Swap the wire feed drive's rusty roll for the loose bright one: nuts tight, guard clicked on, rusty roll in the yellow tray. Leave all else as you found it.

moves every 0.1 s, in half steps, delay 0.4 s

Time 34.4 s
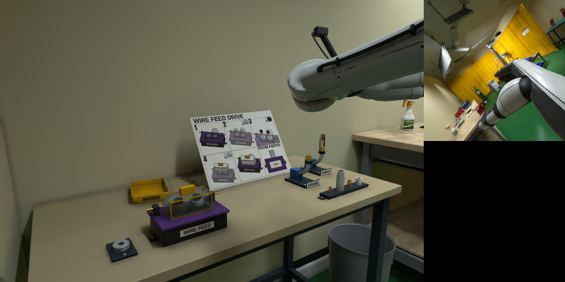C512 R614494428562506578577477441136t521485675i530648677m506649678r482650673l460647646e594485305

hold
B504498500
B513493500
R499500502 B526487499
B538481499
B547477499
B552474499
B553474499
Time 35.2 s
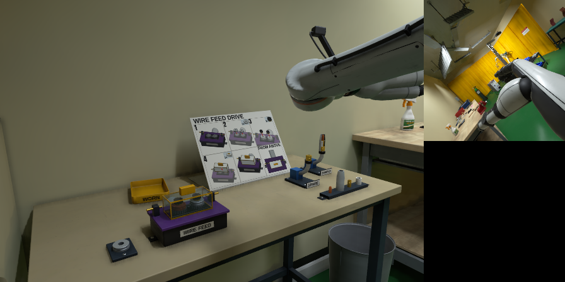C512 R613494429562506578577477441136t521485675i530648677m506649678r482650673l460647646e593485307

B552474499
B547477499
B537482500
B527487500
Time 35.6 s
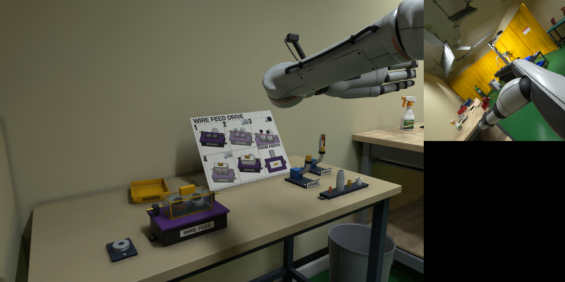C512 R605494450562506578577477441136t521485675i530648677m506649678r482650673l460647646e585485327

B514493500
hold
hold
hold
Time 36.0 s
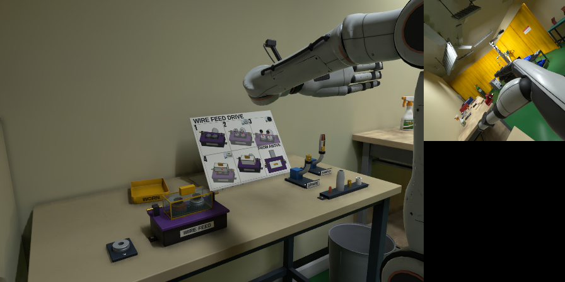C512 R596495473563506578577476440136t521484675i530648677m506649678r482650673l460647646e576485348

hold
hold
hold
hold
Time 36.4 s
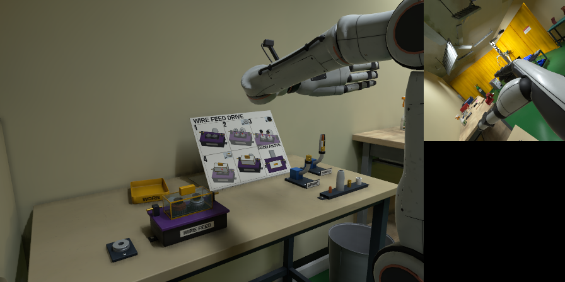C512 R596494474563506578577477440136t521484675i530649677m506649678r482650673l460647646e575485351

Ri499500500m500497500
Ri497500500m500473498r500485502l500497502
Ri494500500m501438479r501441491l502469509
Ri493500499m502425446r502417458l509424494
Rm503448440r503433425l510416454
Rm502480460r502472437l506450436
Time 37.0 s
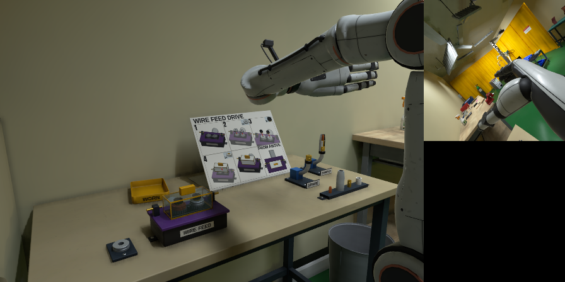C512 R596494474562506578577477440136t521485675i530649677m506648678r482650673l460647646e575485351

Rl501488453
Rm500499492r501500493l500502480
Ri500501500m500500494r500500497l501501494
R498500499t500506501i500496500l501501497
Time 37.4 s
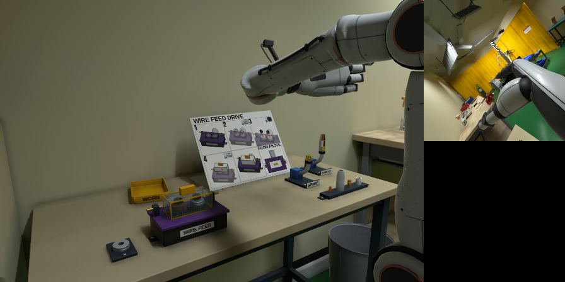C512 R596494474562506578577477440099t521484675i522644678m508566626r484561626l468566635e575485351

R496502500498496499500t500511501i500490500
R490504501496492500500t500514501i500488500l500500499
R483506502495488502500t500513500i500489500
R474510501492484502500t500512500i500488500
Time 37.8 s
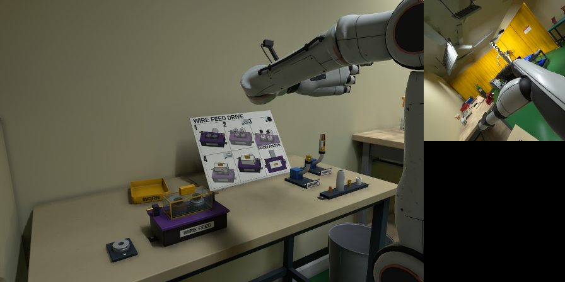C512 R596494474562506578577477440097t521484675i522643678m509562608r486557595l469555587e575485351

R468512505487478502500t500512500i500488500
R465512505486474501500t500512500i500489500
R459514507483470502500t500511500i500488500
R458516506482468504500t500510500i500488500
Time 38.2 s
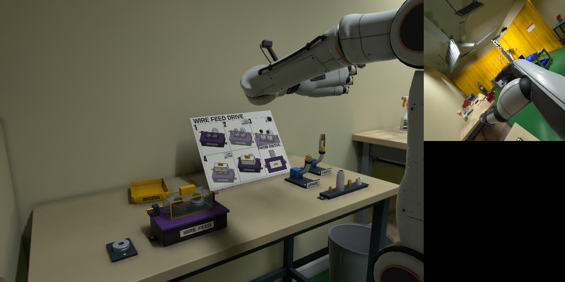C512 R594495475560507580579475444077t522498677i522631678m509562606r486557594l469555585e576485349

R457516508482466504500t500510500i500488500
R457516508480466503500t500510500i500489500
R458516509481466501500t500510500i500495500
R458514509483466502500t500504500
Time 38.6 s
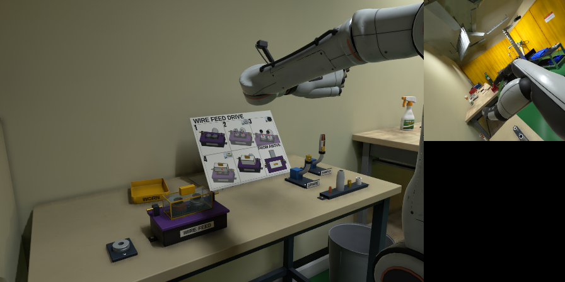C512 R584499477543517589588471463051t522515677i522614678m509562606r486557593l469555585e579485343

R460514510482466504500t500509498i500487497m500500498r500501499l501500498
R460514510480466503500t499501500i499498500m500500499r500500501l501500499
R460514510480466503500t500501500i500499500r500500501
R460514510480466503500t501515497i502488497m500500498r500500498l500501498
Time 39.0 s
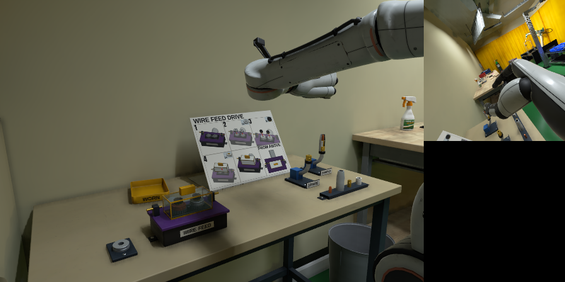C512 R575503479523528593594470486034t522526677i522601678m509562606r486557593l469555585e585486334

R462516511481466501500t500501500i499502500m500500501r500501500l500500501
R462514511483466502500t500498501i499506501r500500501l500500501
R459516511482466504500
R459514511482466504500
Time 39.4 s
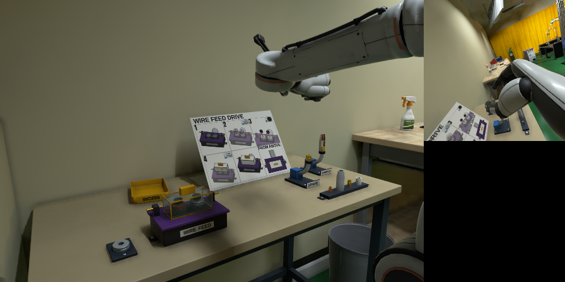C512 R563508482498542591595471516026t521532676i522596678m509562605r486557594l470555584e588487328

R458514513483466502500
R457516510483466502500
R455518507483466502500
R454518504486466501500
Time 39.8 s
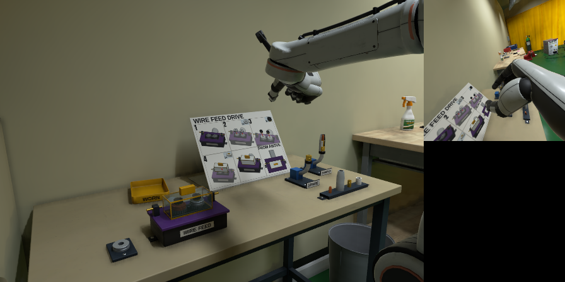C512 R553512484476554581588477542024t521535676i522598678m509562605r486557594l469556585e589488324

R454522499487466499500
R452524496487464499500
R450522490487464502500
R449524485490464501500
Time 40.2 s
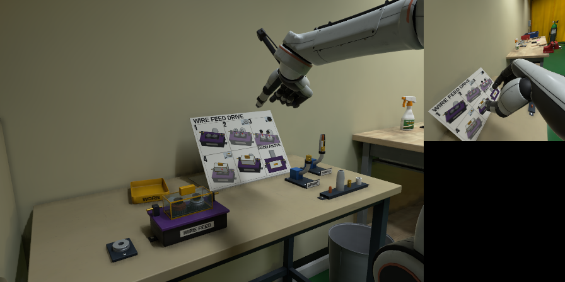C512 R544516485459562567577484562024t521534676i522598678m509562606r486557594l469556585e586488324

R449528480490464501500
R447530477493462501500
R448528470495462502500
R447530463495462502500
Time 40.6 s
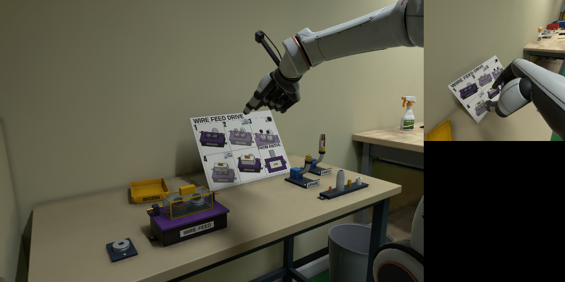C512 R533522484444568548558491581024t521534676i522598678m509562606r486557594l469556585e584487327

R446532458495462502500
R446532453497462501500
R449532448499462502500
R448532445499462502500
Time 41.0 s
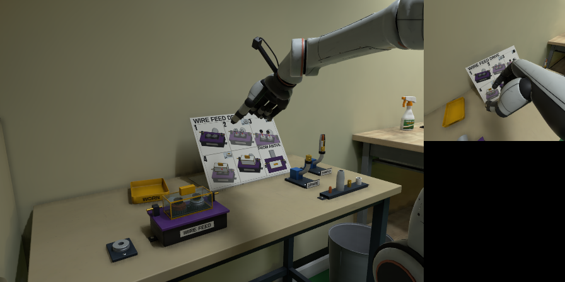C512 R519529478433571524532497595024t521534676i522598678m509562606r486557594l469556585e582486329

R448534445499462502500
R446536444499460502500
R447536443499460502500
R447536443499462502500
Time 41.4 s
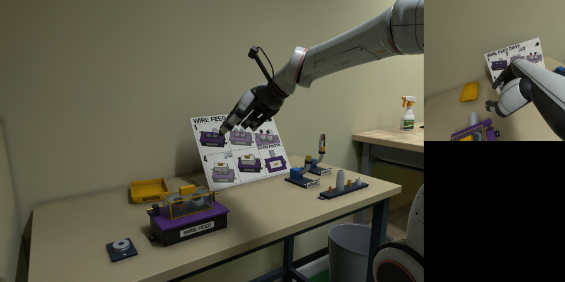C512 R507536467430571504505499600024t521534676i522598678m509562606r486557594l469556585e582486331

R446538442499462502500
R451544449499468502500
R460556461499476502500
R471560474496486502500
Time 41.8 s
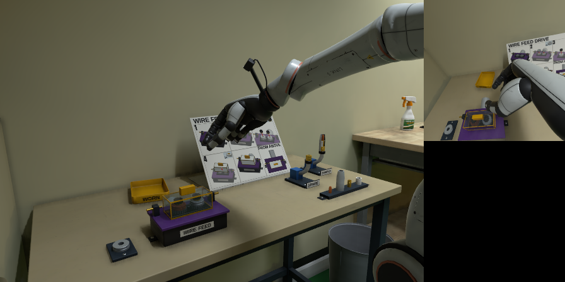C512 R496544454432572485477499597024t521534676i522598678m509562606r486557594l469556585e581485335

R482552487496494502500
R491540492499498502500
R498526496
R498512499
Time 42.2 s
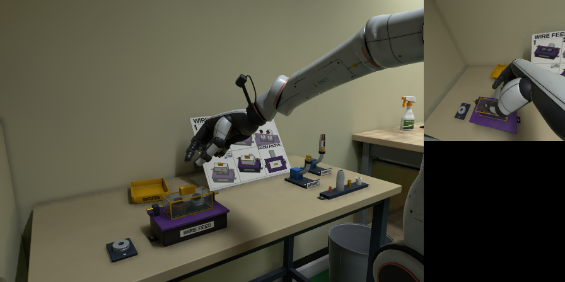C512 R485554442437572469455499590024t522534676i522598678m509562606r486557594l469556585e580485341

R500504500
hold
hold
hold
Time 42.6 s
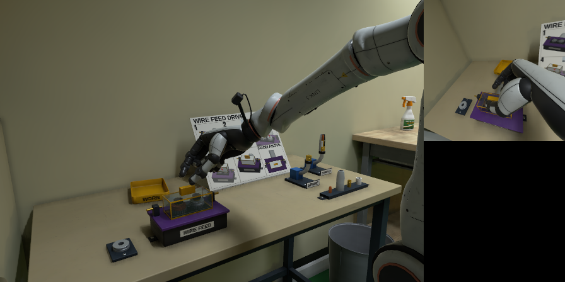C512 R483563440438571467453500588024t522534676i522598678m509562606r486557594l469556585e578485345

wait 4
R501498498
hold
hold
Rt500501500
R500504500t500506500i500496500
R500512500
R501524498i500496500
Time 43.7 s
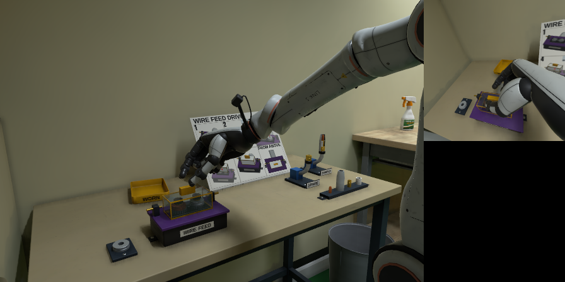C512 R483564440437571467453500588024t522534676i522598678m509562606r486557594l469556585e578485345

R501532498t499504500i499496500
R500526500i499496500
R500518500t500504500i500495500
R501508498t500504500i500495500
Rt500504500i500495500
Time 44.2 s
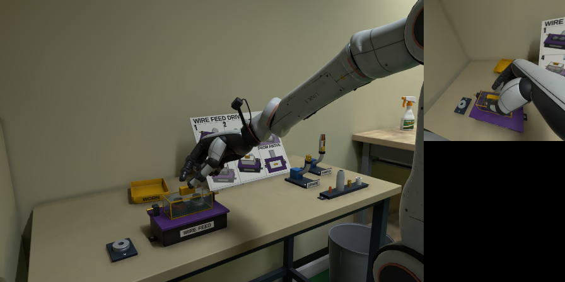C512 R482567440438571467453500588017t522540676i522595678m509562605r486557594l469556585e578485346

Rt500504500i500495500
Rt500504500i501495500
Rt500504500i501495500
Rt500504500i501495500
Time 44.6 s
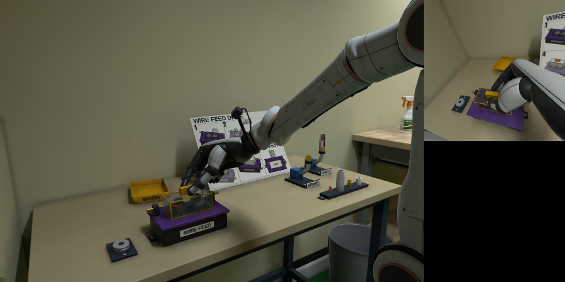C512 R482571440437571467453500588010t521545677i522589678m509562605r486557594l469556585e577485348

Rt500504500i500499500
Rt500503499i500495498m500500499r500500499
Rt501510497i502488496m500500496r500500496l501500497
Rt502517494i503482493m500499495l501501496
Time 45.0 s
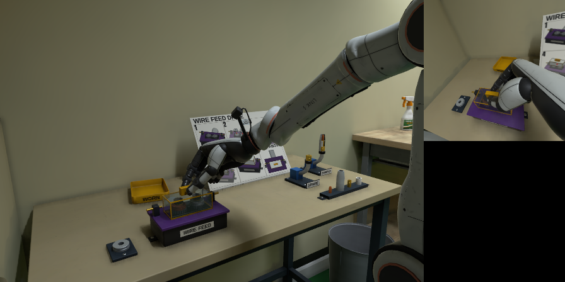C512 R482571440437571467453500588002t521550677i523583678m509562605r486557594l469556585e577485348

Rt502517494i503481493m500500495r500500496
Rt502518494m500500495r500500496l501501496
Rm500500496r500500496
Rm500500496r500501496l501501497
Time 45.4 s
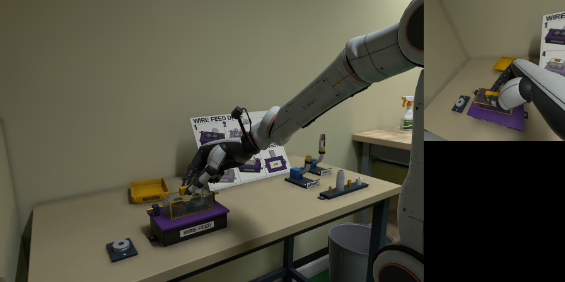C512 R482571440437571467453500588000t521551677i523582678m509562603r486557592l470556583e577485348

Rm500500496r500501496l500501497
hold
Rm500500496r500501496l500501497
R500492500
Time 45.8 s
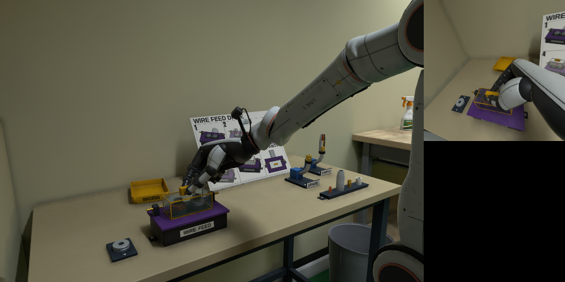C512 R482571440437571467453500588000t521552676i523581678m509562597r486557587l470557578e577485348

R500484500m500501496r500501497l500501497
R503468499t502518494r499502498
R504452500
R503442502
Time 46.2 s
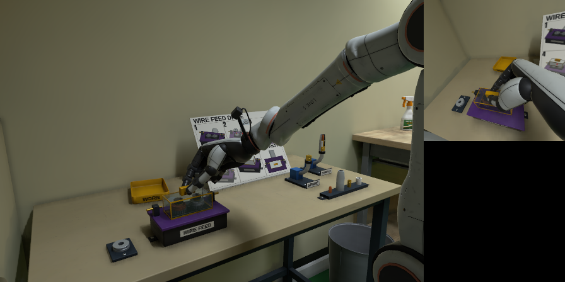C512 R482571440438571467453500588000t521552676i523581678m509562592r486558582l469558574e577485348

R509434508
R531450531
R555470557
R568488571
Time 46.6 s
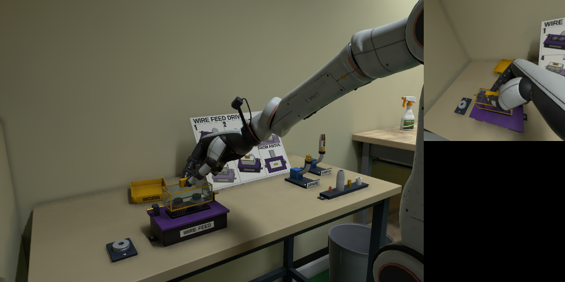C512 R482564440437570467453500588000t521552676i523581678m509563590r486560580l469559572e578485345

R570496574
R572500575
R572500575
R571500573
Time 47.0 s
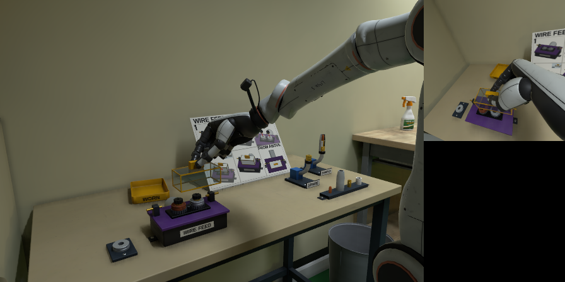C512 R489555447437571467453500589000t521552676i523581678m509563590r486560580l469559572e578485345

R570506572
R561528562
R551552552
R531574531
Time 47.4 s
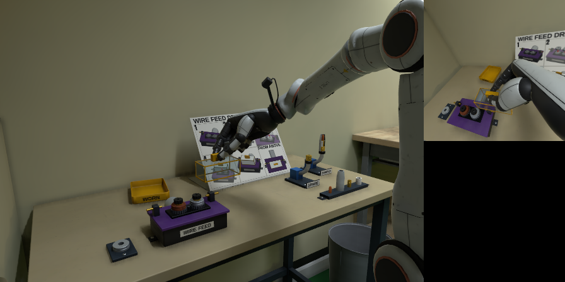C512 R504554463437570467453500588000t521552676i523581678m509563590r486560580l469559572e576486358

R512584511
R502584501
R499572497
R499554497
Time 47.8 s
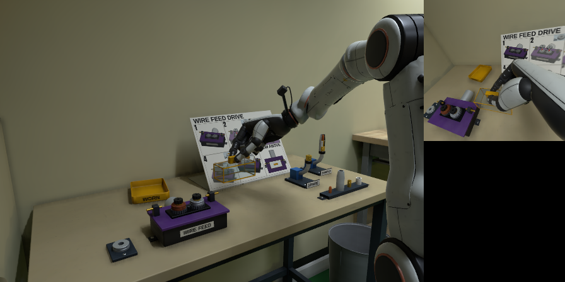C512 R519562478438570466453500588000t521552676i523581678m509563590r486560580l469559572e578489372

R499542497
R499528497
R501516498
hold
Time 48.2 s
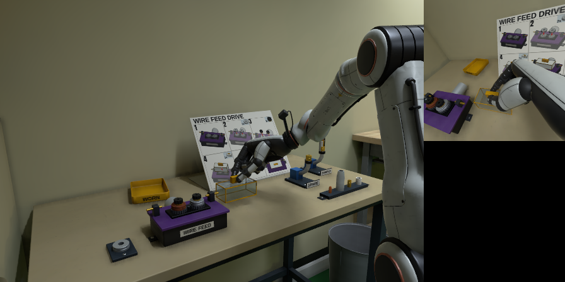C512 R520578479437570466453500588000t521552676i523581678m509563590r486560580l469559572e578492379

hold
R499498497
hold
hold
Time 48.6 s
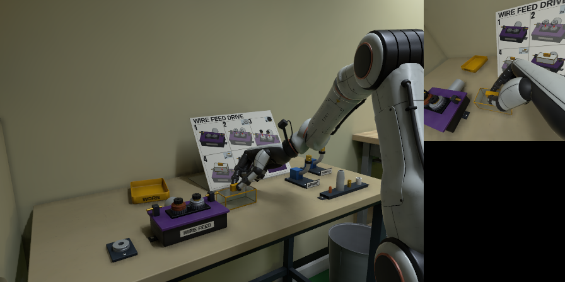C512 R520585479438570466453500588000t521552676i523581678m509563590r486560580l469559572e578493382

hold
Rt501509497i501491497
R501496498t501500500i500499500
Rt500499500i500501500
Rt500499500i500502500
Rt500499500i500502500
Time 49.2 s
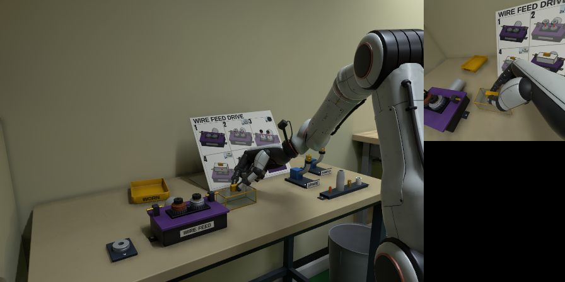C512 R520585479438571466453500588000t521552676i523581678m509563590r486560580l469559572e578493382

Rt500498500i499502500
Rt500492500i499508500m500501504r500500504l501498504
Rt500487500i499513500m500500506r500498505l500498504
Rt500488500i499512500m500496508r501496506l501498508
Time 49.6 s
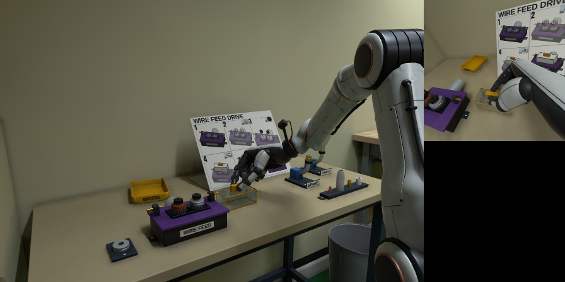C512 R520585479438571467453500588003t521549677i523583678m509563590r486560580l469559572e578493382

Rm499498509r500498508l501498506
Rm499501506l500500504
Ri500501500m500502505r500501505l500500502
R501496498m500500503r500500503l501500502
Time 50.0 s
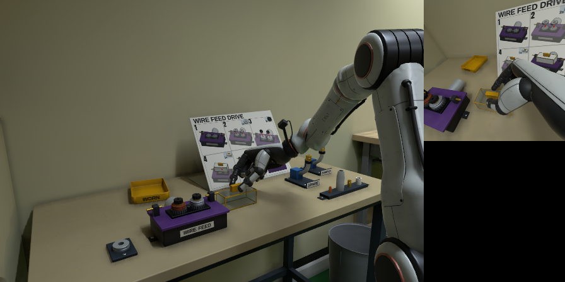C512 R520585479438571467453500588015t521541677i522591678m509564593r486559583l469557575e578493382

R501490498m500500503l501500502
R501480498m500500502r500500501l501500502
R499464497l500499502
R498448496
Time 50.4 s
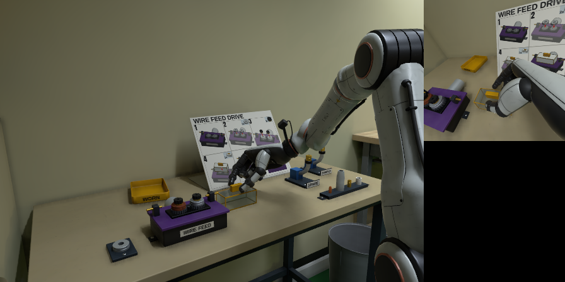C512 R520585479438571466453500588025t521534677i521599678m509562603r486557592l469556582e578493382

R493432492502504497500
R485430482500508491500
R465450464501516482500
R452474450502522476500
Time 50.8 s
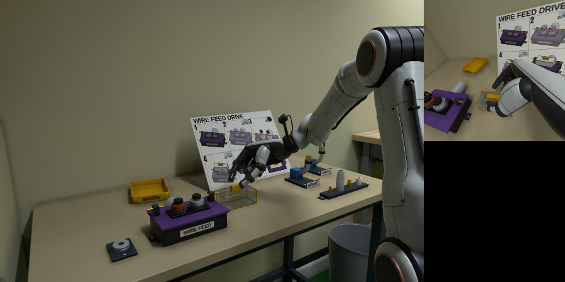C512 R520581479437570467453500588025t521534677i521599678m509562605r486557593l470556584e578492380

R446488444501524473500
R450494446501524473500
R455496454502522476500
R457496457503520479500
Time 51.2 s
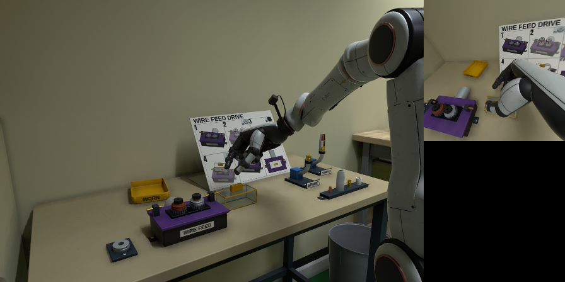C512 R514568474441576472462504592025t521534677i521599678m509562605r486557593l469555585e577488367

R460498461503520479500
R462498462502520480500
R462496462500518479500
R461496464500518479500
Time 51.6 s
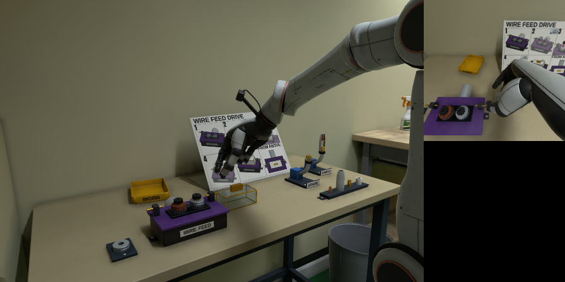C512 R505567464452586483480508598025t521534677i521599678m509562605r486557593l469555585e577485349

R459498463501520478500
R456500459499522477500
R451500456500524475500
R449500453501526473500
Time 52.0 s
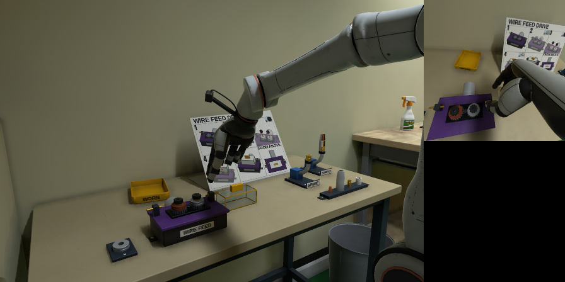C512 R496567456464593490495508600025t521534677i521599678m509562605r486557593l469555585e579485343

R445500451500526472500
R449502453499524474500
R453510457498522476500
R464520466497518480500
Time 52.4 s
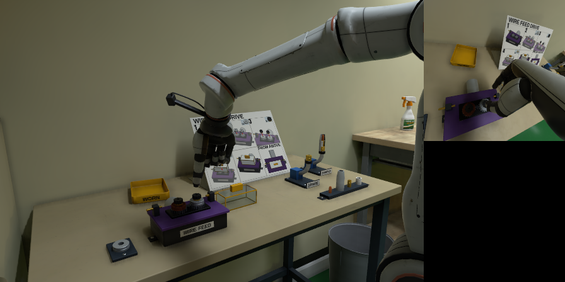C512 R488567449476597496511507599025t521534677i521599678m509562605r486557593l469555585e577485346

R478536478498510487500
R494542490
R502532497
R503516499
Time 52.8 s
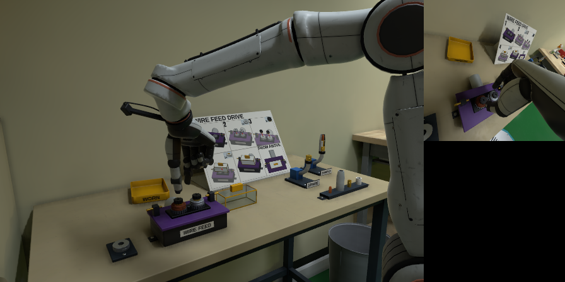C512 R478567439494600501530501595025t521534677i521599678m509562605r486557593l469555585e564486353

R503506499
hold
hold
hold
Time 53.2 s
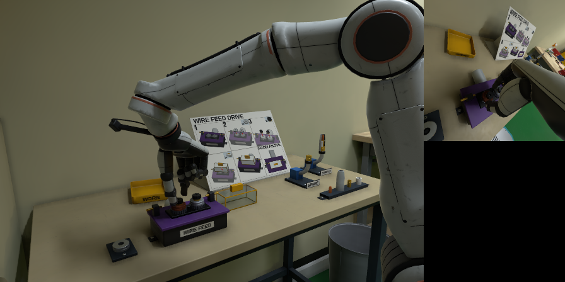C512 R475575436500600501535499594025t521534677i521599678m509562605r486557593l469555585e558488356

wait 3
R500500500t501505500i500494500
R500502500
R500504500t501505500i500494500
R500504500t500504500i500494500
Rt500504500i500494500
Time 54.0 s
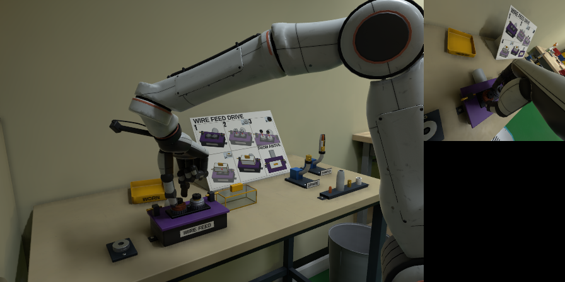C512 R475575436500600500535500594025t521534677i521599678m509562605r486557593l469555585e558488356

R501500498t499504500i500493500
Rt500504500i501493500
Rt500504500i500498499
Rt500503499i501494498l501500499
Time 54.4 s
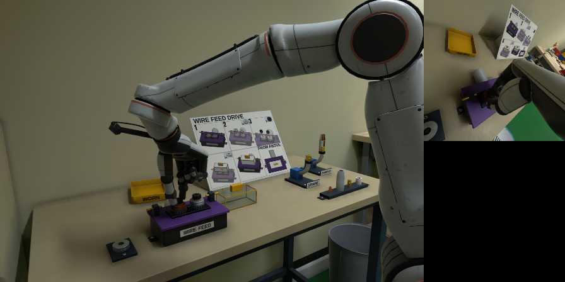C512 R474576436500600500535500594014t522541677i522591679m509562605r486557593l469555585e557488356

Rt501509497i502488496m500500497r500501497l501501497
Rt501514496i503482495m500499495r500500496l501501496
R503498499t501515495i502481494r500500496l501501496
Rt501515496m500500495r500500496l501501496
Rm500500495r500500496l501501497
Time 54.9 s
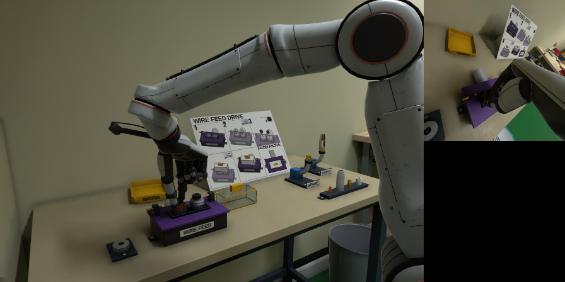C512 R474576436500600500535500594009t521544677i522588679m509562605r486557593l470555585e557488356

Ri503483495r500501496l500501497
Rm500500496r499501496l500501497
R503498499500498500500m500500496r499501496l500501497
R503498499500484500500
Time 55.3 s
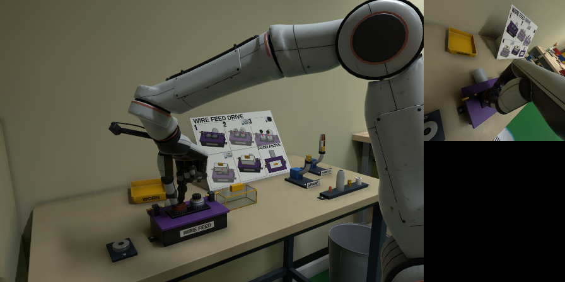C512 R474577436500600500535500594008t521545676i522586678m509562600r486557588l470557580e557488356

R501498498500466500500m500500496r500501497l500501497
R503498499500444500500
R503498499499428502500m500501497r500502498l500501498
R503498499499426502500
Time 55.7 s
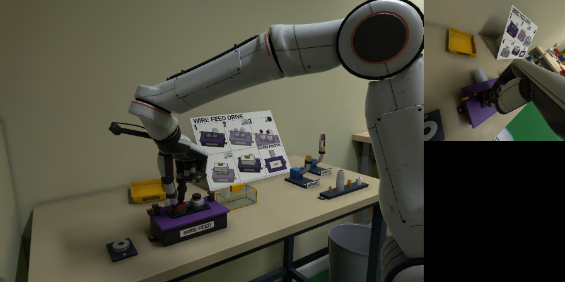C512 R474577436500600500532500595008t522545676i522586679m509562594r486558583l470558575e557488356

R503500499501428503500
R504500498500436504500m500501499r499502499
R504498498498448503500
R503498499499452502500
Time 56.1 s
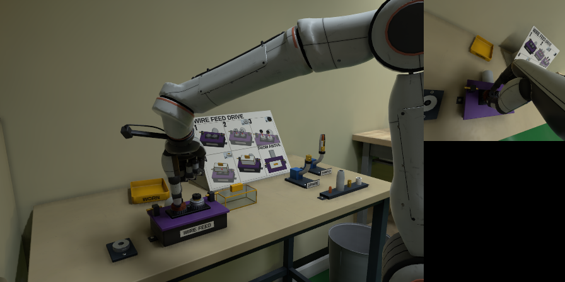C512 R474577436501600500489500599008t522545676i522586679m510563590r486559580l469559572e566486352

R503500499499456502500
R504500498498458503500
R501500498498464503500
R501498498499480502500
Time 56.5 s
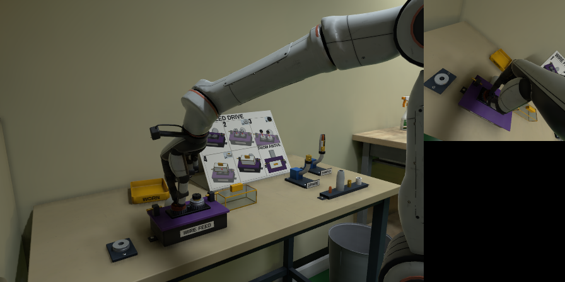C512 R474576436501600500446501584008t522545676i522586679m510564589r485561579l469560572e574485348

R503498499499494502500
hold
Rt500514496
Rt500508497i502488496
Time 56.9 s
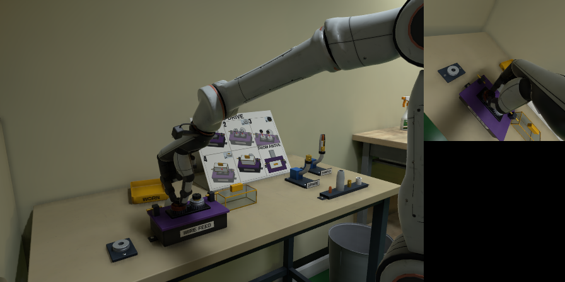C512 R474576436501600500425500566008t522545676i522586679m510564589r485561579l469560572e574485348

Rt499505498i501491497
hold
Rt500508498i501489497
Rt500506499i501493498
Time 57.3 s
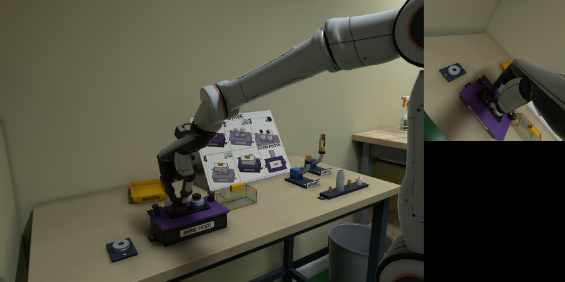C512 R474576436500600500424500565008t522545676i522586679m510564589r485561579l469560572e574485348

Rt500501500i500498500
Rt500499500i500501500
Rt500498500i500501500
R501500498t500498500i500501500
Rt500497500i500502500
Rt500493500i500509499m500500503r500499502l500499502
Rt500492500i500511499m500496506r501495505l501496504
Rt500495500i500507499m499500508r500499507l501498506
Rm499500509r500499505l502497505
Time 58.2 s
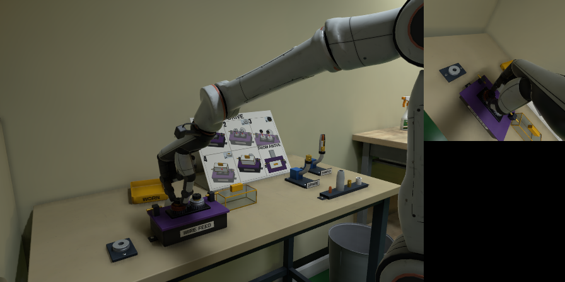C512 R474576436500600500424500565013t522542676i522589679m510564589r485561579l469560572e574485348

R508498498m500500509r499502506l501499507
R527494492m500499507r500501505
R536492486m500500503r500500503l500501504
R518492485m500501502r500499502l500500502
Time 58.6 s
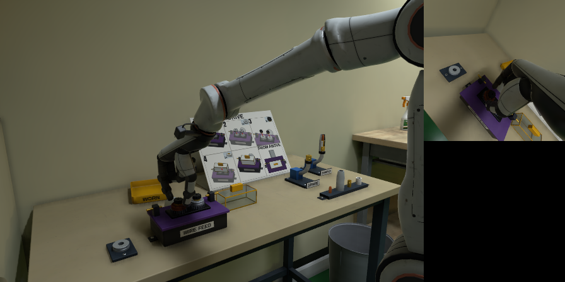C512 R474577436500600500424500565025t522535676i522599678m509562596r486558585l469557577e574485349

R497498485i500495500r500499502
R491500483i500492499m500500501r500499502
R493500480i501490499
R499500477i501489499r500499501l501500500
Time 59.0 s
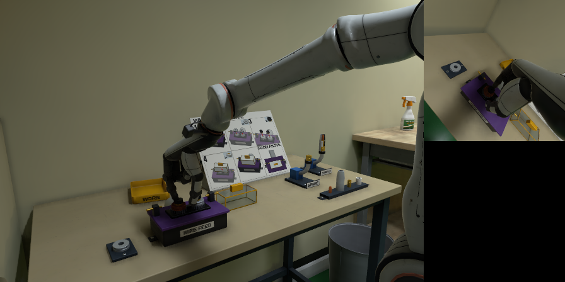C512 R479576434500600500424499565028t522534676i521605678m509562604r486559591l469556584e578485345

R505502475i501487499
R513502477i501486498
R523502476i501484498
R540502474i501484497
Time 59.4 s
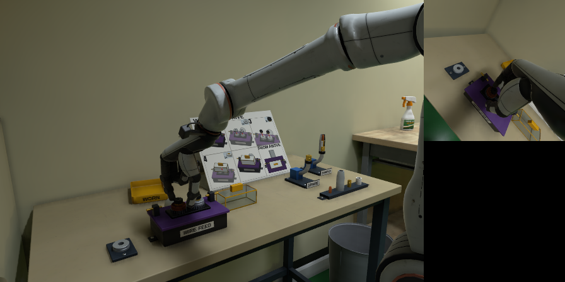C512 R477575431500600500424500565028t522534676i521605679m509562605r486558593l469555584e578485345

R553502484i500489498
R548498516i499503500
R533500544i499508501
R501500551i499508501
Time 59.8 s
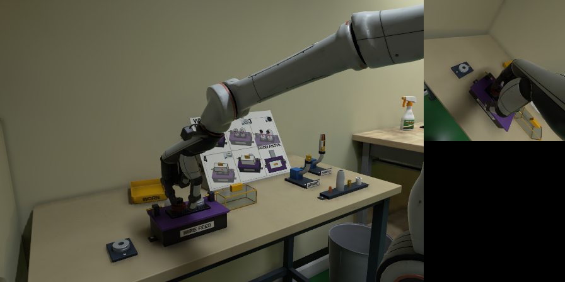C512 R479576426500600500424500565022t522534676i522594678m509562605r486557594l470555585e582485342

R476500539
R469500519
R473498503
R474498497i500503501
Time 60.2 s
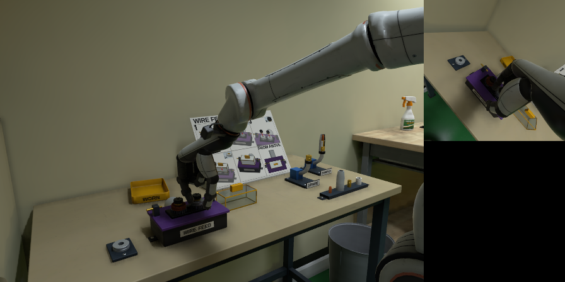C512 R488575429499600500424499565022t522534676i522594677m509562605r486557594l470555585e585485338

R475500495
R477502487i501502501
R482504483
R487504479i502496500
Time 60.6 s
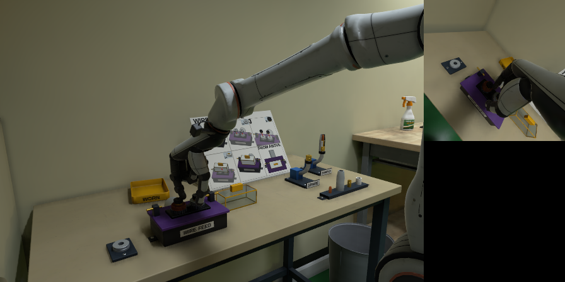C512 R483576435500600500424501565024t522534676i521597677m509562605r486557594l470555585e579485344

R492504477i502494499
R499502477i501492499
R505502475i501490498
R512502475i501489498
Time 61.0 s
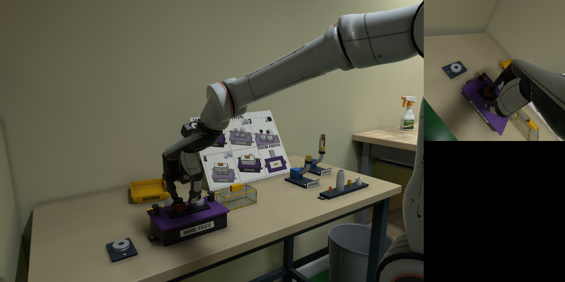C512 R478575433500600500424500566027t522534676i521605679m509562605r486557594l470555585e578485345

R524502474i501487498
R540500474i500487498
R551500483i499493499
R549498514i499502500
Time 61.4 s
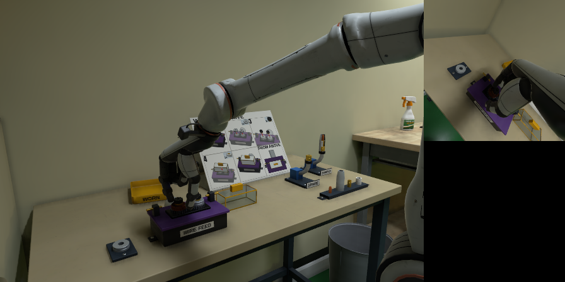C512 R477575429500600500424500565028t522534676i522605679m509562605r486557594l470555585e579485344

R534500542i499505501
R501500551i499505501
R475500541
R469500519
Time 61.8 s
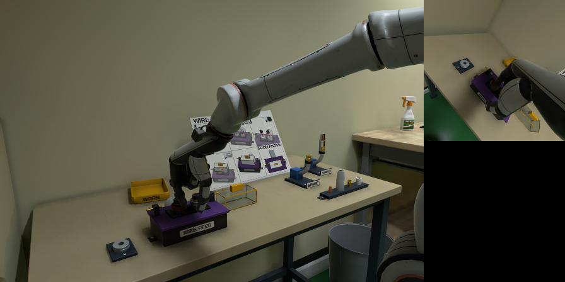C512 R485576425500600500424499565022t522534676i522593677m509562605r486557594l470555584e585485338

R473498503
R477498496i500503500
R476500493
R477500487i501501500
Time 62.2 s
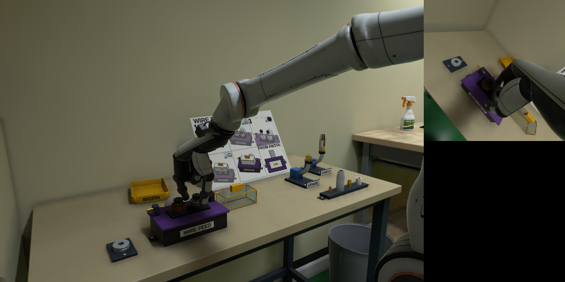C512 R485576434500600499424500565024t522534676i522598678m509562605r486557594l470555585e581485342

R480500482
R487500479i502495500
R492500477i502493500
R499500477i501491499
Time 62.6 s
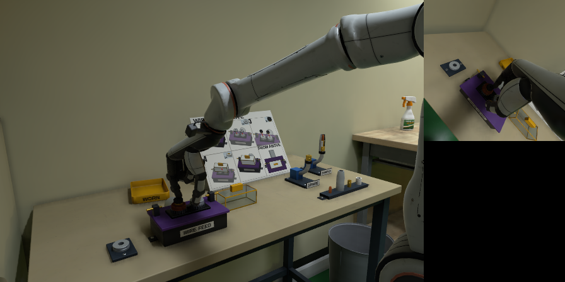C512 R481575435500600500425500566026t522534676i520602678m509562605r486557594l470555585e578485345

R505500475i501489499
R512500475i501487498
R524500474i501486498
R541500473i500485497
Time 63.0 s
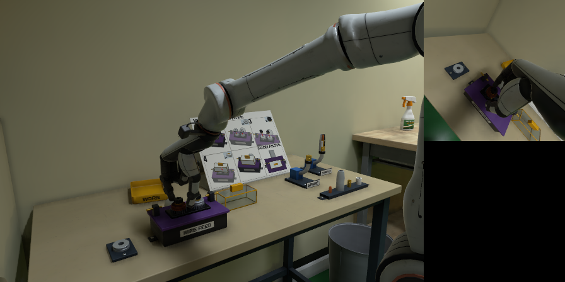C512 R477575431500600500424500565028t522534676i521606679m509562605r486557594l470555585e578485345

R551500483
R549498514i499501500
R533500544i499506501
R501500551i499507501
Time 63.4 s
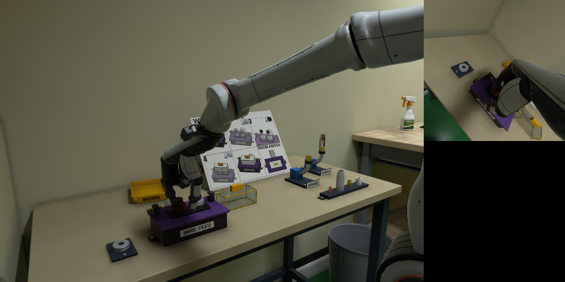C512 R480576426500600500424500565023t522534676i523595678m509562605r486557594l470555585e581485342

R476500539
R470500517
R474500501
R474498497i500503501
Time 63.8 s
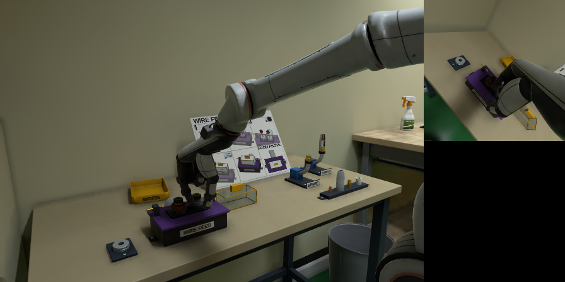C512 R488576431500600500424500565023t522534676i522595677m509562605r486557594l470555585e585485338

R473498494
R477500487
R482500483
R487500479i502495500
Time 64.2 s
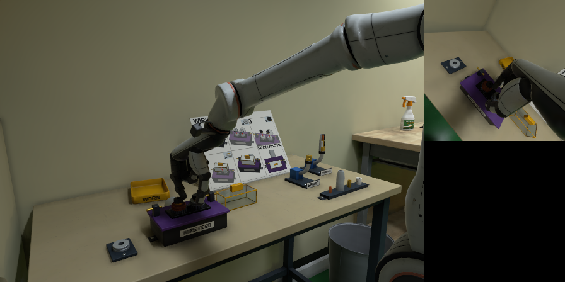C512 R483576435501600500424501566024t522534676i521598677m509562605r486557594l470555585e579485344

R492500477i502493499
R500500475i502491499
R506500473i501490499
R512500475i501488498
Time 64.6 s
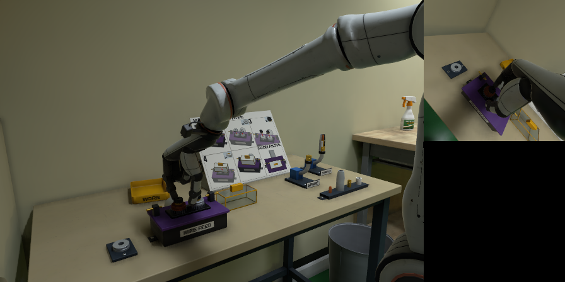C512 R478575434500600500424500566027t522534676i520604679m509562605r486557594l470555585e578485345

R523500476i500487498
R540500474i500486498
R551500483i499493499
R549498514i499500500
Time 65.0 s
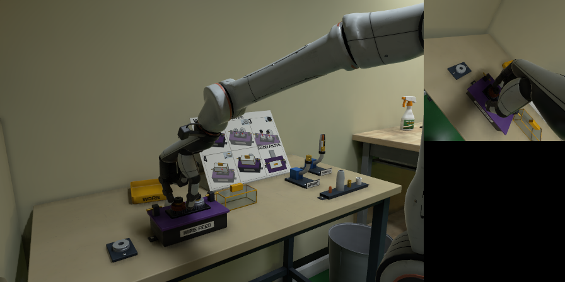C512 R477575429500600500424500565028t522534676i522605679m509562605r486557594l470555584e579485344

R534500542i499505501
R502500549i499506501
R477500540
R469500519
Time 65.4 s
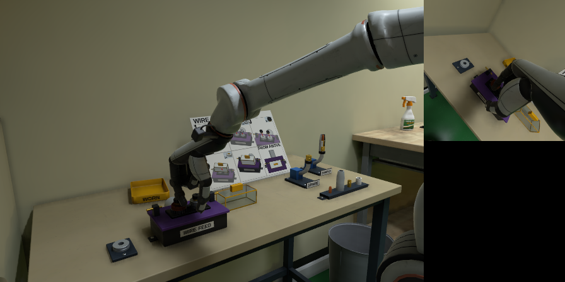C512 R485576425500600500424499565021t522534676i522592677m509562605r486557594l470555584e585485338

R473498503
R475498495i500503500
R476500493
R477500487
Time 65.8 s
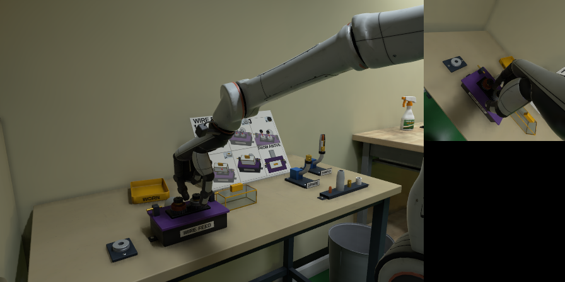C512 R485576434500600499424500565024t522534676i522597678m509562605r486557594l470555584e581485342

R481500485
Ri502495499
Ri502493499
Ri502492499
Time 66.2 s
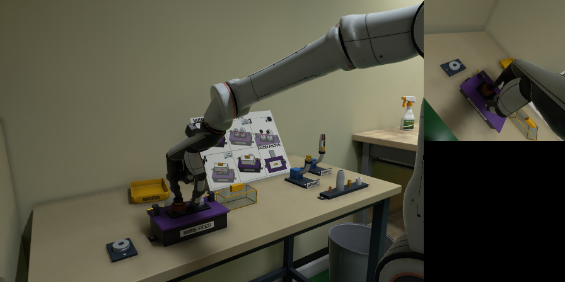C512 R480576435500600500425500566026t522534676i520603678m509562605r486557594l470555584e578485345

R503498495i501491499
Ri501490499
Ri501489499
R502498492i501488499
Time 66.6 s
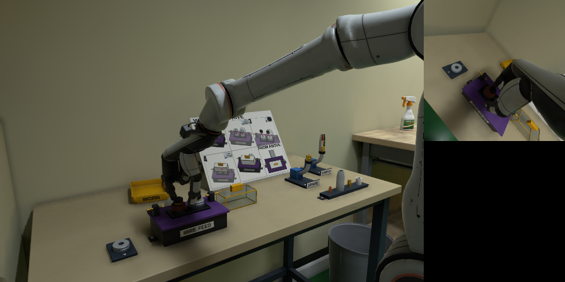C512 R478576434500600500424500565027t522534676i521604678m509562605r486557594l470555584e577485345

R499500486i501488498
R497500477i502487498
R500500475i502486497
R509500473i502485497
R517500475i501484497
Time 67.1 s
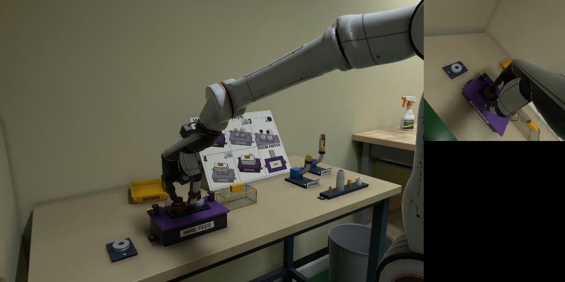C512 R478576434500600500424500565027t522534676i521603679m509562605r486557594l470555584e578485345

R527500476
R541500477i499490498
R548498484i499500500
R548498513i499508501
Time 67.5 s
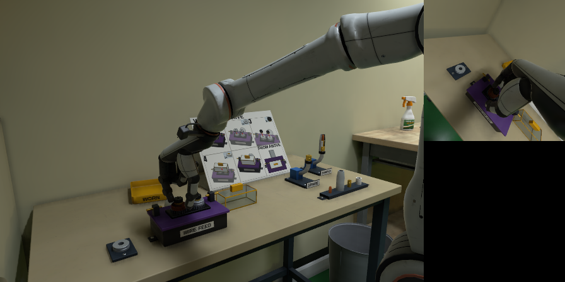C512 R476575429500600500424500565026t522534676i523602679m509562605r486557594l470555585e579485344

R534500542i499510502
R502500549
R476500539i499504501
R469500519
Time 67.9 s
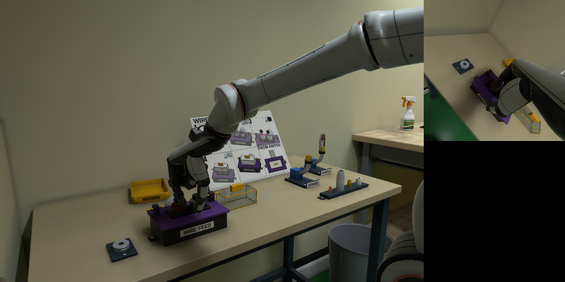C512 R484576425500600500424499565019t522534676i523588676m509562605r486557594l470555584e585485338

R473498503
R475498495
R476500493i501502500
R477500487
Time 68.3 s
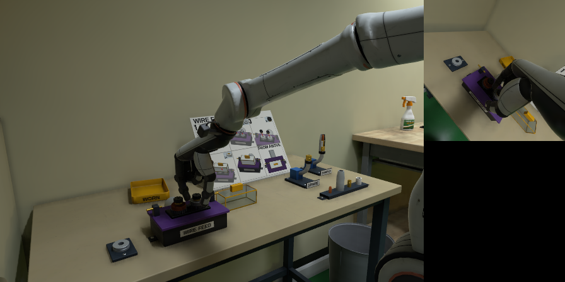C512 R485576434500600499424500565024t522534676i522597678m509562605r486557594l470555584e581485342

R480500482i502497499
R487498479i502494499
R492498477i501492499
R500500475i501491499
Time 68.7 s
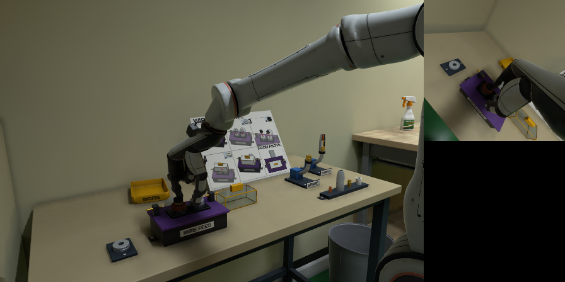C512 R481575435500600500425500566026t522534676i520602679m509562605r486557594l470555584e578485345

R506500473i501489499
R514500476i501487498
R523500476i501486498
R540500474i500486498
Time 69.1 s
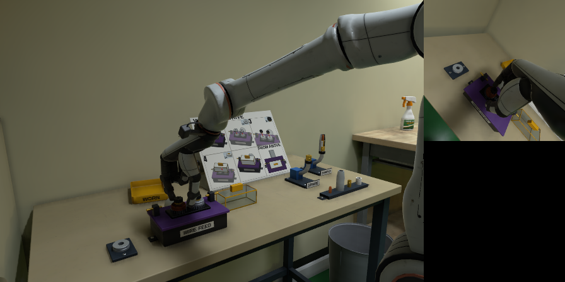C512 R477575432500600500424500565028t522534676i521605679m509562605r486557594l470555584e578485345

R551498483
R549498514i499501500
R534500542i499506501
R502500549i499506501
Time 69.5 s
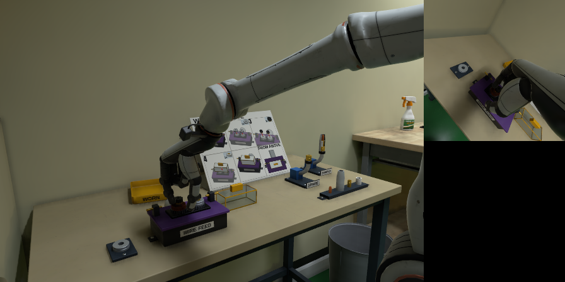C512 R478575427500600500424500565026t522534676i523602678m509562605r486557594l470555584e581485342

R476500539i499504501
R469500519
R473500503
R475498495i500503500
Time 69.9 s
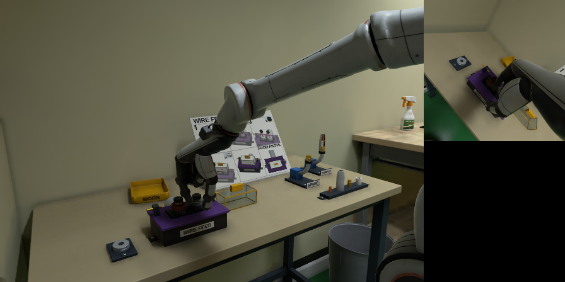C512 R487575428500600500424499565022t522534676i522593677m509562605r486557594l470555584e585485338

R472500496i501503500
R461500501
R458500506i502497500
R475498504
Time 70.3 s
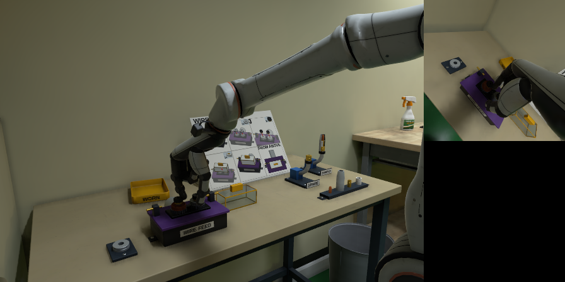C512 R483576435500600500424501565023t522534676i521597678m509562605r486557594l470555584e579485344

Ri500498500
Ri499499500
hold
hold
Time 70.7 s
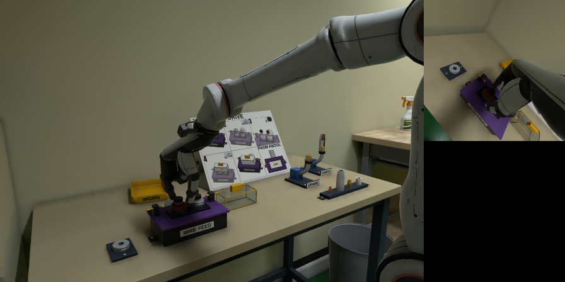C512 R476576436501600500424501565025t522534676i522601678m509562605r486557594l470555584e575485348

R503500499500518500500t500502501i500495500
R503500499500536500500t500504501i500494500
R501500498500544500500t500504500i500494500
R500500500501546498500t499506500i500494500
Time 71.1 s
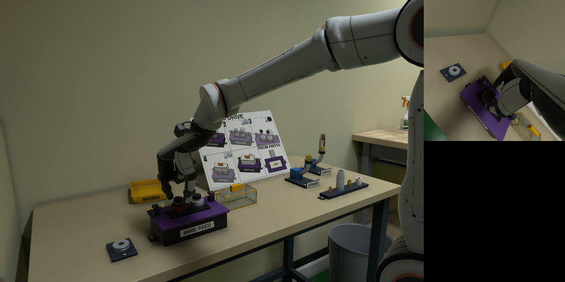C512 R474576436500600500424500565025t522534676i522599678m509562605r486557594l470555584e575485348

R500500500503548499500t499506500i500494500
R500500500503548499500i500493500
R502500501501548498500t500505500i500498500
R502500501501544498500t500506499i500499499
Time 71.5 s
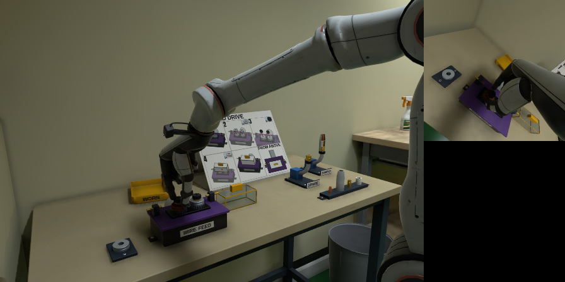C512 R475576436500600499436500577020t522537677i522594678m509562605r486557594l470555584e575485348

R500500500501528498500t500502500
Rt501504499i501492499m500500499r500500499
R500498500t502508498i502488498m500500496r500500496l500501497
Rt502512496i502486496m500499495l501500496
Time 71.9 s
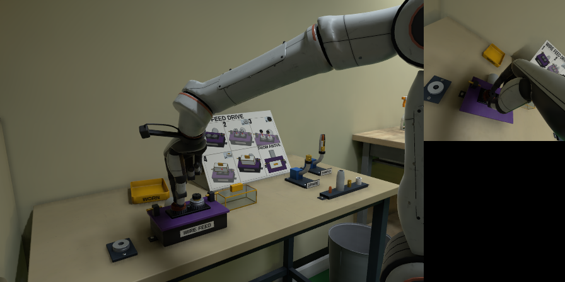C512 R474576436499600499472500596010t521544677i522588679m509562605r486557594l470555584e572485349

Rm500500495r500500496l501501496
R501498498500496500500m500500495r500500496l501501496
R501498498500482500500t502512497m500500496r500501496
R503498499500464500500m500500496r500501496l500501497
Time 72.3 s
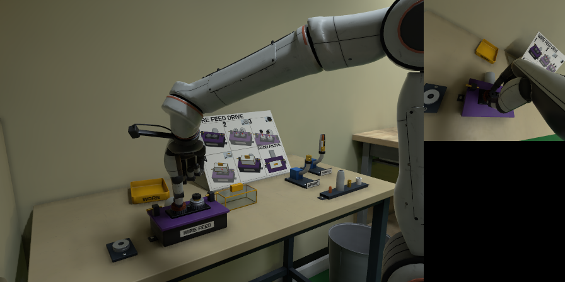C512 R474576436500600500484500599008t520545677i522587679m509562604r486557592l470556584e570485350

R501498498500454500500m500500496r500501496l500501497
R501498498499452502500m500500496r500501496l500501497
R502498497499452502500m500500496r500501496l500501497
R502498497499454502500
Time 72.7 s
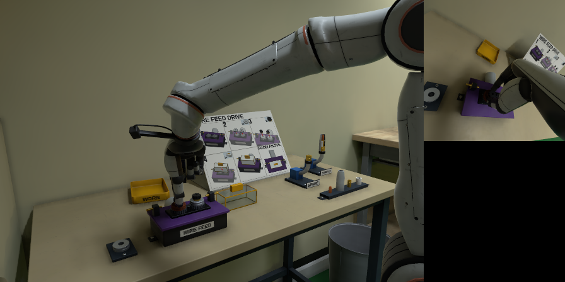C512 R474576436500600500478500598007t521545676i522586678m509562597r486557587l470557578e570485350

R501498498499454502500t502511497m500501497r499502498l500501498
R501498498498456503500
R501498498498456503500
R501496498498456503500
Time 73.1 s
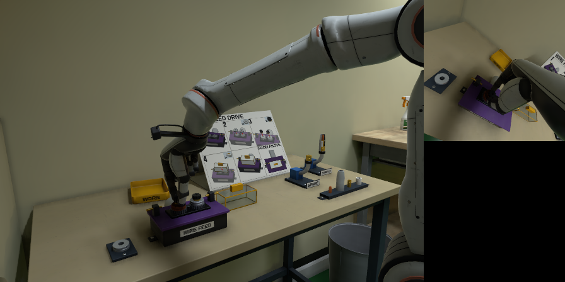C512 R474576436501600500449500586007t521546676i522586678m510562593r486558582l469558575e574485348

R501496498499456502500
R501496498499454502500
R501496498497454501500
R501496498497450501500
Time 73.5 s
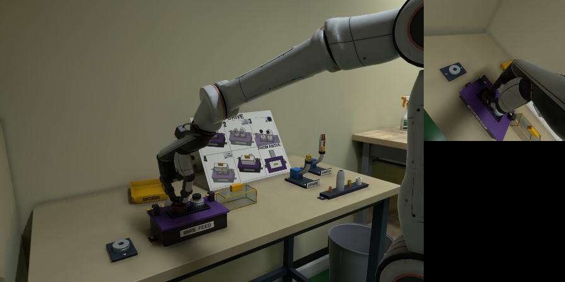C512 R474576436501600501421500561008t521546676i522587678m510563590r486560580l469559572e574485349

R501496498499444502500
R501494498499436502500
R501494498497428501500
R501494498497420501500
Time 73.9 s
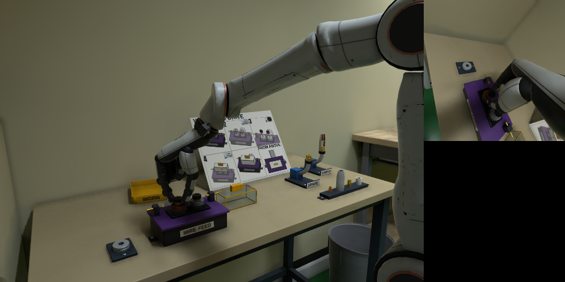C512 R474576436501600501405501530008t521546676i522586678m510563589r486560580l469559572e571485353

R501494498497416501500
R502498501498412499500
R503502502498422496500
R502502501498440496500
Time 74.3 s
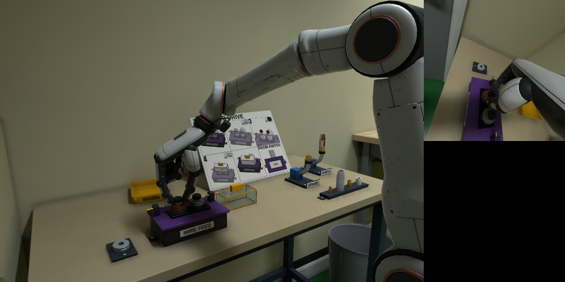C512 R474576436500600501401500483008t521545677i522586678m510563589r486560580l469559572e565488364

R502500501498462496500
R503500499498482496500
R504498500
R504496500
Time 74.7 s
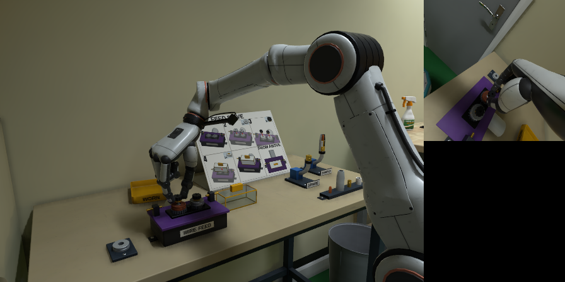C512 R474575436498600501430500428008t522545677i522586678m510563589r486560580l469559572e554495379

R503496499
hold
hold
hold
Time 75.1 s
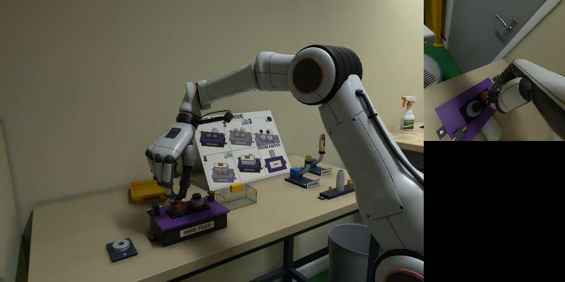C512 R474575436499600500445499417008t522545677i522586678m510563589r486560580l469559572e550499384

R503492499
R502482501
R497474501500504500500
R493472505501510498500
R483480509501518498500
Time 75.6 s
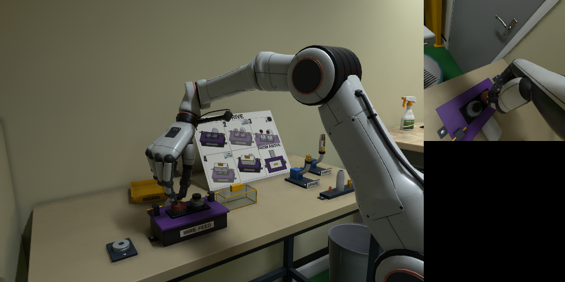C512 R474575436500600500444500417008t522545677i522586678m510563589r486560580l469559572e550499384

R474492513500526500500
R469500514499532502500
R466500515501536503500
R465498517502538501500
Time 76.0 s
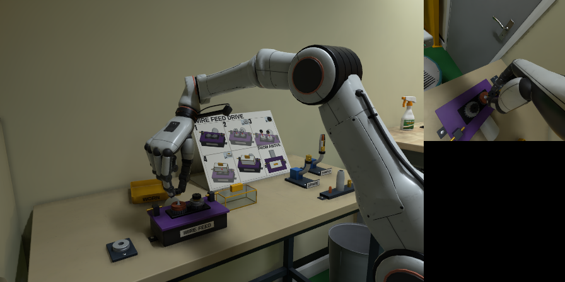C512 R473570437500600500441500419008t522545677i522586678m510563589r486560580l469559572e550499383

R465496517503538502500
R465498517502538504500
R466498515502538504500
R466498515503538502500
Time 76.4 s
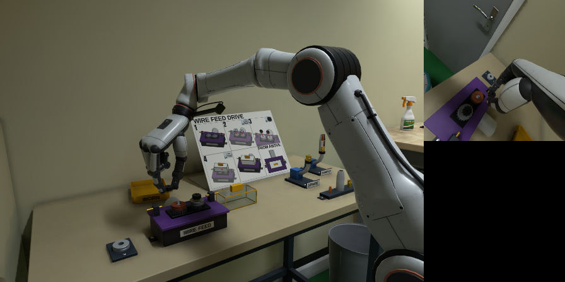C512 R467570440501600499425500434008t522545677i522586678m510563589r486560580l469559572e549499383

R468498516503538502500
R467498518502538504500
R465498517502538504500
R466498515503538502500
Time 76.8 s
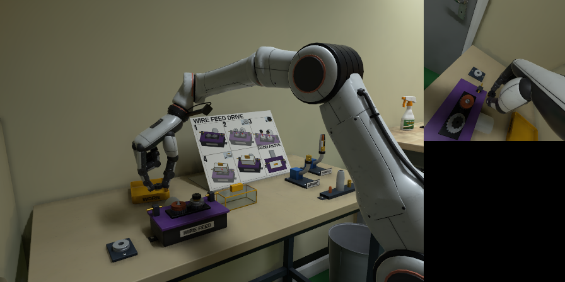C512 R459570444501600499409501458008t522545677i522586678m510563589r486560580l469559572e550498382

R466498515503538502500
R465498517503538502500
R465498517503538502500
R464504519503538502500
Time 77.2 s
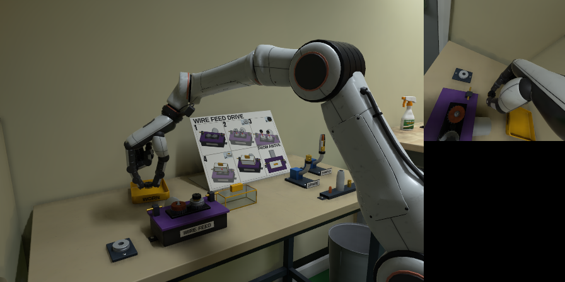C512 R452570448501600499402501482008t522545677i522586678m510563589r486560580l469559572e549497380

R465516517503536502500
R474550513502526501500
R484580507502516501500
R494592503
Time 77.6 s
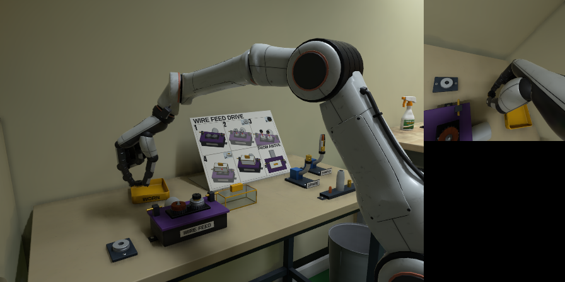C512 R443570452501600499401501515008t522545677i522586678m510563589r486560580l469559572e547497378

R501580498503502502500
R504566498
R502550497
R501532498
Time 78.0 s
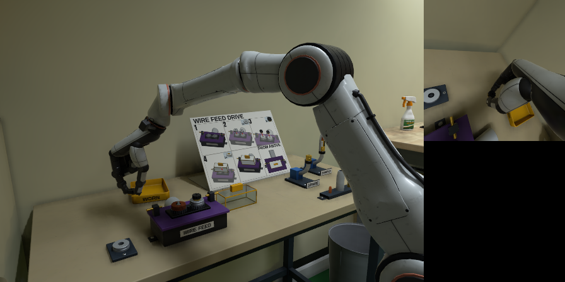C512 R438577455501600499406501533008t522545677i522586678m510563589r486560580l469559572e544499378

R503520499
R503508499
hold
hold
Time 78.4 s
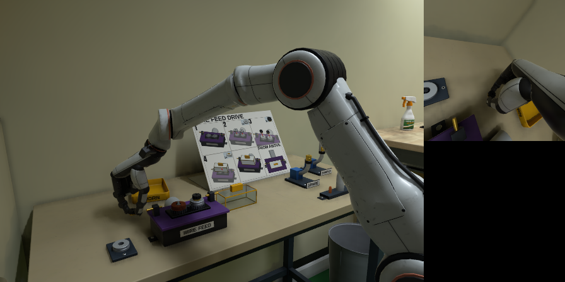C512 R437594455500600499406500535008t522545677i522586678m510563589r486560580l469559572e542500380

Rt500506499i501494499
R502496501t500499500i500499500
Ri500501500
Rt500499500i500502500
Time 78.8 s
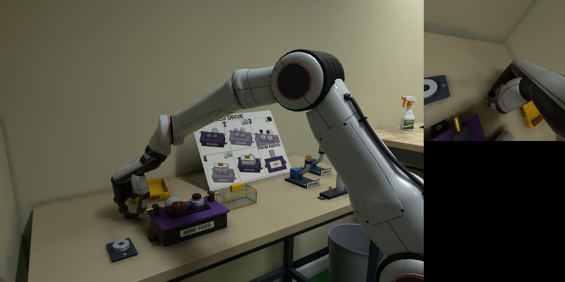C512 R437597455500600500406500535008t522545677i522586678m510563589r486560580l469559572e541501380

R501498498t500499500
Rt500498500i499502500
Rt500492500i499508500m500501504r500500504l501498503
Rt500487500i499514500m500499506r500498505l501496505
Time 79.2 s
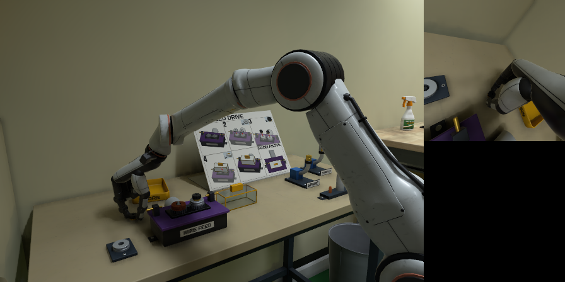C512 R437597455500600500406500535011t522543677i522587678m510563589r486560580l469559572e541501380

Rt500484500i500517500m499499511r501496506l501498507
R503494499i500513500r500498507l500499504
R503486499m499500508r500500506
R503474499r500501505l500500502
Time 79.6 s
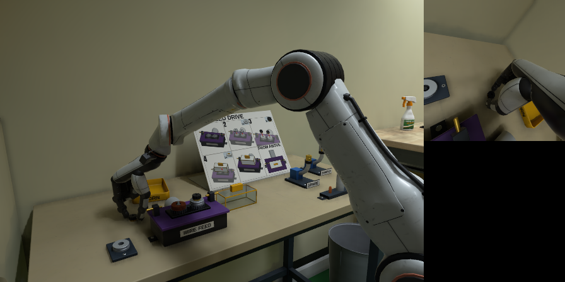C512 R437597455500600500406500535020t521538677i521593679m510564592r486560582l469558574e541501380

R503462499m500500503r500500503l501500502
R501446498r500500503l501500502
R500432500l501500502
R504418498501502498500l500500503
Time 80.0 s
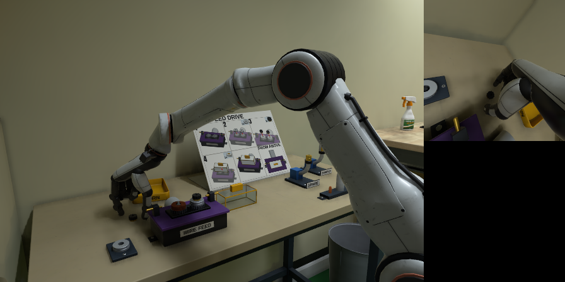C512 R437595455500600500406500535040t521524677i521609679m509562603r486557591l469556580e542500380

R507410495504502498500l500500502
R522424485511506493500
R541452473519510488500
R552476465525512484500
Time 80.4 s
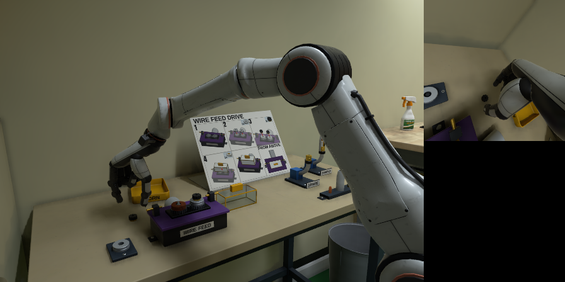C512 R437583455500600500406500535041t521524677i521609679m509562605r486557594l470556583e543499378

R553494463529514482500
R553502463529514482500
R553502463527514481500
R554502466527514481500
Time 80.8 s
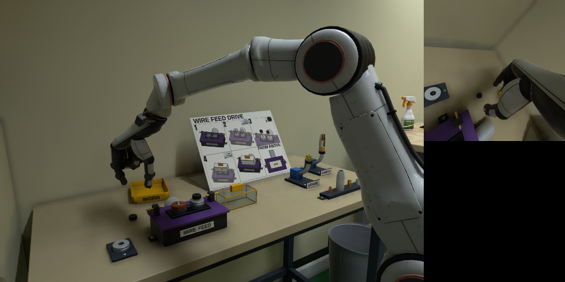C512 R443569452506599510409501541041t521524677i521610679m509562605r486557594l469556584e549494371

R554504466529514482500
R552504465530514480500
R552502465528514479500
R547504469524514482500
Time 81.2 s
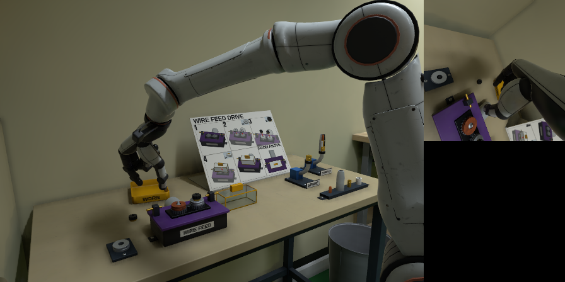C512 R455569445519594529414502551041t521524677i521610679m509562605r486557594l469556584e558488359

R543506474522512485500
R534514480517510487500
R524526486510506490500
R514528492507504492500
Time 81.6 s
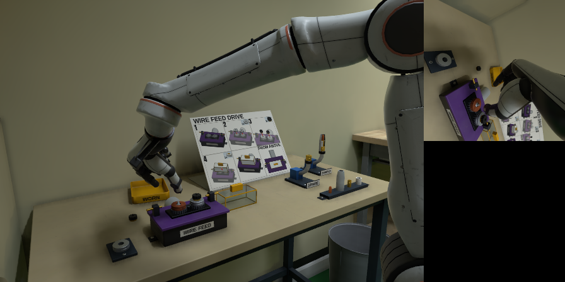C512 R465569439532585543419501559041t521524677i521610679m509562605r486557594l469556584e564486352

R506522497
R503512499
hold
R503500499
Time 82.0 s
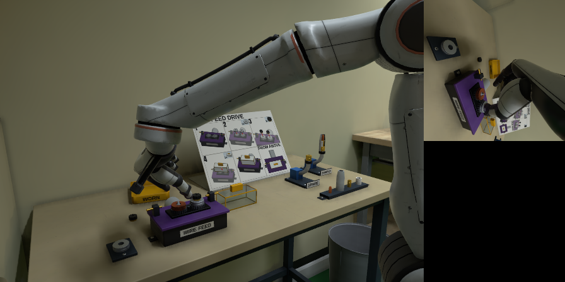C512 R472571435541576550423499564041t521524677i521610679m509562605r486557594l469556584e566486350

hold
hold
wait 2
R502504501t500505500i500495500
R500512500t500506500i500494500
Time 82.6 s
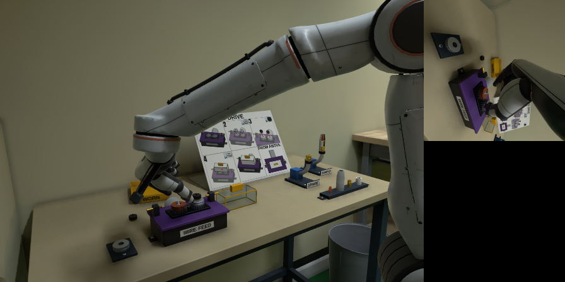C512 R473574435544574551424500565041t521524677i521610679m509562605r486557594l469556584e564486350

R501522498t500506500i500493500
R501528498t500505500i500493500
R501524498t500505500i500493500
R501516498t500505500i500493500
Rt500505500i500493500
R502500501t500505500i500493500
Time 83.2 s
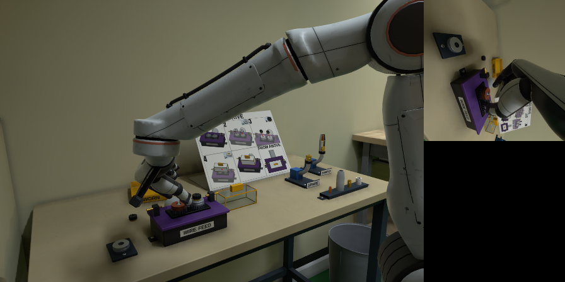C512 R473577435544574551424500565032t522529677i522604679m509562605r486557594l469556584e563486351

Rt500505500i499497499
Rt500501500i500496499
Rt500505499i500491498m500500499r500500499
Rt501510497i502487497m500500495r500500496l501500497
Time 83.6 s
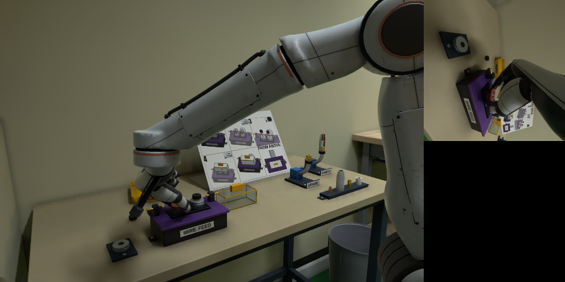C512 R473581434544574551424500565022t521535677i522596679m509562605r486557594l469556584e561487351

Rt501513496i502484496l501501496
Rt501513497m500500495r500500496
Rm500500496r500500496l501501497
Rm500500496r500500496l501501497
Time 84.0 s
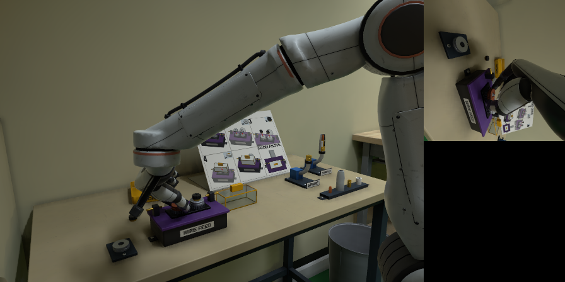C512 R473581434544574551424500565019t521537677i521593679m509562605r486557594l469556584e561487351

Rm500500496r500501496l500501497
Rm500500496r500501496l500501497
Rm500500496r499501496l500501497
Rm500500496r499501496l500501497
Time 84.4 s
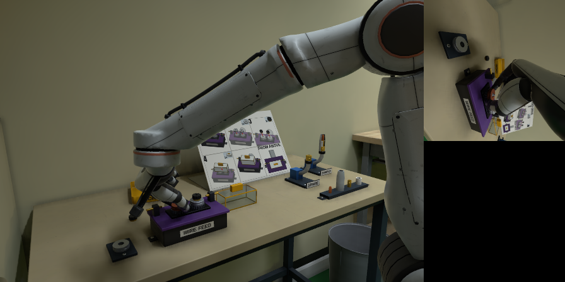C512 R473581435544574551424500565018t522538676i522592678m509562599r486557589l470557580e561487351

hold
R503492499m500501497r500502497l500501498
R503482499
R503466499
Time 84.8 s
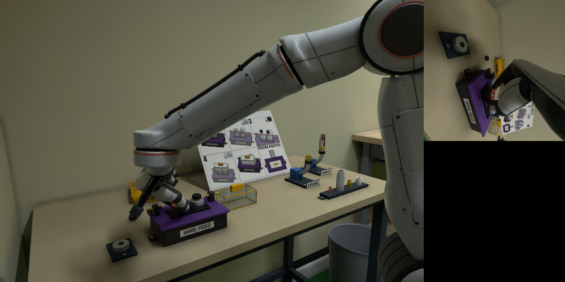C512 R473581435544574551424500565018t522538677i522592678m509563594r486558584l470558576e561487351

R502454501
R495448518499496502500
R484452539497492501500
R472470565497486501500
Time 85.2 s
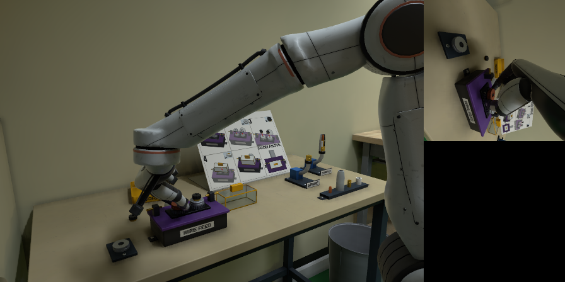C512 R473580435544574551424500565019t522538677i521592678m509563589r486560580l469560573e562486351

R462490584496482502500
R456498597495480504500
R458496598497478505500
R458496598497478505500
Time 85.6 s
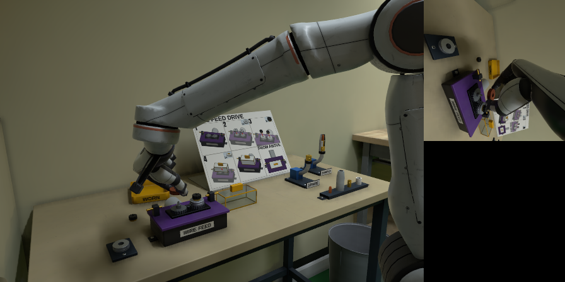C512 R471570439542575552422500563019t522537677i521592678m509564589r486560580l469560572e564486351

R457496600497478505500
R456498597497476505500
R458496598499476506500
R457496600499478506500
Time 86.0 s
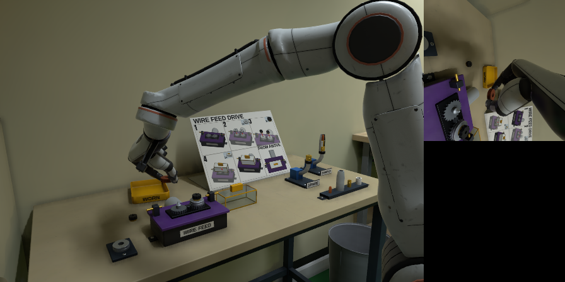C512 R462569458534577554414502552019t522537677i521592678m509564589r486560580l469560572e556489358

R457496600497478505500
R457506595497478505500
R460516590499480506500
R471540567499484506500t500513497r499501499
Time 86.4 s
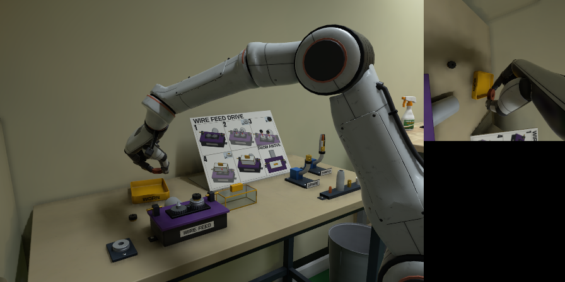C512 R451569480524579556407503537019t522537677i521592678m509564589r486560580l469560572e547494371

R484560541500490504500
R491564520502494505500
R497552505
R501534498
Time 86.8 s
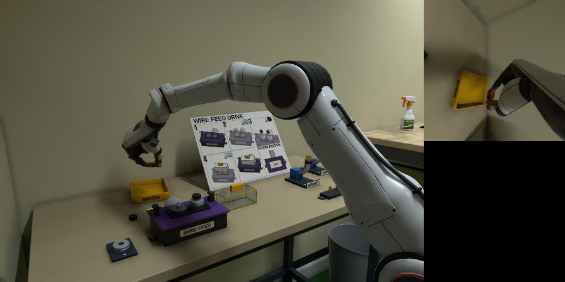C512 R443570498516581556403502524019t522537677i521592678m509564589r486560580l469560572e537507387

R502522497502500501500
hold
hold
R501498498
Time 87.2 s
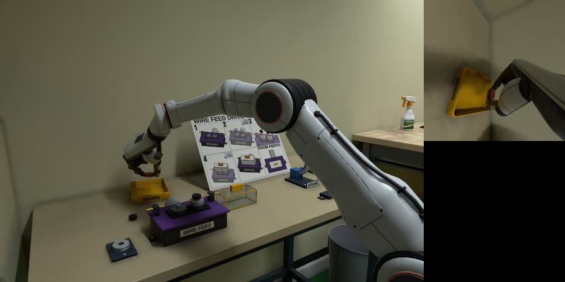C512 R439582507511582556402501518019t521537677i521592678m509564589r485561579l469560572e535512393

hold
hold
hold
R501502498
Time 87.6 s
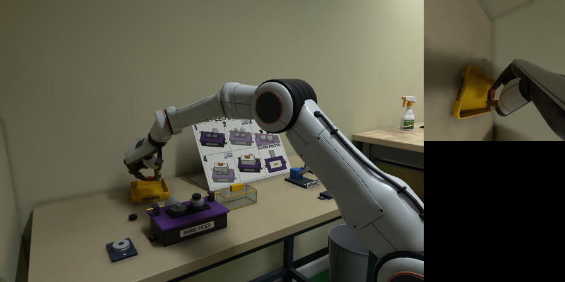C512 R439586507511582557402500518019t521537677i521592678m509564589r485561579l469560572e535512393

R501510498
R499522497
R499532497
R499534497
R501528498
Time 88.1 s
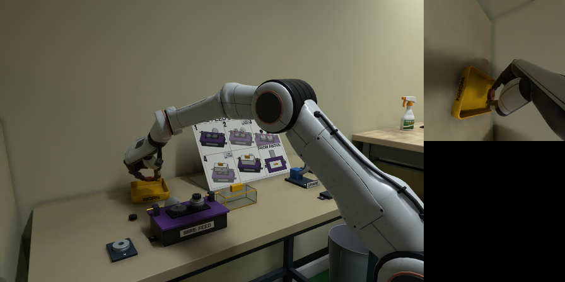C512 R439586507510582557402500518019t521537677i521592678m509564589r485561579l469560572e535513393

R502520497
R501512498
R501504498
hold
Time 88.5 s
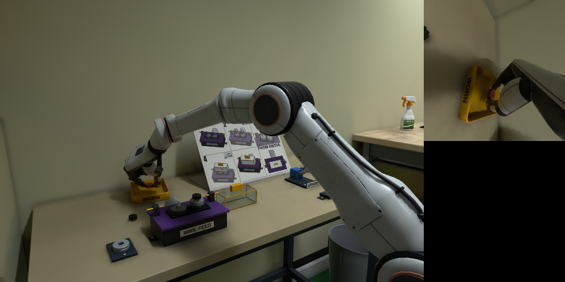C512 R439592506511582556402500518019t521537677i521592678m509564589r485561579l469560572e534514394

hold
hold
Rt500507499i501493499
R503498499t501500500i500499500
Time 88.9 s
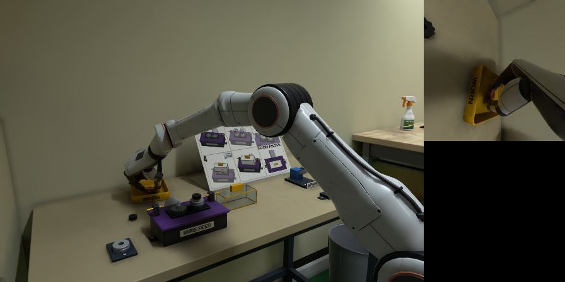C512 R438596506510582557402500518019t521537677i521592678m509564589r485561579l469560572e533514394

Rt500499500i500501500
Rt500499500i500502500
R500498500t500498500i500502500
Rt500498500i500503500
Rt500492499i500511499m500499506r500500504l501497503
R503496499t500488500i500518499r500498505l500498504
R503488499t500491500m500498511r500497510l501497508
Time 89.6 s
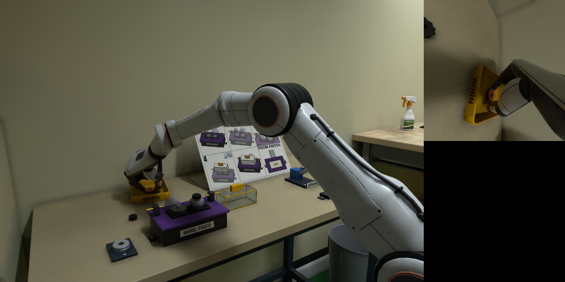C512 R439596506510582557402500518022t521535677i521594679m509564589r485561579l469560572e533514394

R501478498i500505500m500499510l501499505
R501462498t501500500i500499500m500500508r500500505
R501448498i500498500m500501504r500500503l500500502
R503428499r500500503l500500502
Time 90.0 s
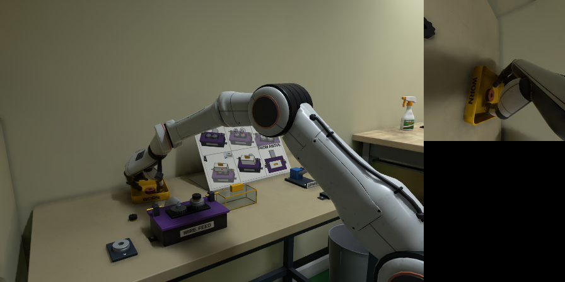C512 R439596506510582557402500518039t521525677i521609678m509562595r485559584l469558576e533515394

R504416493i500499500l500500502
R509410480500496500500m500500501r500500502l501500502
R518418460500492500500
R532450431498488499500l501499501
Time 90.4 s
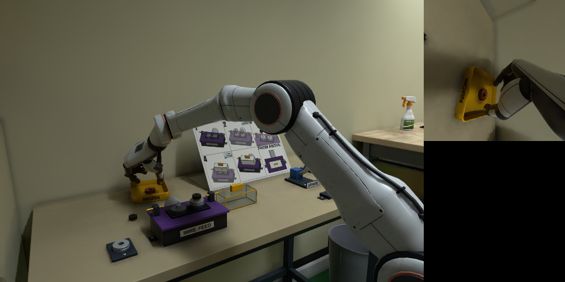C512 R438587506510582557402500518041t522524677i521610678m509562604r486558591l469556581e534513393

R543480407497482498500l501499501
R547496398496480500500
R546500399496482500500
R544502398497482498500
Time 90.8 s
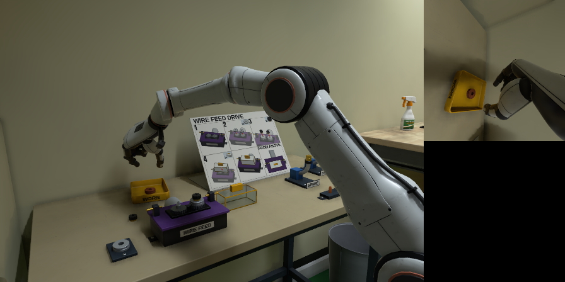C512 R440571502508581557401500515040t522524677i521609678m509562605r486558594l469556583e538507388

R539502398495480497500
R532502394494478499500
R522502393494478499500
R508502392495478497500
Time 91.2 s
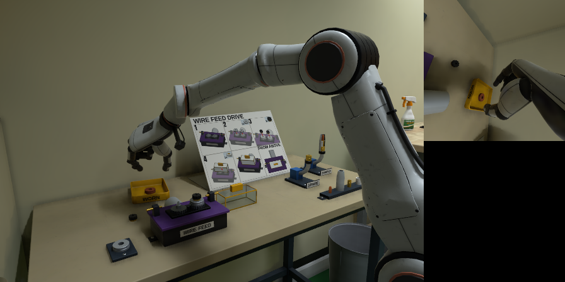C512 R449569481500582558400499501040t522524677i521609678m509562605r486557594l470555584e551494373

R497502392495478497500
R484500394495478497500
R472500399494476499500
R463502399494476499500
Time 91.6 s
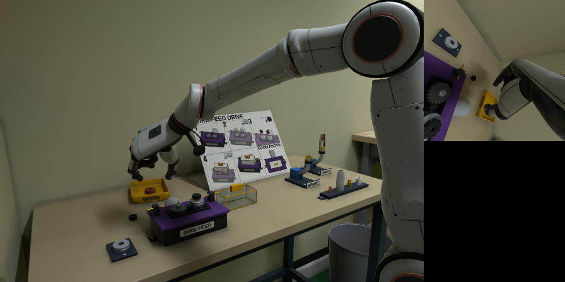C512 R455569458491582556401500486040t522524677i521609678m509562605r486557594l470555584e563487360

R462506400496478500500
R464520406496478500500
R469540420496480500500
R480562450496488500500
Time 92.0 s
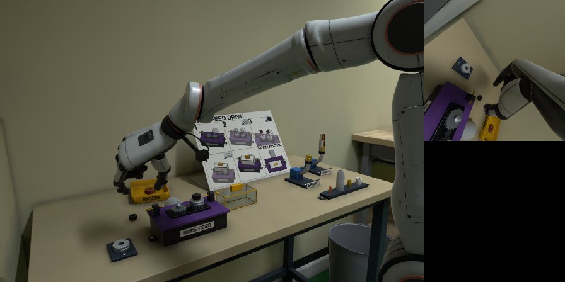C512 R449569433482583552406501467040t522524677i521609678m509562605r486557594l470555584e569486353

R490574476497494501500
R498568492
R501552498
R502532501
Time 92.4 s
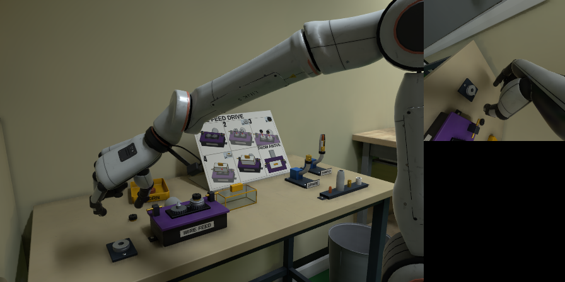C512 R442573416476584548411501455040t522524677i521609678m509562605r486557594l470555584e569485351

R502518501
R503506499
hold
hold
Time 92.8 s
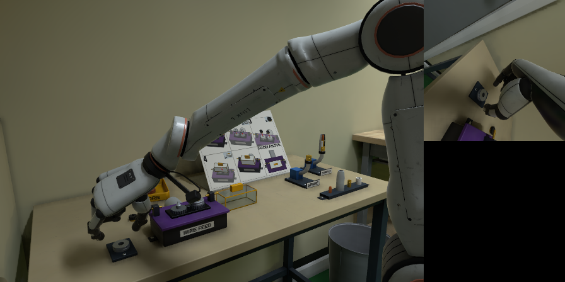C512 R440588412475585547412500452040t522524677i521609678m509562605r486557594l470555584e564486353

hold
R502500501
hold
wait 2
R503502499t500505500i500497500
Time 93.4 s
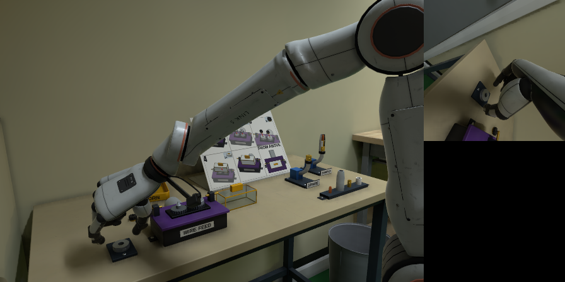C512 R440590412475585547412500452040t522524677i521609678m509562605r486557594l470555584e563486354

R503510499t500506500i500496500
R503522502t500506500i500496500
R503528502t500505500i500496500
R503524502t500504500i500496500
R504516500t500504500i500496500
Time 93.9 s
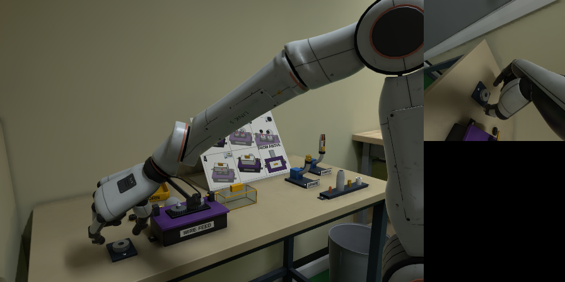C512 R440590412475585547412500452039t522525677i521608678m509562605r486557594l470555584e563487354

Rt500504500i500496500
Rt500504500i500496500
Rt500505500i500496500
R500500500t500505500i500496500
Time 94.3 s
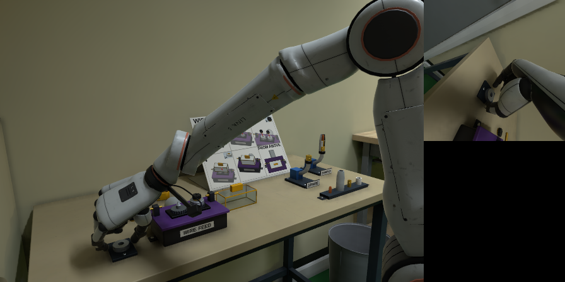C512 R441596413475585547412500452029t522532677i521603678m509562605r486557594l470555584e561487356

Rt501505500i500496500
Rt501500500i500496500
Ri500495500
Ri500499500
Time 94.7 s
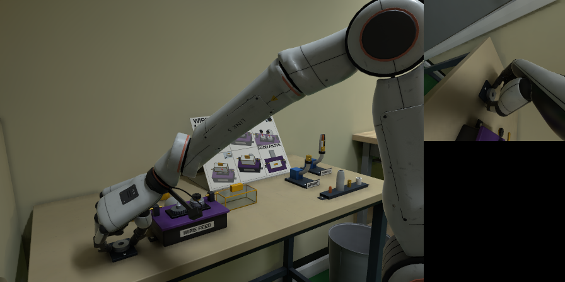C512 R441596413475585547412500452023t521536677i522599678m509562605r486557594l470555584e561487356

Rt501507499i500497499m499500499r500500499
Rt502511498i501493498m500500496r500500496l500501497
Rt501514497i501489498m500499495l501500496
Ri501490498m500500495r500500496l501501496
Rm500500495r500500496l501501496
Rt502512497m500500496r500500496
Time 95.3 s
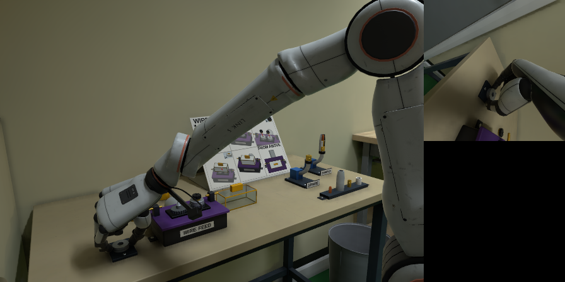C512 R441596413475585547412500452020t521538677i521596678m509562605r486557593l470555584e561487356

R502500501m500500496r500501496l500501497
R502494501m500500496r500501496l500501497
R502486501m500500496r500501496l500501497
R502472501t501510498i501491498m500500496r500501496l500501497
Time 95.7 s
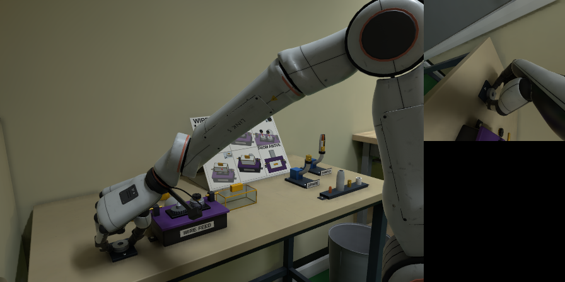C512 R441596413475585547412500452018t520539677i521595678m509562598r486557588l470557578e561487356

R503458499t500506499i501495499m500501497
R503444499r499502499
R503432499t500507499i501494499m500501500
R502416501500502500500t501509498i501492498m500501500r500502499
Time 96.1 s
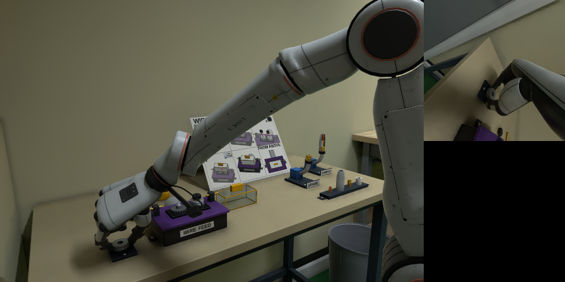C512 R441595413475585547412500452018t521539676i521595678m509562593r486558583l470558575e561487355

R507412504500506500500t501510498i501491498m500501499
R519432511499518497500t501511498i501490498l500501499
R530464520499530497500t500512497i501489497r499501499
R533486523500534500500
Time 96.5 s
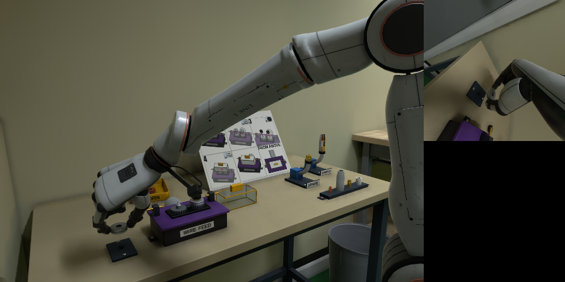C512 R441582413474585547412500452019t521539677i522596678m509563591r485560581l469559573e566486353

R533494523502536501500t501511497
R534498521503536499500r500500499
R533498523501536498500
R533498523501536498500
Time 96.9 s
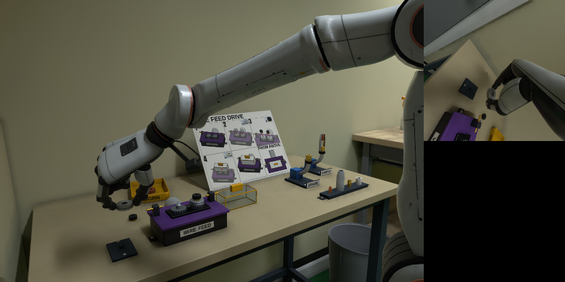C512 R446570416483585550406500467019t521539677i521595678m509564590r486561580l469560572e572485349

R533500523503536499500
R533500523503536499500
R534498526503536499500
R532498525503536499500
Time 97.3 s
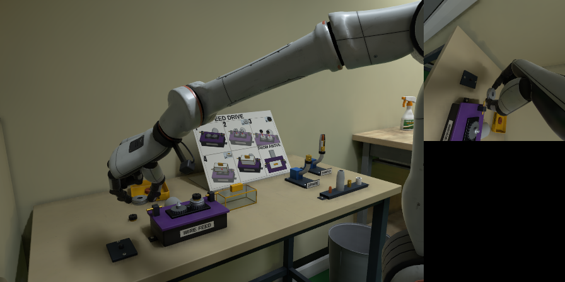C512 R453569421496585552400500493019t521539676i521595678m509564590r485561579l469560572e576485346

R533498523501536498500
R533500523501536498500
R534500526504536498500
R532500525504532498500
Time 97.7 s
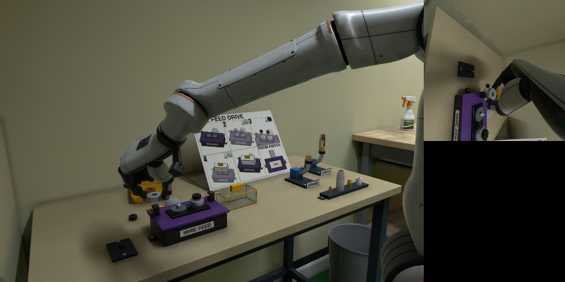C512 R460570426508585552401500516019t521539676i521595678m509564590r486561579l469560572e577485345

R528500520501528498500
R523508516501522498500
R516516512502516497500
R510518506
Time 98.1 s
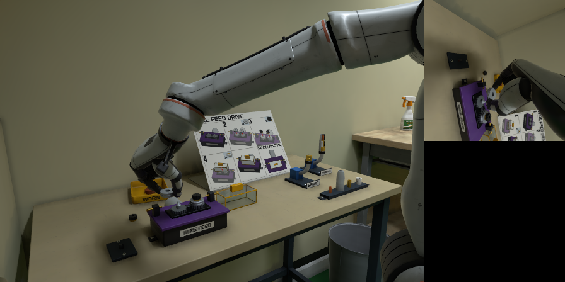C512 R468569431523585547411499545019t521539676i521595678m509564590r486561579l469560572e576485346

R505516503501504498500
R503510499
hold
hold
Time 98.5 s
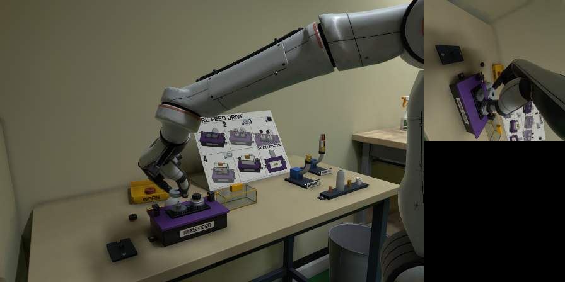C512 R473571435530585543418500558019t521539676i521595678m509564590r486561579l469560572e573485347

hold
hold
hold
hold
R504504500
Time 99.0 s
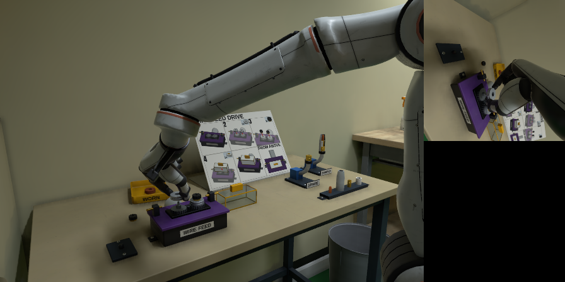C512 R473573435531585543419500558019t521539676i521595678m509564590r486561579l469560572e572485348

R504510500
R504516500
R502518501
R502518501
R502518501
R503516499
R503514499
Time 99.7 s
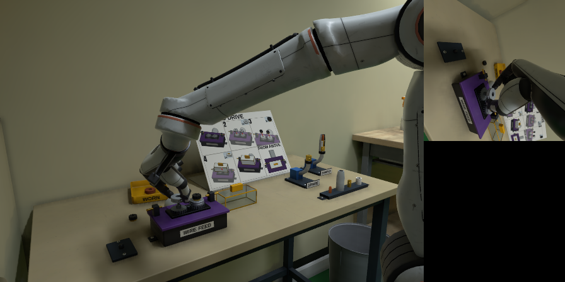C512 R474576435531585543419500558019t521539676i521595678m509564590r486561579l469560572e572485348

Rt500512498m500500499
hold
hold
hold
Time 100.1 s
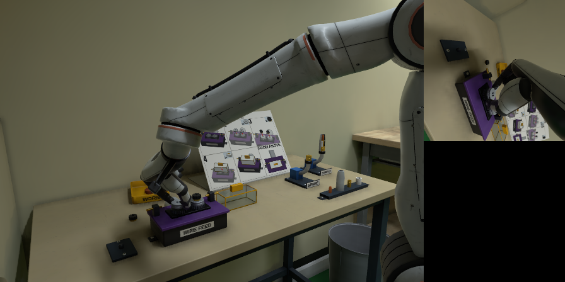C512 R474580435531585543419500558019t521539676i521595678m509564590r486561579l469560572e570485349

Rt500509498i501492499
R502498501t500503499i500497499
Rt500499500i500501500
Rt500499500i500501500
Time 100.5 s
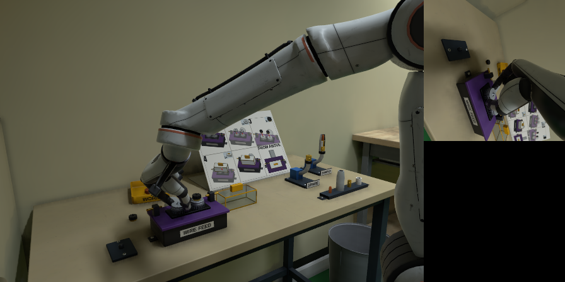C512 R474581435531585543419500558019t520539677i521595677m509564589r486561579l469560572e570485349

Rt500498500i500502500
Rt500498500i500502500
Rt500493500i500506500m500499503r500499502l500499502
R503496499t501493500m500499508r500500505
R503490499i500503500m500499508r500499506l501497507
R501482498m499500509r501495506l502496506
R500468500m499500508r500496506l501498507
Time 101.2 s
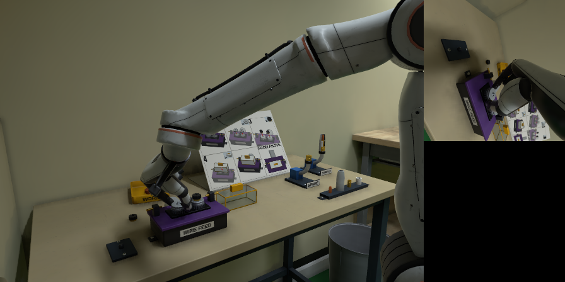C512 R474581435531585543419500558023t520536677i521598678m509564589r486561579l469560572e570485349

R498458503497498501500m500500503r500499507l501500505
R482454511493496505500m500500503
R465460521484492507500m500500503r500500503l501500502
R448478535478488510500r500500501
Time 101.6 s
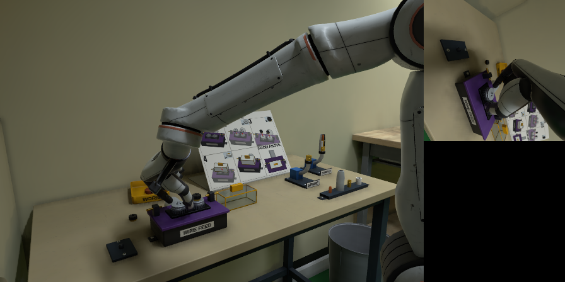C512 R474579435531585543419500558032t521530677i521603678m509562597r486560585l469557577e571485349

R436492544473486515500
R429496547470486517500m500500501
R429494547469486519500
R429496547470484520500
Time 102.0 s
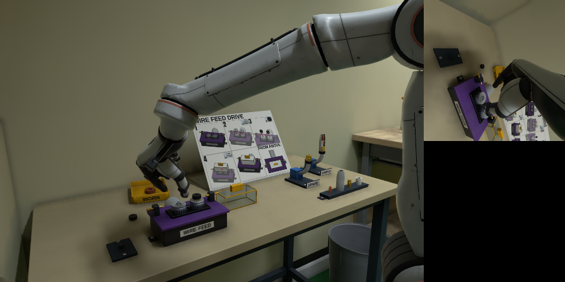C512 R469570437527588539417501555032t521529677i521603678m509562604r486557593l470556584e570485349

R429502547472484521500
R433520545473486519500
R446540538477490517500
R468562523487494511500
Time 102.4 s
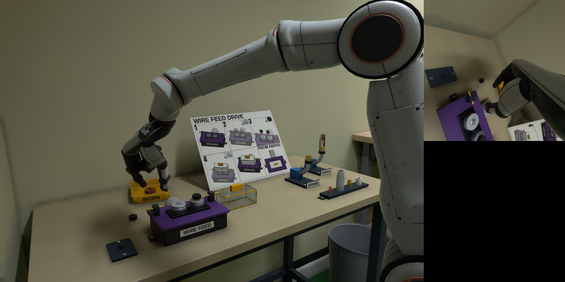C512 R456569444517596524412504547032t521529677i521603678m509562605r486557593l470555584e558488360

R488572509494498506500
R500566500
R503550499
R504534498
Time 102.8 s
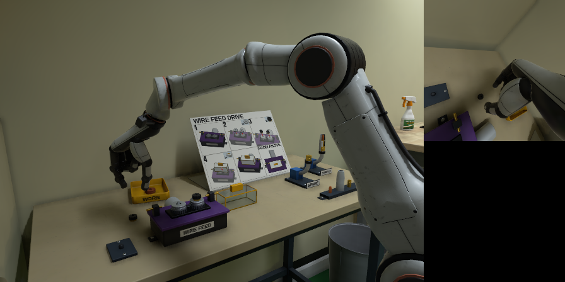C512 R439574454503600503407502536032t521529677i521603678m509562605r486557593l470555584e546497375

R503520499
R501508498
hold
hold
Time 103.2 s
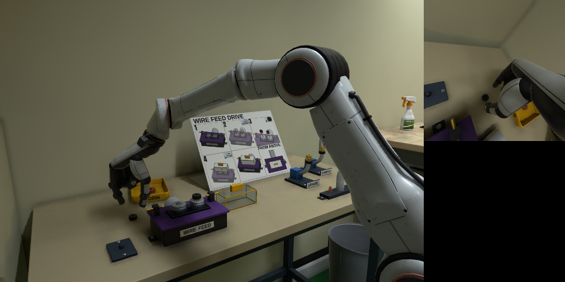C512 R437588455501600500406501535032t521529677i521603678m509562605r486557594l470555584e543499379

hold
hold
hold
hold
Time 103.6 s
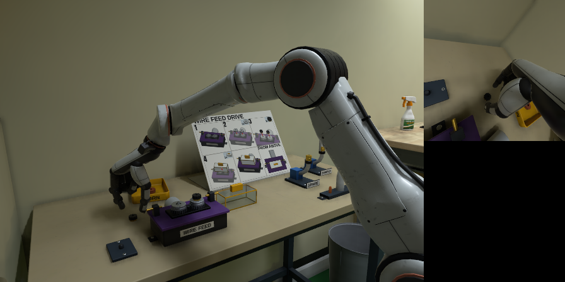C512 R437590455500600500406500535032t521529677i521603678m509562605r486557593l470555584e542500379

R503504499t500504500i500497500
R503510499t500506500i500496500
R503520499t500506500i500496500
R504526498t500505500i500496500
R504524498t500505500i500496500
R503514499t500505500i500496500
R503506499t500505500i500496500
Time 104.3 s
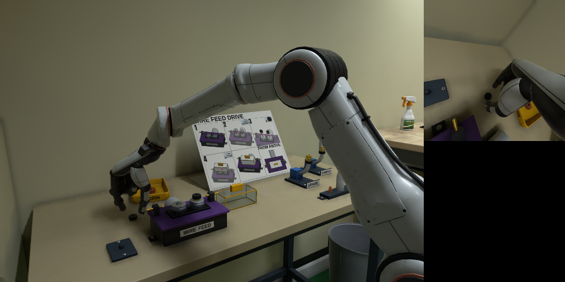C512 R437592455500600500406500535027t521533677i521601678m509562605r486557594l470555584e542500379

Rt500505500i500496500
Rt500505500i500496500
Rt500505500i500495500
Rt500505500i500495500
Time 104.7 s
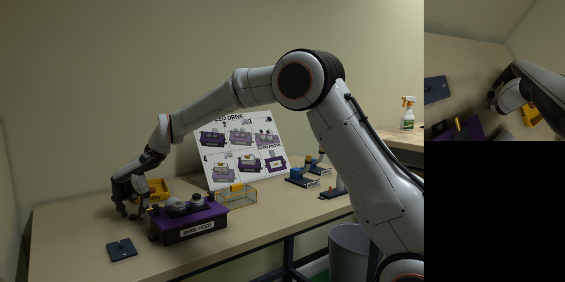C512 R437597455501600500406500535017t521540677i522596678m509562605r486557594l470555584e541500380

Rt500505500i500495500
Rt500502499i500498499
Rt500506498i500494498m500500498r500500498l500500499
Rt501510497i501490497m500499495r500500496l500500496
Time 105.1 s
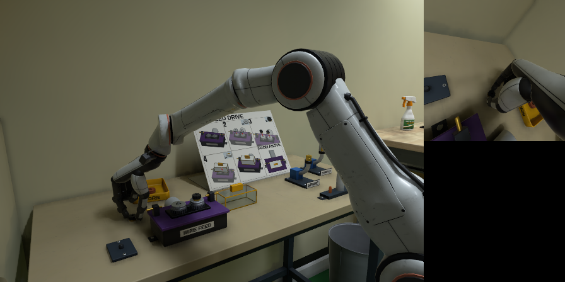C512 R437597455500600500406500535009t522546677i522591678m509562605r486557594l470555584e541500380

Rt501511496i501489497r500500496l501501496
Rt501512496m500500495r500500496l501501496
Rt501511497m500500495r500500496l501501496
Rr500501496
Rm500500496r500501496l500501497
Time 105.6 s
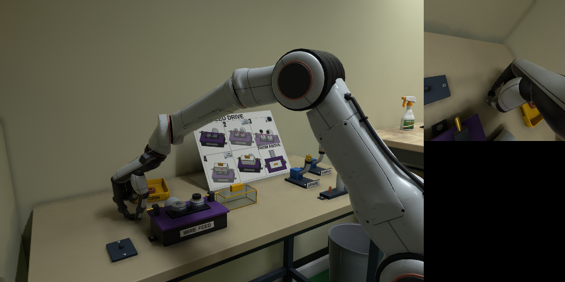C512 R437597455500600500406500535007t521548677i522590678m509562604r486557592l470556583e541500380

Rm500500496r500501496l500501497
R501492498
R501484498m500500496r499501497l500501497
R500470500
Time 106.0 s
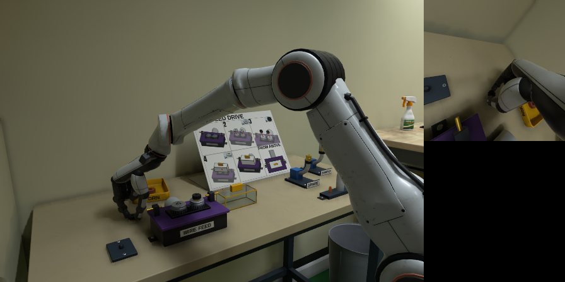C512 R437597455500600500406500535006t522548676i522589678m509562597r486557586l470557577e541500380

R503458499m500501497r499502498l500501498
R503444499
R503430499t500511497m500502499r500502499
R503418499
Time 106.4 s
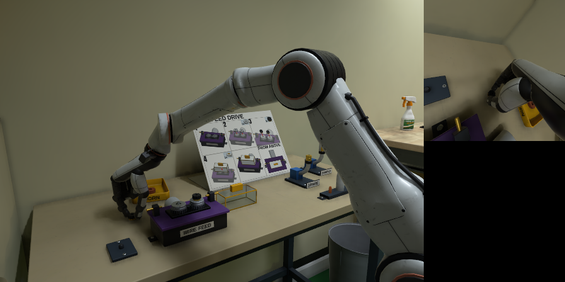C512 R437596455500600500406500535006t522548676i522589678m509562593r486558582l470558574e542500379

R509414496500496500500
R536432481500486500500
R563456469500476500500
R580478460497468501500
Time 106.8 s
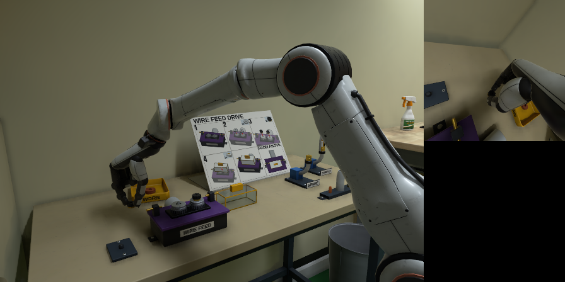C512 R437584455500600500406500535006t522548676i522589678m509563589r486560580l469559572e544498378

R585492459497466501500
R585500459498466499500
R583500460497466498500
R576502463497470498500
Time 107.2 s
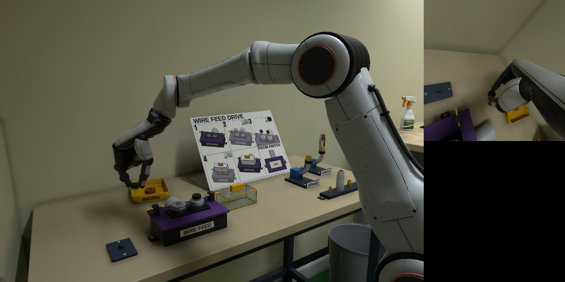C512 R442571452500600501404500529007t521548676i522589678m509564589r486561580l469559572e550494373

R564502468497474498500
R553504472498478496500
R539506481498484496500
R525510489
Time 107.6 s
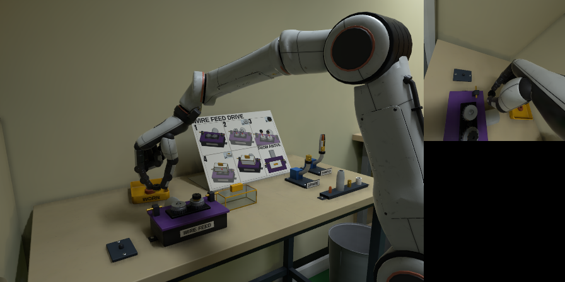C512 R462569442499600502400499501007t521548676i522589678m509564589r486561580l469559572e560489367

R512514495497496498500
hold
hold
hold
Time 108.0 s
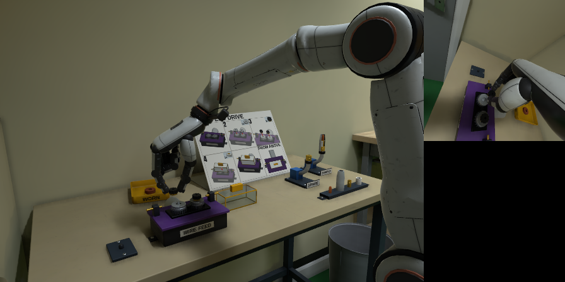C512 R472570437499600502401499486007t521548676i522589678m509564589r486561580l469559572e565488363

hold
hold
hold
hold
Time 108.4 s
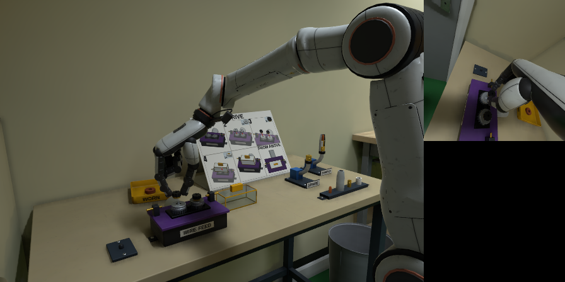C512 R474572436499600500401499483007t521548676i522589678m509564589r486561580l469559572e565488363

R504504500
R509510500
R509514500
R504514500
R503514499
R501510498500504500500
R501504498500516500500
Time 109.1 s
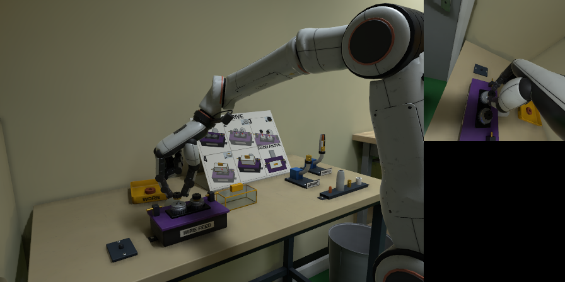C512 R475573436500600500401500483007t521548676i522589678m509564589r486561580l469559572e565488364

R503502499500532500500
R503502499501548498500
R503502499503560499500
R503502499503560499500
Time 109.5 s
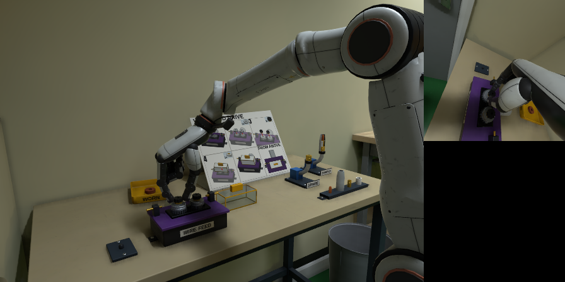C512 R475576436500600500401500484007t521548676i522589678m509564589r486561580l469559572e565488364

R503502499503552499500
R504504500503548499500t502510497
R504502500503546499500
R502502501503542499500
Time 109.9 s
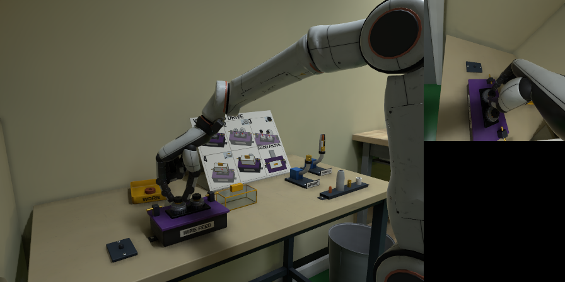C512 R475576436500600499402500518007t521549676i522589678m509564589r486561580l469559572e570486356

R502502501503532499500
R503502502503516499500
hold
hold
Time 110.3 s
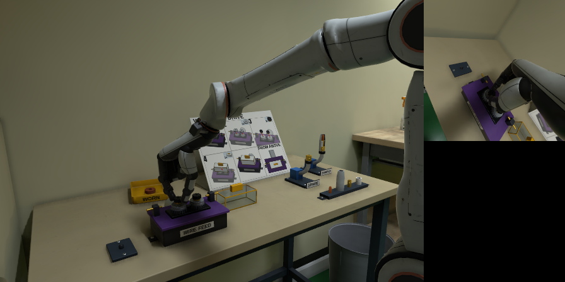C512 R475576436500600499413500549006t522549676i522590678m509564589r486561580l469559572e574485349

hold
hold
R502498501500500500500
hold
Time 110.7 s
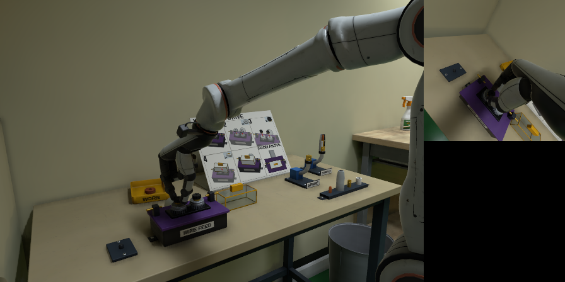C512 R475576436499600500424499565007t522548676i522589678m509564589r486561580l469559572e575485348

R502500501
hold
R502498501
hold
Rt499510497i502489497
hold
Rt499508498i501491498
Rt500503499i500497499
Rt501500500i499500500
Rt500499500i500501500r501500500l499500500
Rt500499500i500502500
Rt500498500i500503500
Rt500494500i500505500m500499502r499499501l501499501
R501500498t500489500i500508500m500497505r499500505l501500504
Rt499491500i500505500m500499505r499498505l501498505
Rm499498510r500498509l501497508
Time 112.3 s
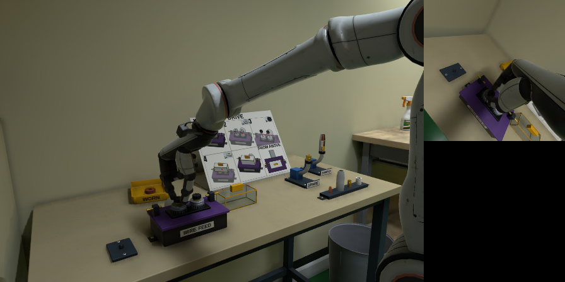C512 R475575436500600501424499565010t522546677i522591678m509564589r487561580l468559572e575485348

R504498498m499500509r500498507l501498506
R508498482t500499500m500500504r500499507l500500504
R514498467m500500503r500500503l501500502
R515498478m500500503r500500502l501500502
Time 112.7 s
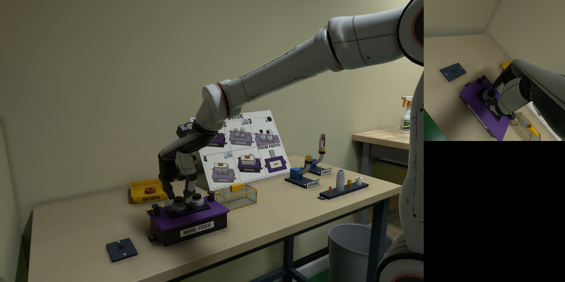C512 R475576436500600501424499565022t522536677i522599678m509562594r486560584l469558576e575485348

R512500502498500499500r500500501l501500502
R515502513i500493499m500501502l500500502
R518500513i500491499
R524500507i500490499
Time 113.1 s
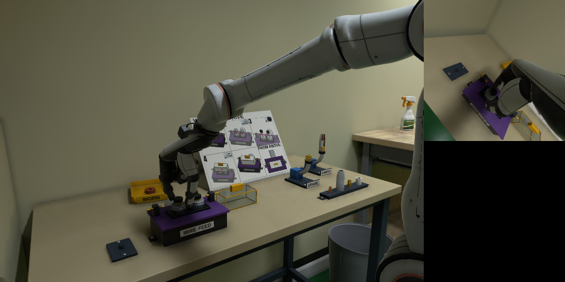C512 R476575433499600501424499565025t522535677i521602678m509561602r486557593l469556582e578485345

R525500500i500488499
R525500493i501487498
R527502485i502485498
R530502471i503484498
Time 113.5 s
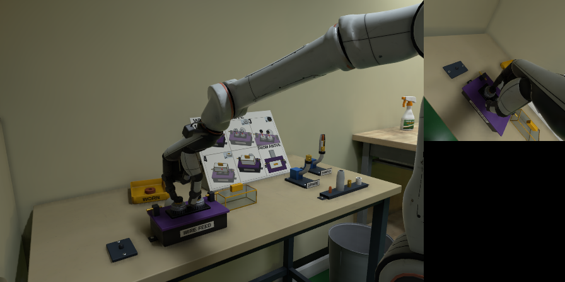C512 R478575434500600500424499564027t522534677i521605679m509561605r486557594l469556584e578485345

R530500455i503484498
R504498449i501497499
R470498455i499506501
R453500482i499508501
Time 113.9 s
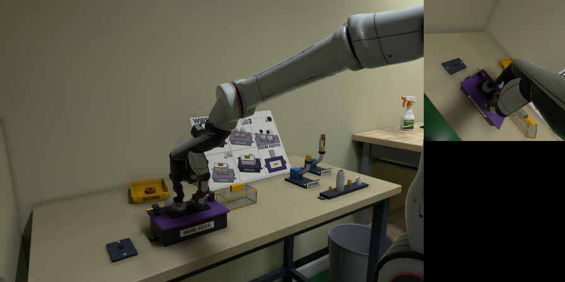C512 R484575434500600501424499565027t522534677i520604679m509561605r486557594l469556585e581485342

R454500513i499506501
R471500527
R490500529
R500498525
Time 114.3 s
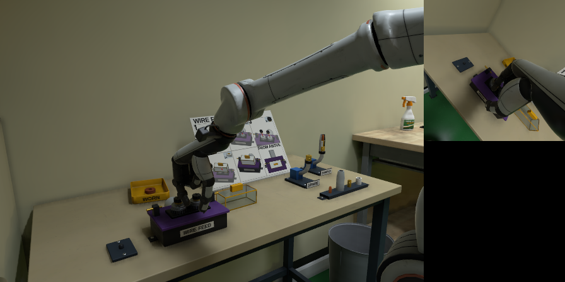C512 R484575424499600501424499565021t522534677i522592677m509562605r486557594l469556585e586485337

R500498525i499503500
R505498528502502501500i498506501
R511496529i497508501
R521498528i496507501
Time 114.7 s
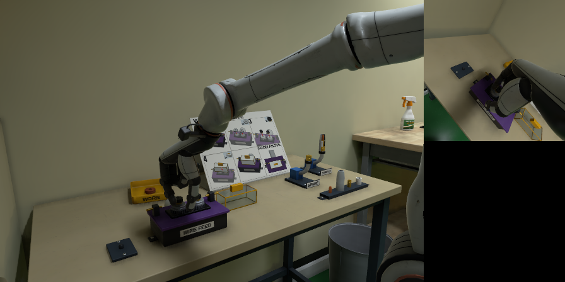C512 R477576428500600500424501565023t522534677i523596678m509562605r486557594l469556585e580485343

R524500518i497499500
R526500508i498496499
R525498500i500493499
R525500493i501492499
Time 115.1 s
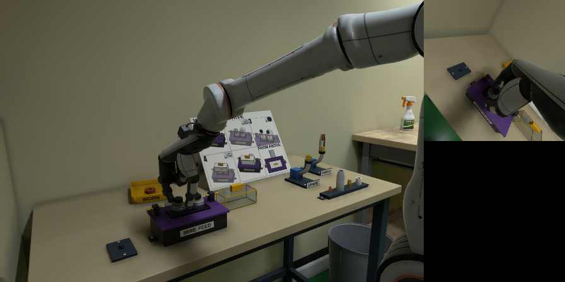C512 R477575432500600500423500564026t522534677i522603679m509562605r486557594l469556585e578485345

R526500487i501490499
R532498472i502488498
R532500456i502487498
R504498449
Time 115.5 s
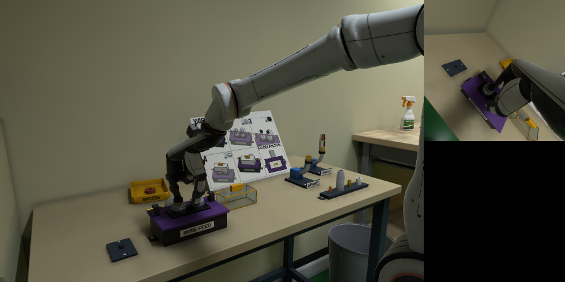C512 R481575434500600500424500565028t522534677i519606679m509562605r486557594l469556585e579485344

R471500454i500500501
R454500481i500503501
R455500511i500503501
R473500528
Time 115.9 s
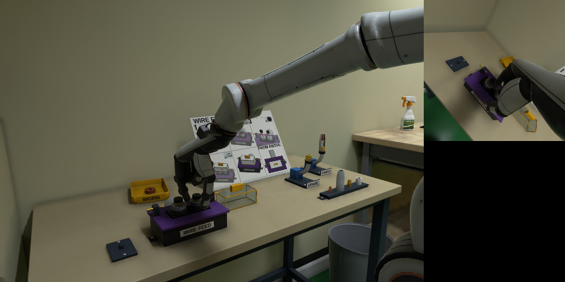C512 R487576429499600500424499565023t522534677i521596677m509562605r486557594l469556585e584485338

R491500527
R500496525
R500496525i499504500
R505496528i498506500
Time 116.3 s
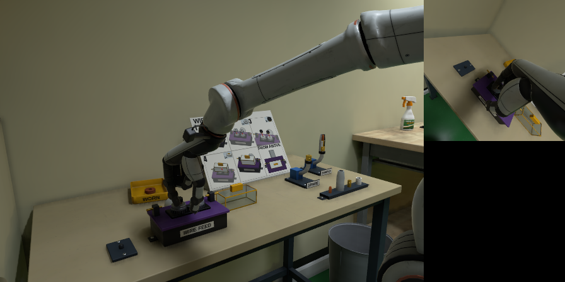C512 R479575425500600500424500565024t522534677i522598678m509562605r486557594l469556585e583485341

R511496529i497509501
R521498528i496506500
R524500518
R526498508i498495499
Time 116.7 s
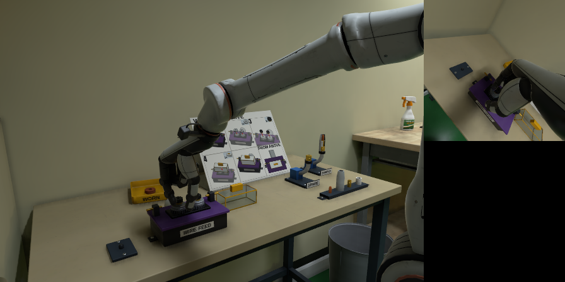C512 R476576429500600499424501564021t522534677i524592677m509562605r486557594l469556585e579485344

R525498500i499493499
R525500493i500492499
R526500487i501490499
R532498472i501488499
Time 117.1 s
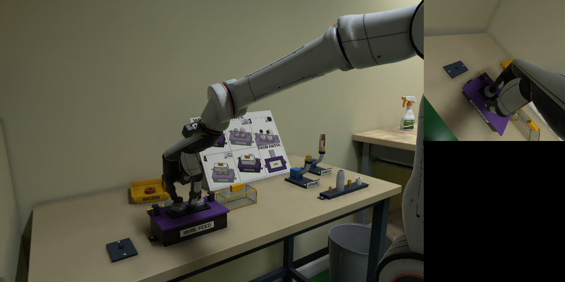C512 R478576434500600500424500565028t522535677i520606678m509562605r486557594l469556585e578485345

R534500457i502486499
R505498447
R472498452i501500500
R454500481i500504500
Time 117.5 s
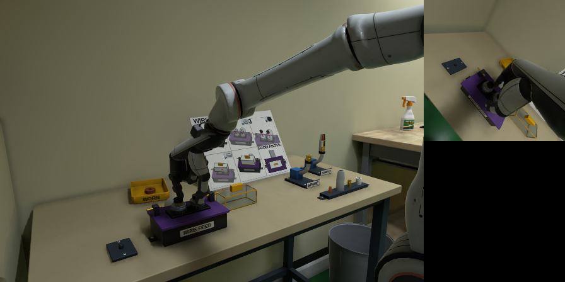C512 R483575434500600500424499565029t522534677i519607678m509562605r486557594l469556585e581485342

R454502513
R473500528
R491498527
R500498525
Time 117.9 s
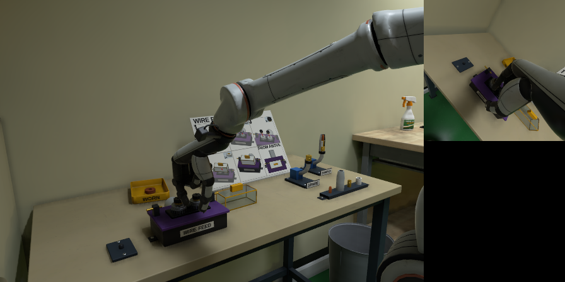C512 R484575424499600501424499565022t522534677i522594678m509562605r486557594l469556585e586485337

R500498525i499504501
R505496528i498507502
R514496529i497509502
R520498525
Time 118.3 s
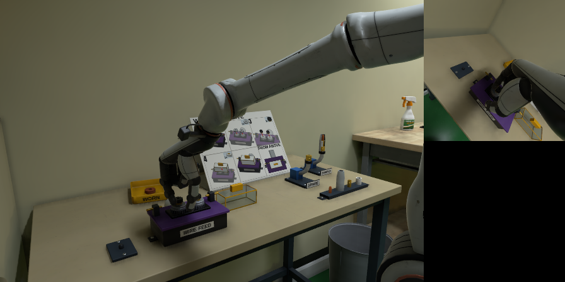C512 R477576427501600500424501565023t522534677i522596677m509562605r486557594l469556585e580485343

R522500517i497498499
R525500509i498495499
R525500500i499493499
R525500493i501492499
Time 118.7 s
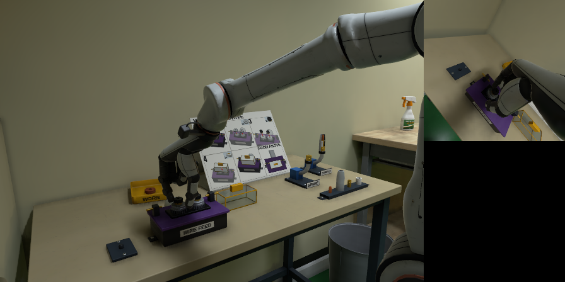C512 R476575431500600500423500564026t522534677i523601679m509562605r486557594l469556585e578485345

R527500488i501490499
R532500472i502488498
R533500454i502487498
R506498448
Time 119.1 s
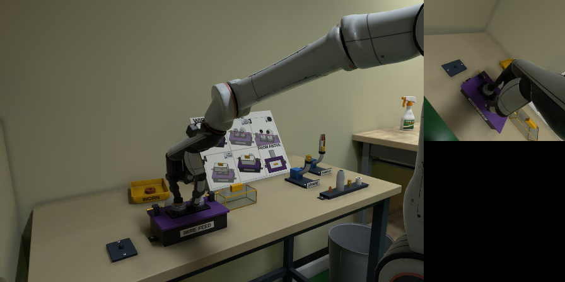C512 R481575434500600500424500565028t522534677i519606679m509562605r486557594l469556585e579485344

R474498453i500500501
R455500482i500503501
R455500511i500503500
R471500527i500502500
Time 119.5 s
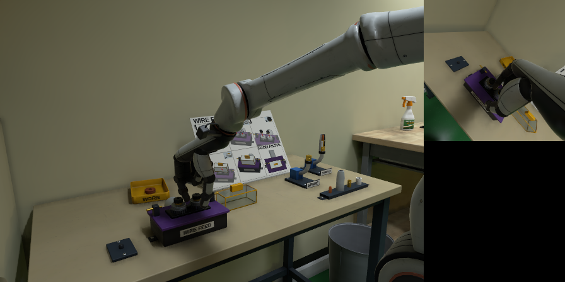C512 R486576431500600500424500565024t522534677i521598678m509562605r486557594l469556585e584485338

R489500528
R500498525
R501498526i498504501
R506498526i498504500
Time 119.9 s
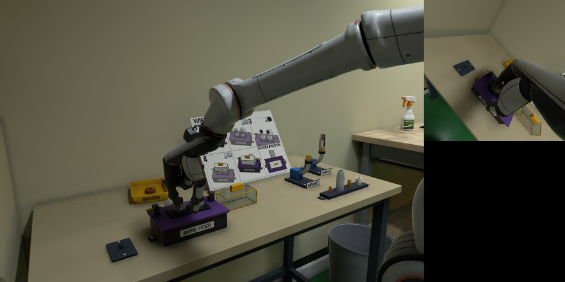C512 R479575425500600500424500565024t522534677i522597678m509562605r486557594l469556585e583485341

R513498526i497503500
hold
R509500508i498496499
Ri499494499
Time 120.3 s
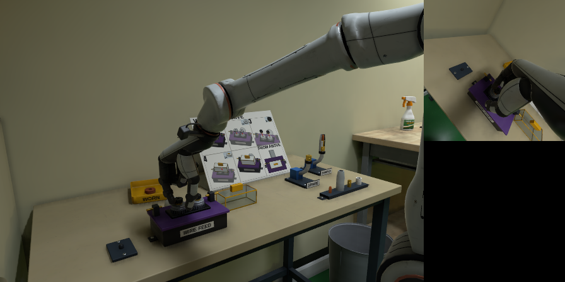C512 R476576429500600499423500564024t522534677i523597678m509562605r486557594l469556585e579485344

Ri500493499
Ri501492499
R505498498i501491499
R507498499i501490499
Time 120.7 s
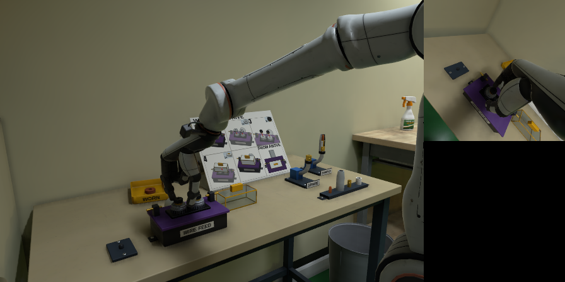C512 R477576433500600500424500565027t522534677i520604679m509562605r486557594l469556585e578485345

R512500502i501489498
R519500506
R525500505i501488498
R528500500i501487498
R528500491i502486498
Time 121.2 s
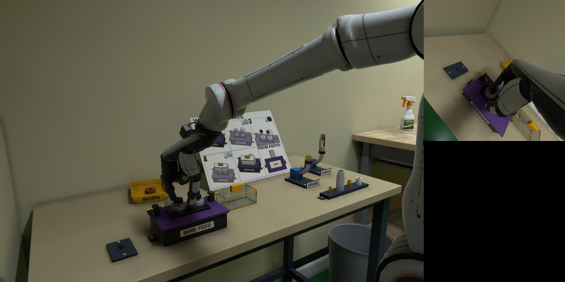C512 R477576433500600500424500565027t522534677i520603679m509562605r486557594l469556585e578485345

R528500484i502485497
R532500468i503484497
R531500453
R505498450i500501501
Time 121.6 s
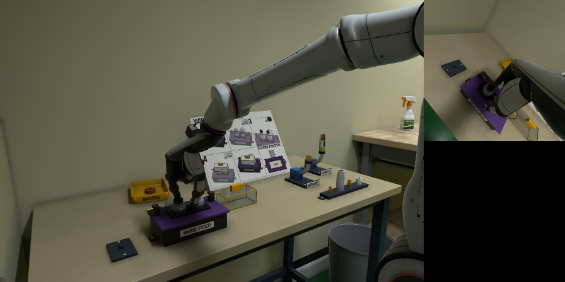C512 R481576435500600500424499565027t522534677i520604678m509562605r486557594l469556585e579485344

R473500455i499508502
R454500481i499509502
R455500511i499506501
R473500528
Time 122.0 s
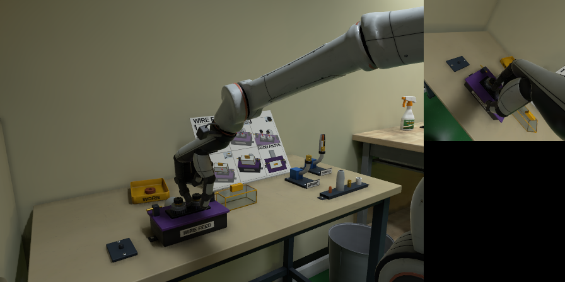C512 R487576429499600500424499565019t522534677i523588676m509562605r486557594l469556585e584485338

R490498529
R500496525
R501496526i499505501
R505496528i498507501
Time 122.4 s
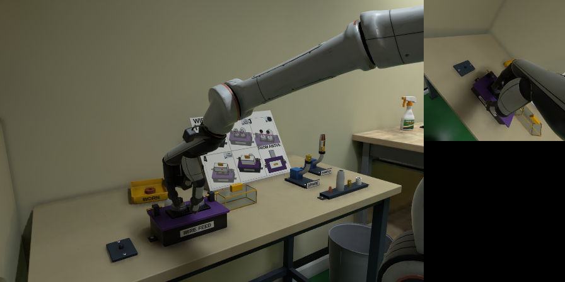C512 R479576425500600500424500565024t522534677i522597678m509562605r486557594l469556585e583485341

R514498529i497507501
R519498523i497501499
R522498515
R525500509i499494499
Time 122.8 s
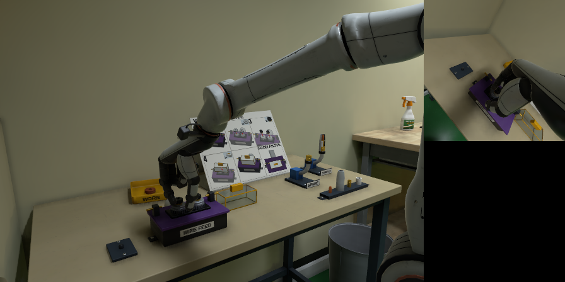C512 R477576428500600499424501565021t522534677i523593677m509562605r486557594l469556585e579485344

R527500501i500492499
R526500494i500491499
R526500487i501489499
R532500472i502488499
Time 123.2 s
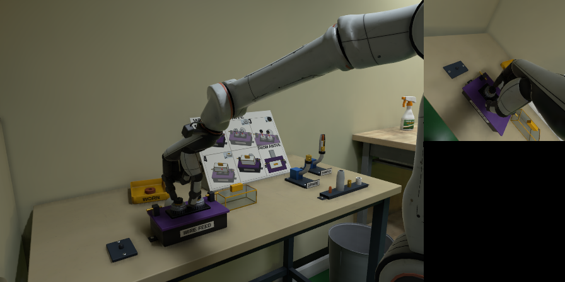C512 R479576434500600500424500565028t522534677i520606678m509562605r486557594l469556585e578485345

R535500455i502486498
R505498447
R471498454i500501500
R455500482i500504501
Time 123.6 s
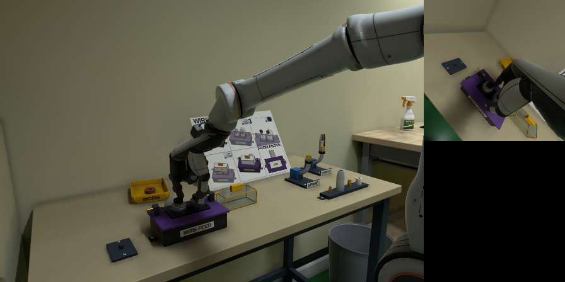C512 R483576434500600501424499565028t522534677i519606679m509562605r486557594l469556585e580485342

R455500511i500504501
R472500525
R491500527
R500498525
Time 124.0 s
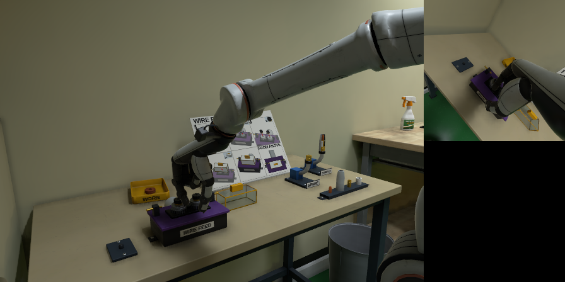C512 R485575425499600501424499565022t522534677i522593677m509562605r486557594l469556585e586485338

R500498525i499504501
R505496528i498507501
R511496529i497509501
R503500531i496504500
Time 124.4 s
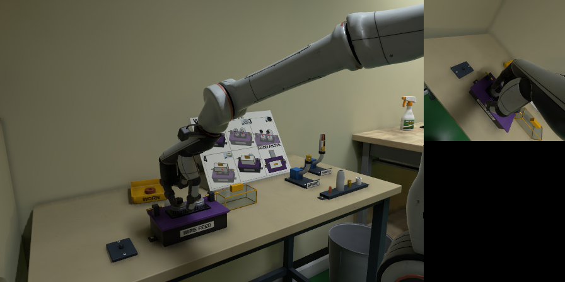C512 R477576427500600499424501565023t522534677i523595678m509562605r486557594l469556585e580485343

R486500529
R486500517i499498500
R494498506i501497500
Ri501496500
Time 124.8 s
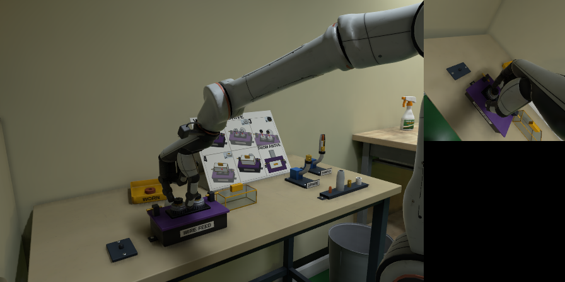C512 R477575432500600500423500564027t522534677i522603679m509562605r486557594l469556585e578485345

hold
hold
hold
R501500498500482500500t500504500i500493500
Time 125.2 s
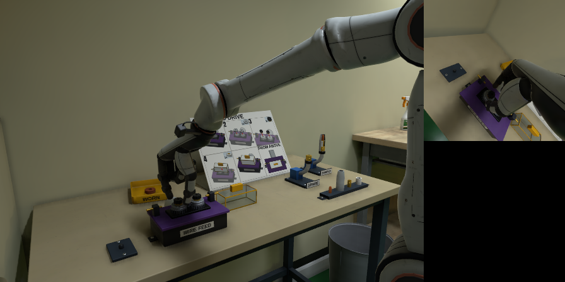C512 R474576436500600500424500565026t522534677i521602678m509562605r486557594l469556585e574485349

R501500498500462500500
R502500501500454500500t499504500i500493499
R502500501499452502500t499504500i500493499
R500500500499452502500t500504500
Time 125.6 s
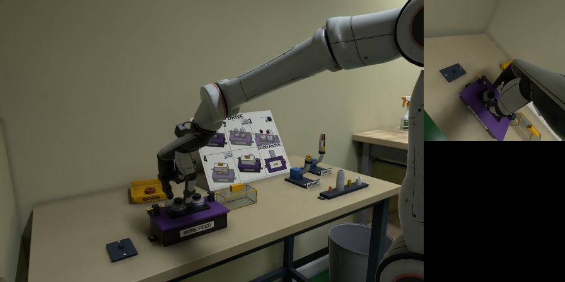C512 R474576436500600500424500565025t522534677i521599678m509562605r486557594l469556585e575485348

R500500500499452502500t500504500i500496500
R502500501499452502500t500504500i500501500
R502500501497458501500t500504500i500501500
R502498501497476501500t500499500i500499500
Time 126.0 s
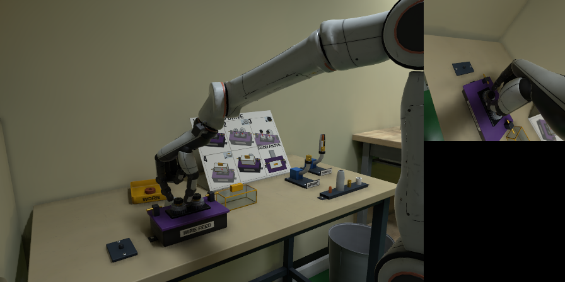C512 R474576436501600501409500542017t521539677i522592678m509562605r486557594l469556585e572485352

Rt500505499i500494499m500500499r500500499l501500499
Rt500510497i501489497m500500495r500500496l501501496
Rt501514496i502487496
Rm500500495r500500496l501501496
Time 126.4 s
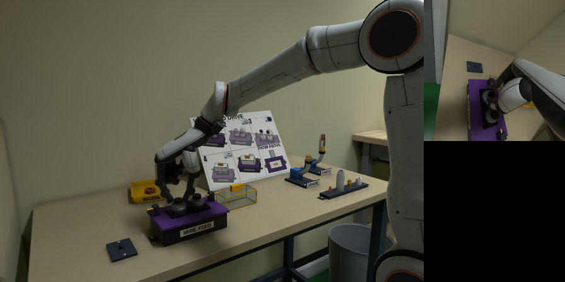C512 R474576436500600501400500505011t522543677i522589678m509562605r486557594l469556585e568486359

R501498498500504500500t501513496i502487496m500500496r500500496l501501497
R501498498500518500500m500500496r500500496l501501497
R503500499500534500500m500500496r500501496l500501497
R503500499500544500500m500500496r500501496l500500497
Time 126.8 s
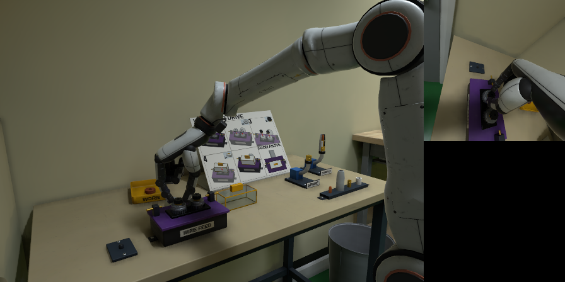C512 R474576436500600500400500501008t522544676i522586678m509562601r486557590l470557581e567487360

R503500499500550500500t501513497m500500496r499501496l500501497
R503500499503552499500m500500496r499501496l500501497
R503500499503548499500m500501496l500501497
R504500498503544499500r500502498
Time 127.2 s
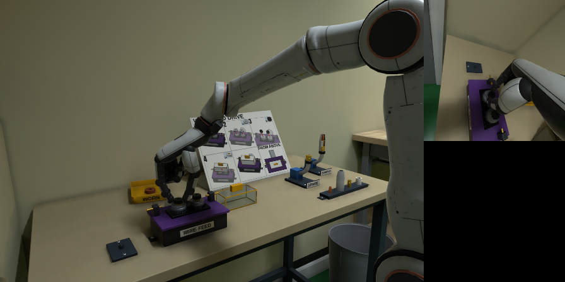C512 R474576436500600500401500515008t522545676i522586678m509562596r486558585l470558577e569486357

R503500499501542498500
R503500499501542498500
R503502499501542498500
R504502498503544499500
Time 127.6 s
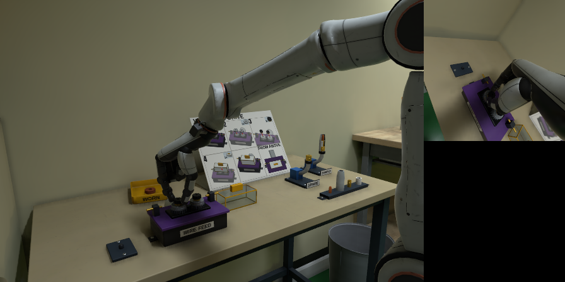C512 R474576436500600499413500550008t522545676i522586678m510563591r486559581l469559573e573485350

R503500499502544497500
R503500499502546497500
R503502499501554498500
R504500500501564498500
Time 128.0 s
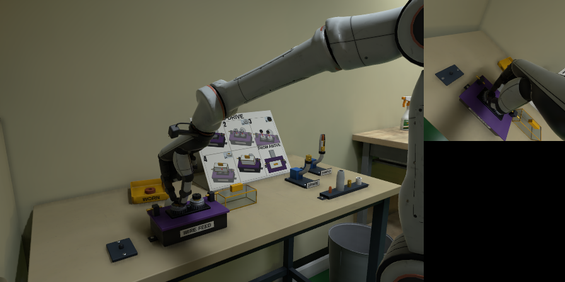C512 R474576436499600499434500575008t522545676i522587678m510564590r486560580l469559572e575485348

R504500500501570498500
R503500499500578496500
R503500499500584496500
R501500498499584497500
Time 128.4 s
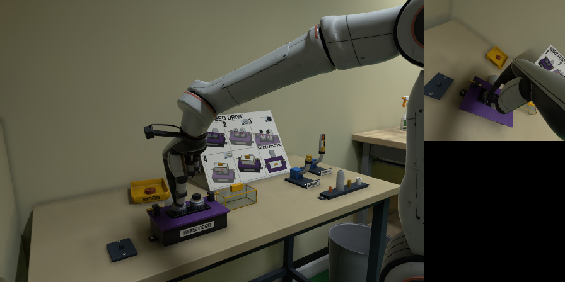C512 R474576436499600500465500594008t522545676i522587678m510563590r486560580l469559572e573485349

R501500498499586497500
R501500498498584496500
R501500498497584498500
R501500498497584498500
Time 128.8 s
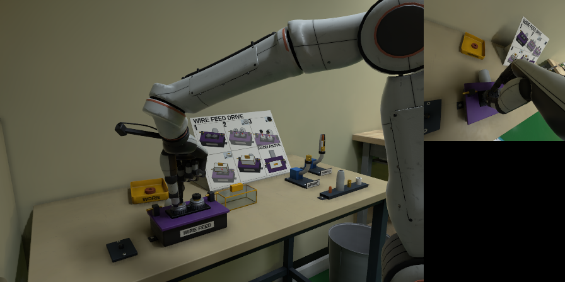C512 R474576436499600500514500599009t523545676i522587678m510563590r486560580l469559572e561487354

R501500498497586498500
R499500497497586498500
R499500497496578500500
R499502497496560500500t505511497m500501499r499501499
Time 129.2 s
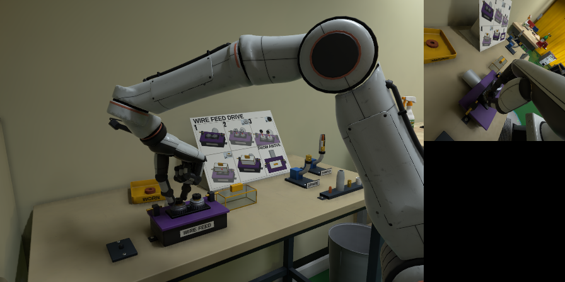C512 R474576436499600502576500565009t521545676i522587678m510563590r486560580l469559572e544493363

R499504497496540500500
R499504497497518501500
hold
hold
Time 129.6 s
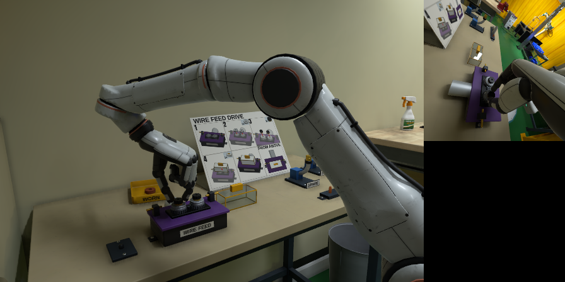C512 R475576436500600502600500509007t519547676i522586678m510563590r486560580l469559572e530504374

hold
R499502497497500501500t503506499i501493498
R499500497t500501500i500499500
Rt500499500i500501500
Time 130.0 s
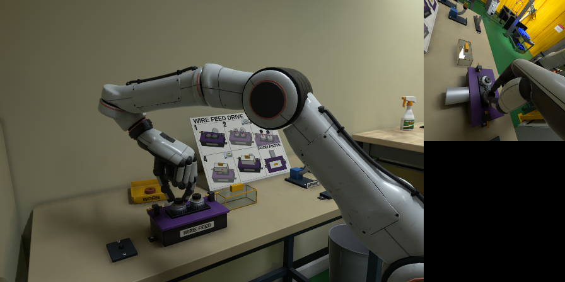C512 R475576436500600502600500490007t519547676i522586678m510564589r485561579l469559572e528508377

Rt501498500i500501500
Rt501498500i500501500
Rt500497500i499501500
Rt500492500i499508499m500500503r500498503l500499502
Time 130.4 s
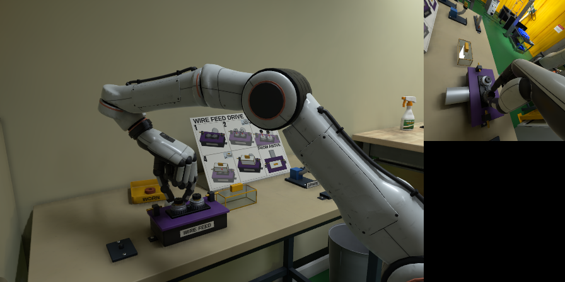C512 R474576436501600501600500490008t519546676i522588678m510564589r485561579l469559572e528508377

Rt501491500i499510499m500498510r500497509l501497508
Rt502493501m500499506r500500507l501498505
Ri500502501m499499509r500499504l502497505
Rm499501505r500500503l501498504
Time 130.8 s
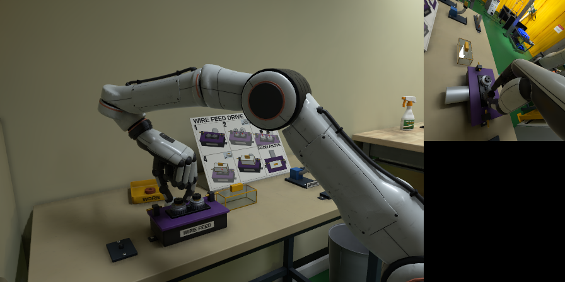C512 R474576436500600501600500490012t519544676i522590678m510564589r485561579l469559572e528508377

Rm500500503
R503498499500494500500m500500503r500500503l500500503
R503498499500476500500m500500503r500500503
R503498499500454500500r500500503l500501502
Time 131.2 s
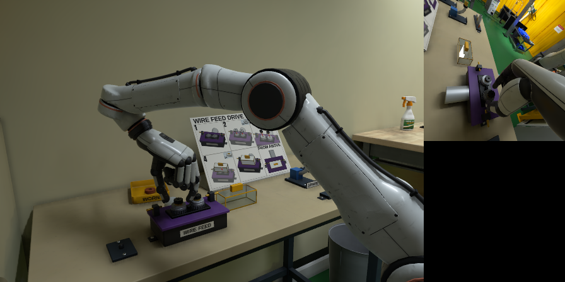C512 R474576436500600501600500491025t521535677i521600678m509562599r486558588l470555580e528508377

R504498498500434500500m500500502r500499502
R504498498500418500500m500499502r500499502
R503496499502410501500
R503496499501406503500
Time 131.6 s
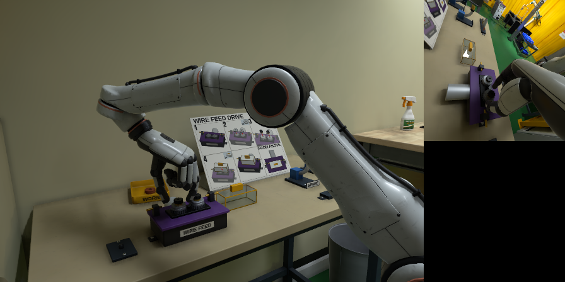C512 R474576436500600500600500503025t521535677i522599678m509563603r486558592l469555583e528507376

R504496500501404503500
R503496499501404503500
R503498499502404504500
R503498499502406504500
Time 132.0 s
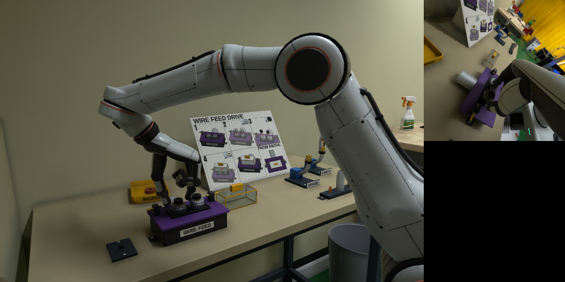C512 R474577436501600499580500560024t521535677i522599678m509562605r486557594l469556584e539497366

R504496498502412504500
R503496499501416503500
R504496500501426503500
R503496502502442505500
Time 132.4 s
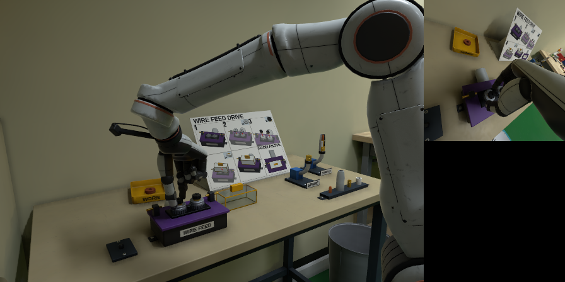C512 R474577436501600499519501598024t521535677i522599678m509562605r486557594l469556584e558488356

R503496499500450504500
R503498499500454504500
R502498501501454503500
R503498502501456503500
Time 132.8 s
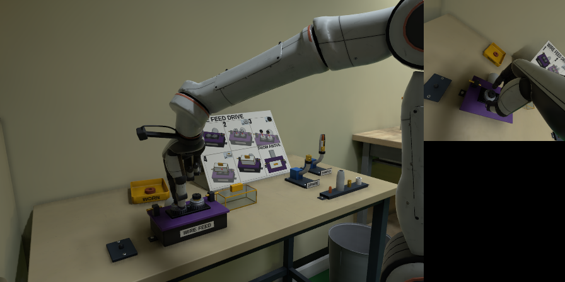C512 R474577436502600500461501592024t521535677i522599678m509562605r486557594l469556584e571485350

R501496503499466502500
R501496503499484502500
R502498501
hold
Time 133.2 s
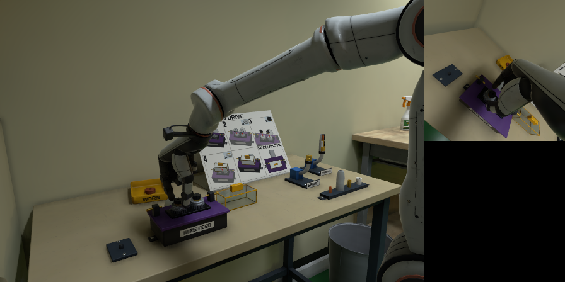C512 R474577435501600500435501576024t521535677i522599678m509562605r486557594l469556584e575485348

R503500499499500502500
hold
hold
hold
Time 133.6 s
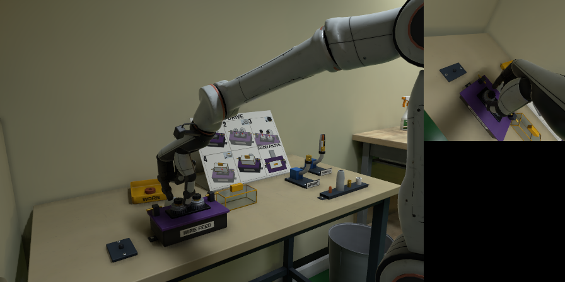C512 R474576436501600500424500565024t521535677i522599678m509562605r486557594l469556584e574485348

R503498499500486500500t501506500i500494500
R501498498500470500500
R502498501500460500500t500506500i500494500
R500500500499456502500t500505500i500494500
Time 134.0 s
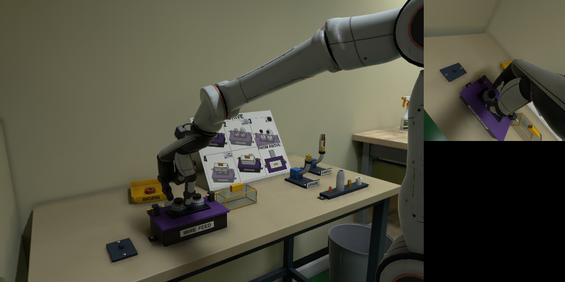C512 R474576436500600500424500565024t521535677i522599678m509562605r486557594l469556584e574485348

R500498500499456502500t500505500i500494500
R502498501499458502500t500505500i500493500
R502498501499464502500t500505500i500498500
R502498501499480502500t500504498i501495498r500500499
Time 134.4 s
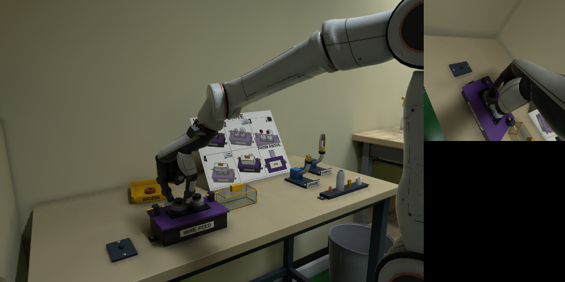C512 R475577436501600501411500546014t522541677i522592679m509562605r486557594l469556584e573485350

Rt500509497i502489497m500500496r500501496l501500497
Rt499515495i502485495r500500496l501501496
Rt499516495i502485495m500500495r500500496
Rm500500495r500500496l501501496
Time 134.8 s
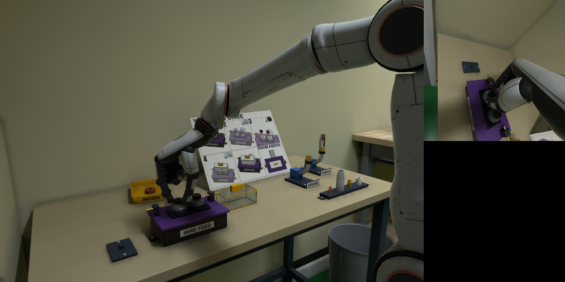C512 R474576436500600501402500521009t522544677i522588679m509562605r486557594l469556584e570486355

R502498501500502500500r500500496
R502498501500518500500t499515496m500500496r500501496l501501497
R502498501500534500500m500500496r500501496l500501497
R502498501501542498500
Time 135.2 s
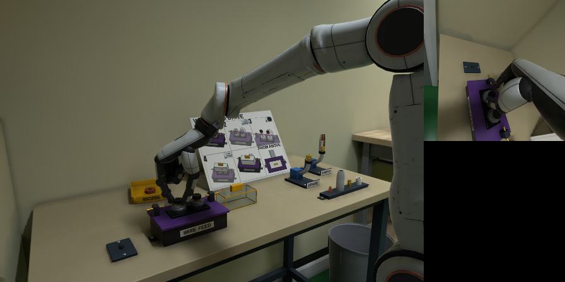C512 R474577436500600501402500518007t523545676i522586678m509562600r486557589l470557580e570486356

R503498502501544498500t501516496m500500496r500501496l500501497
R505498503501544498500
R506500501503544499500t505516496m500501496r499501497l500501498
R504500500503544499500
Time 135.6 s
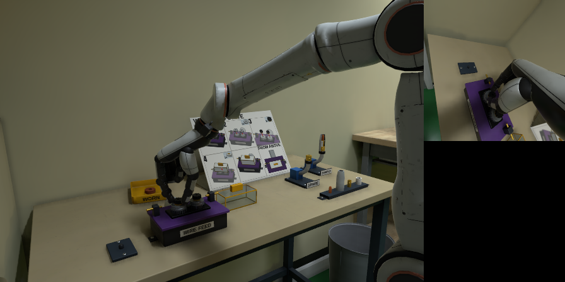C512 R474577436500600500406500535007t521545676i523585678m509562595r486558584l470558576e571485353

R504500500501544498500m500501498r499502499
R504500500501544498500
R504500500501546498500
R503500499501550498500
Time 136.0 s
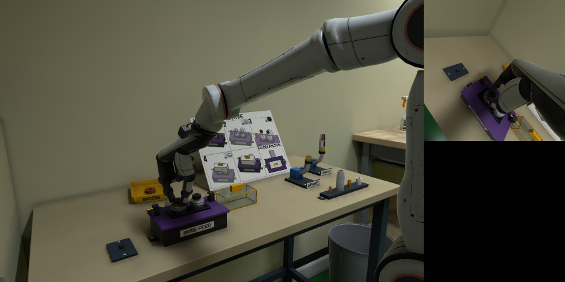C512 R474577436500600499420500561007t518546676i523586678m510563591r486559581l469559573e574485349

R503500499502554497500t508515496r500501499l500500499
R503500499502554497500
R503500499502552497500
R503498499501544498500
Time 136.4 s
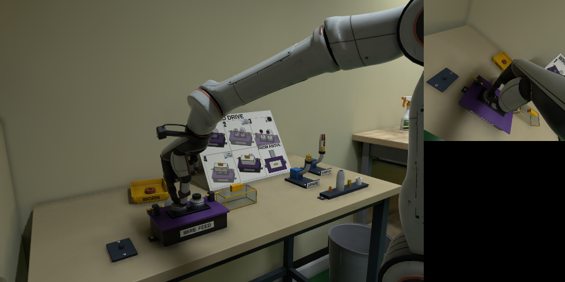C512 R474577436499600499449500586007t518546676i523586678m510564589r485560580l469559573e575485348

R503498499501528498500t510516496
hold
hold
Rt508512497i501490497
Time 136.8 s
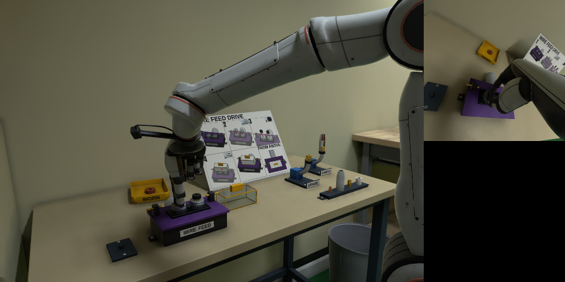C512 R474577436499600500484499599008t517546676i523586678m510564589r486561579l468559572e570485350

R498496499498500499500t503504499i500497499
Rt500499500i500501500
Rt500499500i500501500
R499498497t501498500i500501500
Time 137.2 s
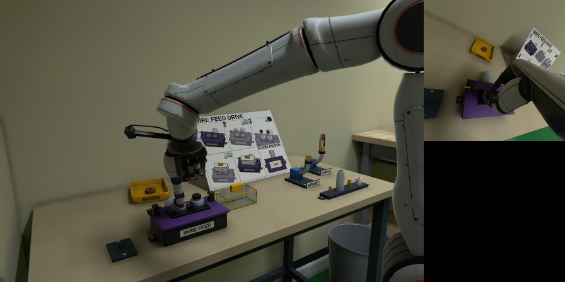C512 R475576436499600501493499600007t517546676i522586678m510564589r486561579l468559572e568486351

Rt501498500i500502500
Rt502495500i500505500m500499502r500499502l500499502
Rt502491500i499511499m500500503
Rt503493500i499509500m499499510r500497508l501497507
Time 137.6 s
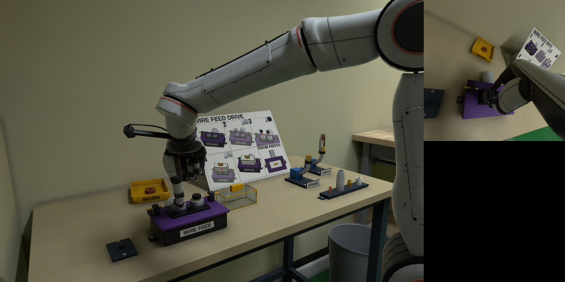C512 R474576436500600500493500600010t516544676i522588678m510564589r486561579l468559572e568486351

Ri499504500r500498506l501499504
Rl502498507
R502494501i500499500m500500503r500500503l501499506
R503488499m500500503
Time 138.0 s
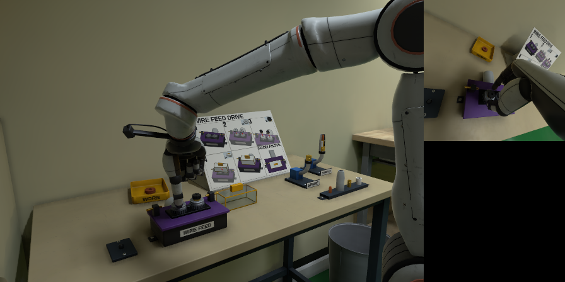C512 R474576436500600500493500600022t519537676i522597678m510563592r486560581l468558574e568486351

R503476499t501500500m500500503r500500503
R503462499m500500503r500500503l501500501
R515458511499496506500m500500503r500500503l501500501
R533468528497492514500m500500503r500500503
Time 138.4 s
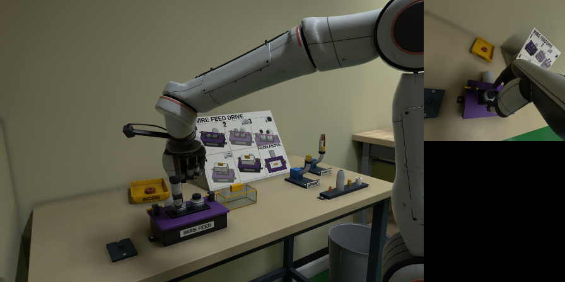C512 R474576436500600500492500600025t520535676i521599678m509562600r486558589l469555583e568486351

R551480545493488521500r500499502
R562492553490486526500
R563498554491488527500
R559500550494490527500
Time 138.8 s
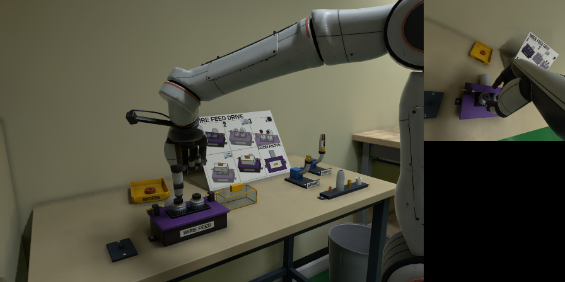C512 R475569437498600500491500600024t521534676i521599678m509561603r486558592l470555584e571485350

R554498547495490525500
R552498546495490525500
R551500547495490525500
R551500547493490524500
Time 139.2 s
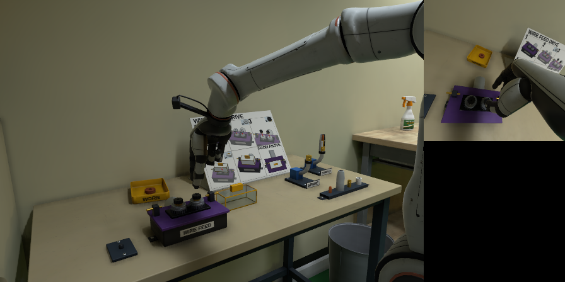C512 R486567447482598492481504598024t521534676i521599678m509561605r486557594l470555585e578485345

R554502551493488524500
R557502553494488527500
R561502555493486528500
R565502560492486530500
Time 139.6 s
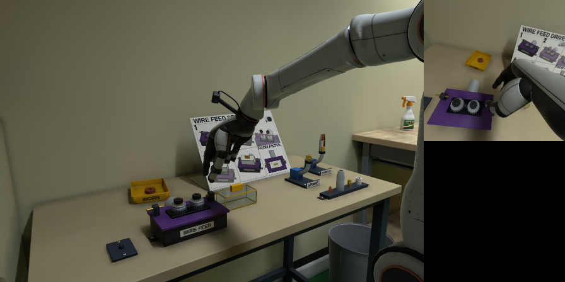C512 R496567456465593486472504596024t521534676i521599678m509561605r486557594l470555585e578485345

R562510561492486530500
R555524552491488527500
R538536535494492519500
R520546518497496510500
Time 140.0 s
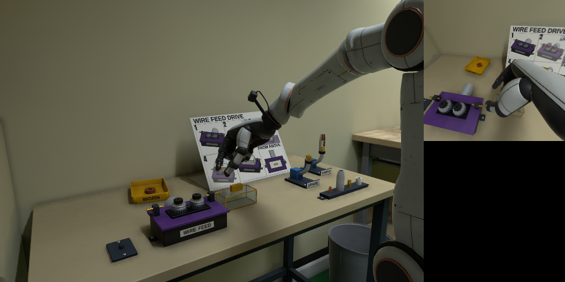C512 R508567467451584477462503592024t521534676i521599678m509561605r486557594l470555585e576485356

R505542503
R500530496
R500516496
R499506497500500500500
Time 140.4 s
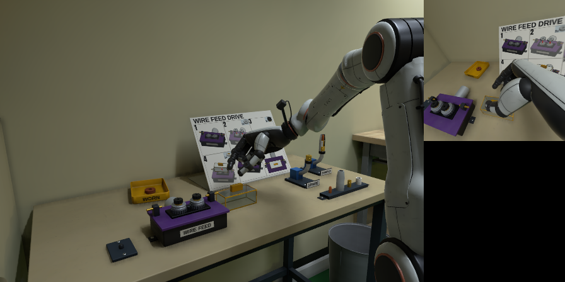C512 R519572478438571468453499588024t521534676i521599678m509561605r486557594l470555585e578490374

hold
hold
hold
hold
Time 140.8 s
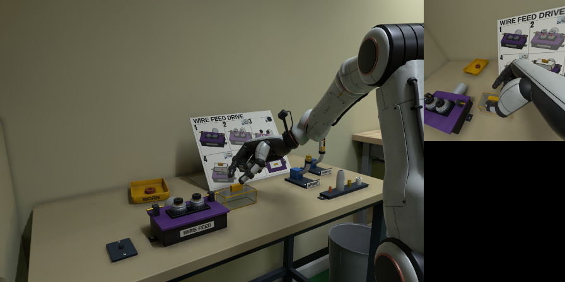C512 R519578478438571467453500588024t521534676i521599678m509561605r486557594l470555585e578491378

hold
R501504498t500501500i500498500
R503512499t500504500i500495500
R504524500
R504530500t500504500i500495500
R503528499t500503500i500495500
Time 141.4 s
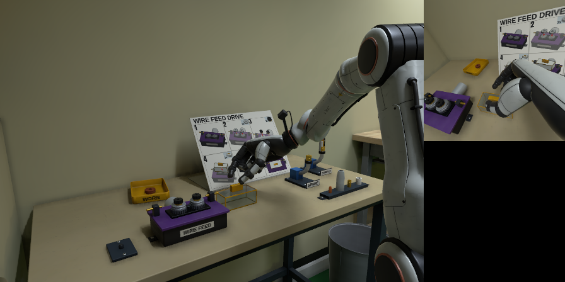C512 R519578478438571467453500588024t521534676i521599678m509561605r486557594l470555585e578491379

R503518499t500503500i500495500
R501508498t500503500i500495500
Rt500504500i500494500
Rt500504500i500494500
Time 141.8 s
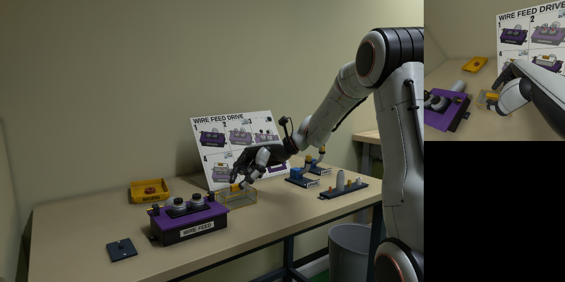C512 R520583479438571467453500588018t521539676i522594678m509561605r486557594l470555585e578492381

Rt500504500i501494500
Rt500504500i501494500
Rt500504500i501494500
Rt499504500i500494500
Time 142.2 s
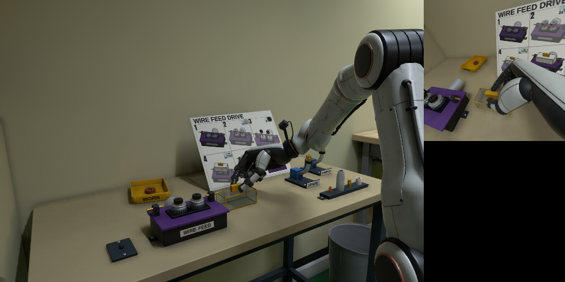C512 R520585479438571467453500588011t522542676i522588678m509561605r486557594l470555585e578493382

Rt499500500i500498499
R501498498t500506498i501492497m500500499r500500499l500500499
Rt501514496i502486495m500500496r500500496l501500496
Rt502519494i503481493m500500495r500500496
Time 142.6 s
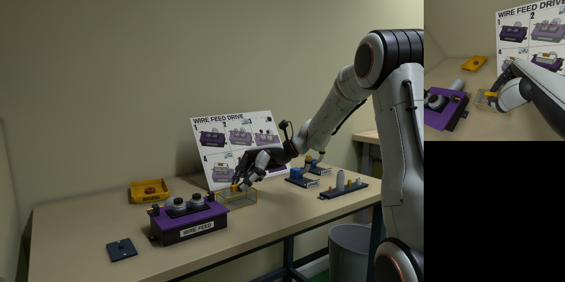C512 R520585479438571467453500588002t522547677i523580679m509561605r486557594l470555585e578493382

Rm500500495r500500496l501501496
Rt502519494i503481493m500500495r500500496l501501496
Rm500500496r500501496
Rm500500496r500501496l500501497
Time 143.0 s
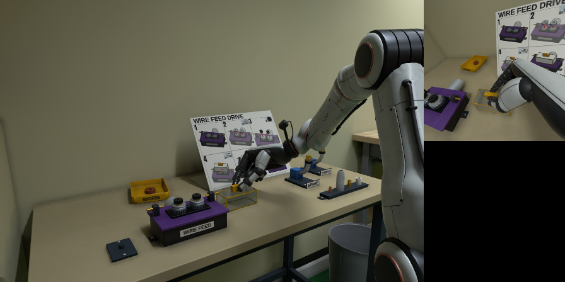C512 R520585479438571467453500588001t521548676i523579678m509562603r486557592l470555583e578493382

Rm500500496r500501496l500501497
hold
Rm500500496r499501497l500501497
hold
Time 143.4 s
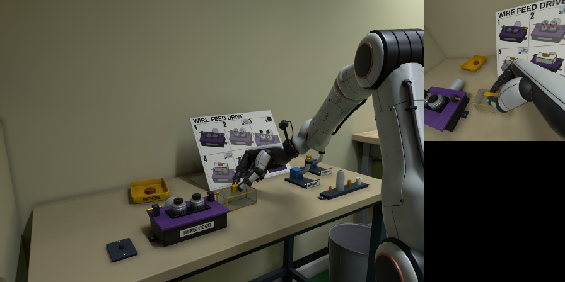C512 R520585479438571467453500588000t521549676i523578678m509562597r486557587l470557578e578493382

R499496497m500501497r500502498l500501498
hold
Rm500502498r500502498l500501499
hold
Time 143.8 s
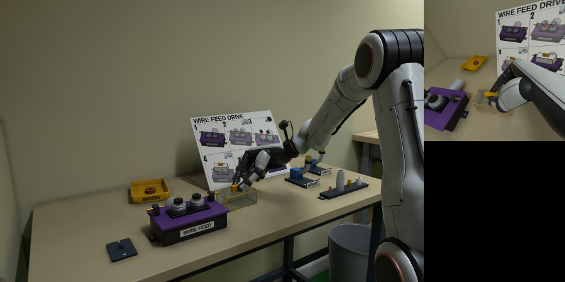C512 R520585479438571467453500588000t521549676i523578678m509562592r486558582l469558574e578493382

hold
R501492498
R501482498
R501466498
R501450498
R501430498
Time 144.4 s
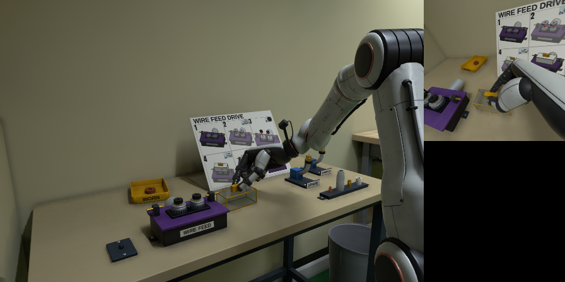C512 R520585479438571467453500588001t521549676i523578678m509565589r486560579l469560572e578493382

R499416497
R491410488
R479412476
R455436454
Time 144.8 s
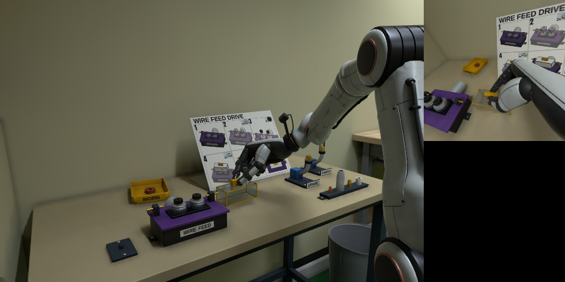C512 R520579479437571467453500588001t521549676i523578678m509565589r486560579l469560572e578492379

R436466431
R425490421
R424496420
R425498421
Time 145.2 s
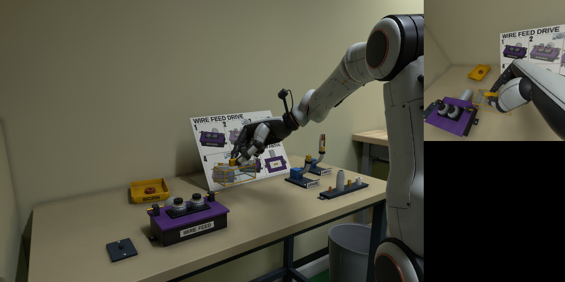C512 R518560476438571467453500588001t521549676i523578678m509565589r486560579l469560572e578489371

R425498421
R435498429
R441498437
R453500448
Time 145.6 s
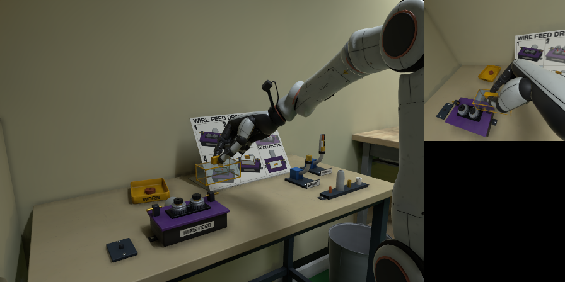C512 R503556461438571467453500588001t521549676i523578678m509565589r486560579l469560572e576485356

R464502461
R481506477
R493510492
R499508497
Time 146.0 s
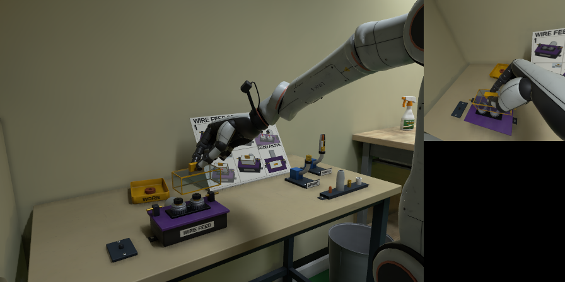C512 R487556445438571467453499588001t521549676i523578678m509565589r486560579l469560572e578485345

Rt503519494i503482493r499501500
hold
hold
hold
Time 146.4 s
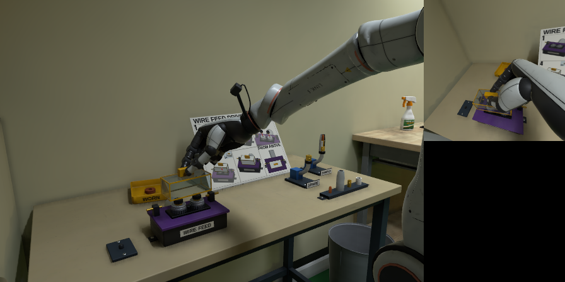C512 R482558440438571467453499588001t521549676i523578678m509565589r486560579l469560572e579485342

hold
hold
hold
R502500501
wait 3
R502502501500502500500
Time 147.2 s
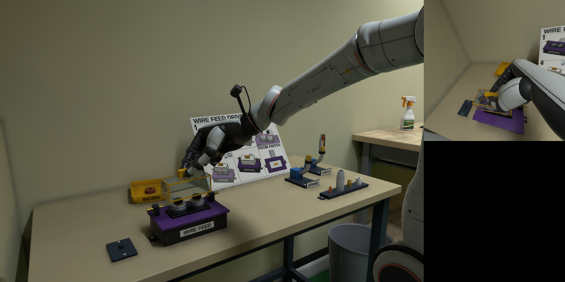C512 R482558440438571467453499588001t521549676i523578678m509565589r485561580l469560572e579485342

R502508504500504500500
R504516505500506500500
R504524505500506500500
R503532502500504500500
R501534498
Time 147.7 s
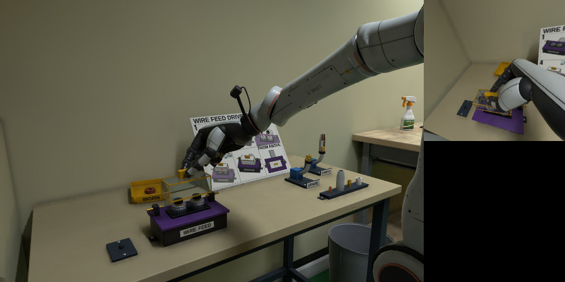C512 R482559440437571468454499589001t521549676i523578678m509565589r485561580l469560572e579485343

R501528498
R501522498
R502516501
R502514501
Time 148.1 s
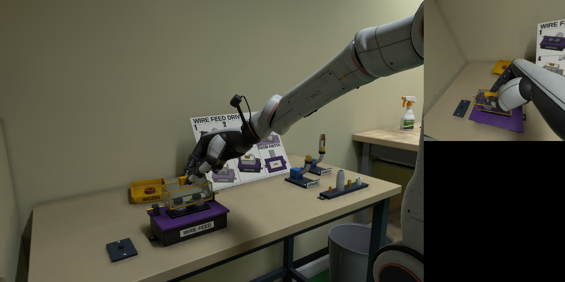C512 R483565441436571470457500590001t521549676i523578678m509565589r485561580l469560572e579485343

R502512501
R501510498
hold
hold
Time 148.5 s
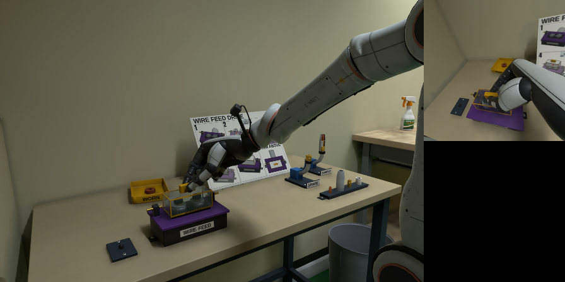C512 R482569441436571470457500590001t521549676i523578678m509565589r485561580l469560572e578485345

hold
hold
R500498500
R500494500
hold
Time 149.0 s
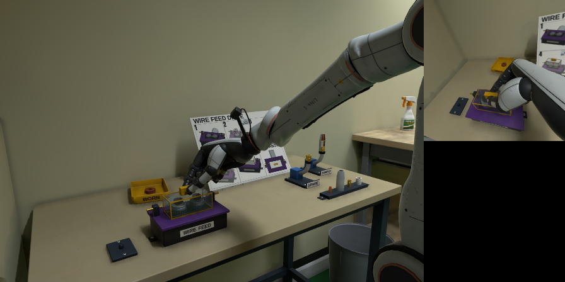C512 R482571441436571470457500590001t522549676i523578678m509565589r485561580l469560572e577485346

hold
R501494498t503515496i502487496
R501492498t501505499i501496499
Rt500499500i500500499
Rt500498500i500501500
Rt501498500i500501500
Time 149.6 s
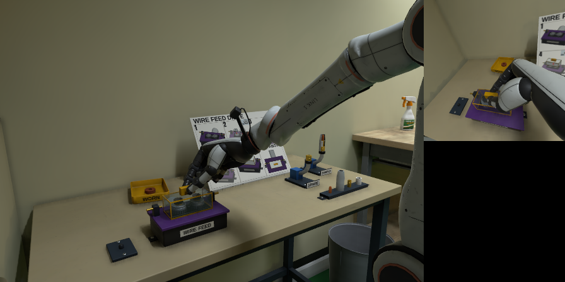C512 R482571441436571470457500590001t521549676i523578678m509565589r485561580l469560572e578485346

Rt501498500i500502500
Rt501495500i499507499m500499502r500499502l500499502
Rt500490500i498515499m500500503r500498506
R502502501t500486500i498518500m500499507r500498505l501497507
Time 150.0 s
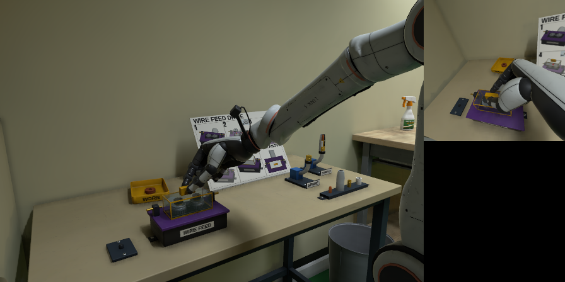C512 R482570441436571470457499590005t520546677i523580679m509565589r485561580l469560572e578485346

Rt500484500i499518500m500498511r500498509l502496506
Rt500483500i500516500l501498507
R501500498t500483500i500516500m499501505r500499506l501500505
Ri500511500m499500504r500500503l501500503
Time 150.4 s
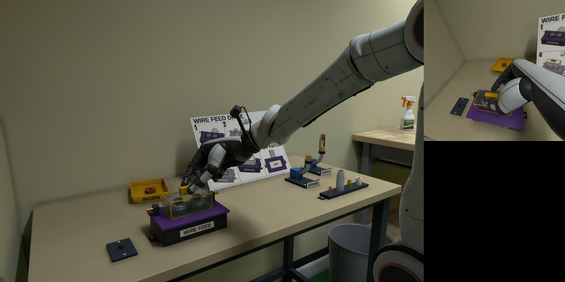C512 R482570441436571470457500590014t521541677i522588678m509564591r486559582l468559574e578485346

Rt500496500i500506500m500499504r500500502l501500502
Rm500499503
R503494499l500500501
R503486499
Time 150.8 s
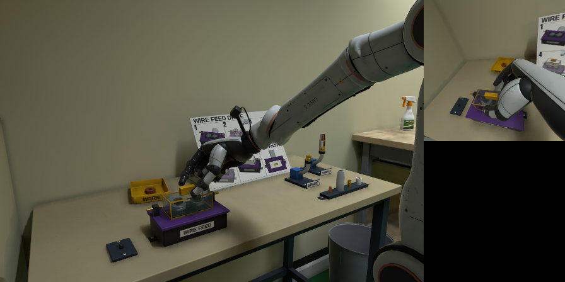C512 R482570441436571470457500590046t521519677i521611678m509562602r486557592l469555582e578485346

R503474499
R503462499
R514450499
R533442498
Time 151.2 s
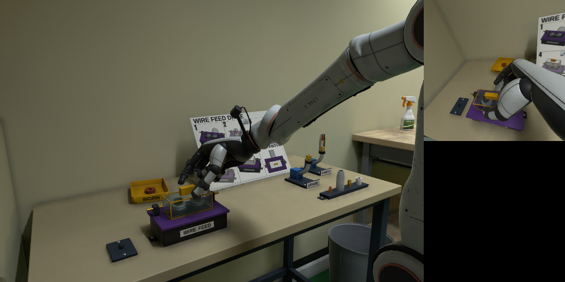C512 R483570441436571470457500590053t521515677i521617678m509562606r486557593l470555584e578485346

R556440495
R575442494
R576448495
R571454497
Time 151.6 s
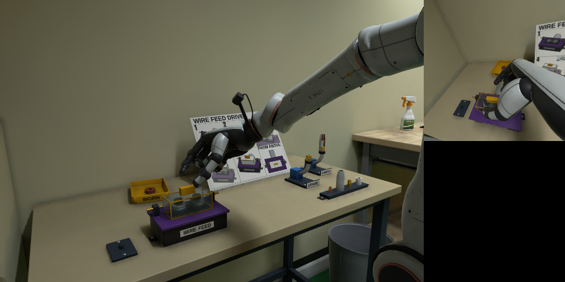C512 R485561441436571470457499590053t521515677i521617678m509562606r486557594l470555584e579485342

R559462497
R548472497
R531480497
R519488499
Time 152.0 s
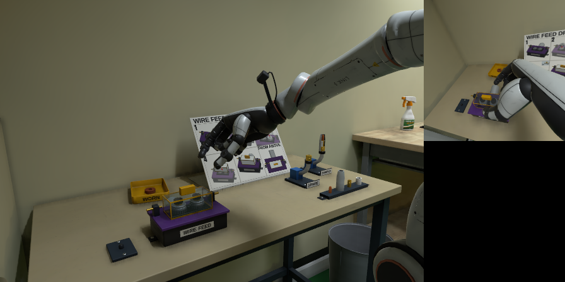C512 R500549440436571471458499591053t521515677i521617678m509562606r486557594l470555584e581486332

R510494499
hold
R500498500
hold
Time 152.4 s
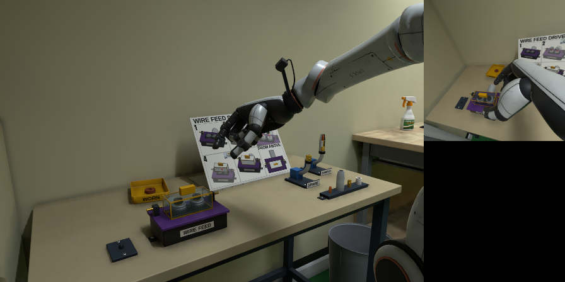C512 R509543439436571471458499591053t521515677i521617678m509562606r486557594l470555584e580486328

R500500500
hold
hold
hold
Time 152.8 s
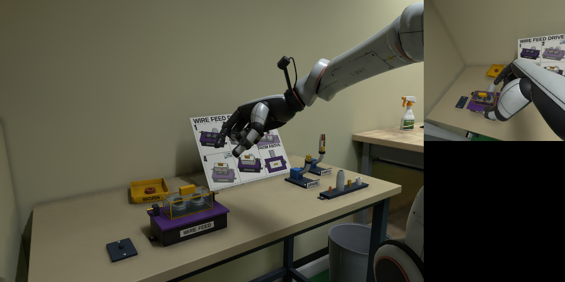C512 R510543439436571470457499590053t521515677i521617678m509562606r486557594l470555584e580486328

hold
hold
hold
hold
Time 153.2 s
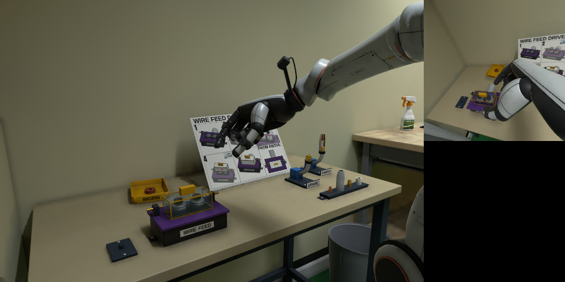C512 R510543439436571470457500590053t521515677i521617678m509562606r486557594l470555584e580486328

hold
hold
hold
hold
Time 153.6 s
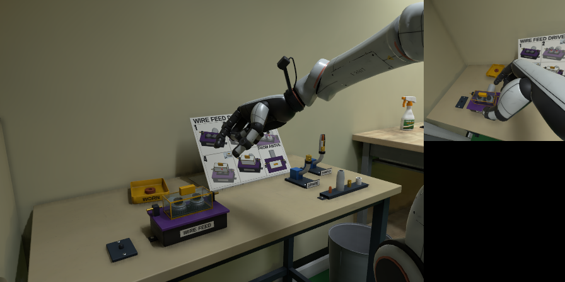C512 R510543439436571470457500590053t521515677i521617678m509562606r486557594l470555584e580486328

done
